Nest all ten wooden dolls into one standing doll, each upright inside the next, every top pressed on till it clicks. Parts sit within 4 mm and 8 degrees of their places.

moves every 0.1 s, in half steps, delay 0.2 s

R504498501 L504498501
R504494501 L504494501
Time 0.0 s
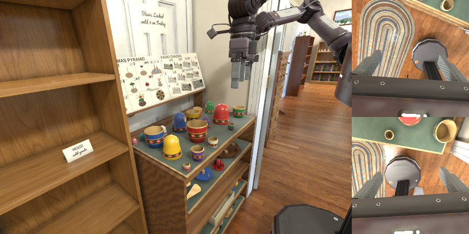C521 R604543487500600500547500588110e679462498 L551530379500600500546500589110e611459332

R502482499e494484499 L504482499e496484507
R502466499e494468499 L502464499e495466505
R504452499e495458497 L502452500e496456509
R504450501e495458495 L504448499e497456512
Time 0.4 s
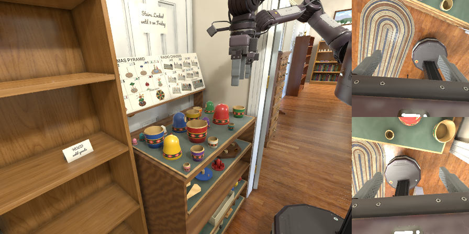C521 R604537487500600500547500588110e679458497 L551524379500600500546500589110e611455332

R504454501e495460497 L504452501e498458510
R504458501e494462499 L504458501e496460507
R502460500e494462499 L502460500e494462507
R502460500e492462498 L502460500e494462507
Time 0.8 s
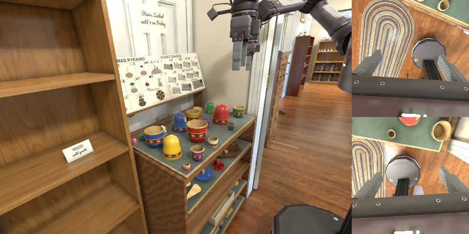C521 R604527487500600500547500589110e680448497 L551514379500600500546500589110e612445333

R502466500e492464500 L504466501e493464504
R504482499e493476502 L504482499e493476502
hold
hold
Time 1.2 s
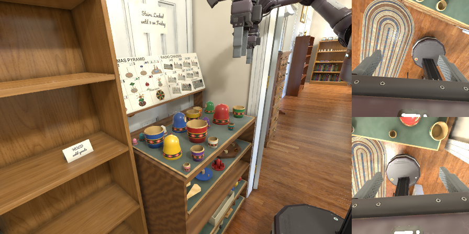C521 R604521487500600500547500588110e679441498 L551508379500600500546500589110e611437332

hold
R502496500 L504496501
hold
B502502500
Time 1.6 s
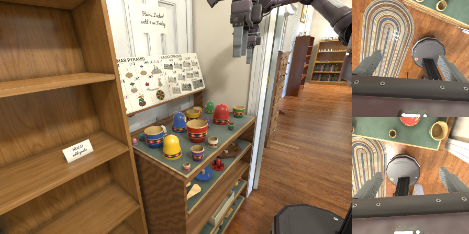C521 R604521487500600500547500588110e679441498 L551508379500600500546500589110e611438332

B506506502
B512511504
B518517505
B523522507
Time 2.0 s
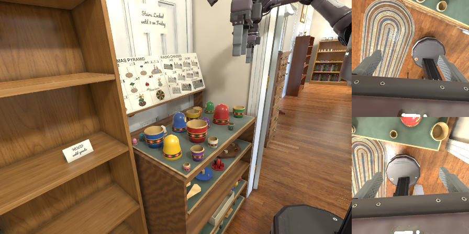C521 R599521485500600500546500589110e675441496 L547508377500600500546500589110e608437331

B528527508
B533532510
R503498497 B537536511
B539538511
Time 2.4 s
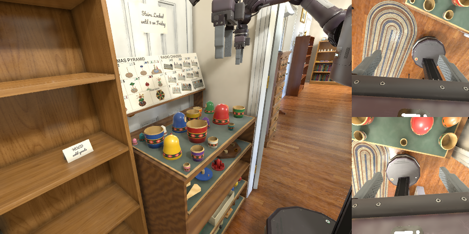C521 R581521478500600500544500590110e656441491 L532508369500600500544500590110e593438324

B542541512
B544543513
B546545514
B547547515
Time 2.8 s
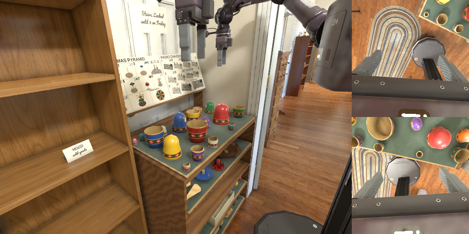C521 R553520466499600500540501592110e628441482 L508506355499600499540501592110e571438313

B546545514
B545544514
B544542512
B542540509
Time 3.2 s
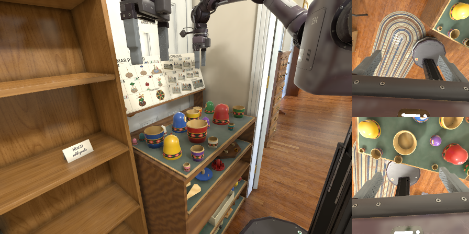C521 R517523450501600500536500593110e592441467 L477509337501600499535500594110e546439298

B537535510
B533532511
B528528510
B524524508
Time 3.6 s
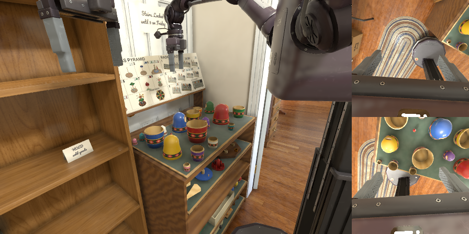C521 R497520436499600500533500595110e569440457 L461507322500600500533500595110e528439283

B520519506
B516514504
B509508502
hold
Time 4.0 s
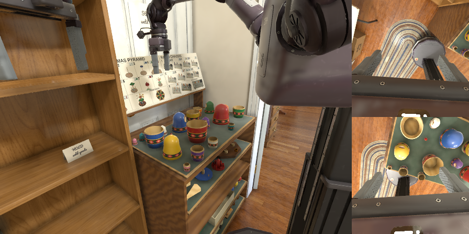C521 R483522431501600500531500595110e555440450 L449508316501600500531500595110e518439277

hold
hold
hold
hold
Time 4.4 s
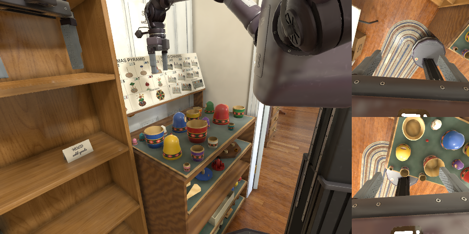C521 R486521431500600500531500595110e555440450 L451507315500600500531500595110e517439276

hold
hold
hold
hold
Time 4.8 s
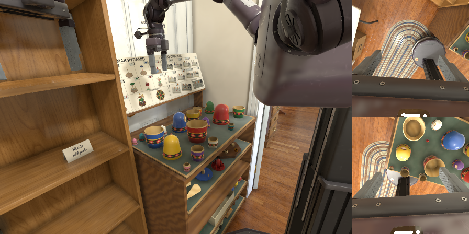C521 R484522430500600500531500595110e554440449 L449508315500600500531500595110e517439276

hold
R503522503500502500460 L501504496
R501546511501502502460
R503568519501504504460
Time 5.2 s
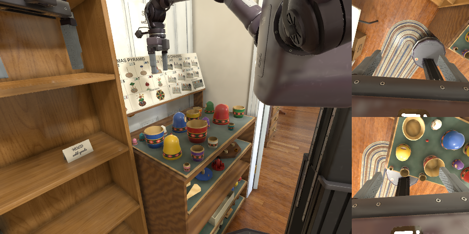C521 R485523431500600500532500595110e554441451 L450508315500600500531500595110e517439276

R506584526501506504500e509554570
R507592531501506504460e509564572
R509594531503506505460e511570571
R509594529503508505460e512578569
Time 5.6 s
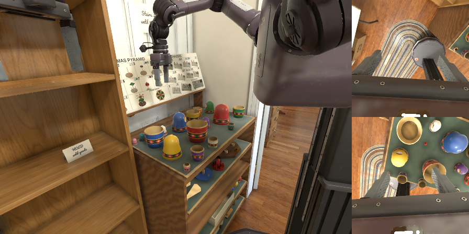C521 R486541437497600501535500594070e553451460 L450508315500600500531500595110e517439276

R507596529503508505500e515580564 L501500494
R507596531503506505500e520580559
R507596531503506505500e524576553
R507594531502508507500e527576548
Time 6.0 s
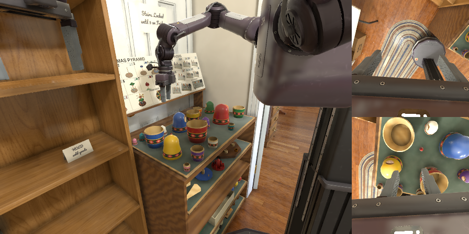C521 R488562444494600503540500592030e551467470 L450508315500600500531500595110e517439276

R507594531502506507500e527580542
R507596529501506504500e526580535
R506596524501506504500e526578529
R504590516e520562519
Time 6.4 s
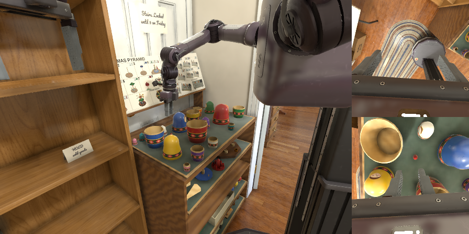C521 R489584452491599504545500589030e553483476 L450508315500600500531500595110e517439276

R503580505501502502500
R500558498
R501538496
R499520496
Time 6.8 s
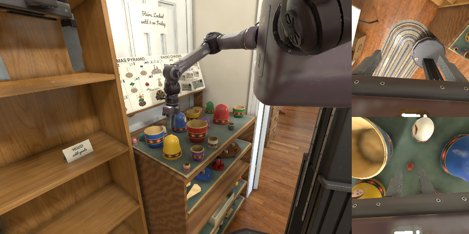C521 R490601455489599506546500589030e552494477 L450508315500600500531500595110e517439276

R501506496
hold
hold
hold
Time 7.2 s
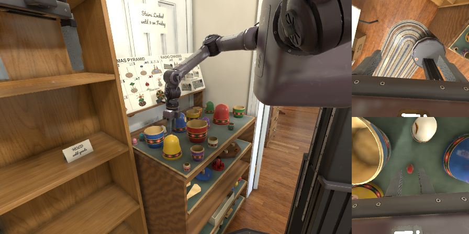C521 R490604455489599506546500589030e551495476 L450508315500600500531500595110e517439276

hold
R500500494
R500500492
hold
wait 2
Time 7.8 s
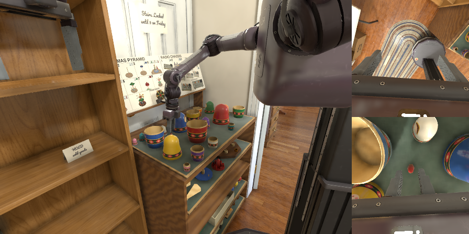C521 R489604454489599506546500589030e551495476 L450508315500600500531500595110e517439276

R500518498
R500532500
R500532500
R500524498
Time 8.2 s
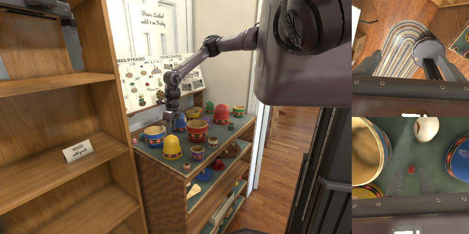C521 R489608454489599506546500589030e550497476 L450508315500600500531500595110e517439276

R501514496
hold
hold
R501500496500500500470
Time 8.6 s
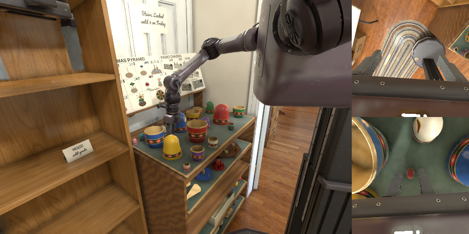C521 R489610454489599506546500589030e550499475 L450508315500600500531500595110e517439276

hold
hold
hold
hold
hold
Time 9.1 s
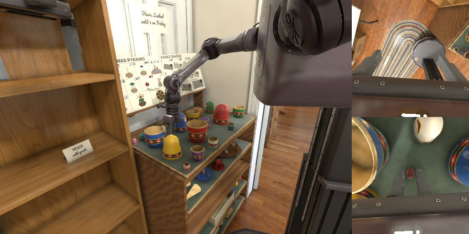C521 R489610454489599505546500589011e550499475 L450508315500600500531500595110e517439276

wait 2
R503480486500496500500
R506458475500492500500
R511438455500488500500
R517424440500482498500
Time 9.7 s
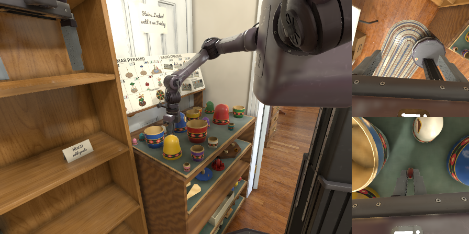C521 R490606452488599505544501590011e551497476 L450508315500600500531500595110e517439276

R519418433500480498500
R518420428500478498500
R519426422500476498500
R521438415500474498500e506468501
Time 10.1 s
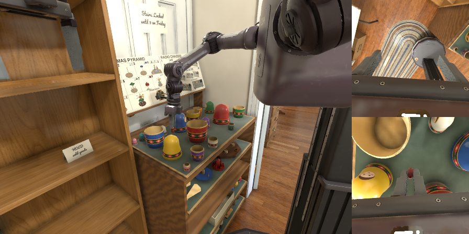C521 R493588439488599504530500596011e551489476 L450508315500600500531500595110e517439276

R526464405500470500500e497478495
R528488396500466500500e486494488
R526506393500466500500e480502483
R526520395500466500500
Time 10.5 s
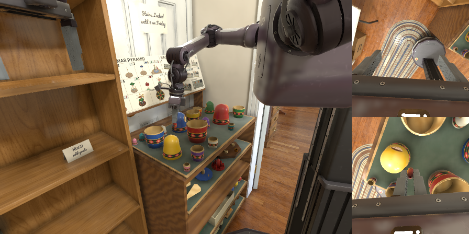C521 R499579418487599501507500600011e543484469 L450508315500600500531500595110e517439276

R526544405500470500500
R523562415500474500500
R520568427498476500500
R518562434498478500500
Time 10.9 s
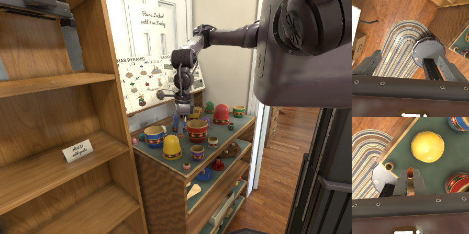C521 R504588397488599498483499599011e532490457 L450508315500600500531500595110e517439276

R514548452500484500500
R508532467500490500500e505514505
R505516481e510498517
Re516494527
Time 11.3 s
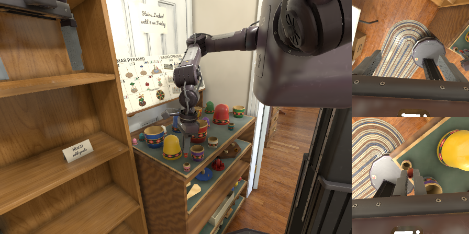C521 R507598387489599496471500596011e527497449 L450508315500600500531500595110e517439276

hold
hold
hold
hold
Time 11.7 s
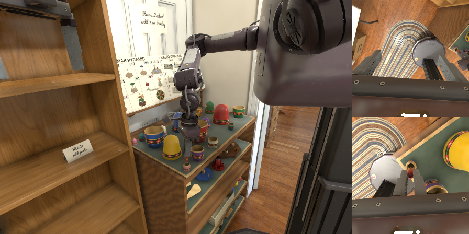C521 R507599386489599496470501595011e526497448 L450508315500600500531500595110e517439276

R500502498
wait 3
R499520496
R499536496
R499540496
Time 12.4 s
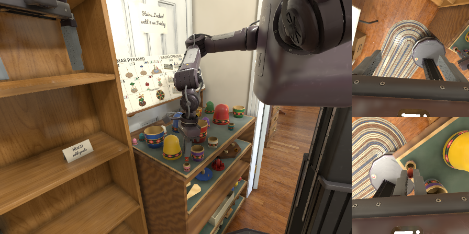C521 R507600386489599496470501596011e526498448 L450508315500600500531500595110e517439276

R499536498
R500532498
R500524498
R500514498
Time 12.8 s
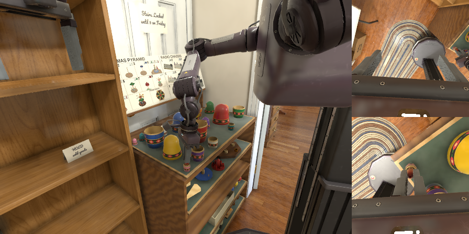C521 R507608385489599496470501595011e526503447 L450508315500600500531500595110e517439276

hold
hold
hold
R501502496502500500513
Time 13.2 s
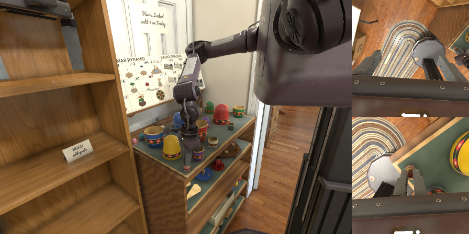C521 R507609386488599496470501596011e526504447 L450508315500600500531500595110e517439276

hold
hold
hold
hold
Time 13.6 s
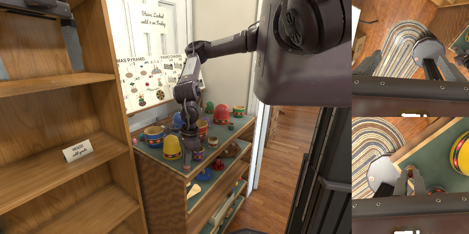C521 R507609385488599497470500596015e526504446 L450508315500600500531500595110e517439276

hold
R499500498500500500509
R496484501
R488464507500502502500
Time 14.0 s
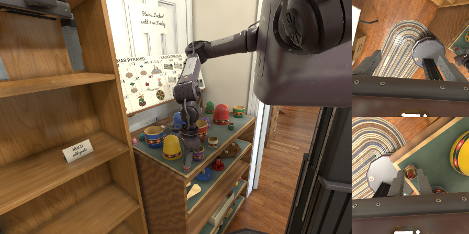C521 R507609386488599496470500596033e526504446 L450508315500600500531500595110e517439276

R472444522500506502500e525454556
R457430533499510504500e531444565
R447424540499512506500e539446567
R443428546499512506500e542452564
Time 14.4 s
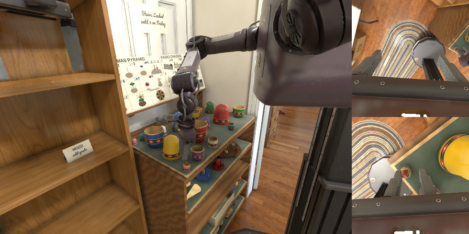C521 R499595392485599496476500597033e528495451 L450508315500600500531500595110e517439276

R433450553499514506500e543470560
R423474561500516508500e542484556
R418494566500518508500e537496548
R417502568500518508500e530502538
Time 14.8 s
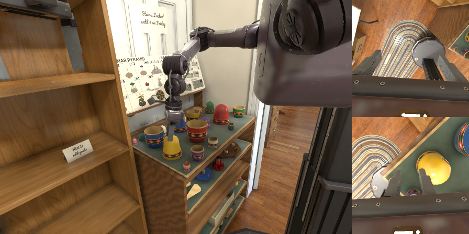C521 R486585403480598497485500599033e533488458 L450508315500600500531500595110e517439276

R417508568500518510500e528506536
R418508566500518510500
R420510567500518508500
R418510566501518511500
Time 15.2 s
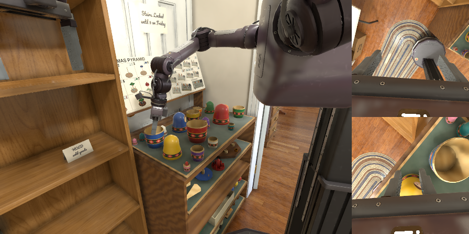C521 R468586420474596499499500600033e534489461 L450508315500600500531500595110e517439276

R417512568501516511500e504516507
R420514567502516509500e497516497
R427522562502516509500e494528492
R436532552502514509500e495536488
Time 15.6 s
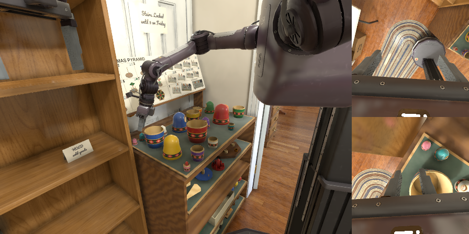C521 R447590438467594505514500599033e532493457 L450508315500600500531500595110e517439276

R451530539502512507500e493532486
R469522523501508504500
R485512509
R496504499
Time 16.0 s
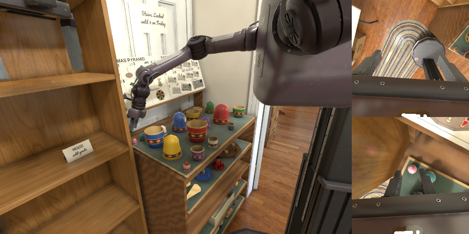C521 R438595446464593508521500598033e528499451 L450508315500600500531500595110e517439276

hold
hold
R501526496
R501552496
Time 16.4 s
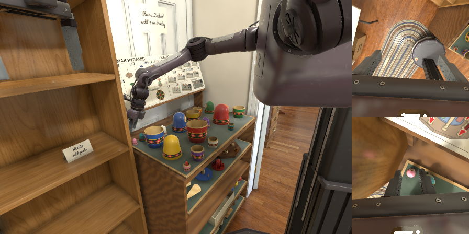C521 R437596446464593508522500598033e528499451 L450508315500600500531500595110e517439276

R501562494
R501560496
R503548497
R503532497
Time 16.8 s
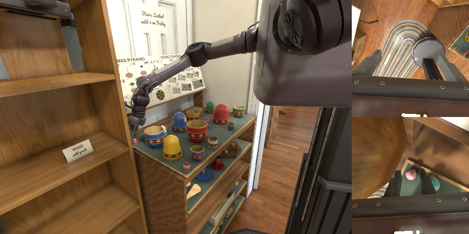C521 R437608446464593508522500598033e527508447 L450508315500600500531500595110e517439276

R503516497
hold
hold
R501500496500500500467
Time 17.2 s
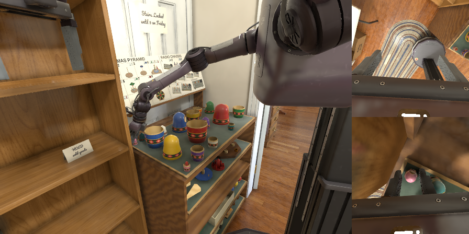C521 R438612446464593508522500598033e527511445 L450508315500600500531500595110e517439276

hold
hold
hold
hold
hold
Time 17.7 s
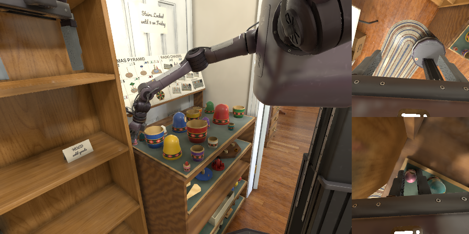C521 R437612446464593508521500598021e527511445 L450508315500600500531500595110e517439276

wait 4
R502500499
hold
hold
hold
R508478492500498500500
R514454485500494500500e517458548
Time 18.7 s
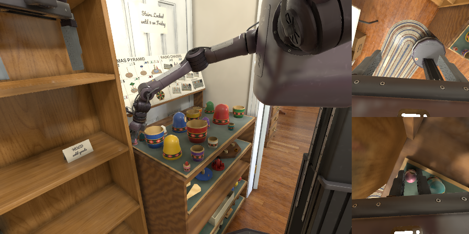C521 R438612446464593508521500598021e527511445 L450508315500600500531500595110e517439276

R521430481500490500500
R529414474500486500500
R530406468500484500500
R535410465500480498500
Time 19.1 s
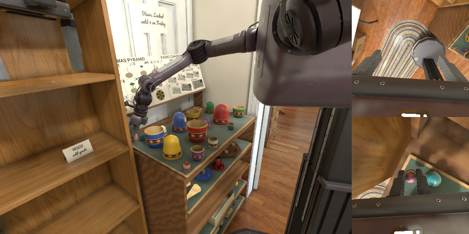C521 R442598442462593505514500599021e530499455 L450508315500600500531500595110e517439276

R547438452500474498500e543452552
R560468441500468500500
R567486436500464498500
R567492438499464498500
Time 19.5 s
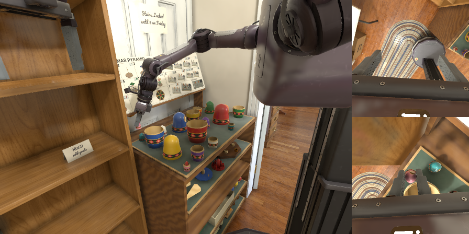C521 R454583431462593497491500600021e537488463 L450508315500600500531500595110e517439276

R567496438498464500500e541490541
R567498436500462500500e538488536
R567498436500462500500e537492534
R567496438500464498500
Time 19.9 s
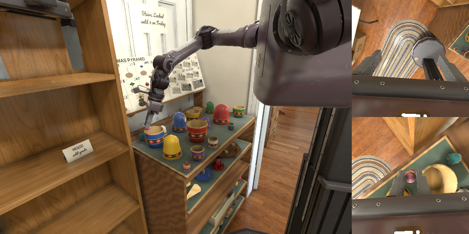C521 R469581418465593486463500593021e541485468 L450508315500600500531500595110e517439276

R568498441500464498500
R567500438500464500500
R567506438500464500500e529498526
R569516439500464498500e522500520
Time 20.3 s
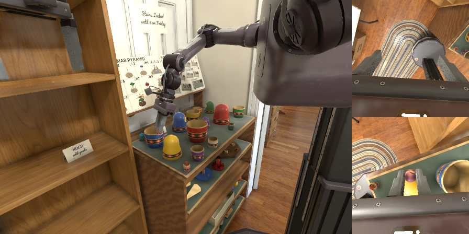C521 R484581404470593477439500579021e543484469 L450508315500600500531500595110e517439276

R569534439500464498500e513514514
R566552440500464500500e509528513
R561556447500468500500e506532510
R555552452500472500500e508528510
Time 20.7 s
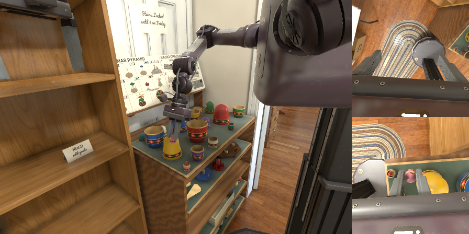C521 R499589391478593470419500559021e540487467 L450508315500600500531500595110e517439276

R542540463500478500500
R527528476500486500500
R514514487
R505506495500498500500
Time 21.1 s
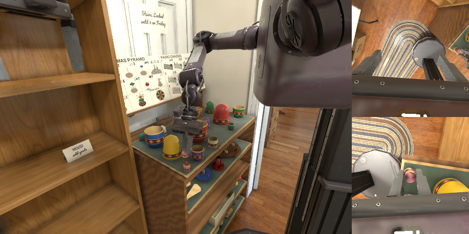C521 R507597384482593467412500547021e537493464 L450508315500600500531500595110e517439276

hold
hold
hold
hold
R499502498
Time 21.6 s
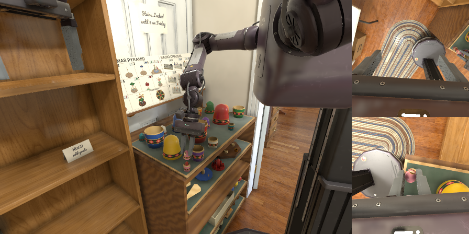C521 R507597384482593467411500546021e537493464 L450508315500600500531500595110e517439276

R497502497
hold
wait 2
R500520498
R500536498
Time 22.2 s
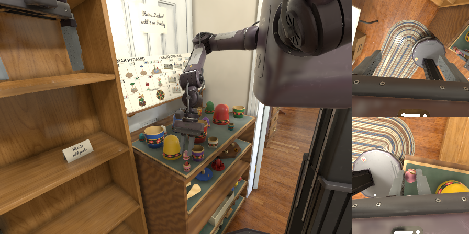C521 R506597384482593467411500546021e537493463 L450508315500600500531500595110e517439276

R501538496
R500532498
R500528498
R500524498e518502521
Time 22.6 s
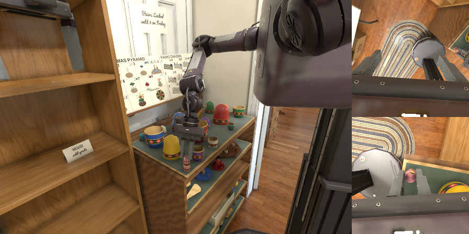C521 R507605384482593467411500546021e536498463 L450508315500600500531500595110e517439276

Re518498519
R502512499
hold
hold
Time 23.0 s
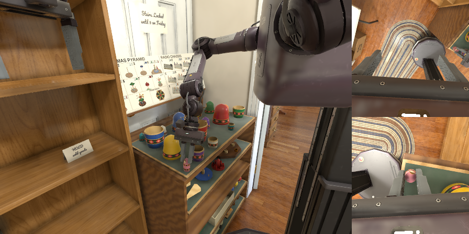C521 R506606384482592466411499546021e536499462 L451508315500600500531500595110e517439276

R503488503
R506462510502502499500
R507430520500506498500
R515416539500508498500e575438572
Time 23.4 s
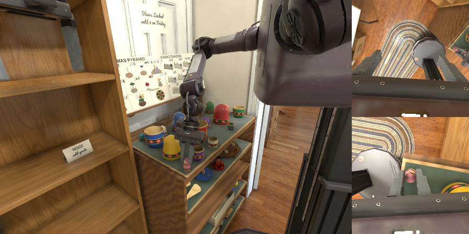C521 R507602386482593467412500547021e537496464 L450508315500600500531500595110e517439276

R525420558500512500500e598442580
R532436572500516500500e628468591
R537452585500518500500e654498592
R539462592500520498500e671508582
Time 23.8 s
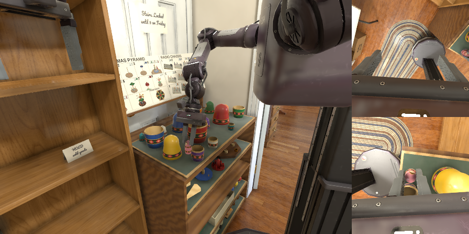C521 R511587397480593468416500554021e552486476 L450508315500600500531500595110e517439276

R546470590500520498500e684524564
R550474589502520500500
R555486588502522499500
R559496587500522498500
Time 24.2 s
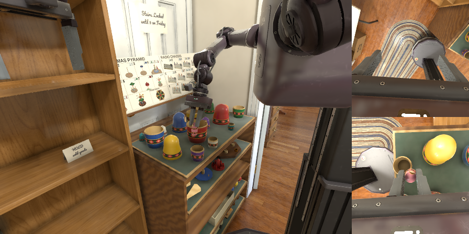C521 R522577421474592472426500567021e584488488 L450508316500600500531500595110e517439276

R563500588500522498500
R566502584500524498500
R569502581502524500500e674556422
R573504580502522500500e657552405
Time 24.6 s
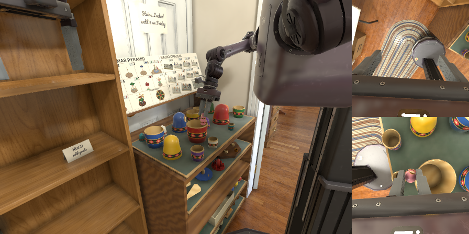C521 R534576438471592476437500578021e620497484 L450508315500600500531500595110e517439276

R576512576500522498500e629536402
R577522573500522498500e602516406
R576536566500522498500e581506413
R575548562500520498500e559498428
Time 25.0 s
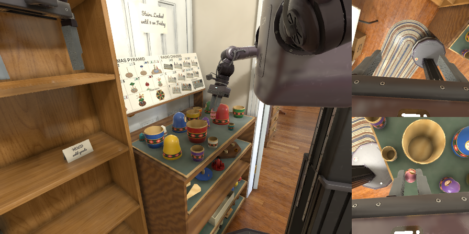C521 R551578456467592481452500587021e648505464 L451508315500600500531500595110e517439276

R573552555502518499500
R567546547502516499500e527472466
R551534533500514500500e511460490
R534522521500510500500e501466504
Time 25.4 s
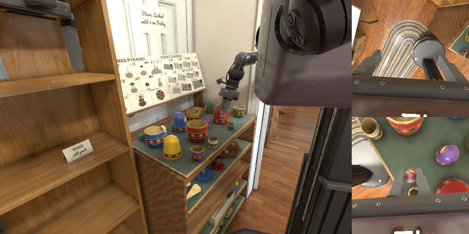C521 R567588470465593487465500594021e659502450 L450508315500600500531500595110e517439276

R517512508e495484511
Re492496515
hold
hold
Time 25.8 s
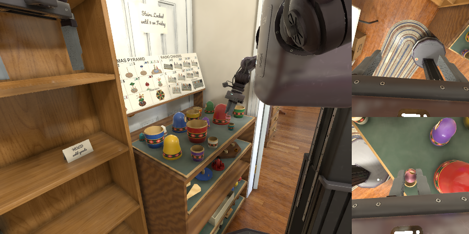C521 R574592474464593489470500596021e660497449 L450508315500600500531500595110e516439276

hold
hold
R501500496
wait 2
R522516495e494480515
R538532497e494460517
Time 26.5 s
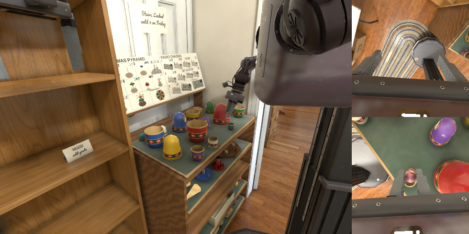C521 R574592474464593489470500595021e660497449 L450508315500600500531500595110e517439276

R530544497e482472531
R511552497
R503546497
R500532498
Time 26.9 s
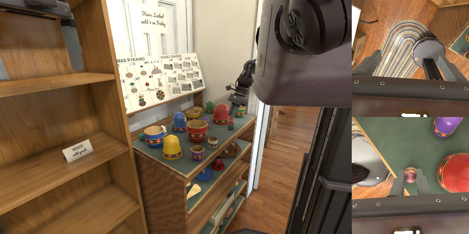C521 R579599474464593488470501595021e658491452 L451508315500600500531500595110e517439276

R501516496
hold
hold
R501502494
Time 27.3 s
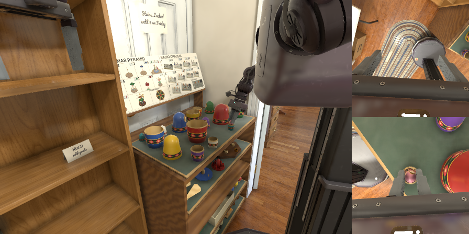C521 R579605474464593489470500595021e657492454 L450508315500600500531500595110e517439276

hold
R501502496500500500512
hold
hold
hold
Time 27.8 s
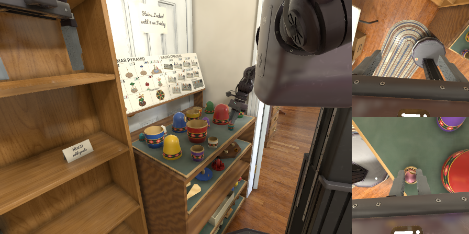C521 R579605474464593489470500595021e657492454 L450508315500600500531500595110e517439276

hold
hold
R501500496500500500515
R497488495
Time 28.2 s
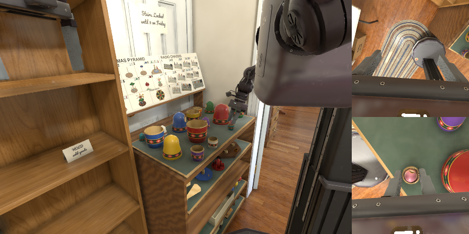C521 R579605474464593489470500596033e657492454 L450508315500600500531500595110e517439276

R489468495500502500500
R465456491500508498500
R433454488500516498500e483518529
R411458486500520498500e465528549
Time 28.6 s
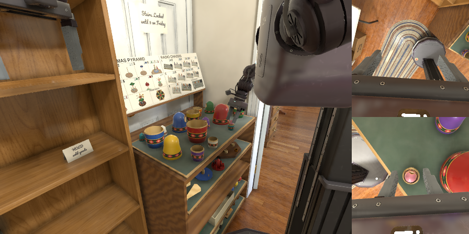C521 R575599474464593490473500596048e657491454 L450508315500600500531500595110e517439276

R403464484501522496500e449528566
R401468484501522496500e434520574
R401470484501524496500e422518575
R401474484501524496500
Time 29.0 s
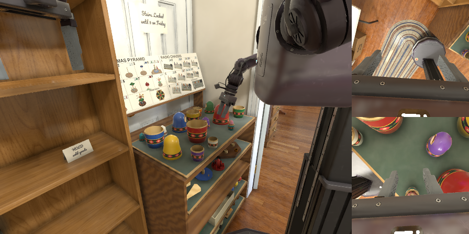C521 R554590471465594496489500599048e647496466 L450508315500600500531500595110e516439276

R399480483499524496500
R398486481499524496500
R396488480499524496500
R396488480499524498500
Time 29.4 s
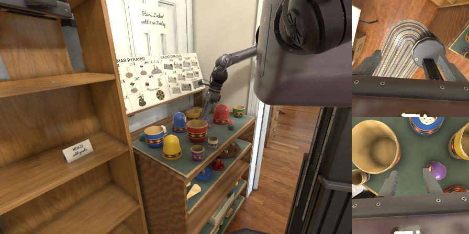C521 R532586469468595503508500600048e620496484 L450508315500600500531500595110e517439276

R396488480500526498500
R398490481501526496500
R398492479499524496500e393484492
R398498479499524498500e401486484
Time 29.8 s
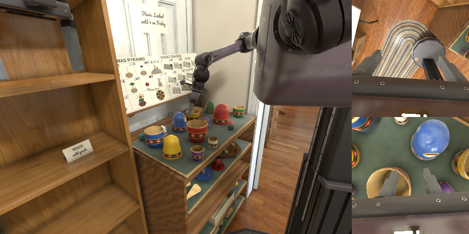C521 R511583467470595508525500597048e589492489 L450508315500600500531500595110e517439276

R396504480499524498500
R398512481499524498500
R401518484499524498500
R401522484499524498500
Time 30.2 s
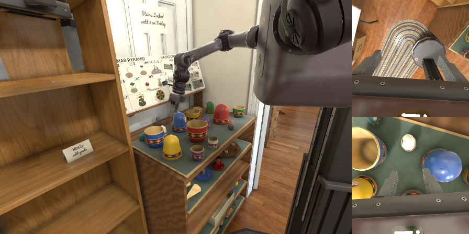C521 R488583464475596512543500590048e562490482 L450508315500600500531500595110e517439276

R401522484500524498500e420520447
R405522483500522498500e425520436
R413522485498520500500e437526437
R433520489500516500500
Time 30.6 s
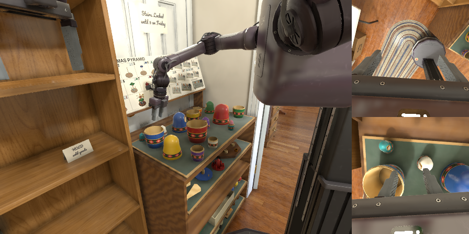C521 R463589460481597515561500580048e540494467 L450508315500600500531500595110e517439276

R454516493500510500500
R476508496500506500500
R494504499
hold
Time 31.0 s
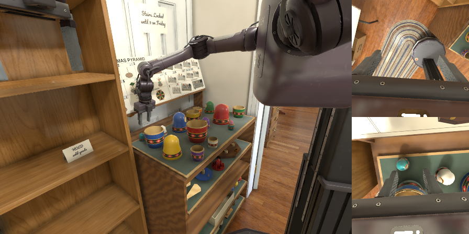C521 R451592459483597516568500574048e530498455 L450508315500600500531500595110e517439276

hold
hold
hold
R494520492
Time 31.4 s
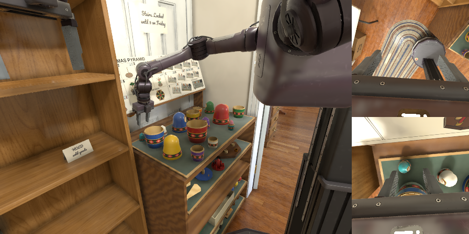C521 R451592459483597516568500574048e530498455 L450508315500600500531500595110e517439276

R486540488
R483554485
R481558485
R489554487
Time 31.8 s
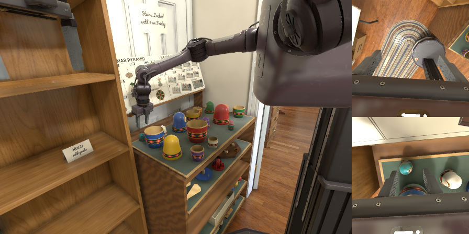C521 R449598458483597516568500574048e527504449 L450508315500600500531500595110e517439276

R500542494501500502460
R502530499501500502460
R504520499500500500460
R503510497
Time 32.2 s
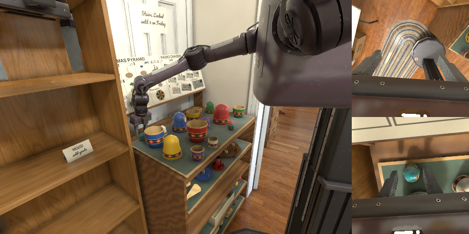C521 R446610456482597517568500574048e526511442 L450508315500600500531500595110e517439276

hold
R503500495500500500465
hold
hold
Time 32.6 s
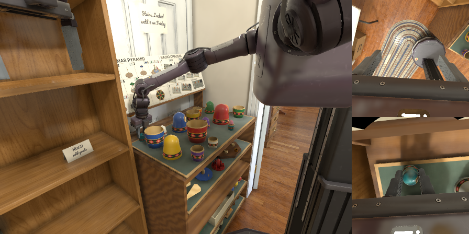C521 R446611456482597516568500574029e525512441 L450508315500600500531500595110e517439276

hold
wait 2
R505500497
R507500498
hold
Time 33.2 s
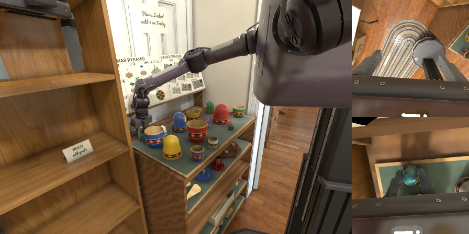C521 R446611456482597516568500574029e525512441 L450508315500600500531500595110e517439276

hold
hold
R507478498500498500500
R511452499
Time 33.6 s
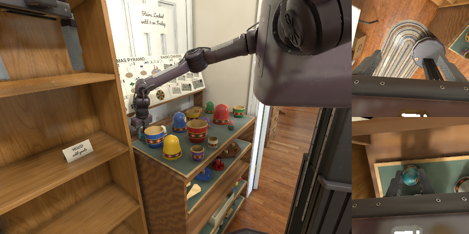C521 R447611457482597516568500574029e526512442 L450508315500600500531500595110e517439276

R516426500500496500500e525448566
R525410500500492500500e528434571
R533404500500488500500e541440576
R545412501499482498500e553450577
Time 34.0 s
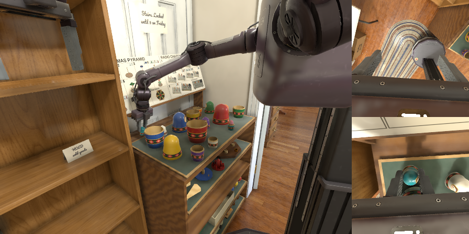C521 R451593457481597516564500577029e530500454 L450508315500600500531500595110e517439276

R565440506499474498500e570462583
R582470508500468498500e586476587
R593488509500464498500e597486584
R593490509498464500500e599490574
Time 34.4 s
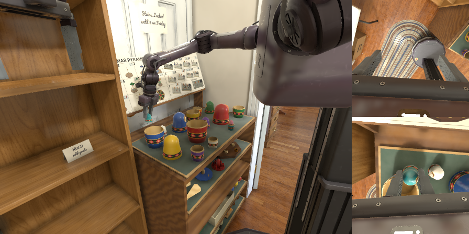C521 R466581459478597512546500589029e543490470 L450508315500600500531500595110e517439276

R591490508498464500500
R591490508500462498500
R591492506500462498500
R591492506500464498500
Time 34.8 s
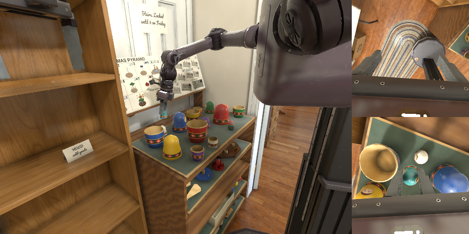C521 R486579462476597505519500598029e563488482 L450508315500600500531500595110e517439276

R593494509500464498500
R591496508500464500500
R591502508498464500500
R591506508499464498500
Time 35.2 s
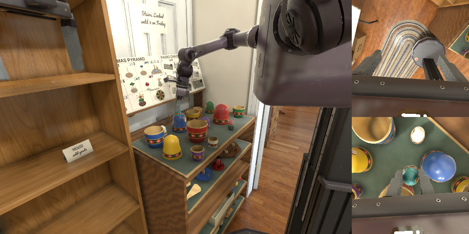C521 R504577464475597499494500600029e585489488 L450508315500600500531500595110e517439276

R591510508500464498500
R591510508500464500500
R591510508500464500500
R591512508500464500500e612528464
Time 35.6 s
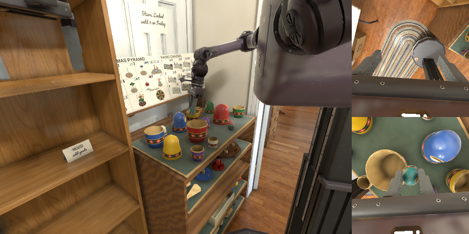C521 R528579467477597491463500593029e609494487 L450508315500600500531500595110e517439276

R593512509500464498500e603530460
R591512508500464498500
R593518509500464498500
R591522508500464500500
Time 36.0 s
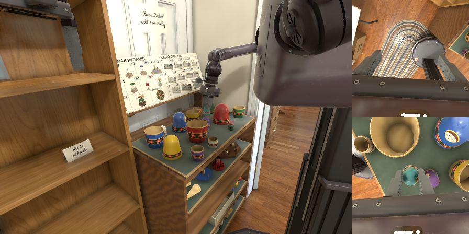C521 R548582470481597485439500579029e630499479 L450508315500600500531500595110e517439276

R591524508500464500500e565490452
R590524510502464500500e551476459
R586524511502466500500e539466468
R576522509500470498500e522468477
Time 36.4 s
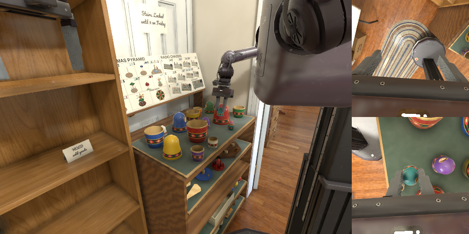C521 R569587472485597480419500559029e645497468 L450508315500600500531500595110e517439276

R557516504500478498500
R536510503500486500500
R516506500
R505502497
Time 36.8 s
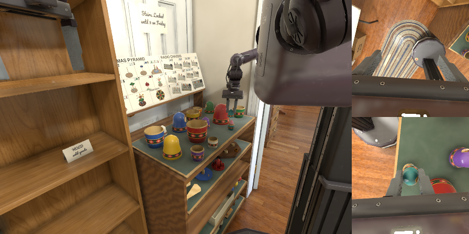C521 R580590474488597478412500547029e651492462 L450508315500600500531500595110e516439276

hold
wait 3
R498500493
hold
hold
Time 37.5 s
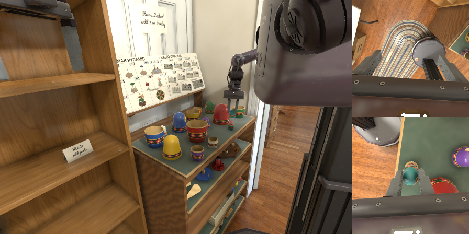C521 R580590474489597478412500547029e651492462 L450508315500600500531500595110e517439276

hold
R499524496
R500546494
R501548496
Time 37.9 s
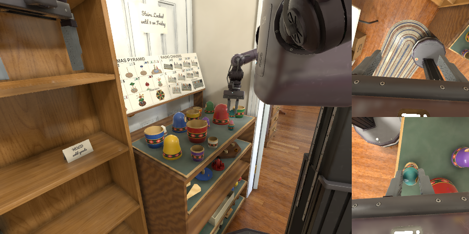C521 R580591474488597478412500547029e650492463 L450508315500600500531500595110e517439276

R501542496e480510522
R501534496502498500500e481512518
R503526497
R501514494
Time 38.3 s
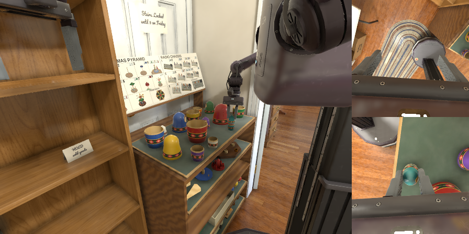C521 R580601473489597478411500547029e647494467 L450508315500600500531500595110e517439276

hold
R501510496
hold
R501506496
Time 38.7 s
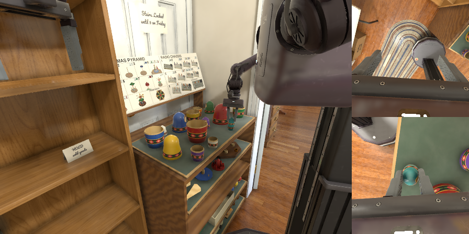C521 R580603473489597479411499546029e646494467 L450508315500600500531500595110e516439276

R496486491500498500500
R490466481500494500500
R470456453500482500500
R452458428500470500500e467510533
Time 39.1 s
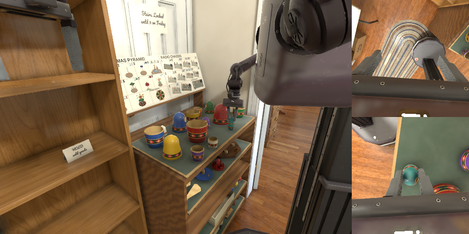C521 R578599472489597479410500544029e647493466 L450508316500600500531500595110e517439276

R442466418500464498500
R438470419499462498500
R440472419498462500500
R440474419500462500500
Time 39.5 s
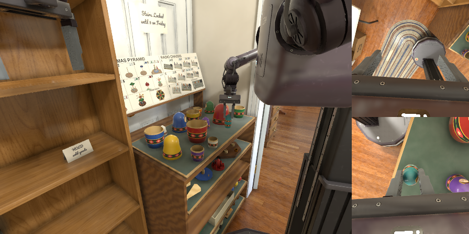C521 R566591456496597477402500519029e635495476 L450508315500600500531500595110e517439276

R440480417500462500500
R440484417498462500500
R442494420498464500500
R448502427500468500500
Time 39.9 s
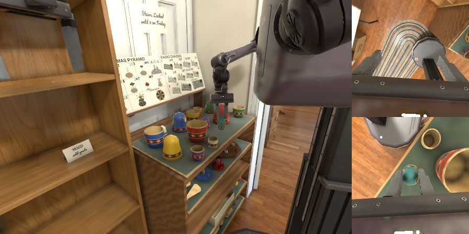C521 R554586441502597476400500494029e609495487 L450508315500600500531500595110e517439276

R462504445500476500500e437498503
R474504463500484502500e473494500
R488502481500492502500
R500500492
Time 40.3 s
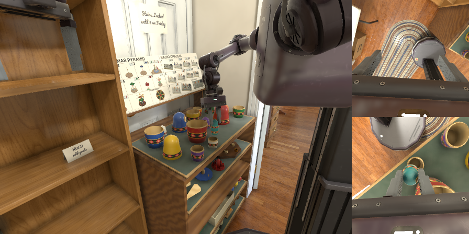C521 R543586428507597477404500471029e586495489 L450508315500600500531500595110e517439276

hold
hold
R497502495
hold
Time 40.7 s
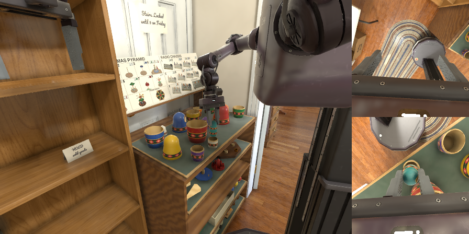C521 R543586427507597477404500470029e585495489 L451508315500600500531500595110e517439276

hold
hold
hold
R501524496
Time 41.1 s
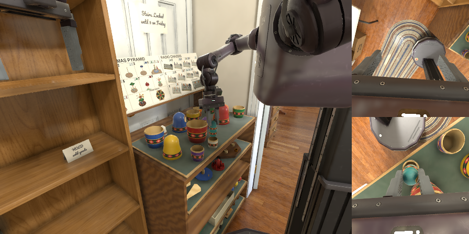C521 R543586427507597477404500470029e585495489 L450508315500600500531500595110e517439276

R501548496
R499556496
R499552496
R501540496
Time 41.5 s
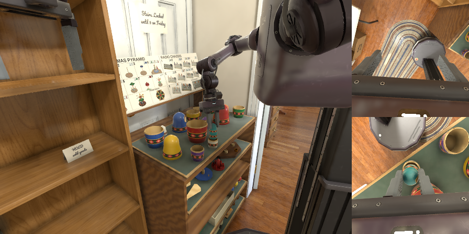C521 R543595427507597477405500470029e583498488 L450508315500600500531500595110e517439276

R501528496
R501516496
hold
hold
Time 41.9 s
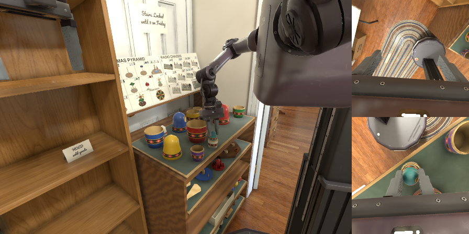C521 R543601427507597477404500470029e581501488 L450508315500600500531500595110e517439276

R499500496500500500513
hold
hold
hold
hold
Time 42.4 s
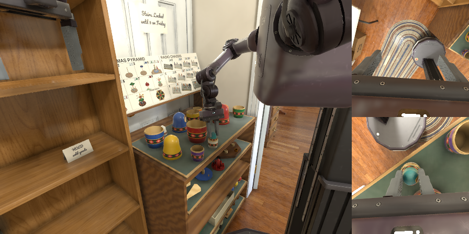C521 R543601427507597476404499470029e581501488 L450508315500600500531500595110e517439276

hold
R499498496500500498519
R497482497
R489460501500504500500
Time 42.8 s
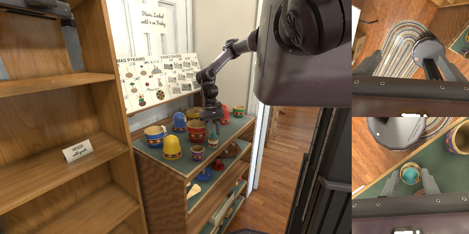C521 R543601427507597477404500470056e581501488 L450508315500600500531500595110e517439276

R474444512502512500500
R457438522502520500500
R438454532500526500500
R426478539500532498500e514486503
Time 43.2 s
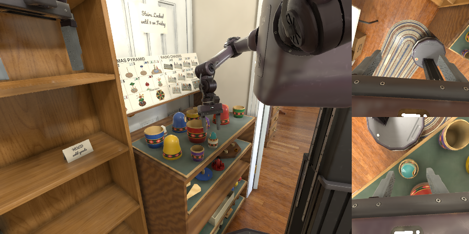C521 R538590431504597477402499479061e584497488 L450508315500600500531500595110e517439276

R421494544500534498500e504492501
R421500544500534500500e504498499
R423502545500534500500
R425502545500534500500
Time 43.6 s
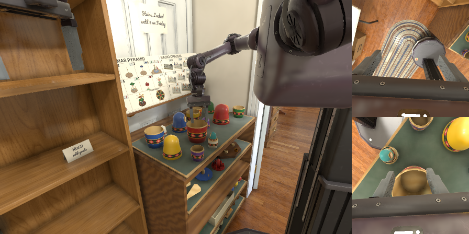C521 R523586440500597476400500501061e580495488 L450508315500600500531500595110e517439276

R425502545502534500500
R423502545502534500500
R423504545501534502500e479498495
R423508545500534502500
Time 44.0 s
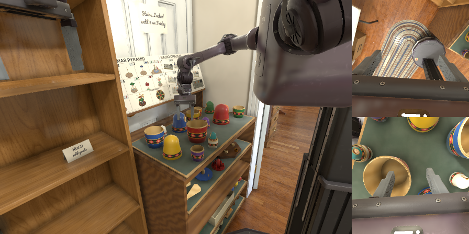C521 R504587453493597477405501531061e573495486 L450508315500600500531500595110e517439276

R425522545500534500500
R427538544502534500500
R433542539502530500500
R442538533502526500500
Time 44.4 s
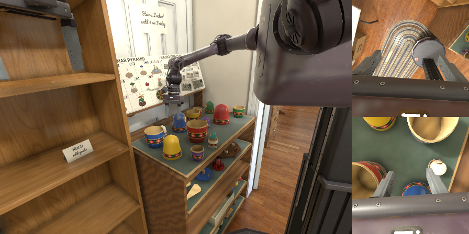C521 R488590463488597479415501552061e563497483 L450508315500600500531500595110e517439276

R459530525502520500500
R474520514500514502500
R489508503
R499502498
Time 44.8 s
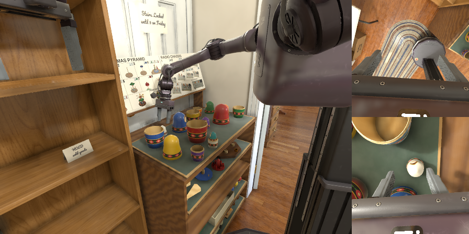C521 R476598471484597482426501567061e555501478 L450508315500600500531500595110e517439275

R501500496502500500500
hold
hold
hold
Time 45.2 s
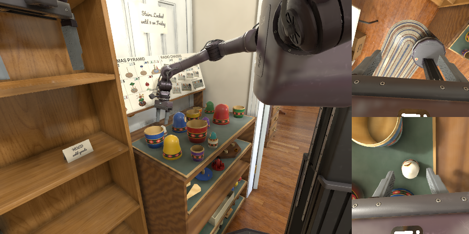C521 R476598471483597482426500568061e555501478 L450508315500600500531500595110e517439275

hold
R505500495
hold
hold
R503502497
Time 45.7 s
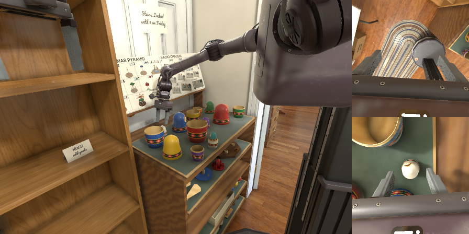C521 R476598471483597482426500568061e555501478 L450508315500600500531500595110e517439276

hold
hold
R501524494
R501548494500500500460
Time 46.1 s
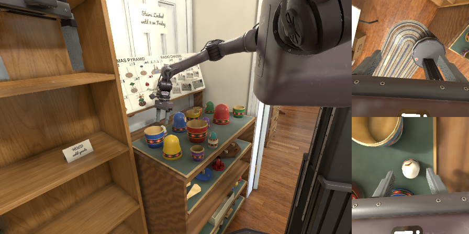C521 R476599471483597482426500568061e555501478 L450508315500600500531500595110e517439276

R503552497500500500460
R503540497500500500460
R503522495
R503506497500500500460
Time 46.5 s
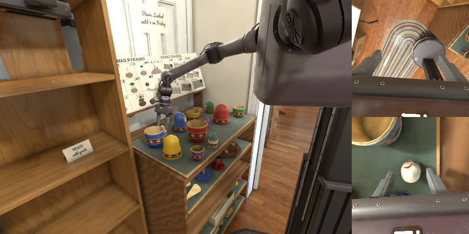C521 R476609471484597482426500568058e553506476 L450508315500600500531500595110e517439276

R503500497500500500460
R503500497500500500490
R503500497500500500490
R503500497500500500490
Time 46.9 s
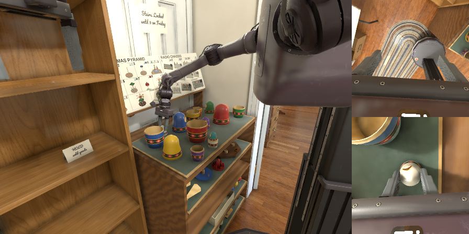C521 R476609471483597482426500567038e553507476 L450508315500600500531500595110e517439275

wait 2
R511480490500498498500
R521460482500494498500e525476516
R535442474500488500500e536466528
R552430465500484500500
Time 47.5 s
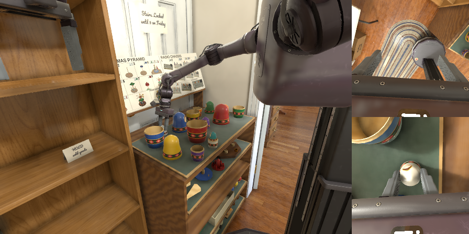C521 R478605469484597482425500566038e555504478 L450508315500600500531500595110e517439276

R557424461500480500500
R560424459500478498500
R562428456499478498500
R565438452499476498500
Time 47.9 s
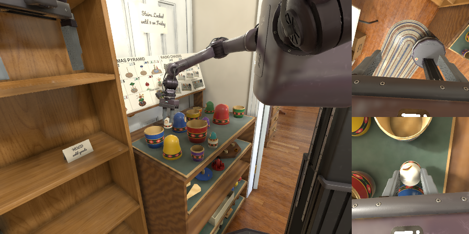C521 R490588462486597480416499554038e567496484 L451508315500600500531500595110e517439276

R575460446500472498500
R585484441500470500500
R589498440498468500500e567498512
R589502440499468498500
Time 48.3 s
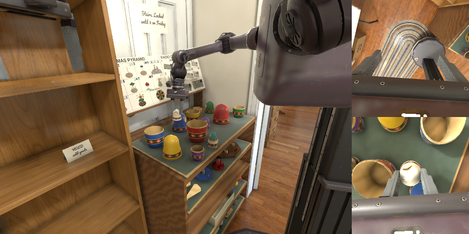C521 R506579451490597478407499536038e578493487 L450508315500600500531500595110e517439276

R589504440500468498500
R587506439500468498500
R580506444498470500500
R570508451498474500500
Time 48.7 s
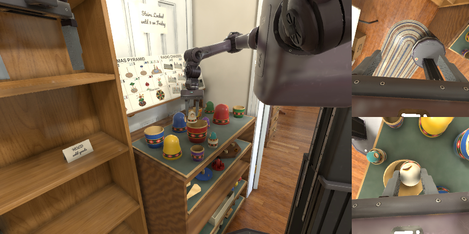C521 R526580439497597476401500512038e586494489 L450508315500600500531500595110e517439276

R552510464500482498500
R533510475500488498500
R516508485
R504504493500498500500
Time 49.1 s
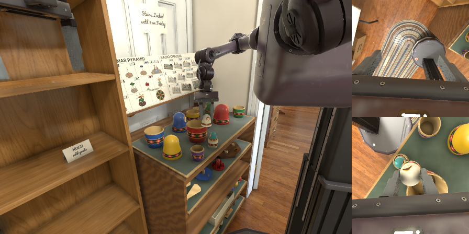C521 R537581431500597476400500498038e589495489 L451508315500600500531500595110e517439276

hold
hold
hold
hold
R497500495
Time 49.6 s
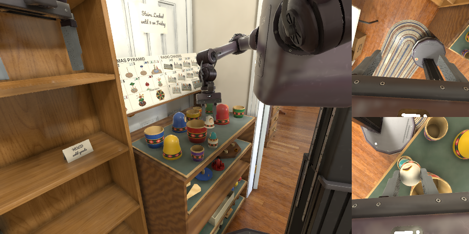C521 R538582430501597475400500496038e589495489 L450508315500600500531500595110e517439276

hold
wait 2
R515522487
R532542479
R525552483
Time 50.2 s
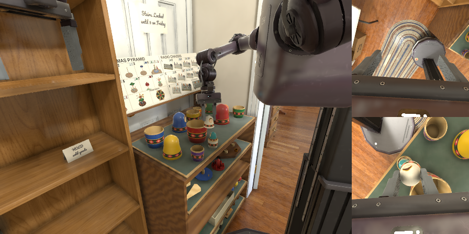C521 R538582430501597475400500496038e589496489 L450508315500600500531500595110e517439276

R510556492
R501550496e522504501
R499540496
R499530496
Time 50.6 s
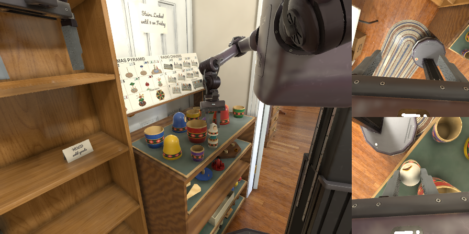C521 R543595428501597475400500496038e588499489 L450508315500600500531500595110e517439276

R501524496
R501512496
hold
hold
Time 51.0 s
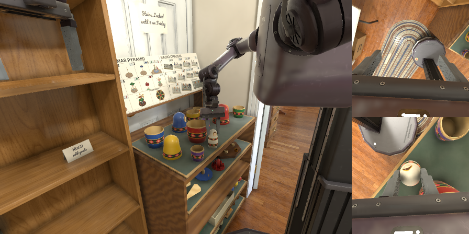C521 R543599428501597475400500496038e587500489 L451508315500600500531500595110e517439276

hold
R498488493
R491462487
R477436469
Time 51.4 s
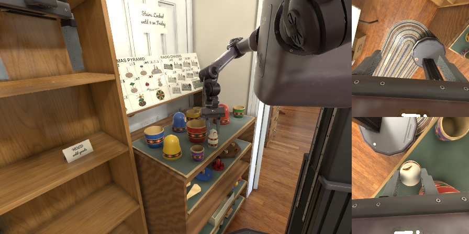C521 R543598428501597475400500496038e587500489 L450508315500600500531500595110e517439276

R464422454
R449430440
R441450432e439478487 Le495488528
R437478429
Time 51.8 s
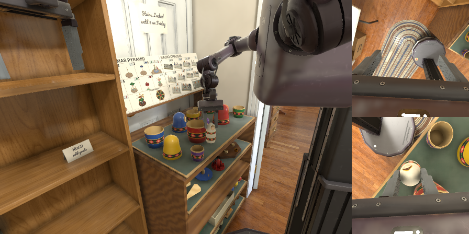C521 R537585422500597476400499496038e576496487 L451508315500600500531500595110e517439276

R440500434
R455506448
R472504464
R488502483
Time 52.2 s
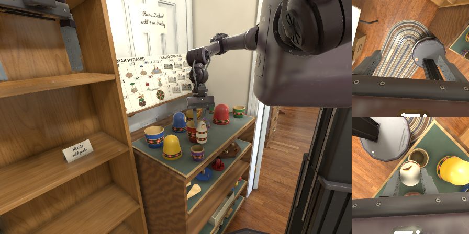C521 R522581406501597476400500496038e556495479 L450508315500600500531500595110e517439276

hold
hold
hold
R499502496
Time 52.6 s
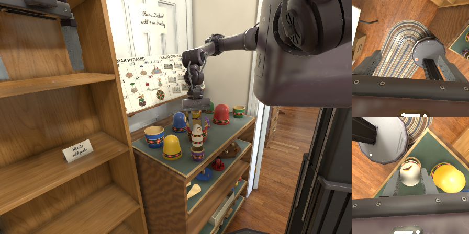C521 R521581405501597475400500496038e554495478 L450508315500600500531500595110e517439276

hold
hold
R501502496
hold
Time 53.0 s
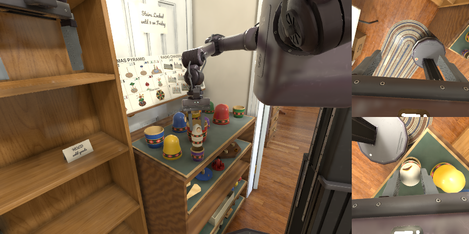C521 R520581404501597475400500496038e554495478 L450508315500600500531500595110e517439276

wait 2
R499518496
R499538496
R501552496
R501554496
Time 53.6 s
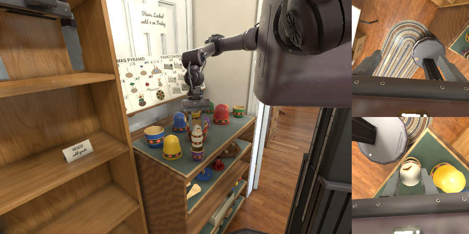C521 R520584404501597475400500496038e553498477 L450508315500600500531500595110e517439276

R500548498e527512515
R500536498e527506515
R501526496
R501522496
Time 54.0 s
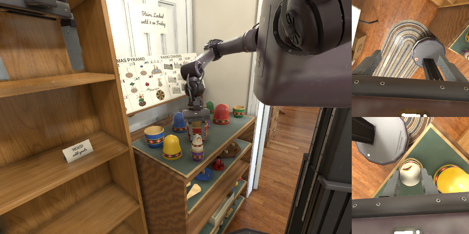C521 R520595404501597475400500496038e552502476 L450508315500600500531500595110e517439276

R501514496
hold
hold
R500502498500500500515
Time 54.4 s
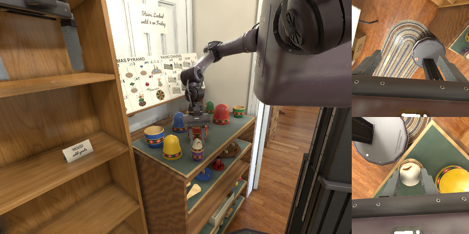C521 R520598404501597475400500496038e552503476 L450508315500600500531500595110e517439276

hold
hold
R499502496502500499500
hold
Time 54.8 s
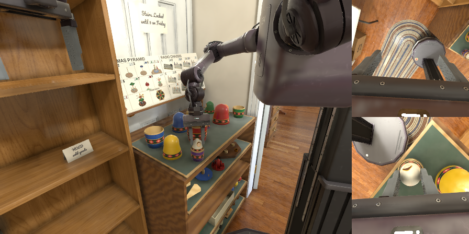C521 R520598404501597475400500496048e553503476 L450508315500600500531500595110e517439276

hold
R501488502500500500516
R503468511
R511454532498504500500
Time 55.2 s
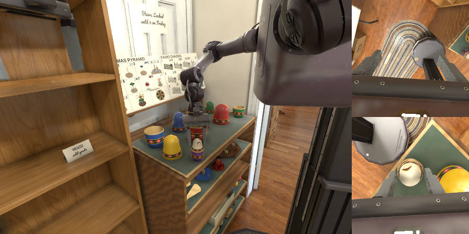C521 R520596405501597476400500496069e552503476 L450508315500600500531500595110e517439276

R518452560496506499500
R523464582496508501500
R528484596496508501500
R529498600496508499500
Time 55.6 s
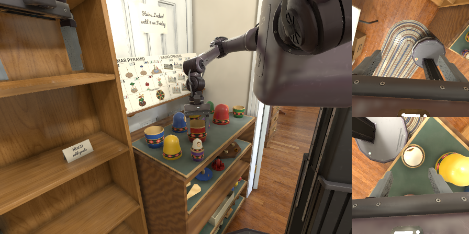C521 R525587421499596473400499501069e568497485 L450508315500600500531500595110e517439276

R527502599496510499500
R525502599496510499500
R526500601496510499500
R526500601496510501500
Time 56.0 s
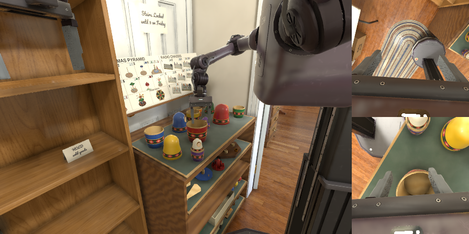C521 R531587444497595469400500508069e593496489 L450508315500600500531500595110e517439276

R526500601496510501500
R528508602496510499500
R527518597496510499500
R524526593496508501500
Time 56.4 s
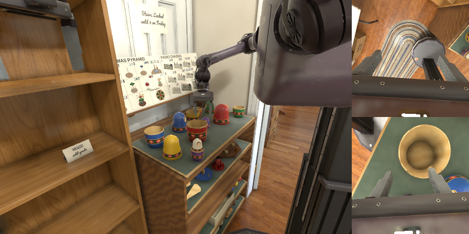C521 R537587465495594466401500515069e608495487 L451508315500600500531500595110e517439276

R521532583496508501500
R519532566498506500500
R514524545500504500500
R509514523
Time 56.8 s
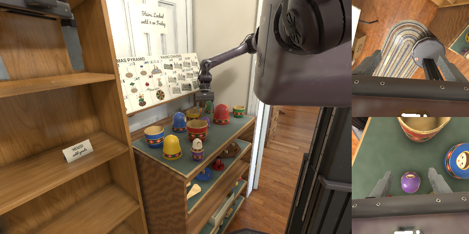C521 R542594486492593463402500521069e611495487 L450508315500600500531500595110e517439276

R504506507500502500500
hold
hold
hold
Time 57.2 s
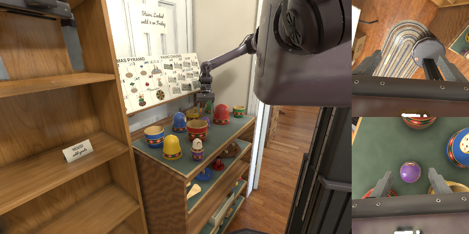C521 R543596488492593463402500522069e611496487 L450508315500600500531500595110e517439276

R502516492
R504532493
R504544493
R501546494500500500460
R503538497500500500460
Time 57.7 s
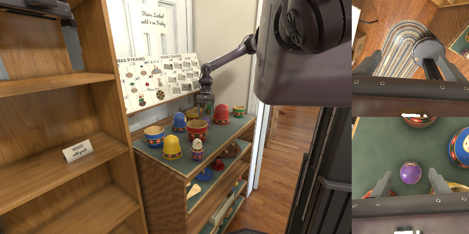C521 R543602488492593463402500522069e608496487 L450508315500600500531500595110e517439276

R503526495500500500460
R501512494
hold
R501500494500500500460
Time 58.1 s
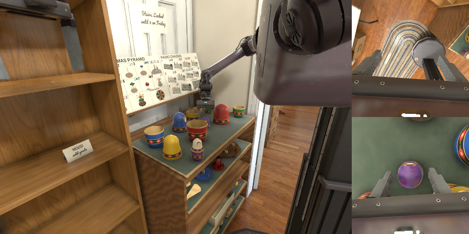C521 R543608488492593463402500522060e606498488 L450508315500600500531500595110e517439276

R501500494500500500460
R503500497500500500490
R503500497500500500490
R501500494500500500490
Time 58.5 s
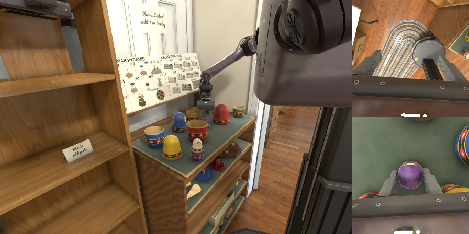C521 R543608488492593463402500522047e606498488 L450508315500600500531500595110e517439276

hold
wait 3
R503498497
hold
hold
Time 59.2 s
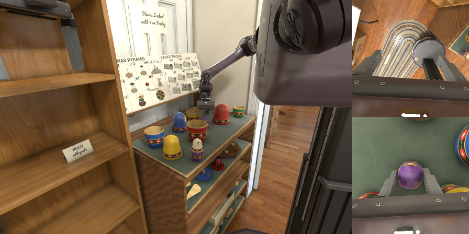C521 R543608488492593463402500522047e606498488 L450508315500600500531500595110e517439276

hold
R501480488
R498456477
R496434466
R494418457
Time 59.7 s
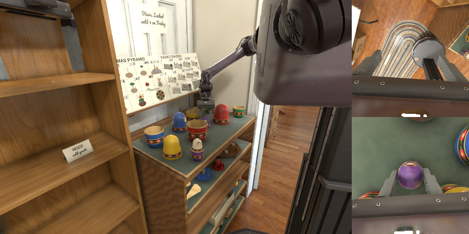C521 R543603486491593463402499522047e609497487 L450508315500600500531500595110e517439276

R491410454
R488412450
R486428433
R481450417
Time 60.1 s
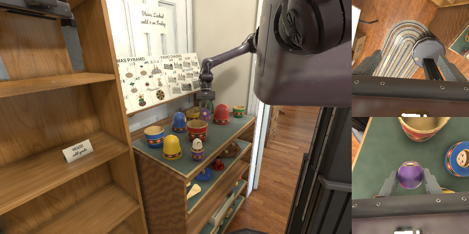C521 R541586479491593464403499522047e615494486 L450508315500600500531500595110e517439276

R476474405
R474492397
R476500395
R476500395
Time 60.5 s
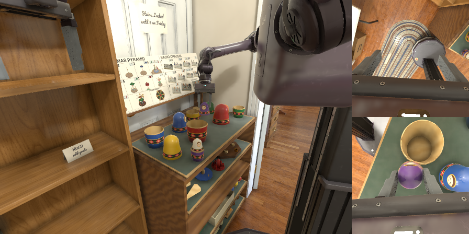C521 R536576458492593463402500522047e612494487 L450508315500600500531500595110e517439276

R476500395
R475500395e451500506 Le498488526
R475500395
R474500397500500500500
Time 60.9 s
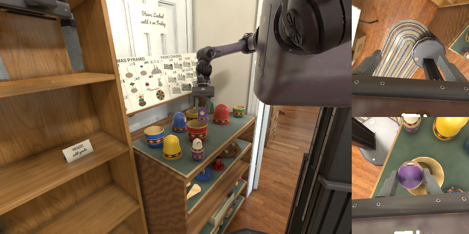C521 R531576438492593463402500522047e598495489 L450508315500600500531500595110e517439276

R478502404
R480500415
R485500435
R492502457
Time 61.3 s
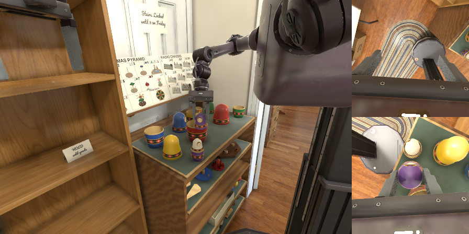C521 R525576417492593463402500522047e578497487 L450508315500600500531500595110e517439276

R498500477
hold
hold
hold
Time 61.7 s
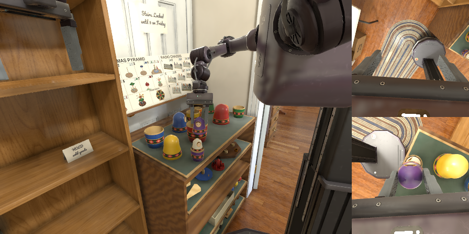C521 R523576409491593463402500522047e573498486 L450508315500600500531500595110e517439276

R499502496
hold
R499502496
R499504498
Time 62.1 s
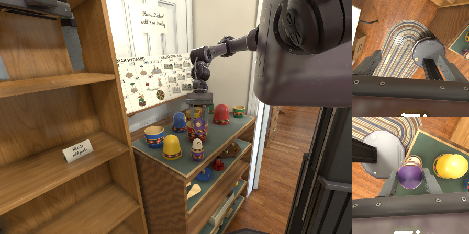C521 R523576409491593463402500522047e573498486 L450508315500600500531500595110e517439276

hold
R499502496
hold
hold
R490516475
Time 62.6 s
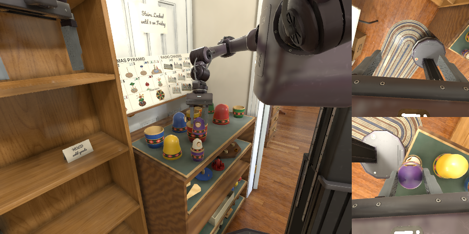C521 R523576409491593463402500522047e573498486 L450508315500600500531500595110e517439276

R481534458
R487554470e500514498
R495566488
R501558496
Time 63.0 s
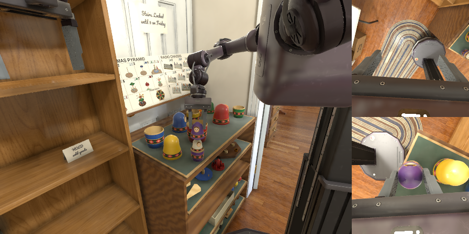C521 R520585404492593463402500522047e565501483 L450508315500600500531500595110e517439276

R504548499
R502538499
R501528496
R499516496
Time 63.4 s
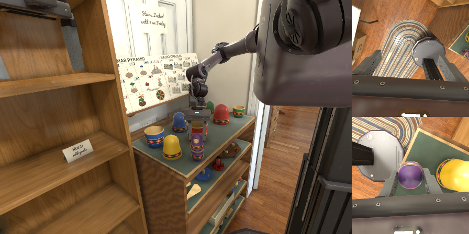C521 R520595404491592463402500522047e565506482 L451508316500600500531500595110e517439276

hold
hold
hold
R500488500502502499500
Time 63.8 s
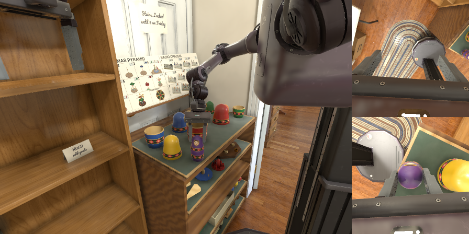C521 R520595404492592463402500522047e565507482 L450508315500600500531500595110e517439276

R500462506502506499500
R503432521500514500500
R506416541500520500500
R510410552500524500500
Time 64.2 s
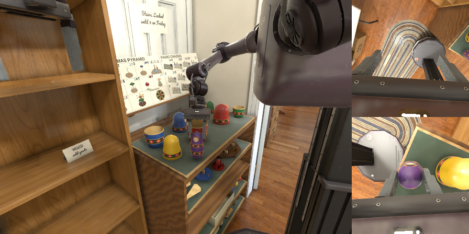C521 R520587407490593464404500528047e569503484 L450508315500600500531500595110e517439276

R509412556500528500500
R507428562500532500500
R506446567500534498500
R507472572500534498500
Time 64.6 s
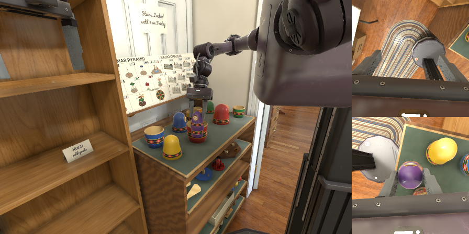C521 R522568421481592467412499548047e587495489 L451508315500600500531500595110e517439276

R509492572500536498500
R508502574500538500500
R508502576500538500500
R510502577502536500500
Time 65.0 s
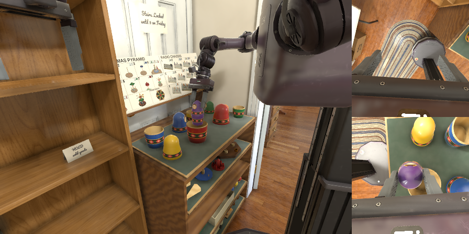C521 R525565441472592474432500573047e605494488 L450508315500600500531500595110e517439276

R510502575502536500500
R508502574500538498500
R508502574500538498500e559504480
R510502575500536500500e555506477
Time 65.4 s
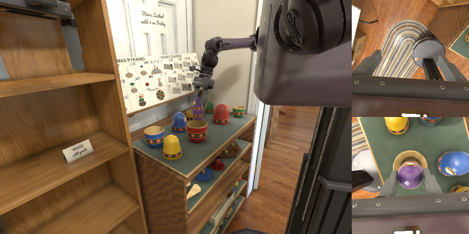C521 R527565457467593482452500588047e619493485 L450508315500600500531500595110e517439276

R510502577500536500500
R512502577500536500500
R512504575500536500500
R510504575502538500500
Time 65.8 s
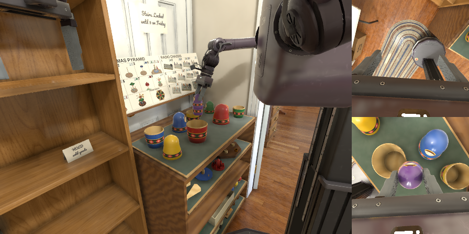C521 R530566477463593493482501598047e627494481 L450508315500600500531500595110e517439276

R510506575502538499500
R512508577500536498500
R512510577500536500500e505504497
R512510575500538500500e502504500
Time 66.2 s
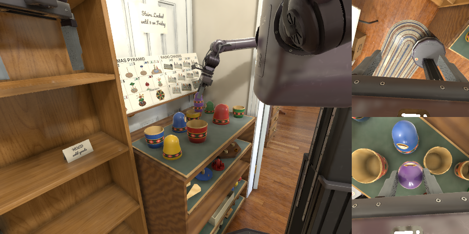C521 R533567493463593502507500600047e630493479 L450508315500600500531500595110e517439276

R513508573500538500500e495502503
R512510569502534500500e490500506
R510512560502530500500e488500507
R508510543500522500500e486500507
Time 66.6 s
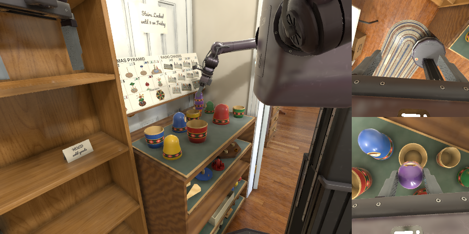C521 R536570513465593514538500593047e630494479 L450508315500600500531500595110e517439276

R506508526500514500500e486500505
R503504511500508500500e488500505
Re491500504
hold
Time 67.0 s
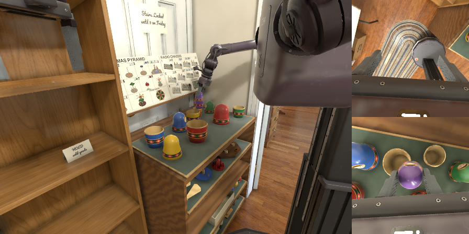C521 R537572519467593517546500589047e629494480 L450508315500600500531500595110e517439276

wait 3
R501498494
R501496494
hold
hold
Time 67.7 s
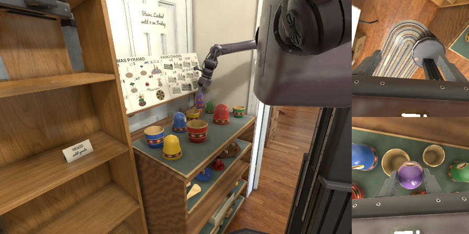C521 R537571519467593517546500589047e629494480 L450508315500600500531500595110e517439276

hold
R499496514
R498494541
R498502565
R497516578
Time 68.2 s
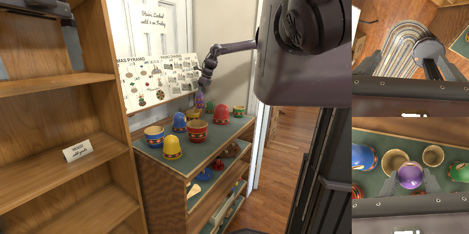C521 R537571524467593517546500589047e627494481 L450508315500600500531500595110e517439276

R497530569
R498542551
R500556525
R501564504
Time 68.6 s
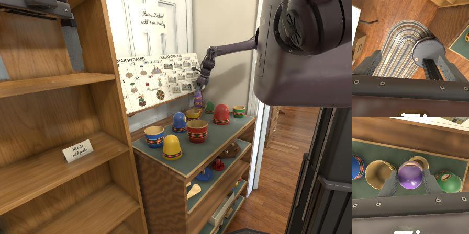C521 R536577540467593517546501589047e620494484 L450508316500600500531500595110e517439276

R503560495
R504550493
R504538493
R502526492
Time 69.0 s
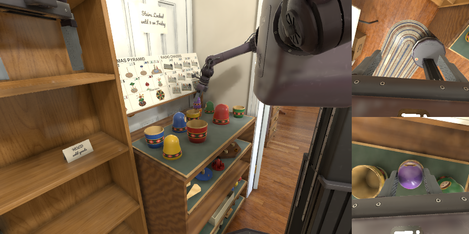C521 R536589541467593517546500589047e616495486 L450508315500600500531500595110e517439276

R501514494
hold
R502500492
hold
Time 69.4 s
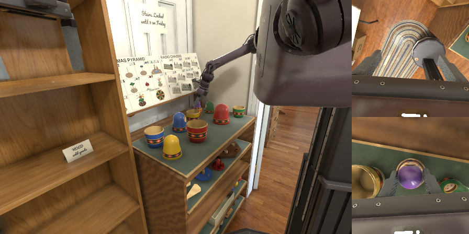C521 R536594541467593517546500589047e615495486 L450508315500600500531500595110e517439276

hold
R501500494500500500514
hold
hold
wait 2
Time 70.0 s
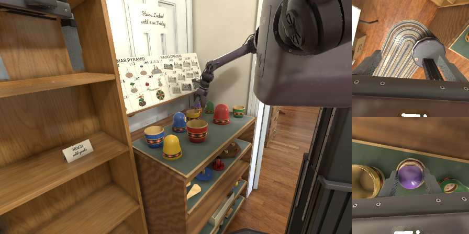C521 R536594541467593518546500589056e615495486 L450508315500600500531500595110e517439276

hold
R503494495498502500517
R508476494
R518458494500508500500
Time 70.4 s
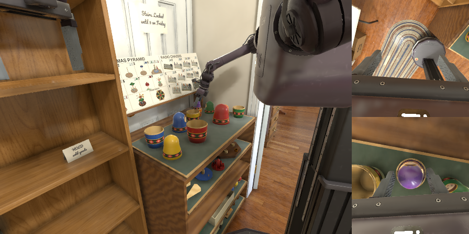C521 R536594541467593517546500589068e615495486 L450508315500600500531500595110e517439276

R538444495500518500500
R559448496500524500500
R569472495500530500500e537502484 Le495486528
R576496494500534500500
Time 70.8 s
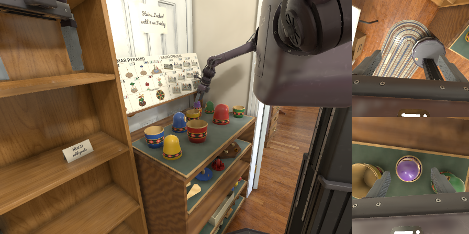C521 R542584541469593521555500584078e624493482 L450508315500600500531500595110e517439276

R575510496498534500500
R578520494498532500500
R578522494500532500500
R580524495500534500500
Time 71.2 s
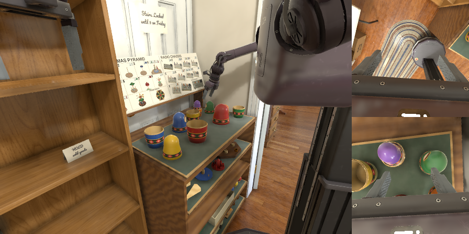C521 R559583541475593528574500567078e635493476 L450508315500600500531500595110e517439276

R578524494500534500500e515506491
R576524494500532500500
R567522494498530500500
R557520494498524500500
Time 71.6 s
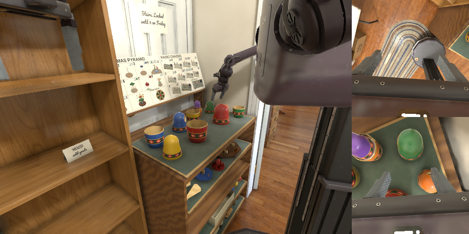C521 R576589541483593534589500546078e643492470 L450508315500600500531500595110e517439276

R540514496500516500500
R524508494500510500500
R512504495500506500500
hold
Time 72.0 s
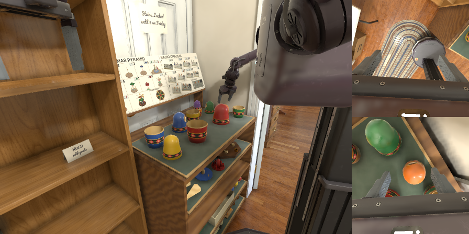C521 R587592540488593536595500531078e646492467 L450508315500600500531500595110e517439276

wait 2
R500500494
R500506494
R501522494
R501538496
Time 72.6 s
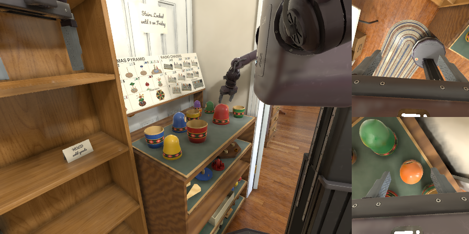C521 R588593540489593536595500530078e646492468 L450508315500600500531500595110e517439276

R501548496
R501548494500500500460
R501538494500500500460
R501524494500500500460
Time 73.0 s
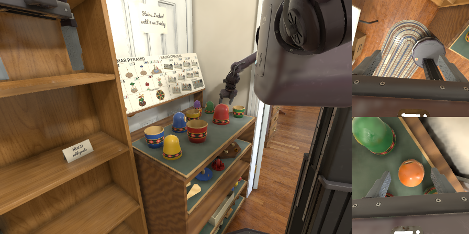C521 R588603541489593536595500530078e642493471 L450508315500600500531500595110e517439276

hold
R502502492500502502460
R502500492500502502460
R501500494500500500490
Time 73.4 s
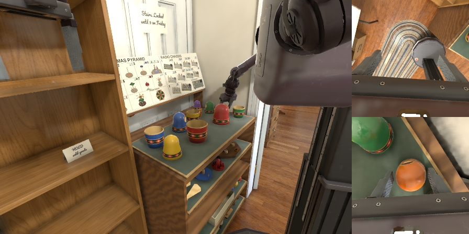C521 R588606541489593536595500530056e641493472 L450508315500600500531500595110e517439276

R501500494500500500490
R500500494500500500490
hold
hold
hold
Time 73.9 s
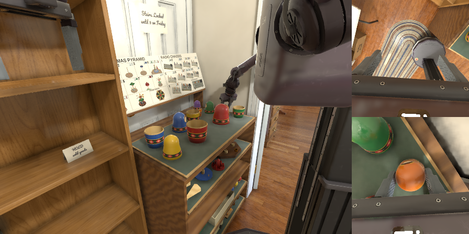C521 R588606541489593536595500530055e641493472 L450508315500600500531500595110e517439276

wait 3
R503502495
hold
hold
R493478494498498500500e487510511
R483452496498492500500
R470428495500488502500
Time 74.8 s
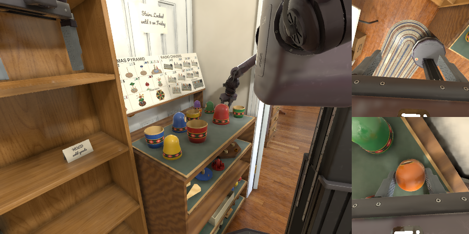C521 R587602541488593536595500532055e642493471 L450508315500600500531500595110e517439276

R460412494500484500500
R448406493500478500500
R439410495498474500500
R426422498498470500500
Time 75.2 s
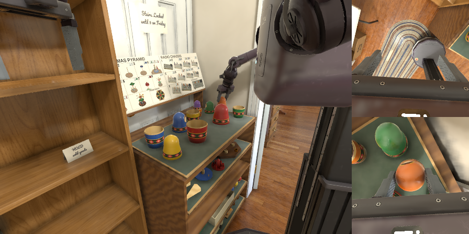C521 R578583541483593534589500545055e644491469 L450508315500600500531500595110e517439276

R416436498500466500500e449510541
R416456498500466502500
R425472496500470502500
R444484494500476500500
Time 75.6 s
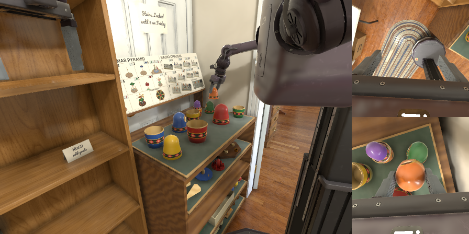C521 R562571542476593529577500564055e637492475 L450508315500600500531500595110e517439276

R465490493500484500500
R483496494
hold
R501500494500500500500
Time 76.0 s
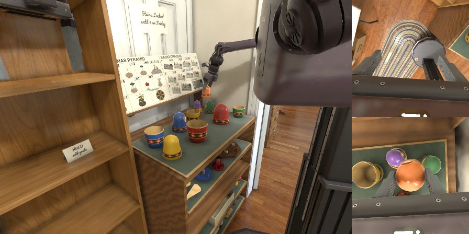C521 R552568542472593526568500573055e632492478 L450508315500600500531500595110e517439276

hold
R497500495
R475508494
R447514491
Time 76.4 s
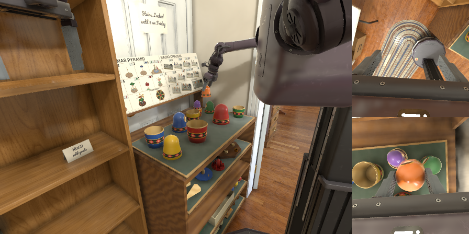C521 R552569542472593526568500573055e632492478 L450508315500600500531500595110e517439276

R428522490
R428530490
R455544491
R485556492
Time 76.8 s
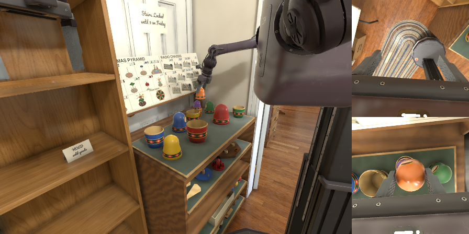C521 R538573542473593525568500574055e620493484 L450508315500600500531500595110e517439276

R504558493
R506552493
R503542495
R501534494
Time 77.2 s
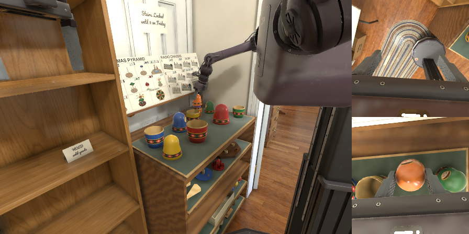C521 R536586541472593526568500573055e617494485 L451508315500600500531500595110e517439276

R500526494
R501520494
R503512495
hold
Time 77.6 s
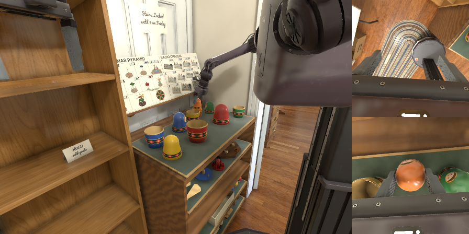C521 R536591541472592526568500574055e615494486 L450508315500600500531500595110e517439276

hold
hold
R506490493499502498500
R513468491499504498500
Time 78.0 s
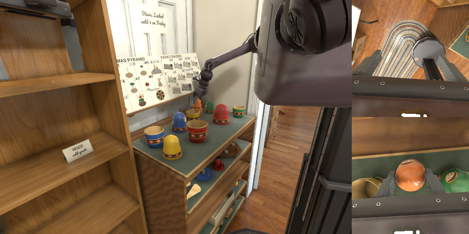C521 R536591541472593526568500573055e615495486 L450508315500600500531500595110e517439276

R528440486500514500500
R548424479500524502500
R562420474500528502500e548498483
R566422473500530500500e546502480
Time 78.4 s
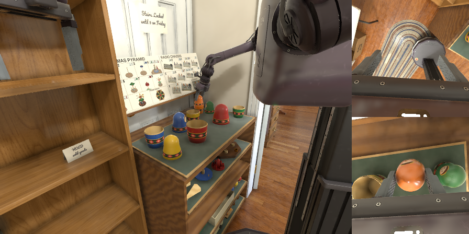C521 R544578539476593529577500564055e623492483 L450508315500600500531500595110e517439276

R564426473498532500500
R562428474498532500500
R566434473498532500500
R571442472498534500500e531476477
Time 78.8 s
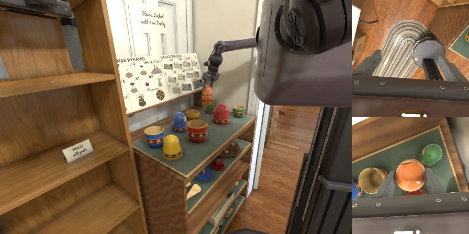C521 R559562534483592534590500544055e635492476 L450508315500600500531500595110e517439276

R571460470498534500500e529464476
R571480470500534500500e528456472
R571498470500536500500e526452469
R573510471500534500500e522454468
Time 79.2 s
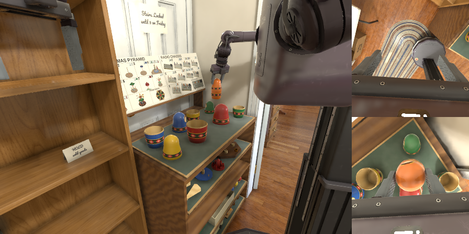C521 R575555529493593537598500518055e644485469 L451508315500600500531500595110e517439276

R571520472500534500500e517462473
R571532472498534500500e514478479
R564540473498532500500e512492484
R558542475500528500500e510514492
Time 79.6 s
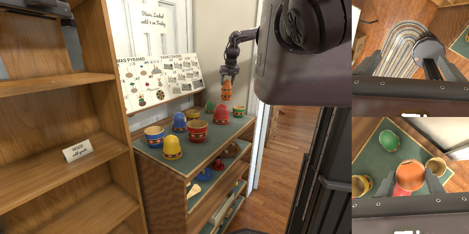C521 R591561523503593537600500492055e650476460 L450508315500600500531500595110e517439276

R542534480500520500500e506520500
R527522484500512500500
R513510489498506500500
R504502493
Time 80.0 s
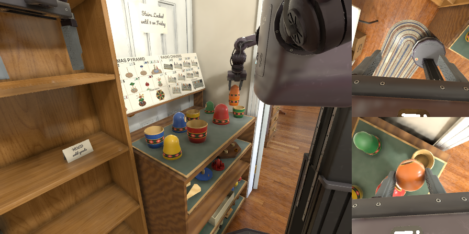C521 R600567520508593537598500479055e653477456 L451508315500600500531500595110e517439276

R499498496500500500500
hold
hold
hold
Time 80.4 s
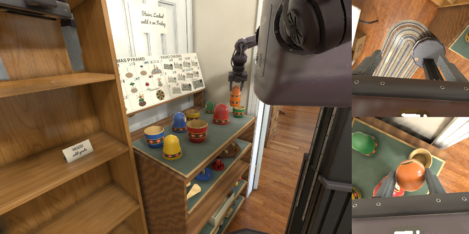C521 R600568520508593537598500478055e653477456 L450508315500600500531500595110e517439276

R516504504
R533512516
R544518523
R546526524
R530548514
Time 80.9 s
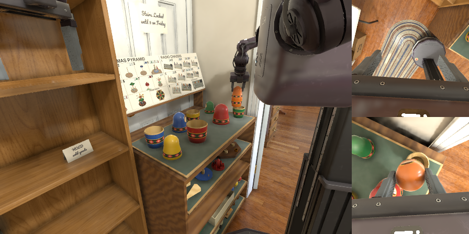C521 R607571525508593536598500478055e655477453 L450508315500600500531500595110e517439276

R510568502
R499568496
R498556493
R500540494
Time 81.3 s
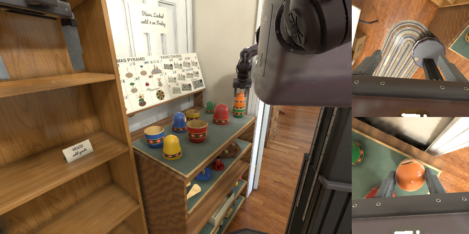C521 R610585527508593536598500478055e653479456 L450508315500600500531500595110e517439276

R501526494
R501512494
hold
hold
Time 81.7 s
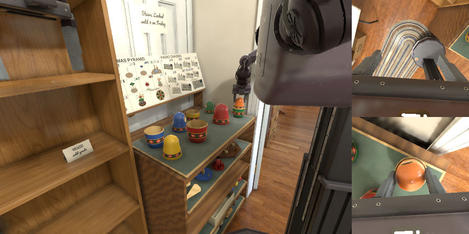C521 R610590527508593537598500478055e652480459 L450508315500600500531500595110e517439276

hold
R501500496500500500515
hold
R501500494
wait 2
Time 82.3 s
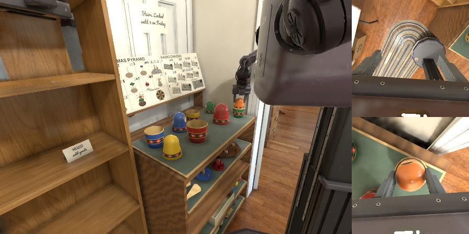C521 R610590527508593537598500479070e652480459 L450508315500600500531500595110e517439276

hold
R499488496500502500516
R497466497
R484444504500498502500e494504509
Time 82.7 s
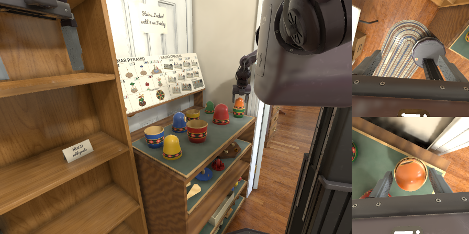C521 R609588527509593537598500478086e652480459 L450508315500600500531500595110e517439276

R467428517500494502500e487510519
R445436532500490500500
R421466544500488500500
R410496554498486500500
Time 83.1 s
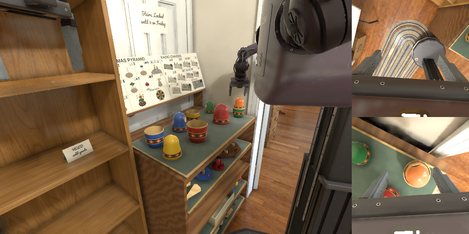C521 R600574533506593537599500484086e651480459 L451508315500600500531500595110e517439276

R408520555498486500500
R413536553500486500500
R418544548502486500500
R423544543502488500500
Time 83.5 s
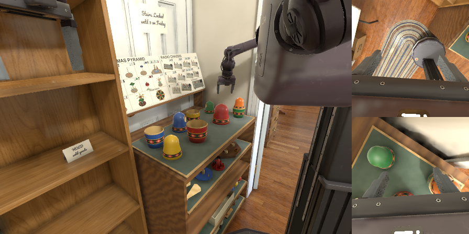C521 R580580547502593537600500495086e637485475 L450508316500600500531500595110e517439276

R428542540502488500500
R440536533502490500500
R459526523500494500500
R479516511500496500500
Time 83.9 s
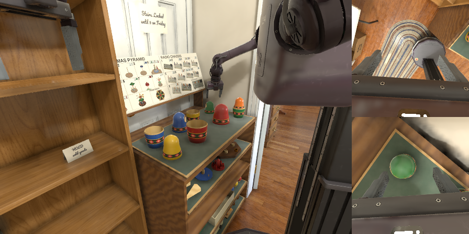C521 R566588555499593537600500502086e621491484 L450508315500600500531500595110e517439276

R494506500
hold
hold
hold
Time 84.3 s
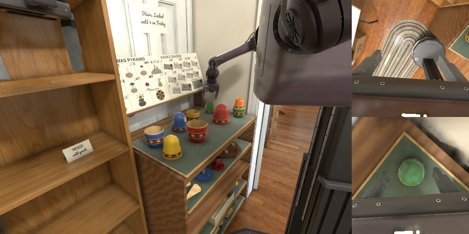C521 R563590558498593537600500504086e618493485 L451508315500600500531500595110e517439276

R501520494
R502538492
R502550492
R502554492500500500460
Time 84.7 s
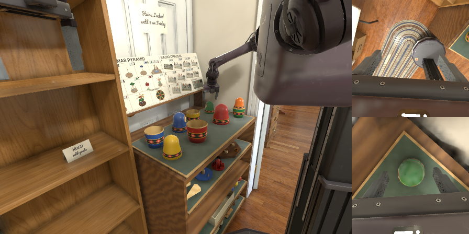C521 R563594558498593537600500504086e616493485 L450508315500600500531500595110e517439276

R503544495500500500460
R503528495500500500460
R504514493
hold
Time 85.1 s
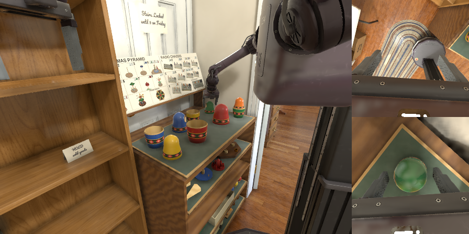C521 R564603558498593537600500505086e612496486 L450508315500600500531500595110e517439276

hold
hold
R501500494500502500460
R501500494500502500490
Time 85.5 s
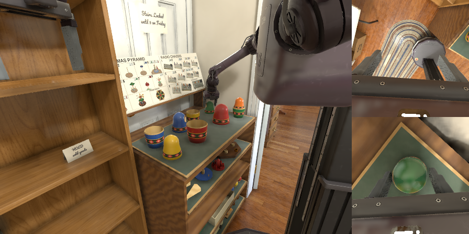C521 R564604557498593537600500504064e612496486 L450508315500600500531500595110e517439276

R501500494500500500490
R501500494500500500490
hold
R504498493
R509480488
R517458480500504500500
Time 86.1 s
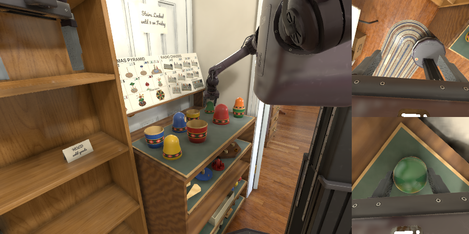C521 R564603557499593538600500504064e612496486 L450508315500600500531500595110e517439276

R530436470500506500500
R538422464498506500500
R543414459498508500500e546484480
R544414457500508500500e547492479
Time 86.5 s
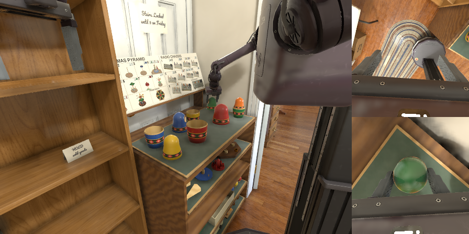C521 R569591552500593538600500501064e623490483 L450508315500600500531500595110e517439276

R543414459498508500500
R546416458498510500500
R551426451498510500500
R561442443498510500500
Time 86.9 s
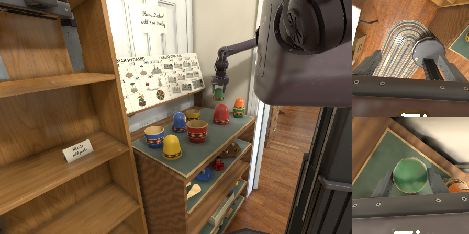C521 R581569543502592538600500494064e637486474 L450508315500600500531500595110e517439276

R572466433498514501500
R577486429500514502500
R575496432500514500500e544494449
R566500440498512500500
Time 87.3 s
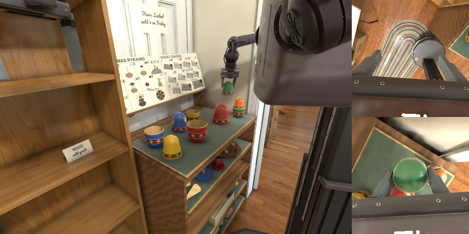C521 R595563531505592538599500486064e651481461 L450508315500600500531500595110e517439276

R548502454498508500500
R530502468498506500500
R515500483
hold
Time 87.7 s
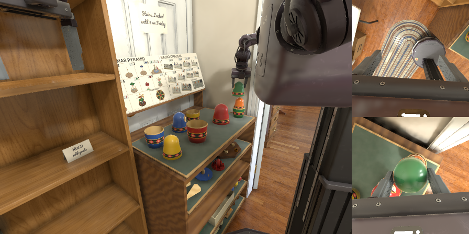C521 R606563521508593536598500478064e658479450 L450508315500600500531500595110e517439276

hold
hold
hold
hold
R498498493
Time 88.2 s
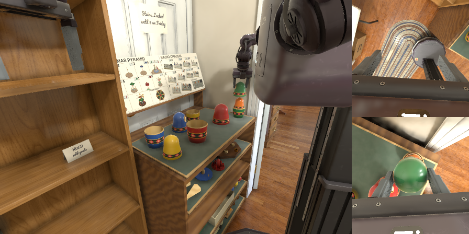C521 R607563521508593536598500478064e658479449 L450508315500600500531500595110e517439276

hold
R499498496
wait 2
R505504503
R511510515
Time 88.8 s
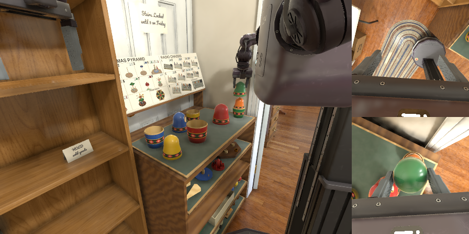C521 R606563521508593536598500478064e658479449 L450508315500600500531500595110e517439276

R513518522
R513526522
R507544512
R502562500
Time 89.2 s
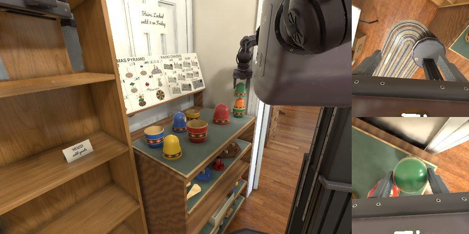C521 R609567526508593536598500478064e657480451 L450508315500600500531500595110e517439276

R501568496502500500500e484528533
R501562496
R500550494
R500536494
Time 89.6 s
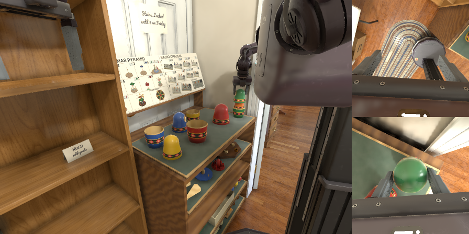C521 R610581527508593537598500478064e656483454 L450508315500600500531500595110e517439276

R501528494
R501522494
R500512494
R501510494
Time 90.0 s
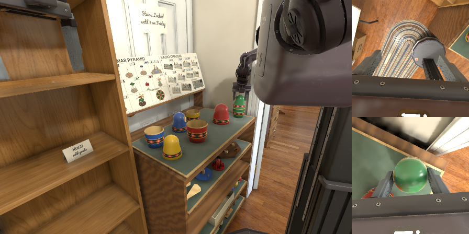C521 R610587527508593537598500478064e655484456 L450508315500600500531500595110e517439276

hold
hold
R497488495498498501500
R491462496498494501500
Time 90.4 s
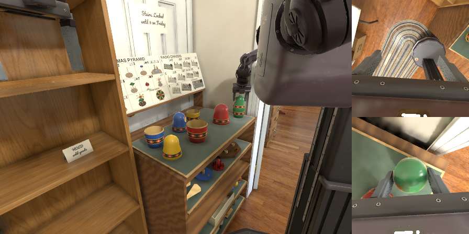C521 R610587527508592538598500478064e655484456 L450508315500600500531500595110e517439276

R472430495500484500500
R455412491500474500500e494498509
R445404490500468500500
R440404493500466500500
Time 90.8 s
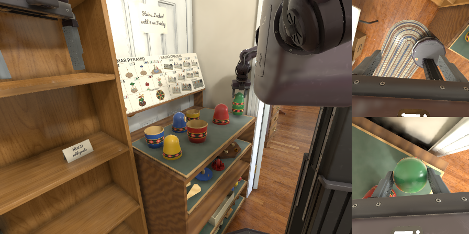C521 R604574527504593537600500490064e656482454 L450508316500600500531500595110e517439276

R437414497500464500500
R437424497500464502500
R437444495500464502500
R437464495502464500500
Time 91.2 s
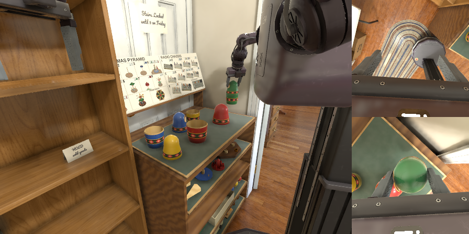C521 R591555527494593536598500518064e654480455 L450508315500600500531500595110e517439276

R437480495502464500500
R438490491500462500500
R440496491500464500500e468512539
R438500493500464502500e468516539
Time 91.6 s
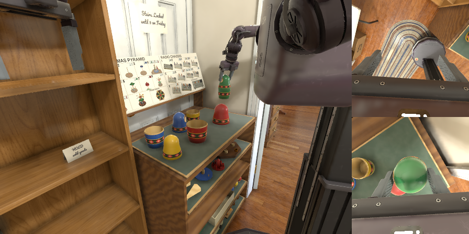C521 R578550527485593534591500542064e650480461 L450508315500600500531500595110e517439276

R438506493500464502500
R440512491500464502500
R440520491500464500500
R442524492502464500500
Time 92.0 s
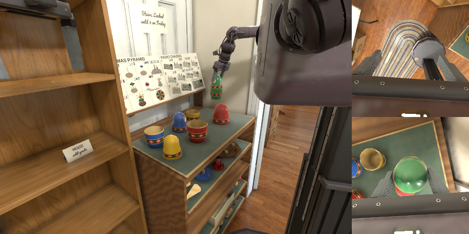C521 R563552526474593527573500569064e645482468 L450508315500600500531500595110e517439276

R445526490500466500500
R453524490500470500500
R465516493500478502500
R477508492500486502500
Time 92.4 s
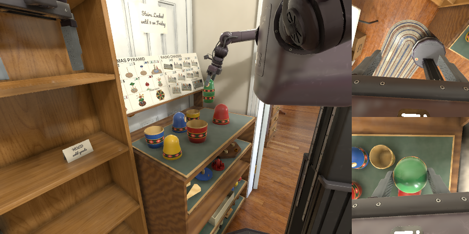C521 R551558526469593520552500585064e637484474 L450508315500600500531500595110e517439276

R489502493500492500500
R498500493
hold
hold
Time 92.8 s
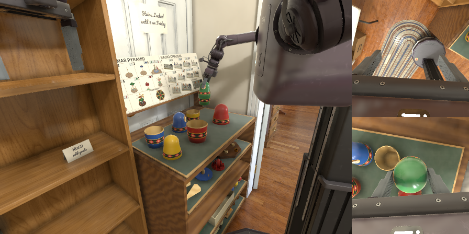C521 R547559526467593517546500589064e635484476 L450508315500600500531500595110e517439276

R482502481
R459508467
R435514453
R421518443
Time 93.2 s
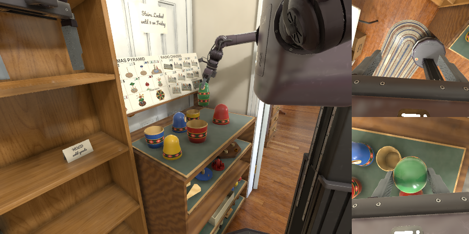C521 R541561522467593517546500589064e633485477 L451508315500600500531500595110e517439276

R425520444
R440524452
R466540469
R491556485
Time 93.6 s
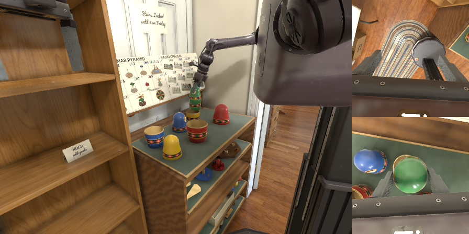C521 R527566513467593517546500589064e621490484 L450508315500600500531500595110e517439276

R503562495
R505558497
R503546497
R500534494
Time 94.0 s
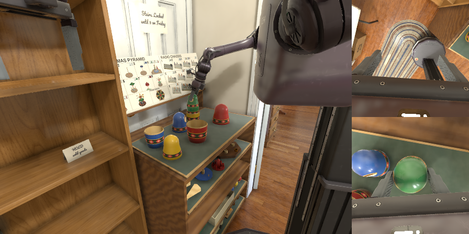C521 R526580512467593517546500589064e618491485 L451508315500600500531500595110e517439276

R500526494
R501518494
R503510495
hold
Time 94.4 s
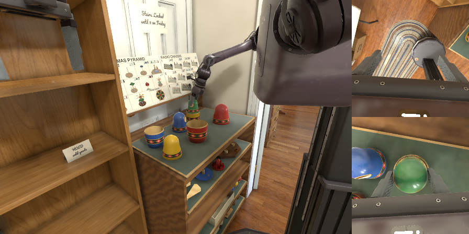C521 R525586511467593517546500589064e616492485 L450508315500600500531500595110e517439276

hold
hold
R499500496500500500514
hold
hold
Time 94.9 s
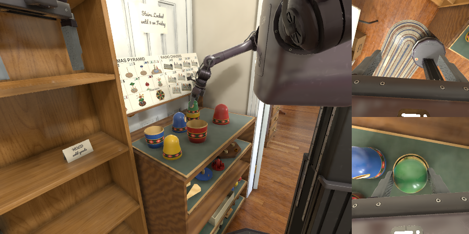C521 R525586512467593517546500589064e616492485 L450508315500600500531500595110e517439276

hold
hold
hold
R501488494500500500517
R500468492
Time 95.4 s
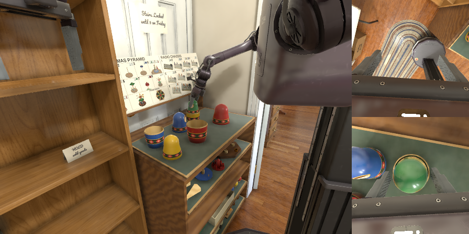C521 R525586512467593517546500589078e616492485 L450508315500600500531500595110e517439276

R496446483500498500500
R492428467500494500500
R483432444500488500500
R473456419500482498500
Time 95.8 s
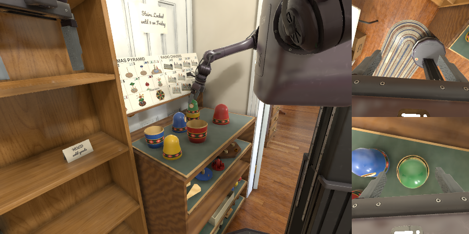C521 R524575508466592517544500590095e619490485 L450508315500600500531500595110e517439276

R466480405499478498500
R463498398498476500500
R466510397498476500500
R467518399500476500500
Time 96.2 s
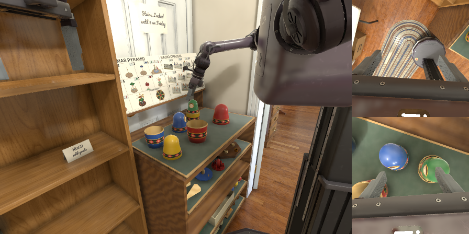C521 R517569490464593511529500596095e614493486 L450508315500600500531500595110e517439276

R467522399500476500500
R468524397500478500500
R468526397498478500500e458514504
R469526400499476498500e456514502
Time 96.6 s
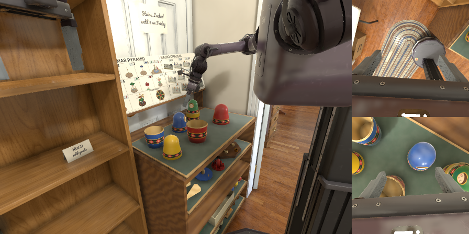C521 R510573468462592505511500599095e602499488 L450508315500600500531500595110e517439276

R467524401500476500500
R469528400500478500500
R469526400500478500500
R471526400500476498500
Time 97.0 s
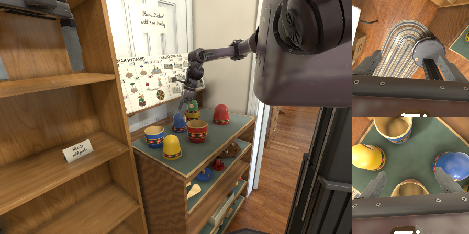C521 R501579444462593497491500600095e585505488 L450508315500600500531500595110e517439276

R472524404500478498500
R474522413498480500500e470514488
R478518431498484500500
R485512451500488500500
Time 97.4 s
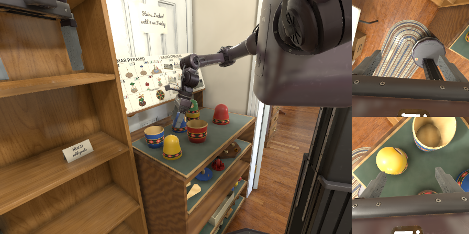C521 R495584427464593491476500597095e568512482 L450508315500600500531500595110e517439276

R493508469
R498504485500498500500
R501500494
hold
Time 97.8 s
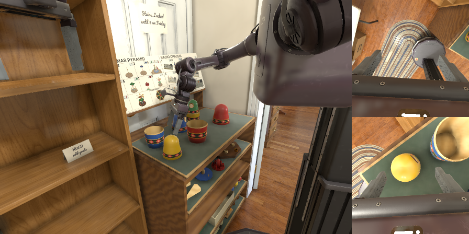C521 R492586420464593489470500595095e562514479 L450508315500600500531500595110e517439276

hold
R493520478
R486540464
R490556473500500500500
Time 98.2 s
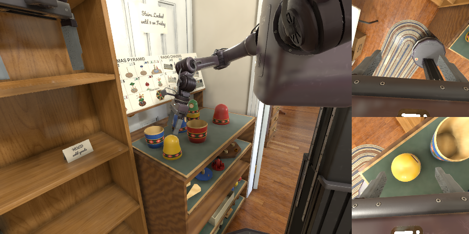C521 R492589417465593489470500595095e561515479 L451508315500600500531500595110e517439276

R497562489500500500460
R501552496500500500460
R502536499500500502460
R503520497
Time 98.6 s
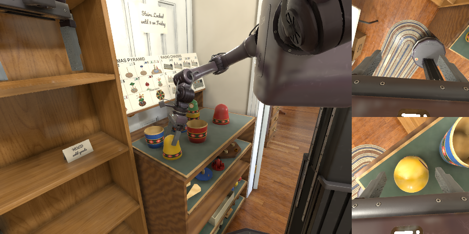C521 R490599415465593489470500595095e560521476 L450508315500600500531500595110e517439276

R501506496500500500460
R501502496500500498460
R499502496500500500490
R499502496500500500490
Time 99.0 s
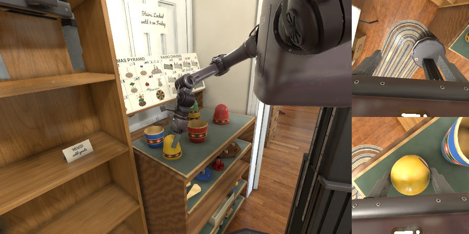C521 R491602416464593489470500595072e561522476 L450508315500600500531500595110e517439276

R501502496500500500490
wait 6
R503504497
hold
hold
R507482504500502498500
R514456512e534464531
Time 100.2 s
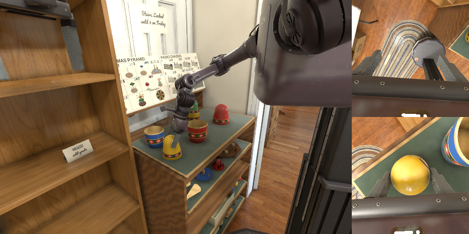C521 R490602415463592488470500595072e561522476 L450508315500600500531500595110e517439276

R518428525500504500500
R526414535
R531408543500504498500
R534410546500506498500
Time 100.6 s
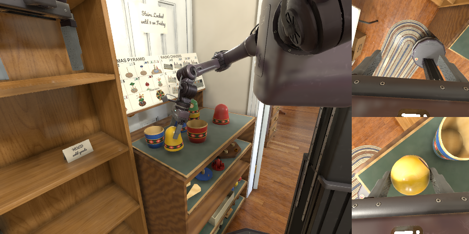C521 R495587422463592489472500596072e566514481 L450508315500600500531500595110e517439276

R540424555500506498500
R547442567500508498500
R553458579500508500500
R558468582500508500500
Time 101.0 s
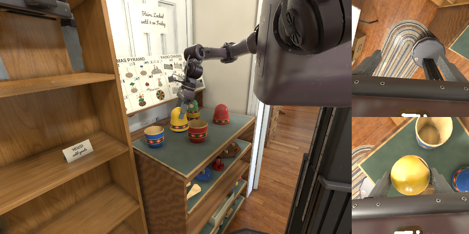C521 R505569438463593492478500598072e580504487 L450508315500600500531500595110e517439276

R559472585500510500500
R559472585500510498500
R556472582500508498500
R555472584500510500500
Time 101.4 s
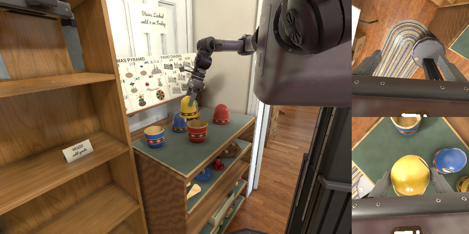C521 R517564456463593494484500599072e607495488 L451508315500600500531500595110e517439276

R555472586500510500500e613468460
R557472584500510500500e594474455
R554476579500510500500
R550478572500508498500
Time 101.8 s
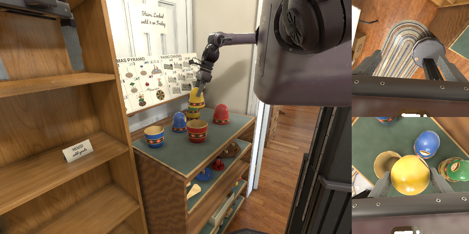C521 R532557478462592497492500600072e628488480 L450508315500600500531500595110e517438276

R536482552500506498500
R521488532
R509494515500502500500
hold
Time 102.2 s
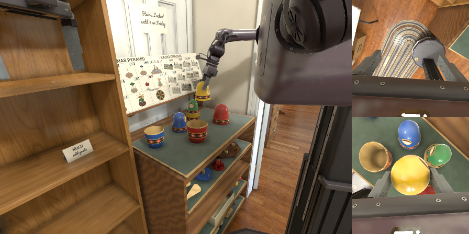C521 R539553489462593498495500600072e637485475 L450508315500600500531500595110e517439276

hold
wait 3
R498498493
hold
hold
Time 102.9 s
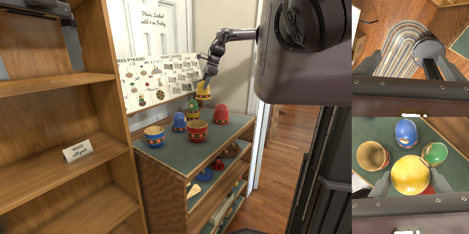C521 R539553489462593498496500600072e637485474 L450508315500600500531500595110e517438276

hold
R488504514
R472510536
R457516557
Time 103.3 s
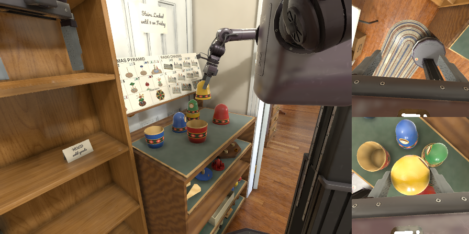C521 R537554492462593498496500600072e636485475 L451508315500600500531500595110e517438276

R447520573
R450522570
R462526554
R481544528
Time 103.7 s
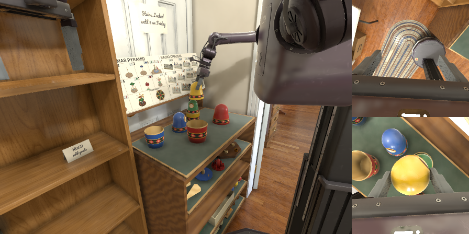C521 R527559508463593498496501600072e623488483 L450508316500600500531500595110e517438276

R495566505
R501576496
R503574495
R501562496
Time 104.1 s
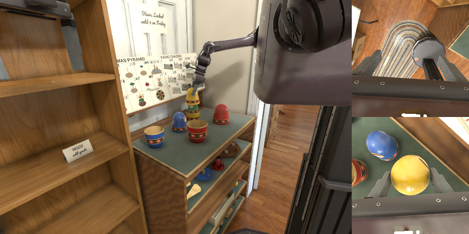C521 R525573511463593498496500600072e619490484 L451508315500600500531500595110e517439275

R501546496
R501532494
R502524492
R501512494
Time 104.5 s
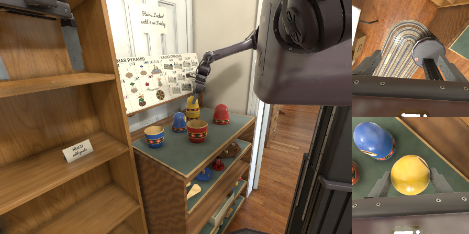C521 R525583511462593498496500600072e617491485 L450508315500600500531500595110e517438276

hold
hold
hold
R498488491
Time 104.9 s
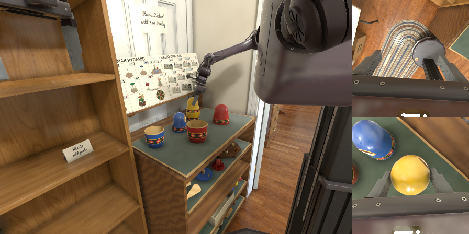C521 R525583511462592498496500600072e617491485 L450508315500600500531500595110e517438276

R497462487
R487428478500502500500
R485408468500504500500
R483398461500504500500
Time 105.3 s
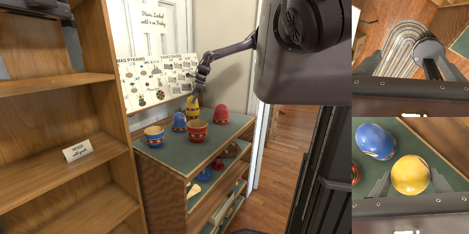C521 R523573509463593499497500600072e618491485 L450508316500600500531500595110e517439276

R480398458500504500500
R471410450500506500500
R462424437500508500500
R453452422498510500500
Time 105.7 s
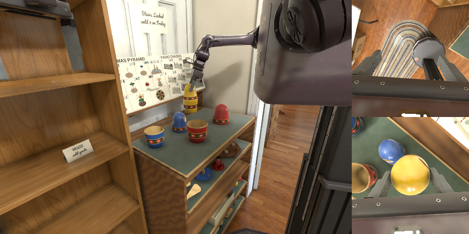C521 R519554501463593501501499600072e616490485 L450508315500600500531500595110e517439276

R446480410498510500500
R445496404500512500500
R445498404500512502500
R447502405498512501500e441512504
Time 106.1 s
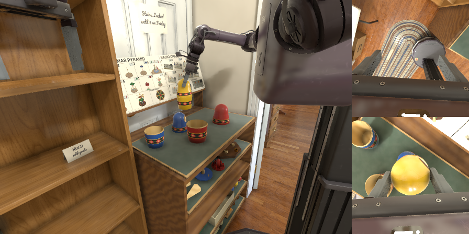C521 R508548484463593504509499600072e602495488 L450508315500600500531500595110e517438276

R449506407498512500500e440498502
R453512414500510500500e447492497
R461518424500508500500e456494493
R473518444498506500500e477494494
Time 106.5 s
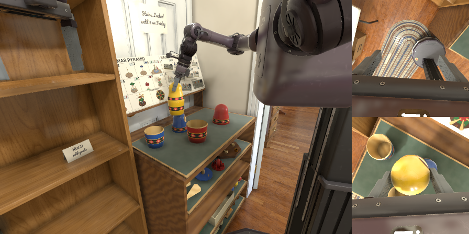C521 R495550465463592507518500598072e582495488 L450508315500600500531500595110e517439276

R481512462498504500500e496490499
R493504480
R500498490
hold
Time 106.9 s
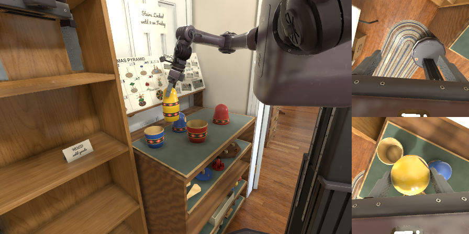C521 R491553457463593508522500598072e574493487 L450508315500600500531500595110e517439276

hold
hold
hold
R487502485e514494503
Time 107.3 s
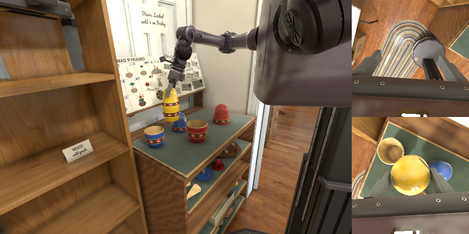C521 R491553457463593508521500598072e574493487 L450508315500600500531500595110e517439276

R471506474e496490499
R455508464500502500500e481484493 Le493490527
R443512457e470480488
R435512453e463480483
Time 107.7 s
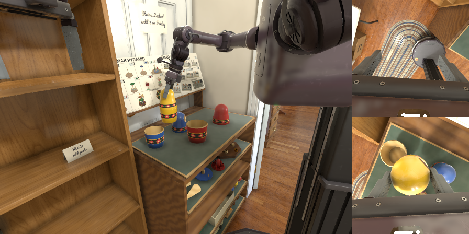C521 R483555452464593508522500598072e567490484 L450508315500600500531500595110e517439276

R435512453e464492481
R446514460e469504482
R459518467e480512489
R478538480e498522501
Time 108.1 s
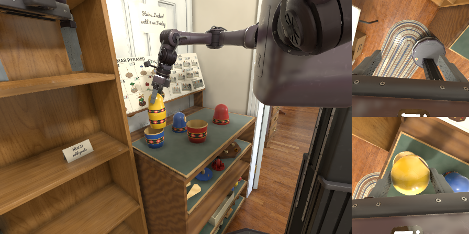C521 R469559443464593508522500598072e552487476 L450508315500600500531500595110e517439276

R494560490
R501572496
R500568498
R503554497
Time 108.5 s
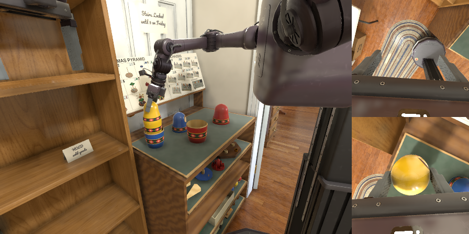C521 R467572442464593508522501598072e548492474 L450508315500600500531500595110e517439276

R503540495
R501528494
R501520496
R503516497
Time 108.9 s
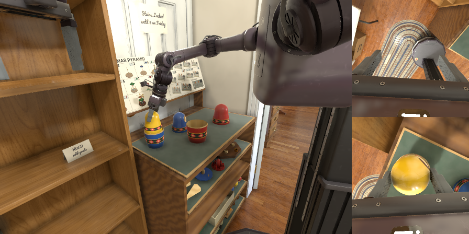C521 R467580442463593508522500597072e548497474 L450508315500600500531500595110e517439276

hold
hold
hold
R501504496500500498500
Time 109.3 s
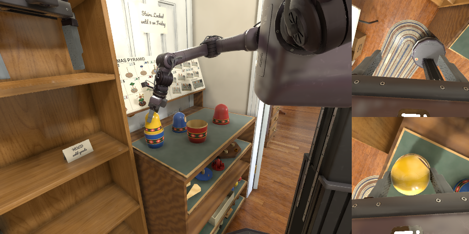C521 R467580442463592508522500598072e548498474 L451508315500600500531500595110e517439276

R503494497
R501492496
hold
hold
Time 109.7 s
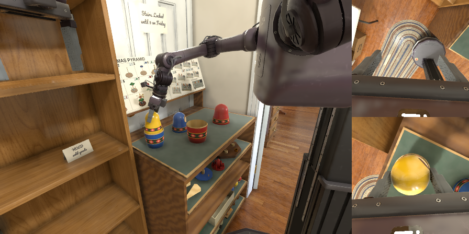C521 R467579442464593508522500598072e548497474 L450508316500600500531500595110e517439276

hold
hold
R501498496
hold
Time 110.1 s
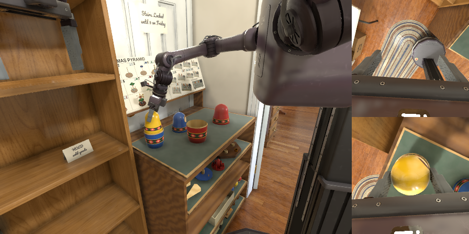C521 R467579442463593508522500598072e548497474 L450508315500600500531500595110e517439276

R502498499
hold
hold
hold
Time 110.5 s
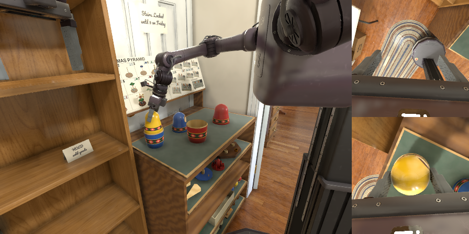C521 R467579442463593508522500598072e549497474 L450508315500600500531500595110e517439276

hold
R500500494
hold
R501506496
R503510497
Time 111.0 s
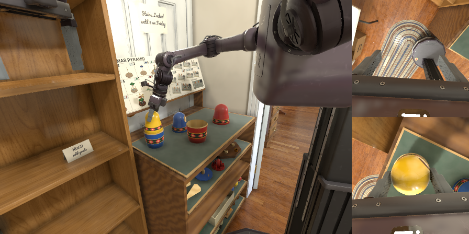C521 R467579442463593508522500598072e548497474 L450508315500600500531500595110e517439276

R503512497
R503514497
R501514496
hold
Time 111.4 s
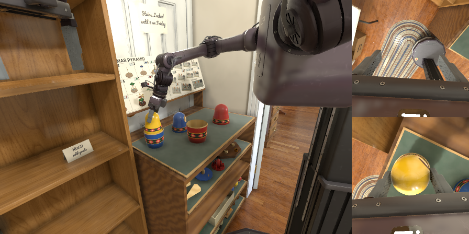C521 R467580442463592508522501598072e549498474 L451508315500600500531500595110e517439276

R497502495
hold
R503496497
R503496497
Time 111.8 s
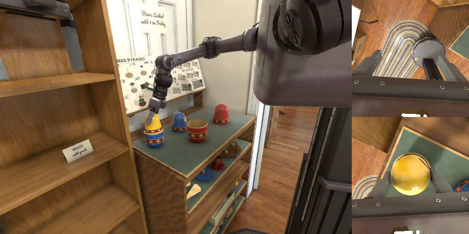C521 R467582442463593508522500598072e548498474 L450508315500600500531500595110e517439276

hold
hold
R501500496502500500514
hold
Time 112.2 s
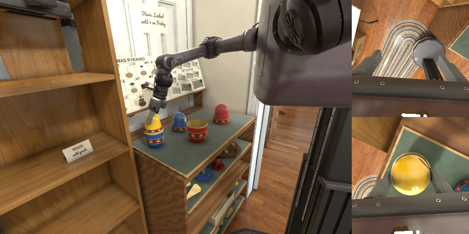C521 R467582442463593508522500598072e548498474 L450508315500600500531500595110e517439276

hold
hold
R501500496500500500517
R502486499498498500500
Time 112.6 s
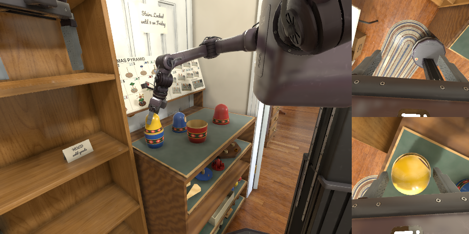C521 R467581442463593509522500598093e548498474 L450508315500600500531500595110e517439276

R504466501
R514446512500492500500
R527430523500484498500
R541444541500476498500
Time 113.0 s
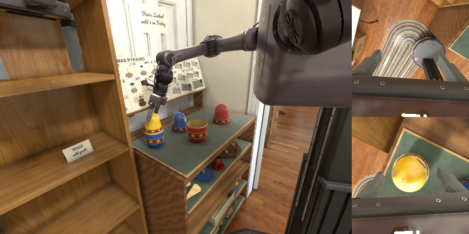C521 R469572444463593506517500599103e551495476 L450508315500600500531500595110e517439276

R554474555500470500500
R561502562500466500500
R562522565500464500500e614506539
R561534562500464500500e607506526
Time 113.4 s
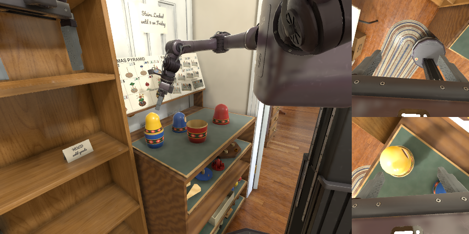C521 R480567455462593499497500600103e569493485 L450508315500600500531500595110e517439276

R559536562500466500500
R561540562500466498500
R563540563500466500500
R560538558500468500500
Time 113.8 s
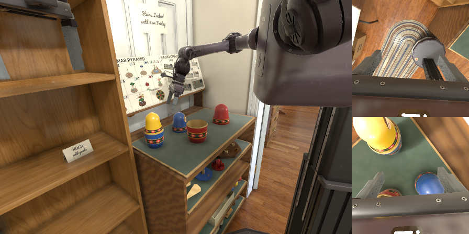C521 R493575470464593489470500595103e587494489 L450508315500600500531500595110e517439276

R553532552500470500500
R540526539500476500500
R527518525502486500500
R514510510502492499500
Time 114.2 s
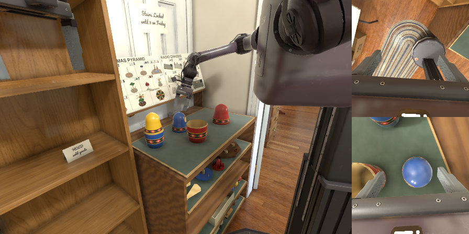C521 R505582483467592480449500586103e598495489 L451508315500600500531500595110e517439276

hold
R501500496500500500500
hold
R499502496
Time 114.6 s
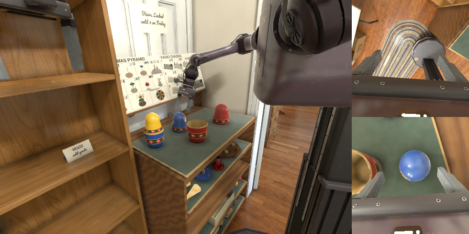C521 R507583484468593480446500584103e599495489 L450508315500600500531500595110e517439276

R485514494
R470532495
R474554496
R489566495500500500460
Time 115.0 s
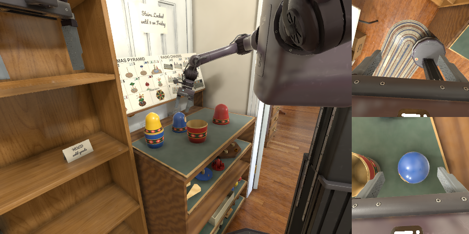C521 R503587484468593480446500584103e595496489 L451508315500600500531500595110e517439276

R499560496500500500460
R503544497500500500460e486508497
R503522495
R501506496500502500460
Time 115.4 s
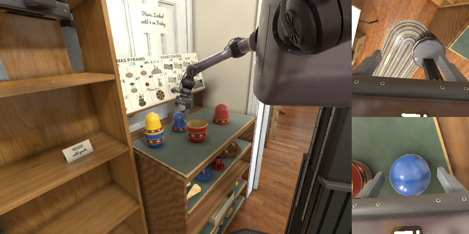C521 R501599484468593479446500584087e589499489 L450508315500600500531500595110e517439276

R501502496500502500490
R501502496502500500490
R501502496502500500490
R501502496500500500500
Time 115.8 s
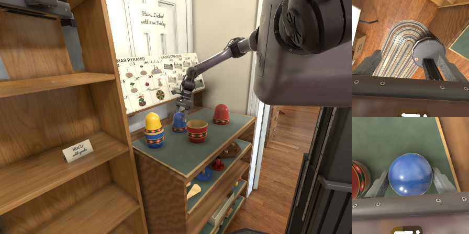C521 R502600484468593480446500584080e589499489 L450508315500600500531500595110e517439276

hold
hold
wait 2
R496482493
R491460487
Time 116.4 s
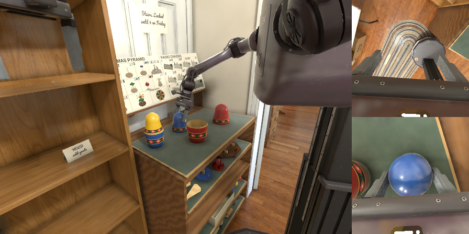C521 R502600484468593479446500584080e589499489 L450508315500600500531500595110e517439276

R482434479
R478418472
R473408469
R471408468
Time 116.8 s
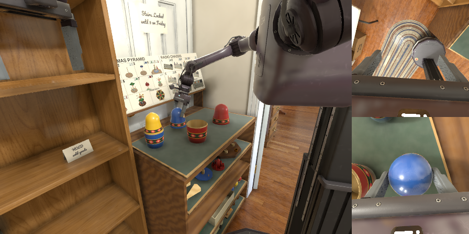C521 R497584481468593480447500585080e590497489 L450508315500600500531500595110e517439276

R471408468
R471408468e484474498
R471408468
R469410468
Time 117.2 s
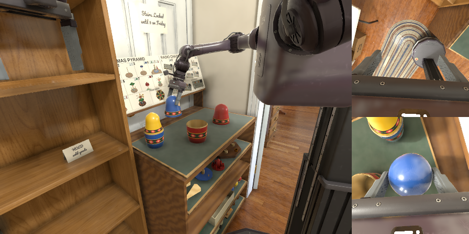C521 R491566475468593480447500585080e586492489 L450508315500600500531500595110e517439276

R465426465
R462442462
R467462467
R478482474
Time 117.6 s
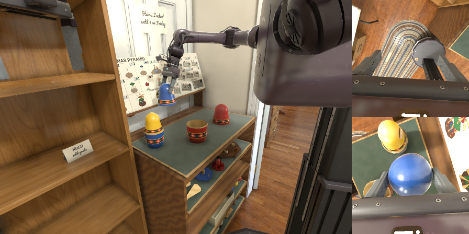C521 R482547468468593480446500584080e577486487 L450508315500600500531500595110e517439276

R489494485
R498498493
hold
hold
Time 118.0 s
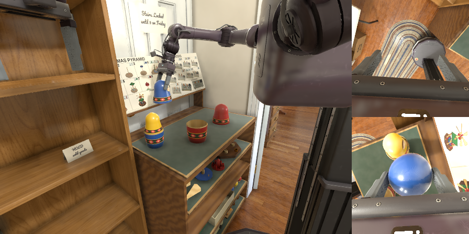C521 R480546466468593480447500585080e573485486 L450508315500600500531500595110e517439276

hold
hold
hold
R501500494
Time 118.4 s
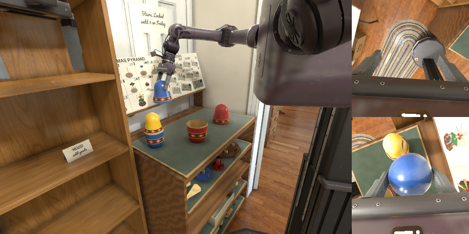C521 R480546466468593480447500584080e573485486 L450508315500600500531500595110e517439276

hold
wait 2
R494504482
R486508466
R476512447
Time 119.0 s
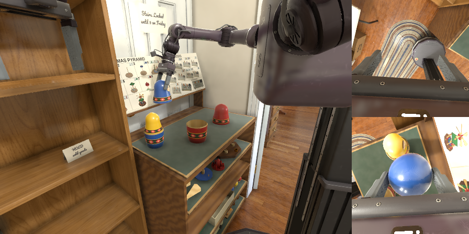C521 R480546465468593480447500585080e572485486 L450508315500600500531500595110e517439276

R469514433
R467516426e472500489
R467516426
R473516436
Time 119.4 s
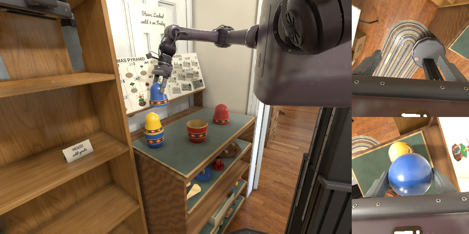C521 R472550451468593480446500584080e563485482 L450508315500600500531500595110e517439276

R480524450
R489550470
R497576489
R500588498
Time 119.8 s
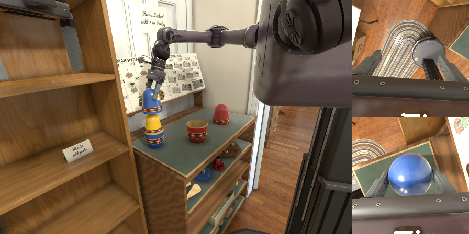C521 R467556441468593480446500584080e555488479 L450508315500600500531500595110e517439276

R502584499
R503568497
R501550496e517514508
R501536496e515512508
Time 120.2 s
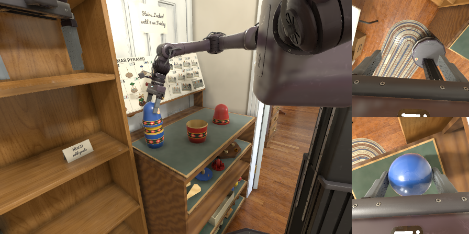C521 R467574441468593480447500584080e555496479 L450508316500600500531500595110e517439276

R501526494e515512508
R501516496e516508510
Le494494533
hold
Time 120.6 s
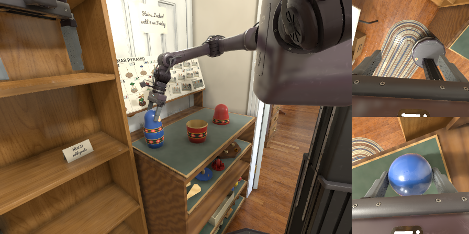C521 R467579441468592479446500584080e554496478 L451508315500600500531500595110e517439276

R501512496
hold
R505502497
R508480500
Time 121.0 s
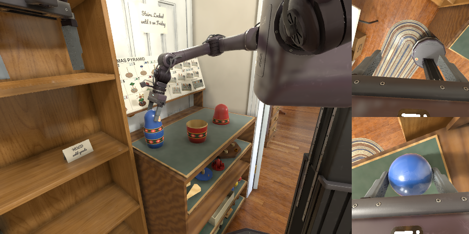C521 R467579441468592479447500584080e554496478 L450508315500600500531500595110e517439276

R518454511
R534428527
R556420541
R565420545
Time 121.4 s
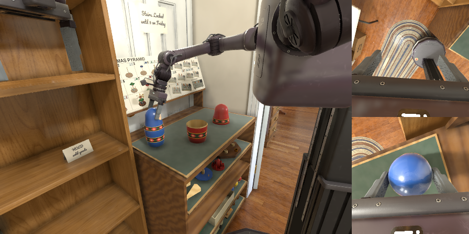C521 R469573443468593480446500584080e560493481 L450509315500600500531500595110e517439276

R565424547
R562430548
R566440551
R572456557
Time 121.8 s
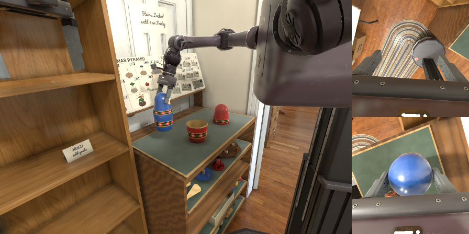C521 R486554456468593480447500585080e576488487 L451508315500600500531500595110e517439276

R576472558
R575482556
R563488546
R544490531
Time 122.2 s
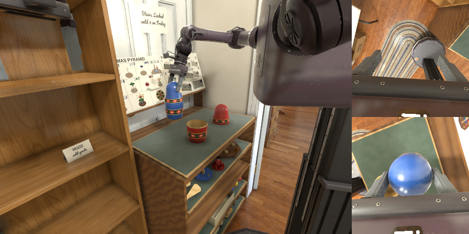C521 R500548468468593480447500585080e595489489 L450508315500600500531500595110e517439276

R525494516
R510496502
hold
hold
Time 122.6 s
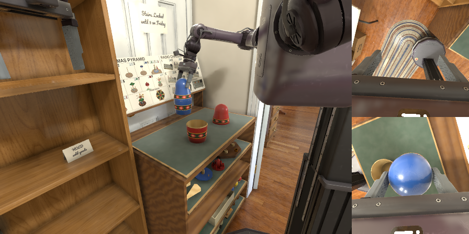C521 R509547475468593480446500584080e602490488 L450508315500600500531500595110e517439276

hold
hold
hold
hold
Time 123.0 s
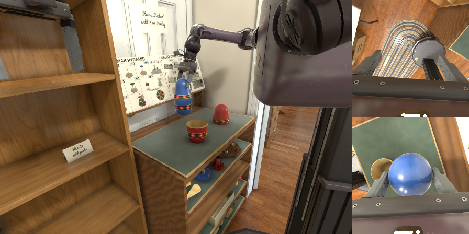C521 R509547475468593480446500584080e602490488 L450508315500600500531500595110e517439276

R501496496
hold
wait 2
R511500480
R522504462
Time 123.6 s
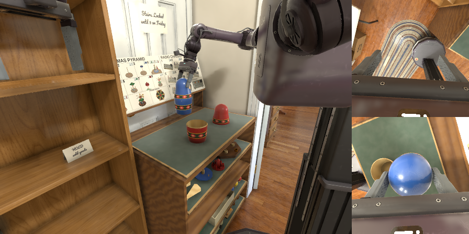C521 R509547475468593480447500584080e602490488 L450508315500600500531500595110e517439276

R534508445
R542512430
R546514423
R545514425
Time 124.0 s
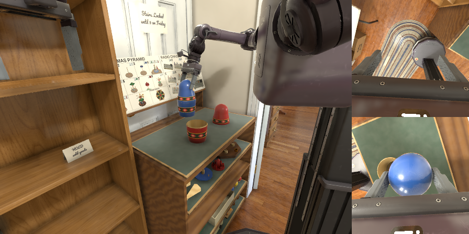C521 R517550463468593480447500585080e608492488 L450508315500600500531500595110e517439276

R539514435
R531520448
R518542467
R506564485
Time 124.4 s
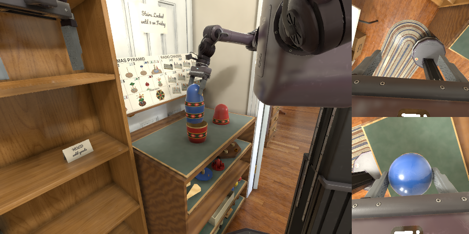C521 R525555450468593480447500585080e613493486 L450508315500600500531500595110e517439276

R501574494
R500574498
R500560498
R503544497
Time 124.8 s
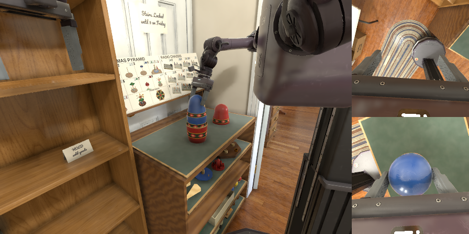C521 R525569450468593480446500584080e613494486 L450508315500600500531500595110e517439276

R503530497
R501520496
R500510494
hold
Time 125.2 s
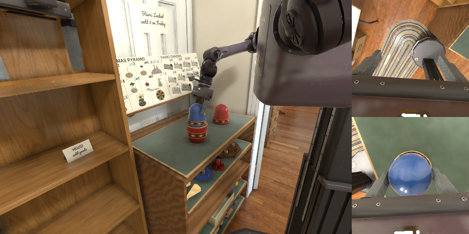C521 R525578450468593480447500584080e612495487 L450508315500600500531500595110e517439276

R501500496
hold
R501502496500500500515
hold
hold
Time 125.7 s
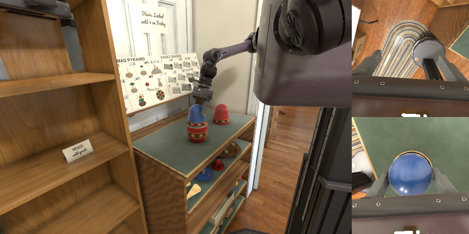C521 R525578450468592479446500584080e612495487 L450508315500600500531500595110e517439276

hold
hold
hold
R500498494500500498515
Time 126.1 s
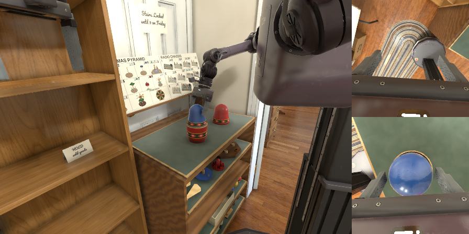C521 R525578450468592479446500584095e612495487 L450508315500600500531500595110e517439276

R502480499
R509460506
R524442520e569502478 Le496488526
R538440536500500500500
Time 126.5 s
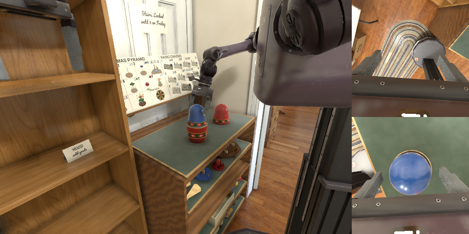C521 R526573451468593480447500585110e614494486 L450508315500600500531500595110e517439276

R552464550
R563496563
R567514570
R565522570e567506455
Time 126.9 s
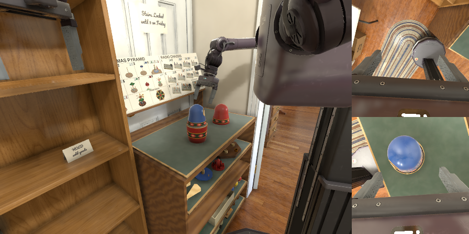C521 R537566463468593480447500585110e631496479 L451508315500600500531500595110e517439276

R565526570e553504462
R566528568e541498467
R567526570e529494474
R565524570e516490483
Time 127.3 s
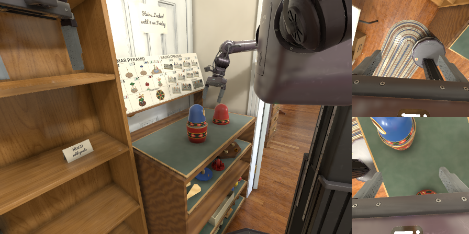C521 R554572481468593479446501584110e644496469 L450508315500600500531500595110e516439276

R565524570e506492491
R566526568
R561524562
R553520554
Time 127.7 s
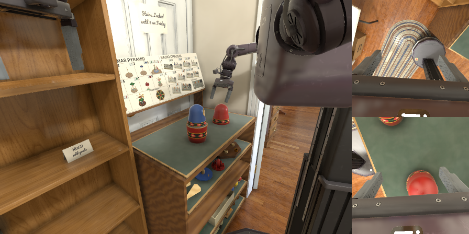C521 R569577498468593479446501584110e648495465 L450508315500600500531500595110e517439276

R540514539
R525510523
R510504509
R502502499
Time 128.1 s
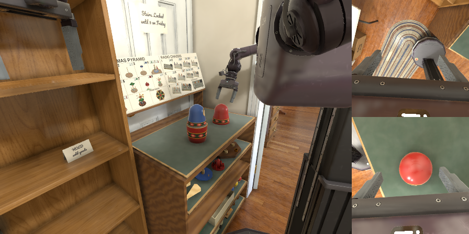C521 R577580506468593479446500584110e648493465 L450508315500600500531500595110e517439276

hold
hold
R483518492
R469538492
R475558494e457516541
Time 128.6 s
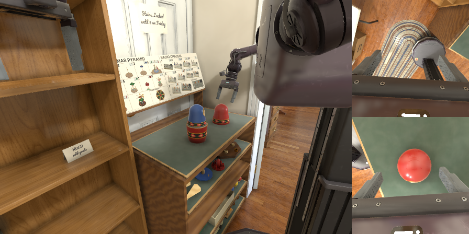C521 R577581506469593480447500585110e647493466 L450508315500600500531500595110e517439276

R491570496500500500460
R501560494502500500460
R504542493502500500460
R502520492500500502460
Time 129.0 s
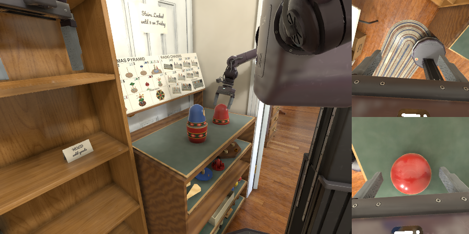C521 R572596506469593480446500584106e643495470 L450508315500600500531500595110e517439276

R501504494500500500460
R501502494500502500490
R501502494500502500490
R500502494500500500490
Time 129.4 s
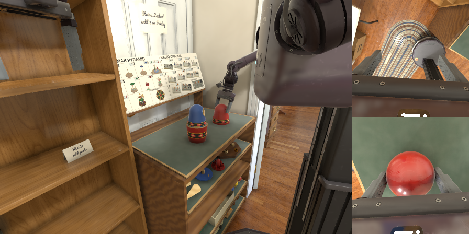C521 R572598506469593480446500584088e642495471 L450508315500600500531500595110e517439276

hold
hold
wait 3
R495482488
R488460483
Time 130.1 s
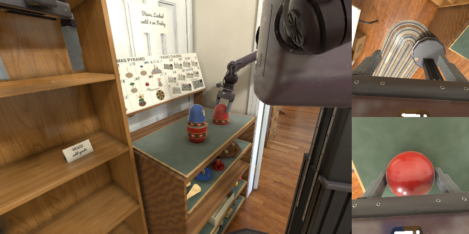C521 R572598506468593480447500585088e642495471 L450508315500600500531500595110e516439276

R476436471e496502501
R466420461e497504505
R460414455e492500508
R458414454e488490516
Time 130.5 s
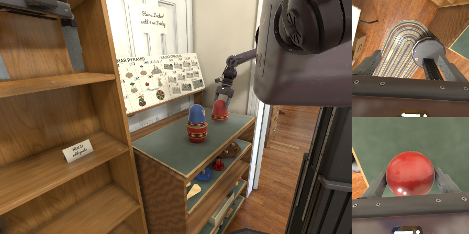C521 R567585502468593481447499585088e645495468 L450508315500600500531500595110e517439276

R457414458e480474516
R457414458e477460519
R457414456e479456518
R456414454e477456517
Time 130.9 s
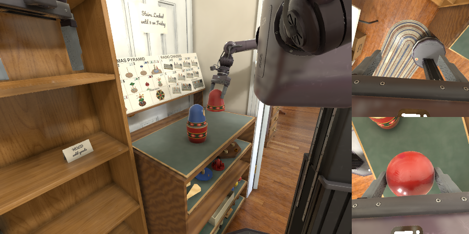C521 R558565493469593481447500585088e644490469 L450508315500600500531500595110e517439276

R456416452e471462518
R454418454e471464518
R450434453e466472520
R448452452e466480522
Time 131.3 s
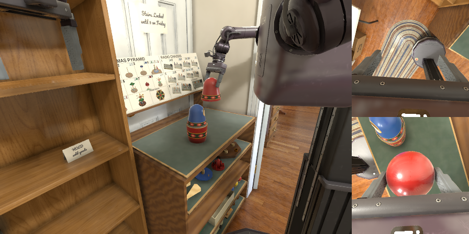C521 R547545483469593481447500585088e640482472 L450508315500600500531500595110e517439276

R459470459e471484516
R473484469e482486508
R486492480e494488500
R496496491
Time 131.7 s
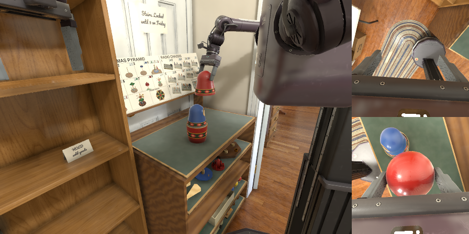C521 R539539476469593480447500585088e633479476 L450508315500600500531500595110e517439276

hold
hold
hold
hold
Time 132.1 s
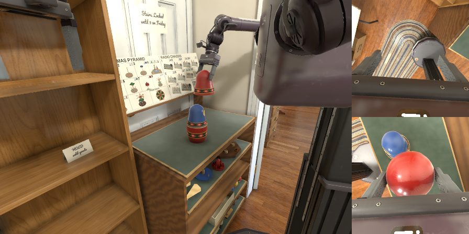C521 R539539476468593480447500585088e633479476 L450508315500600500531500595110e517439276

R498500493
R496500493
hold
hold
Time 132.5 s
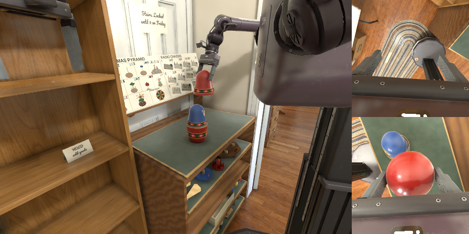C521 R538539476468593480447500585088e632479476 L450508315500600500531500595110e517439276

hold
R500498494
R500496494e506486493
hold
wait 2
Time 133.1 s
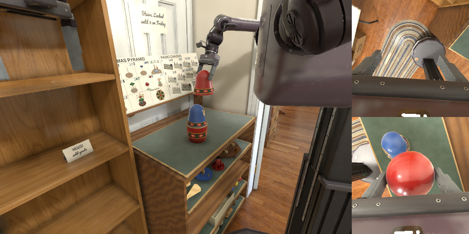C521 R538539476468593480447500585088e633478476 L450508315500600500531500595110e517439276

R493504480e500490498
R483506461e494486500
R473510442e484498508
R464514427e473514518
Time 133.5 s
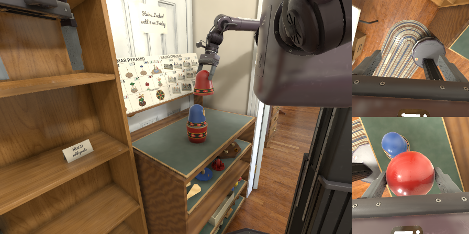C521 R537539474468593480447500585088e631477477 L450508315500600500531500595110e517439276

R461516418
R461518418498498500500
R464518427
R472522439
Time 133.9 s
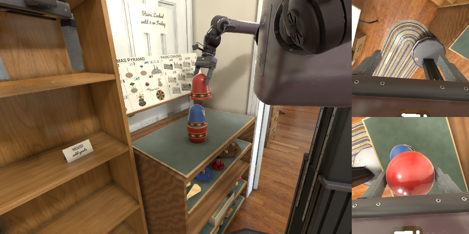C521 R528543457468593480447500584088e620485484 L450508315500600500531500595110e517439276

R483540461
R494562482
R500578492
R501584496
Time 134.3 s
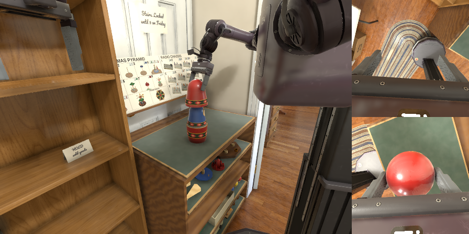C521 R524550450468593480446500584088e612492487 L450508315500600500531500595110e517439276

R500576498
R501562496
R499548496
R499536496
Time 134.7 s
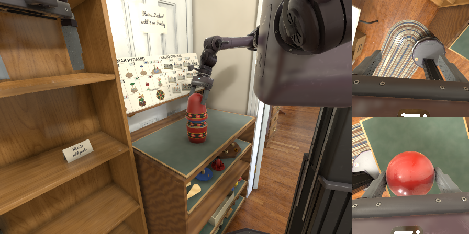C521 R525569450468593479446500584088e613493486 L450508315500600500531500595110e517439276

R501528494
R501522494
hold
R500512494
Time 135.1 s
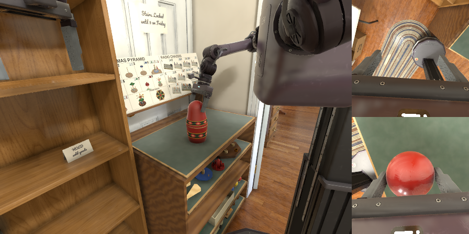C521 R525575450468592480446500584088e612494487 L450508315500600500531500595110e517439276

hold
hold
R500506494
R500504494500502498521
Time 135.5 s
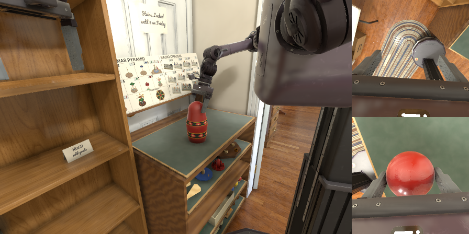C521 R525575450468592480446500584088e612494487 L450508315500600500531500595110e516439276

hold
R500502494
hold
hold
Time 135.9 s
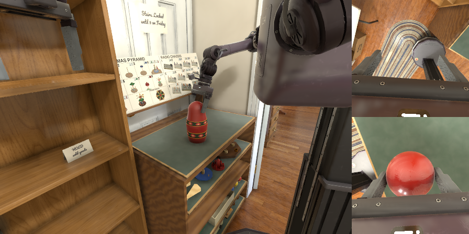C521 R525575450468592480446500584088e612494487 L450508315500600500531500595110e517439276

hold
hold
hold
R500498494
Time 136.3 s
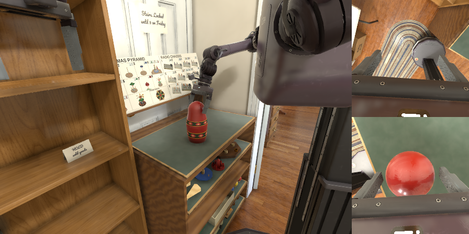C521 R525575450468593480447500585109e612494487 L450508315500600500531500595110e517439276

R500482494
R498460493
R498436491
R498418491
R498416491
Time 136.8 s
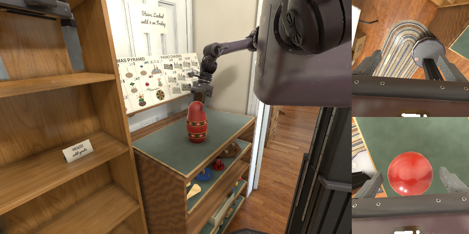C521 R525566450468593480447500585109e613492486 L450508315500600500531500595110e517439276

R499424489
R497444489
R494464490499498498500
R496484493
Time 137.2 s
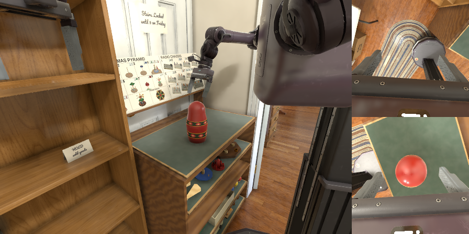C521 R525549450468593480447500585109e613491486 L450508315500600500531500595110e517439276

hold
R498500491
hold
hold
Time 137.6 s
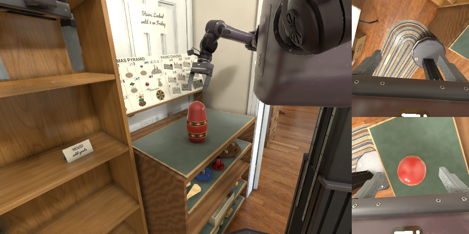C521 R525547450468593480446500584109e611492487 L450508315500600500531500595110e517439276

hold
hold
hold
hold
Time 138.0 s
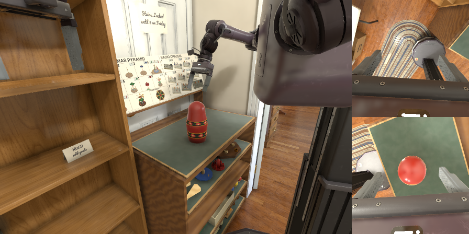C521 R525547450468593480446500584109e611492487 L450508315500600500531500595110e517439276

hold
hold
hold
hold
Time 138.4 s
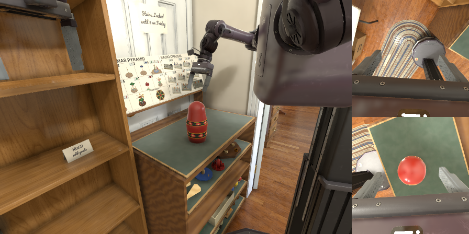C521 R525547450468593480446500584109e611492487 L450508315500600500531500595110e517439276

hold
hold
hold
hold
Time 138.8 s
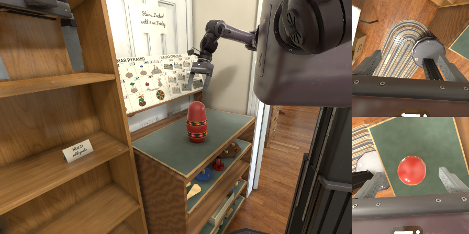C521 R525547450468593480446500584109e611492487 L450508315500600500531500595110e517439276

done
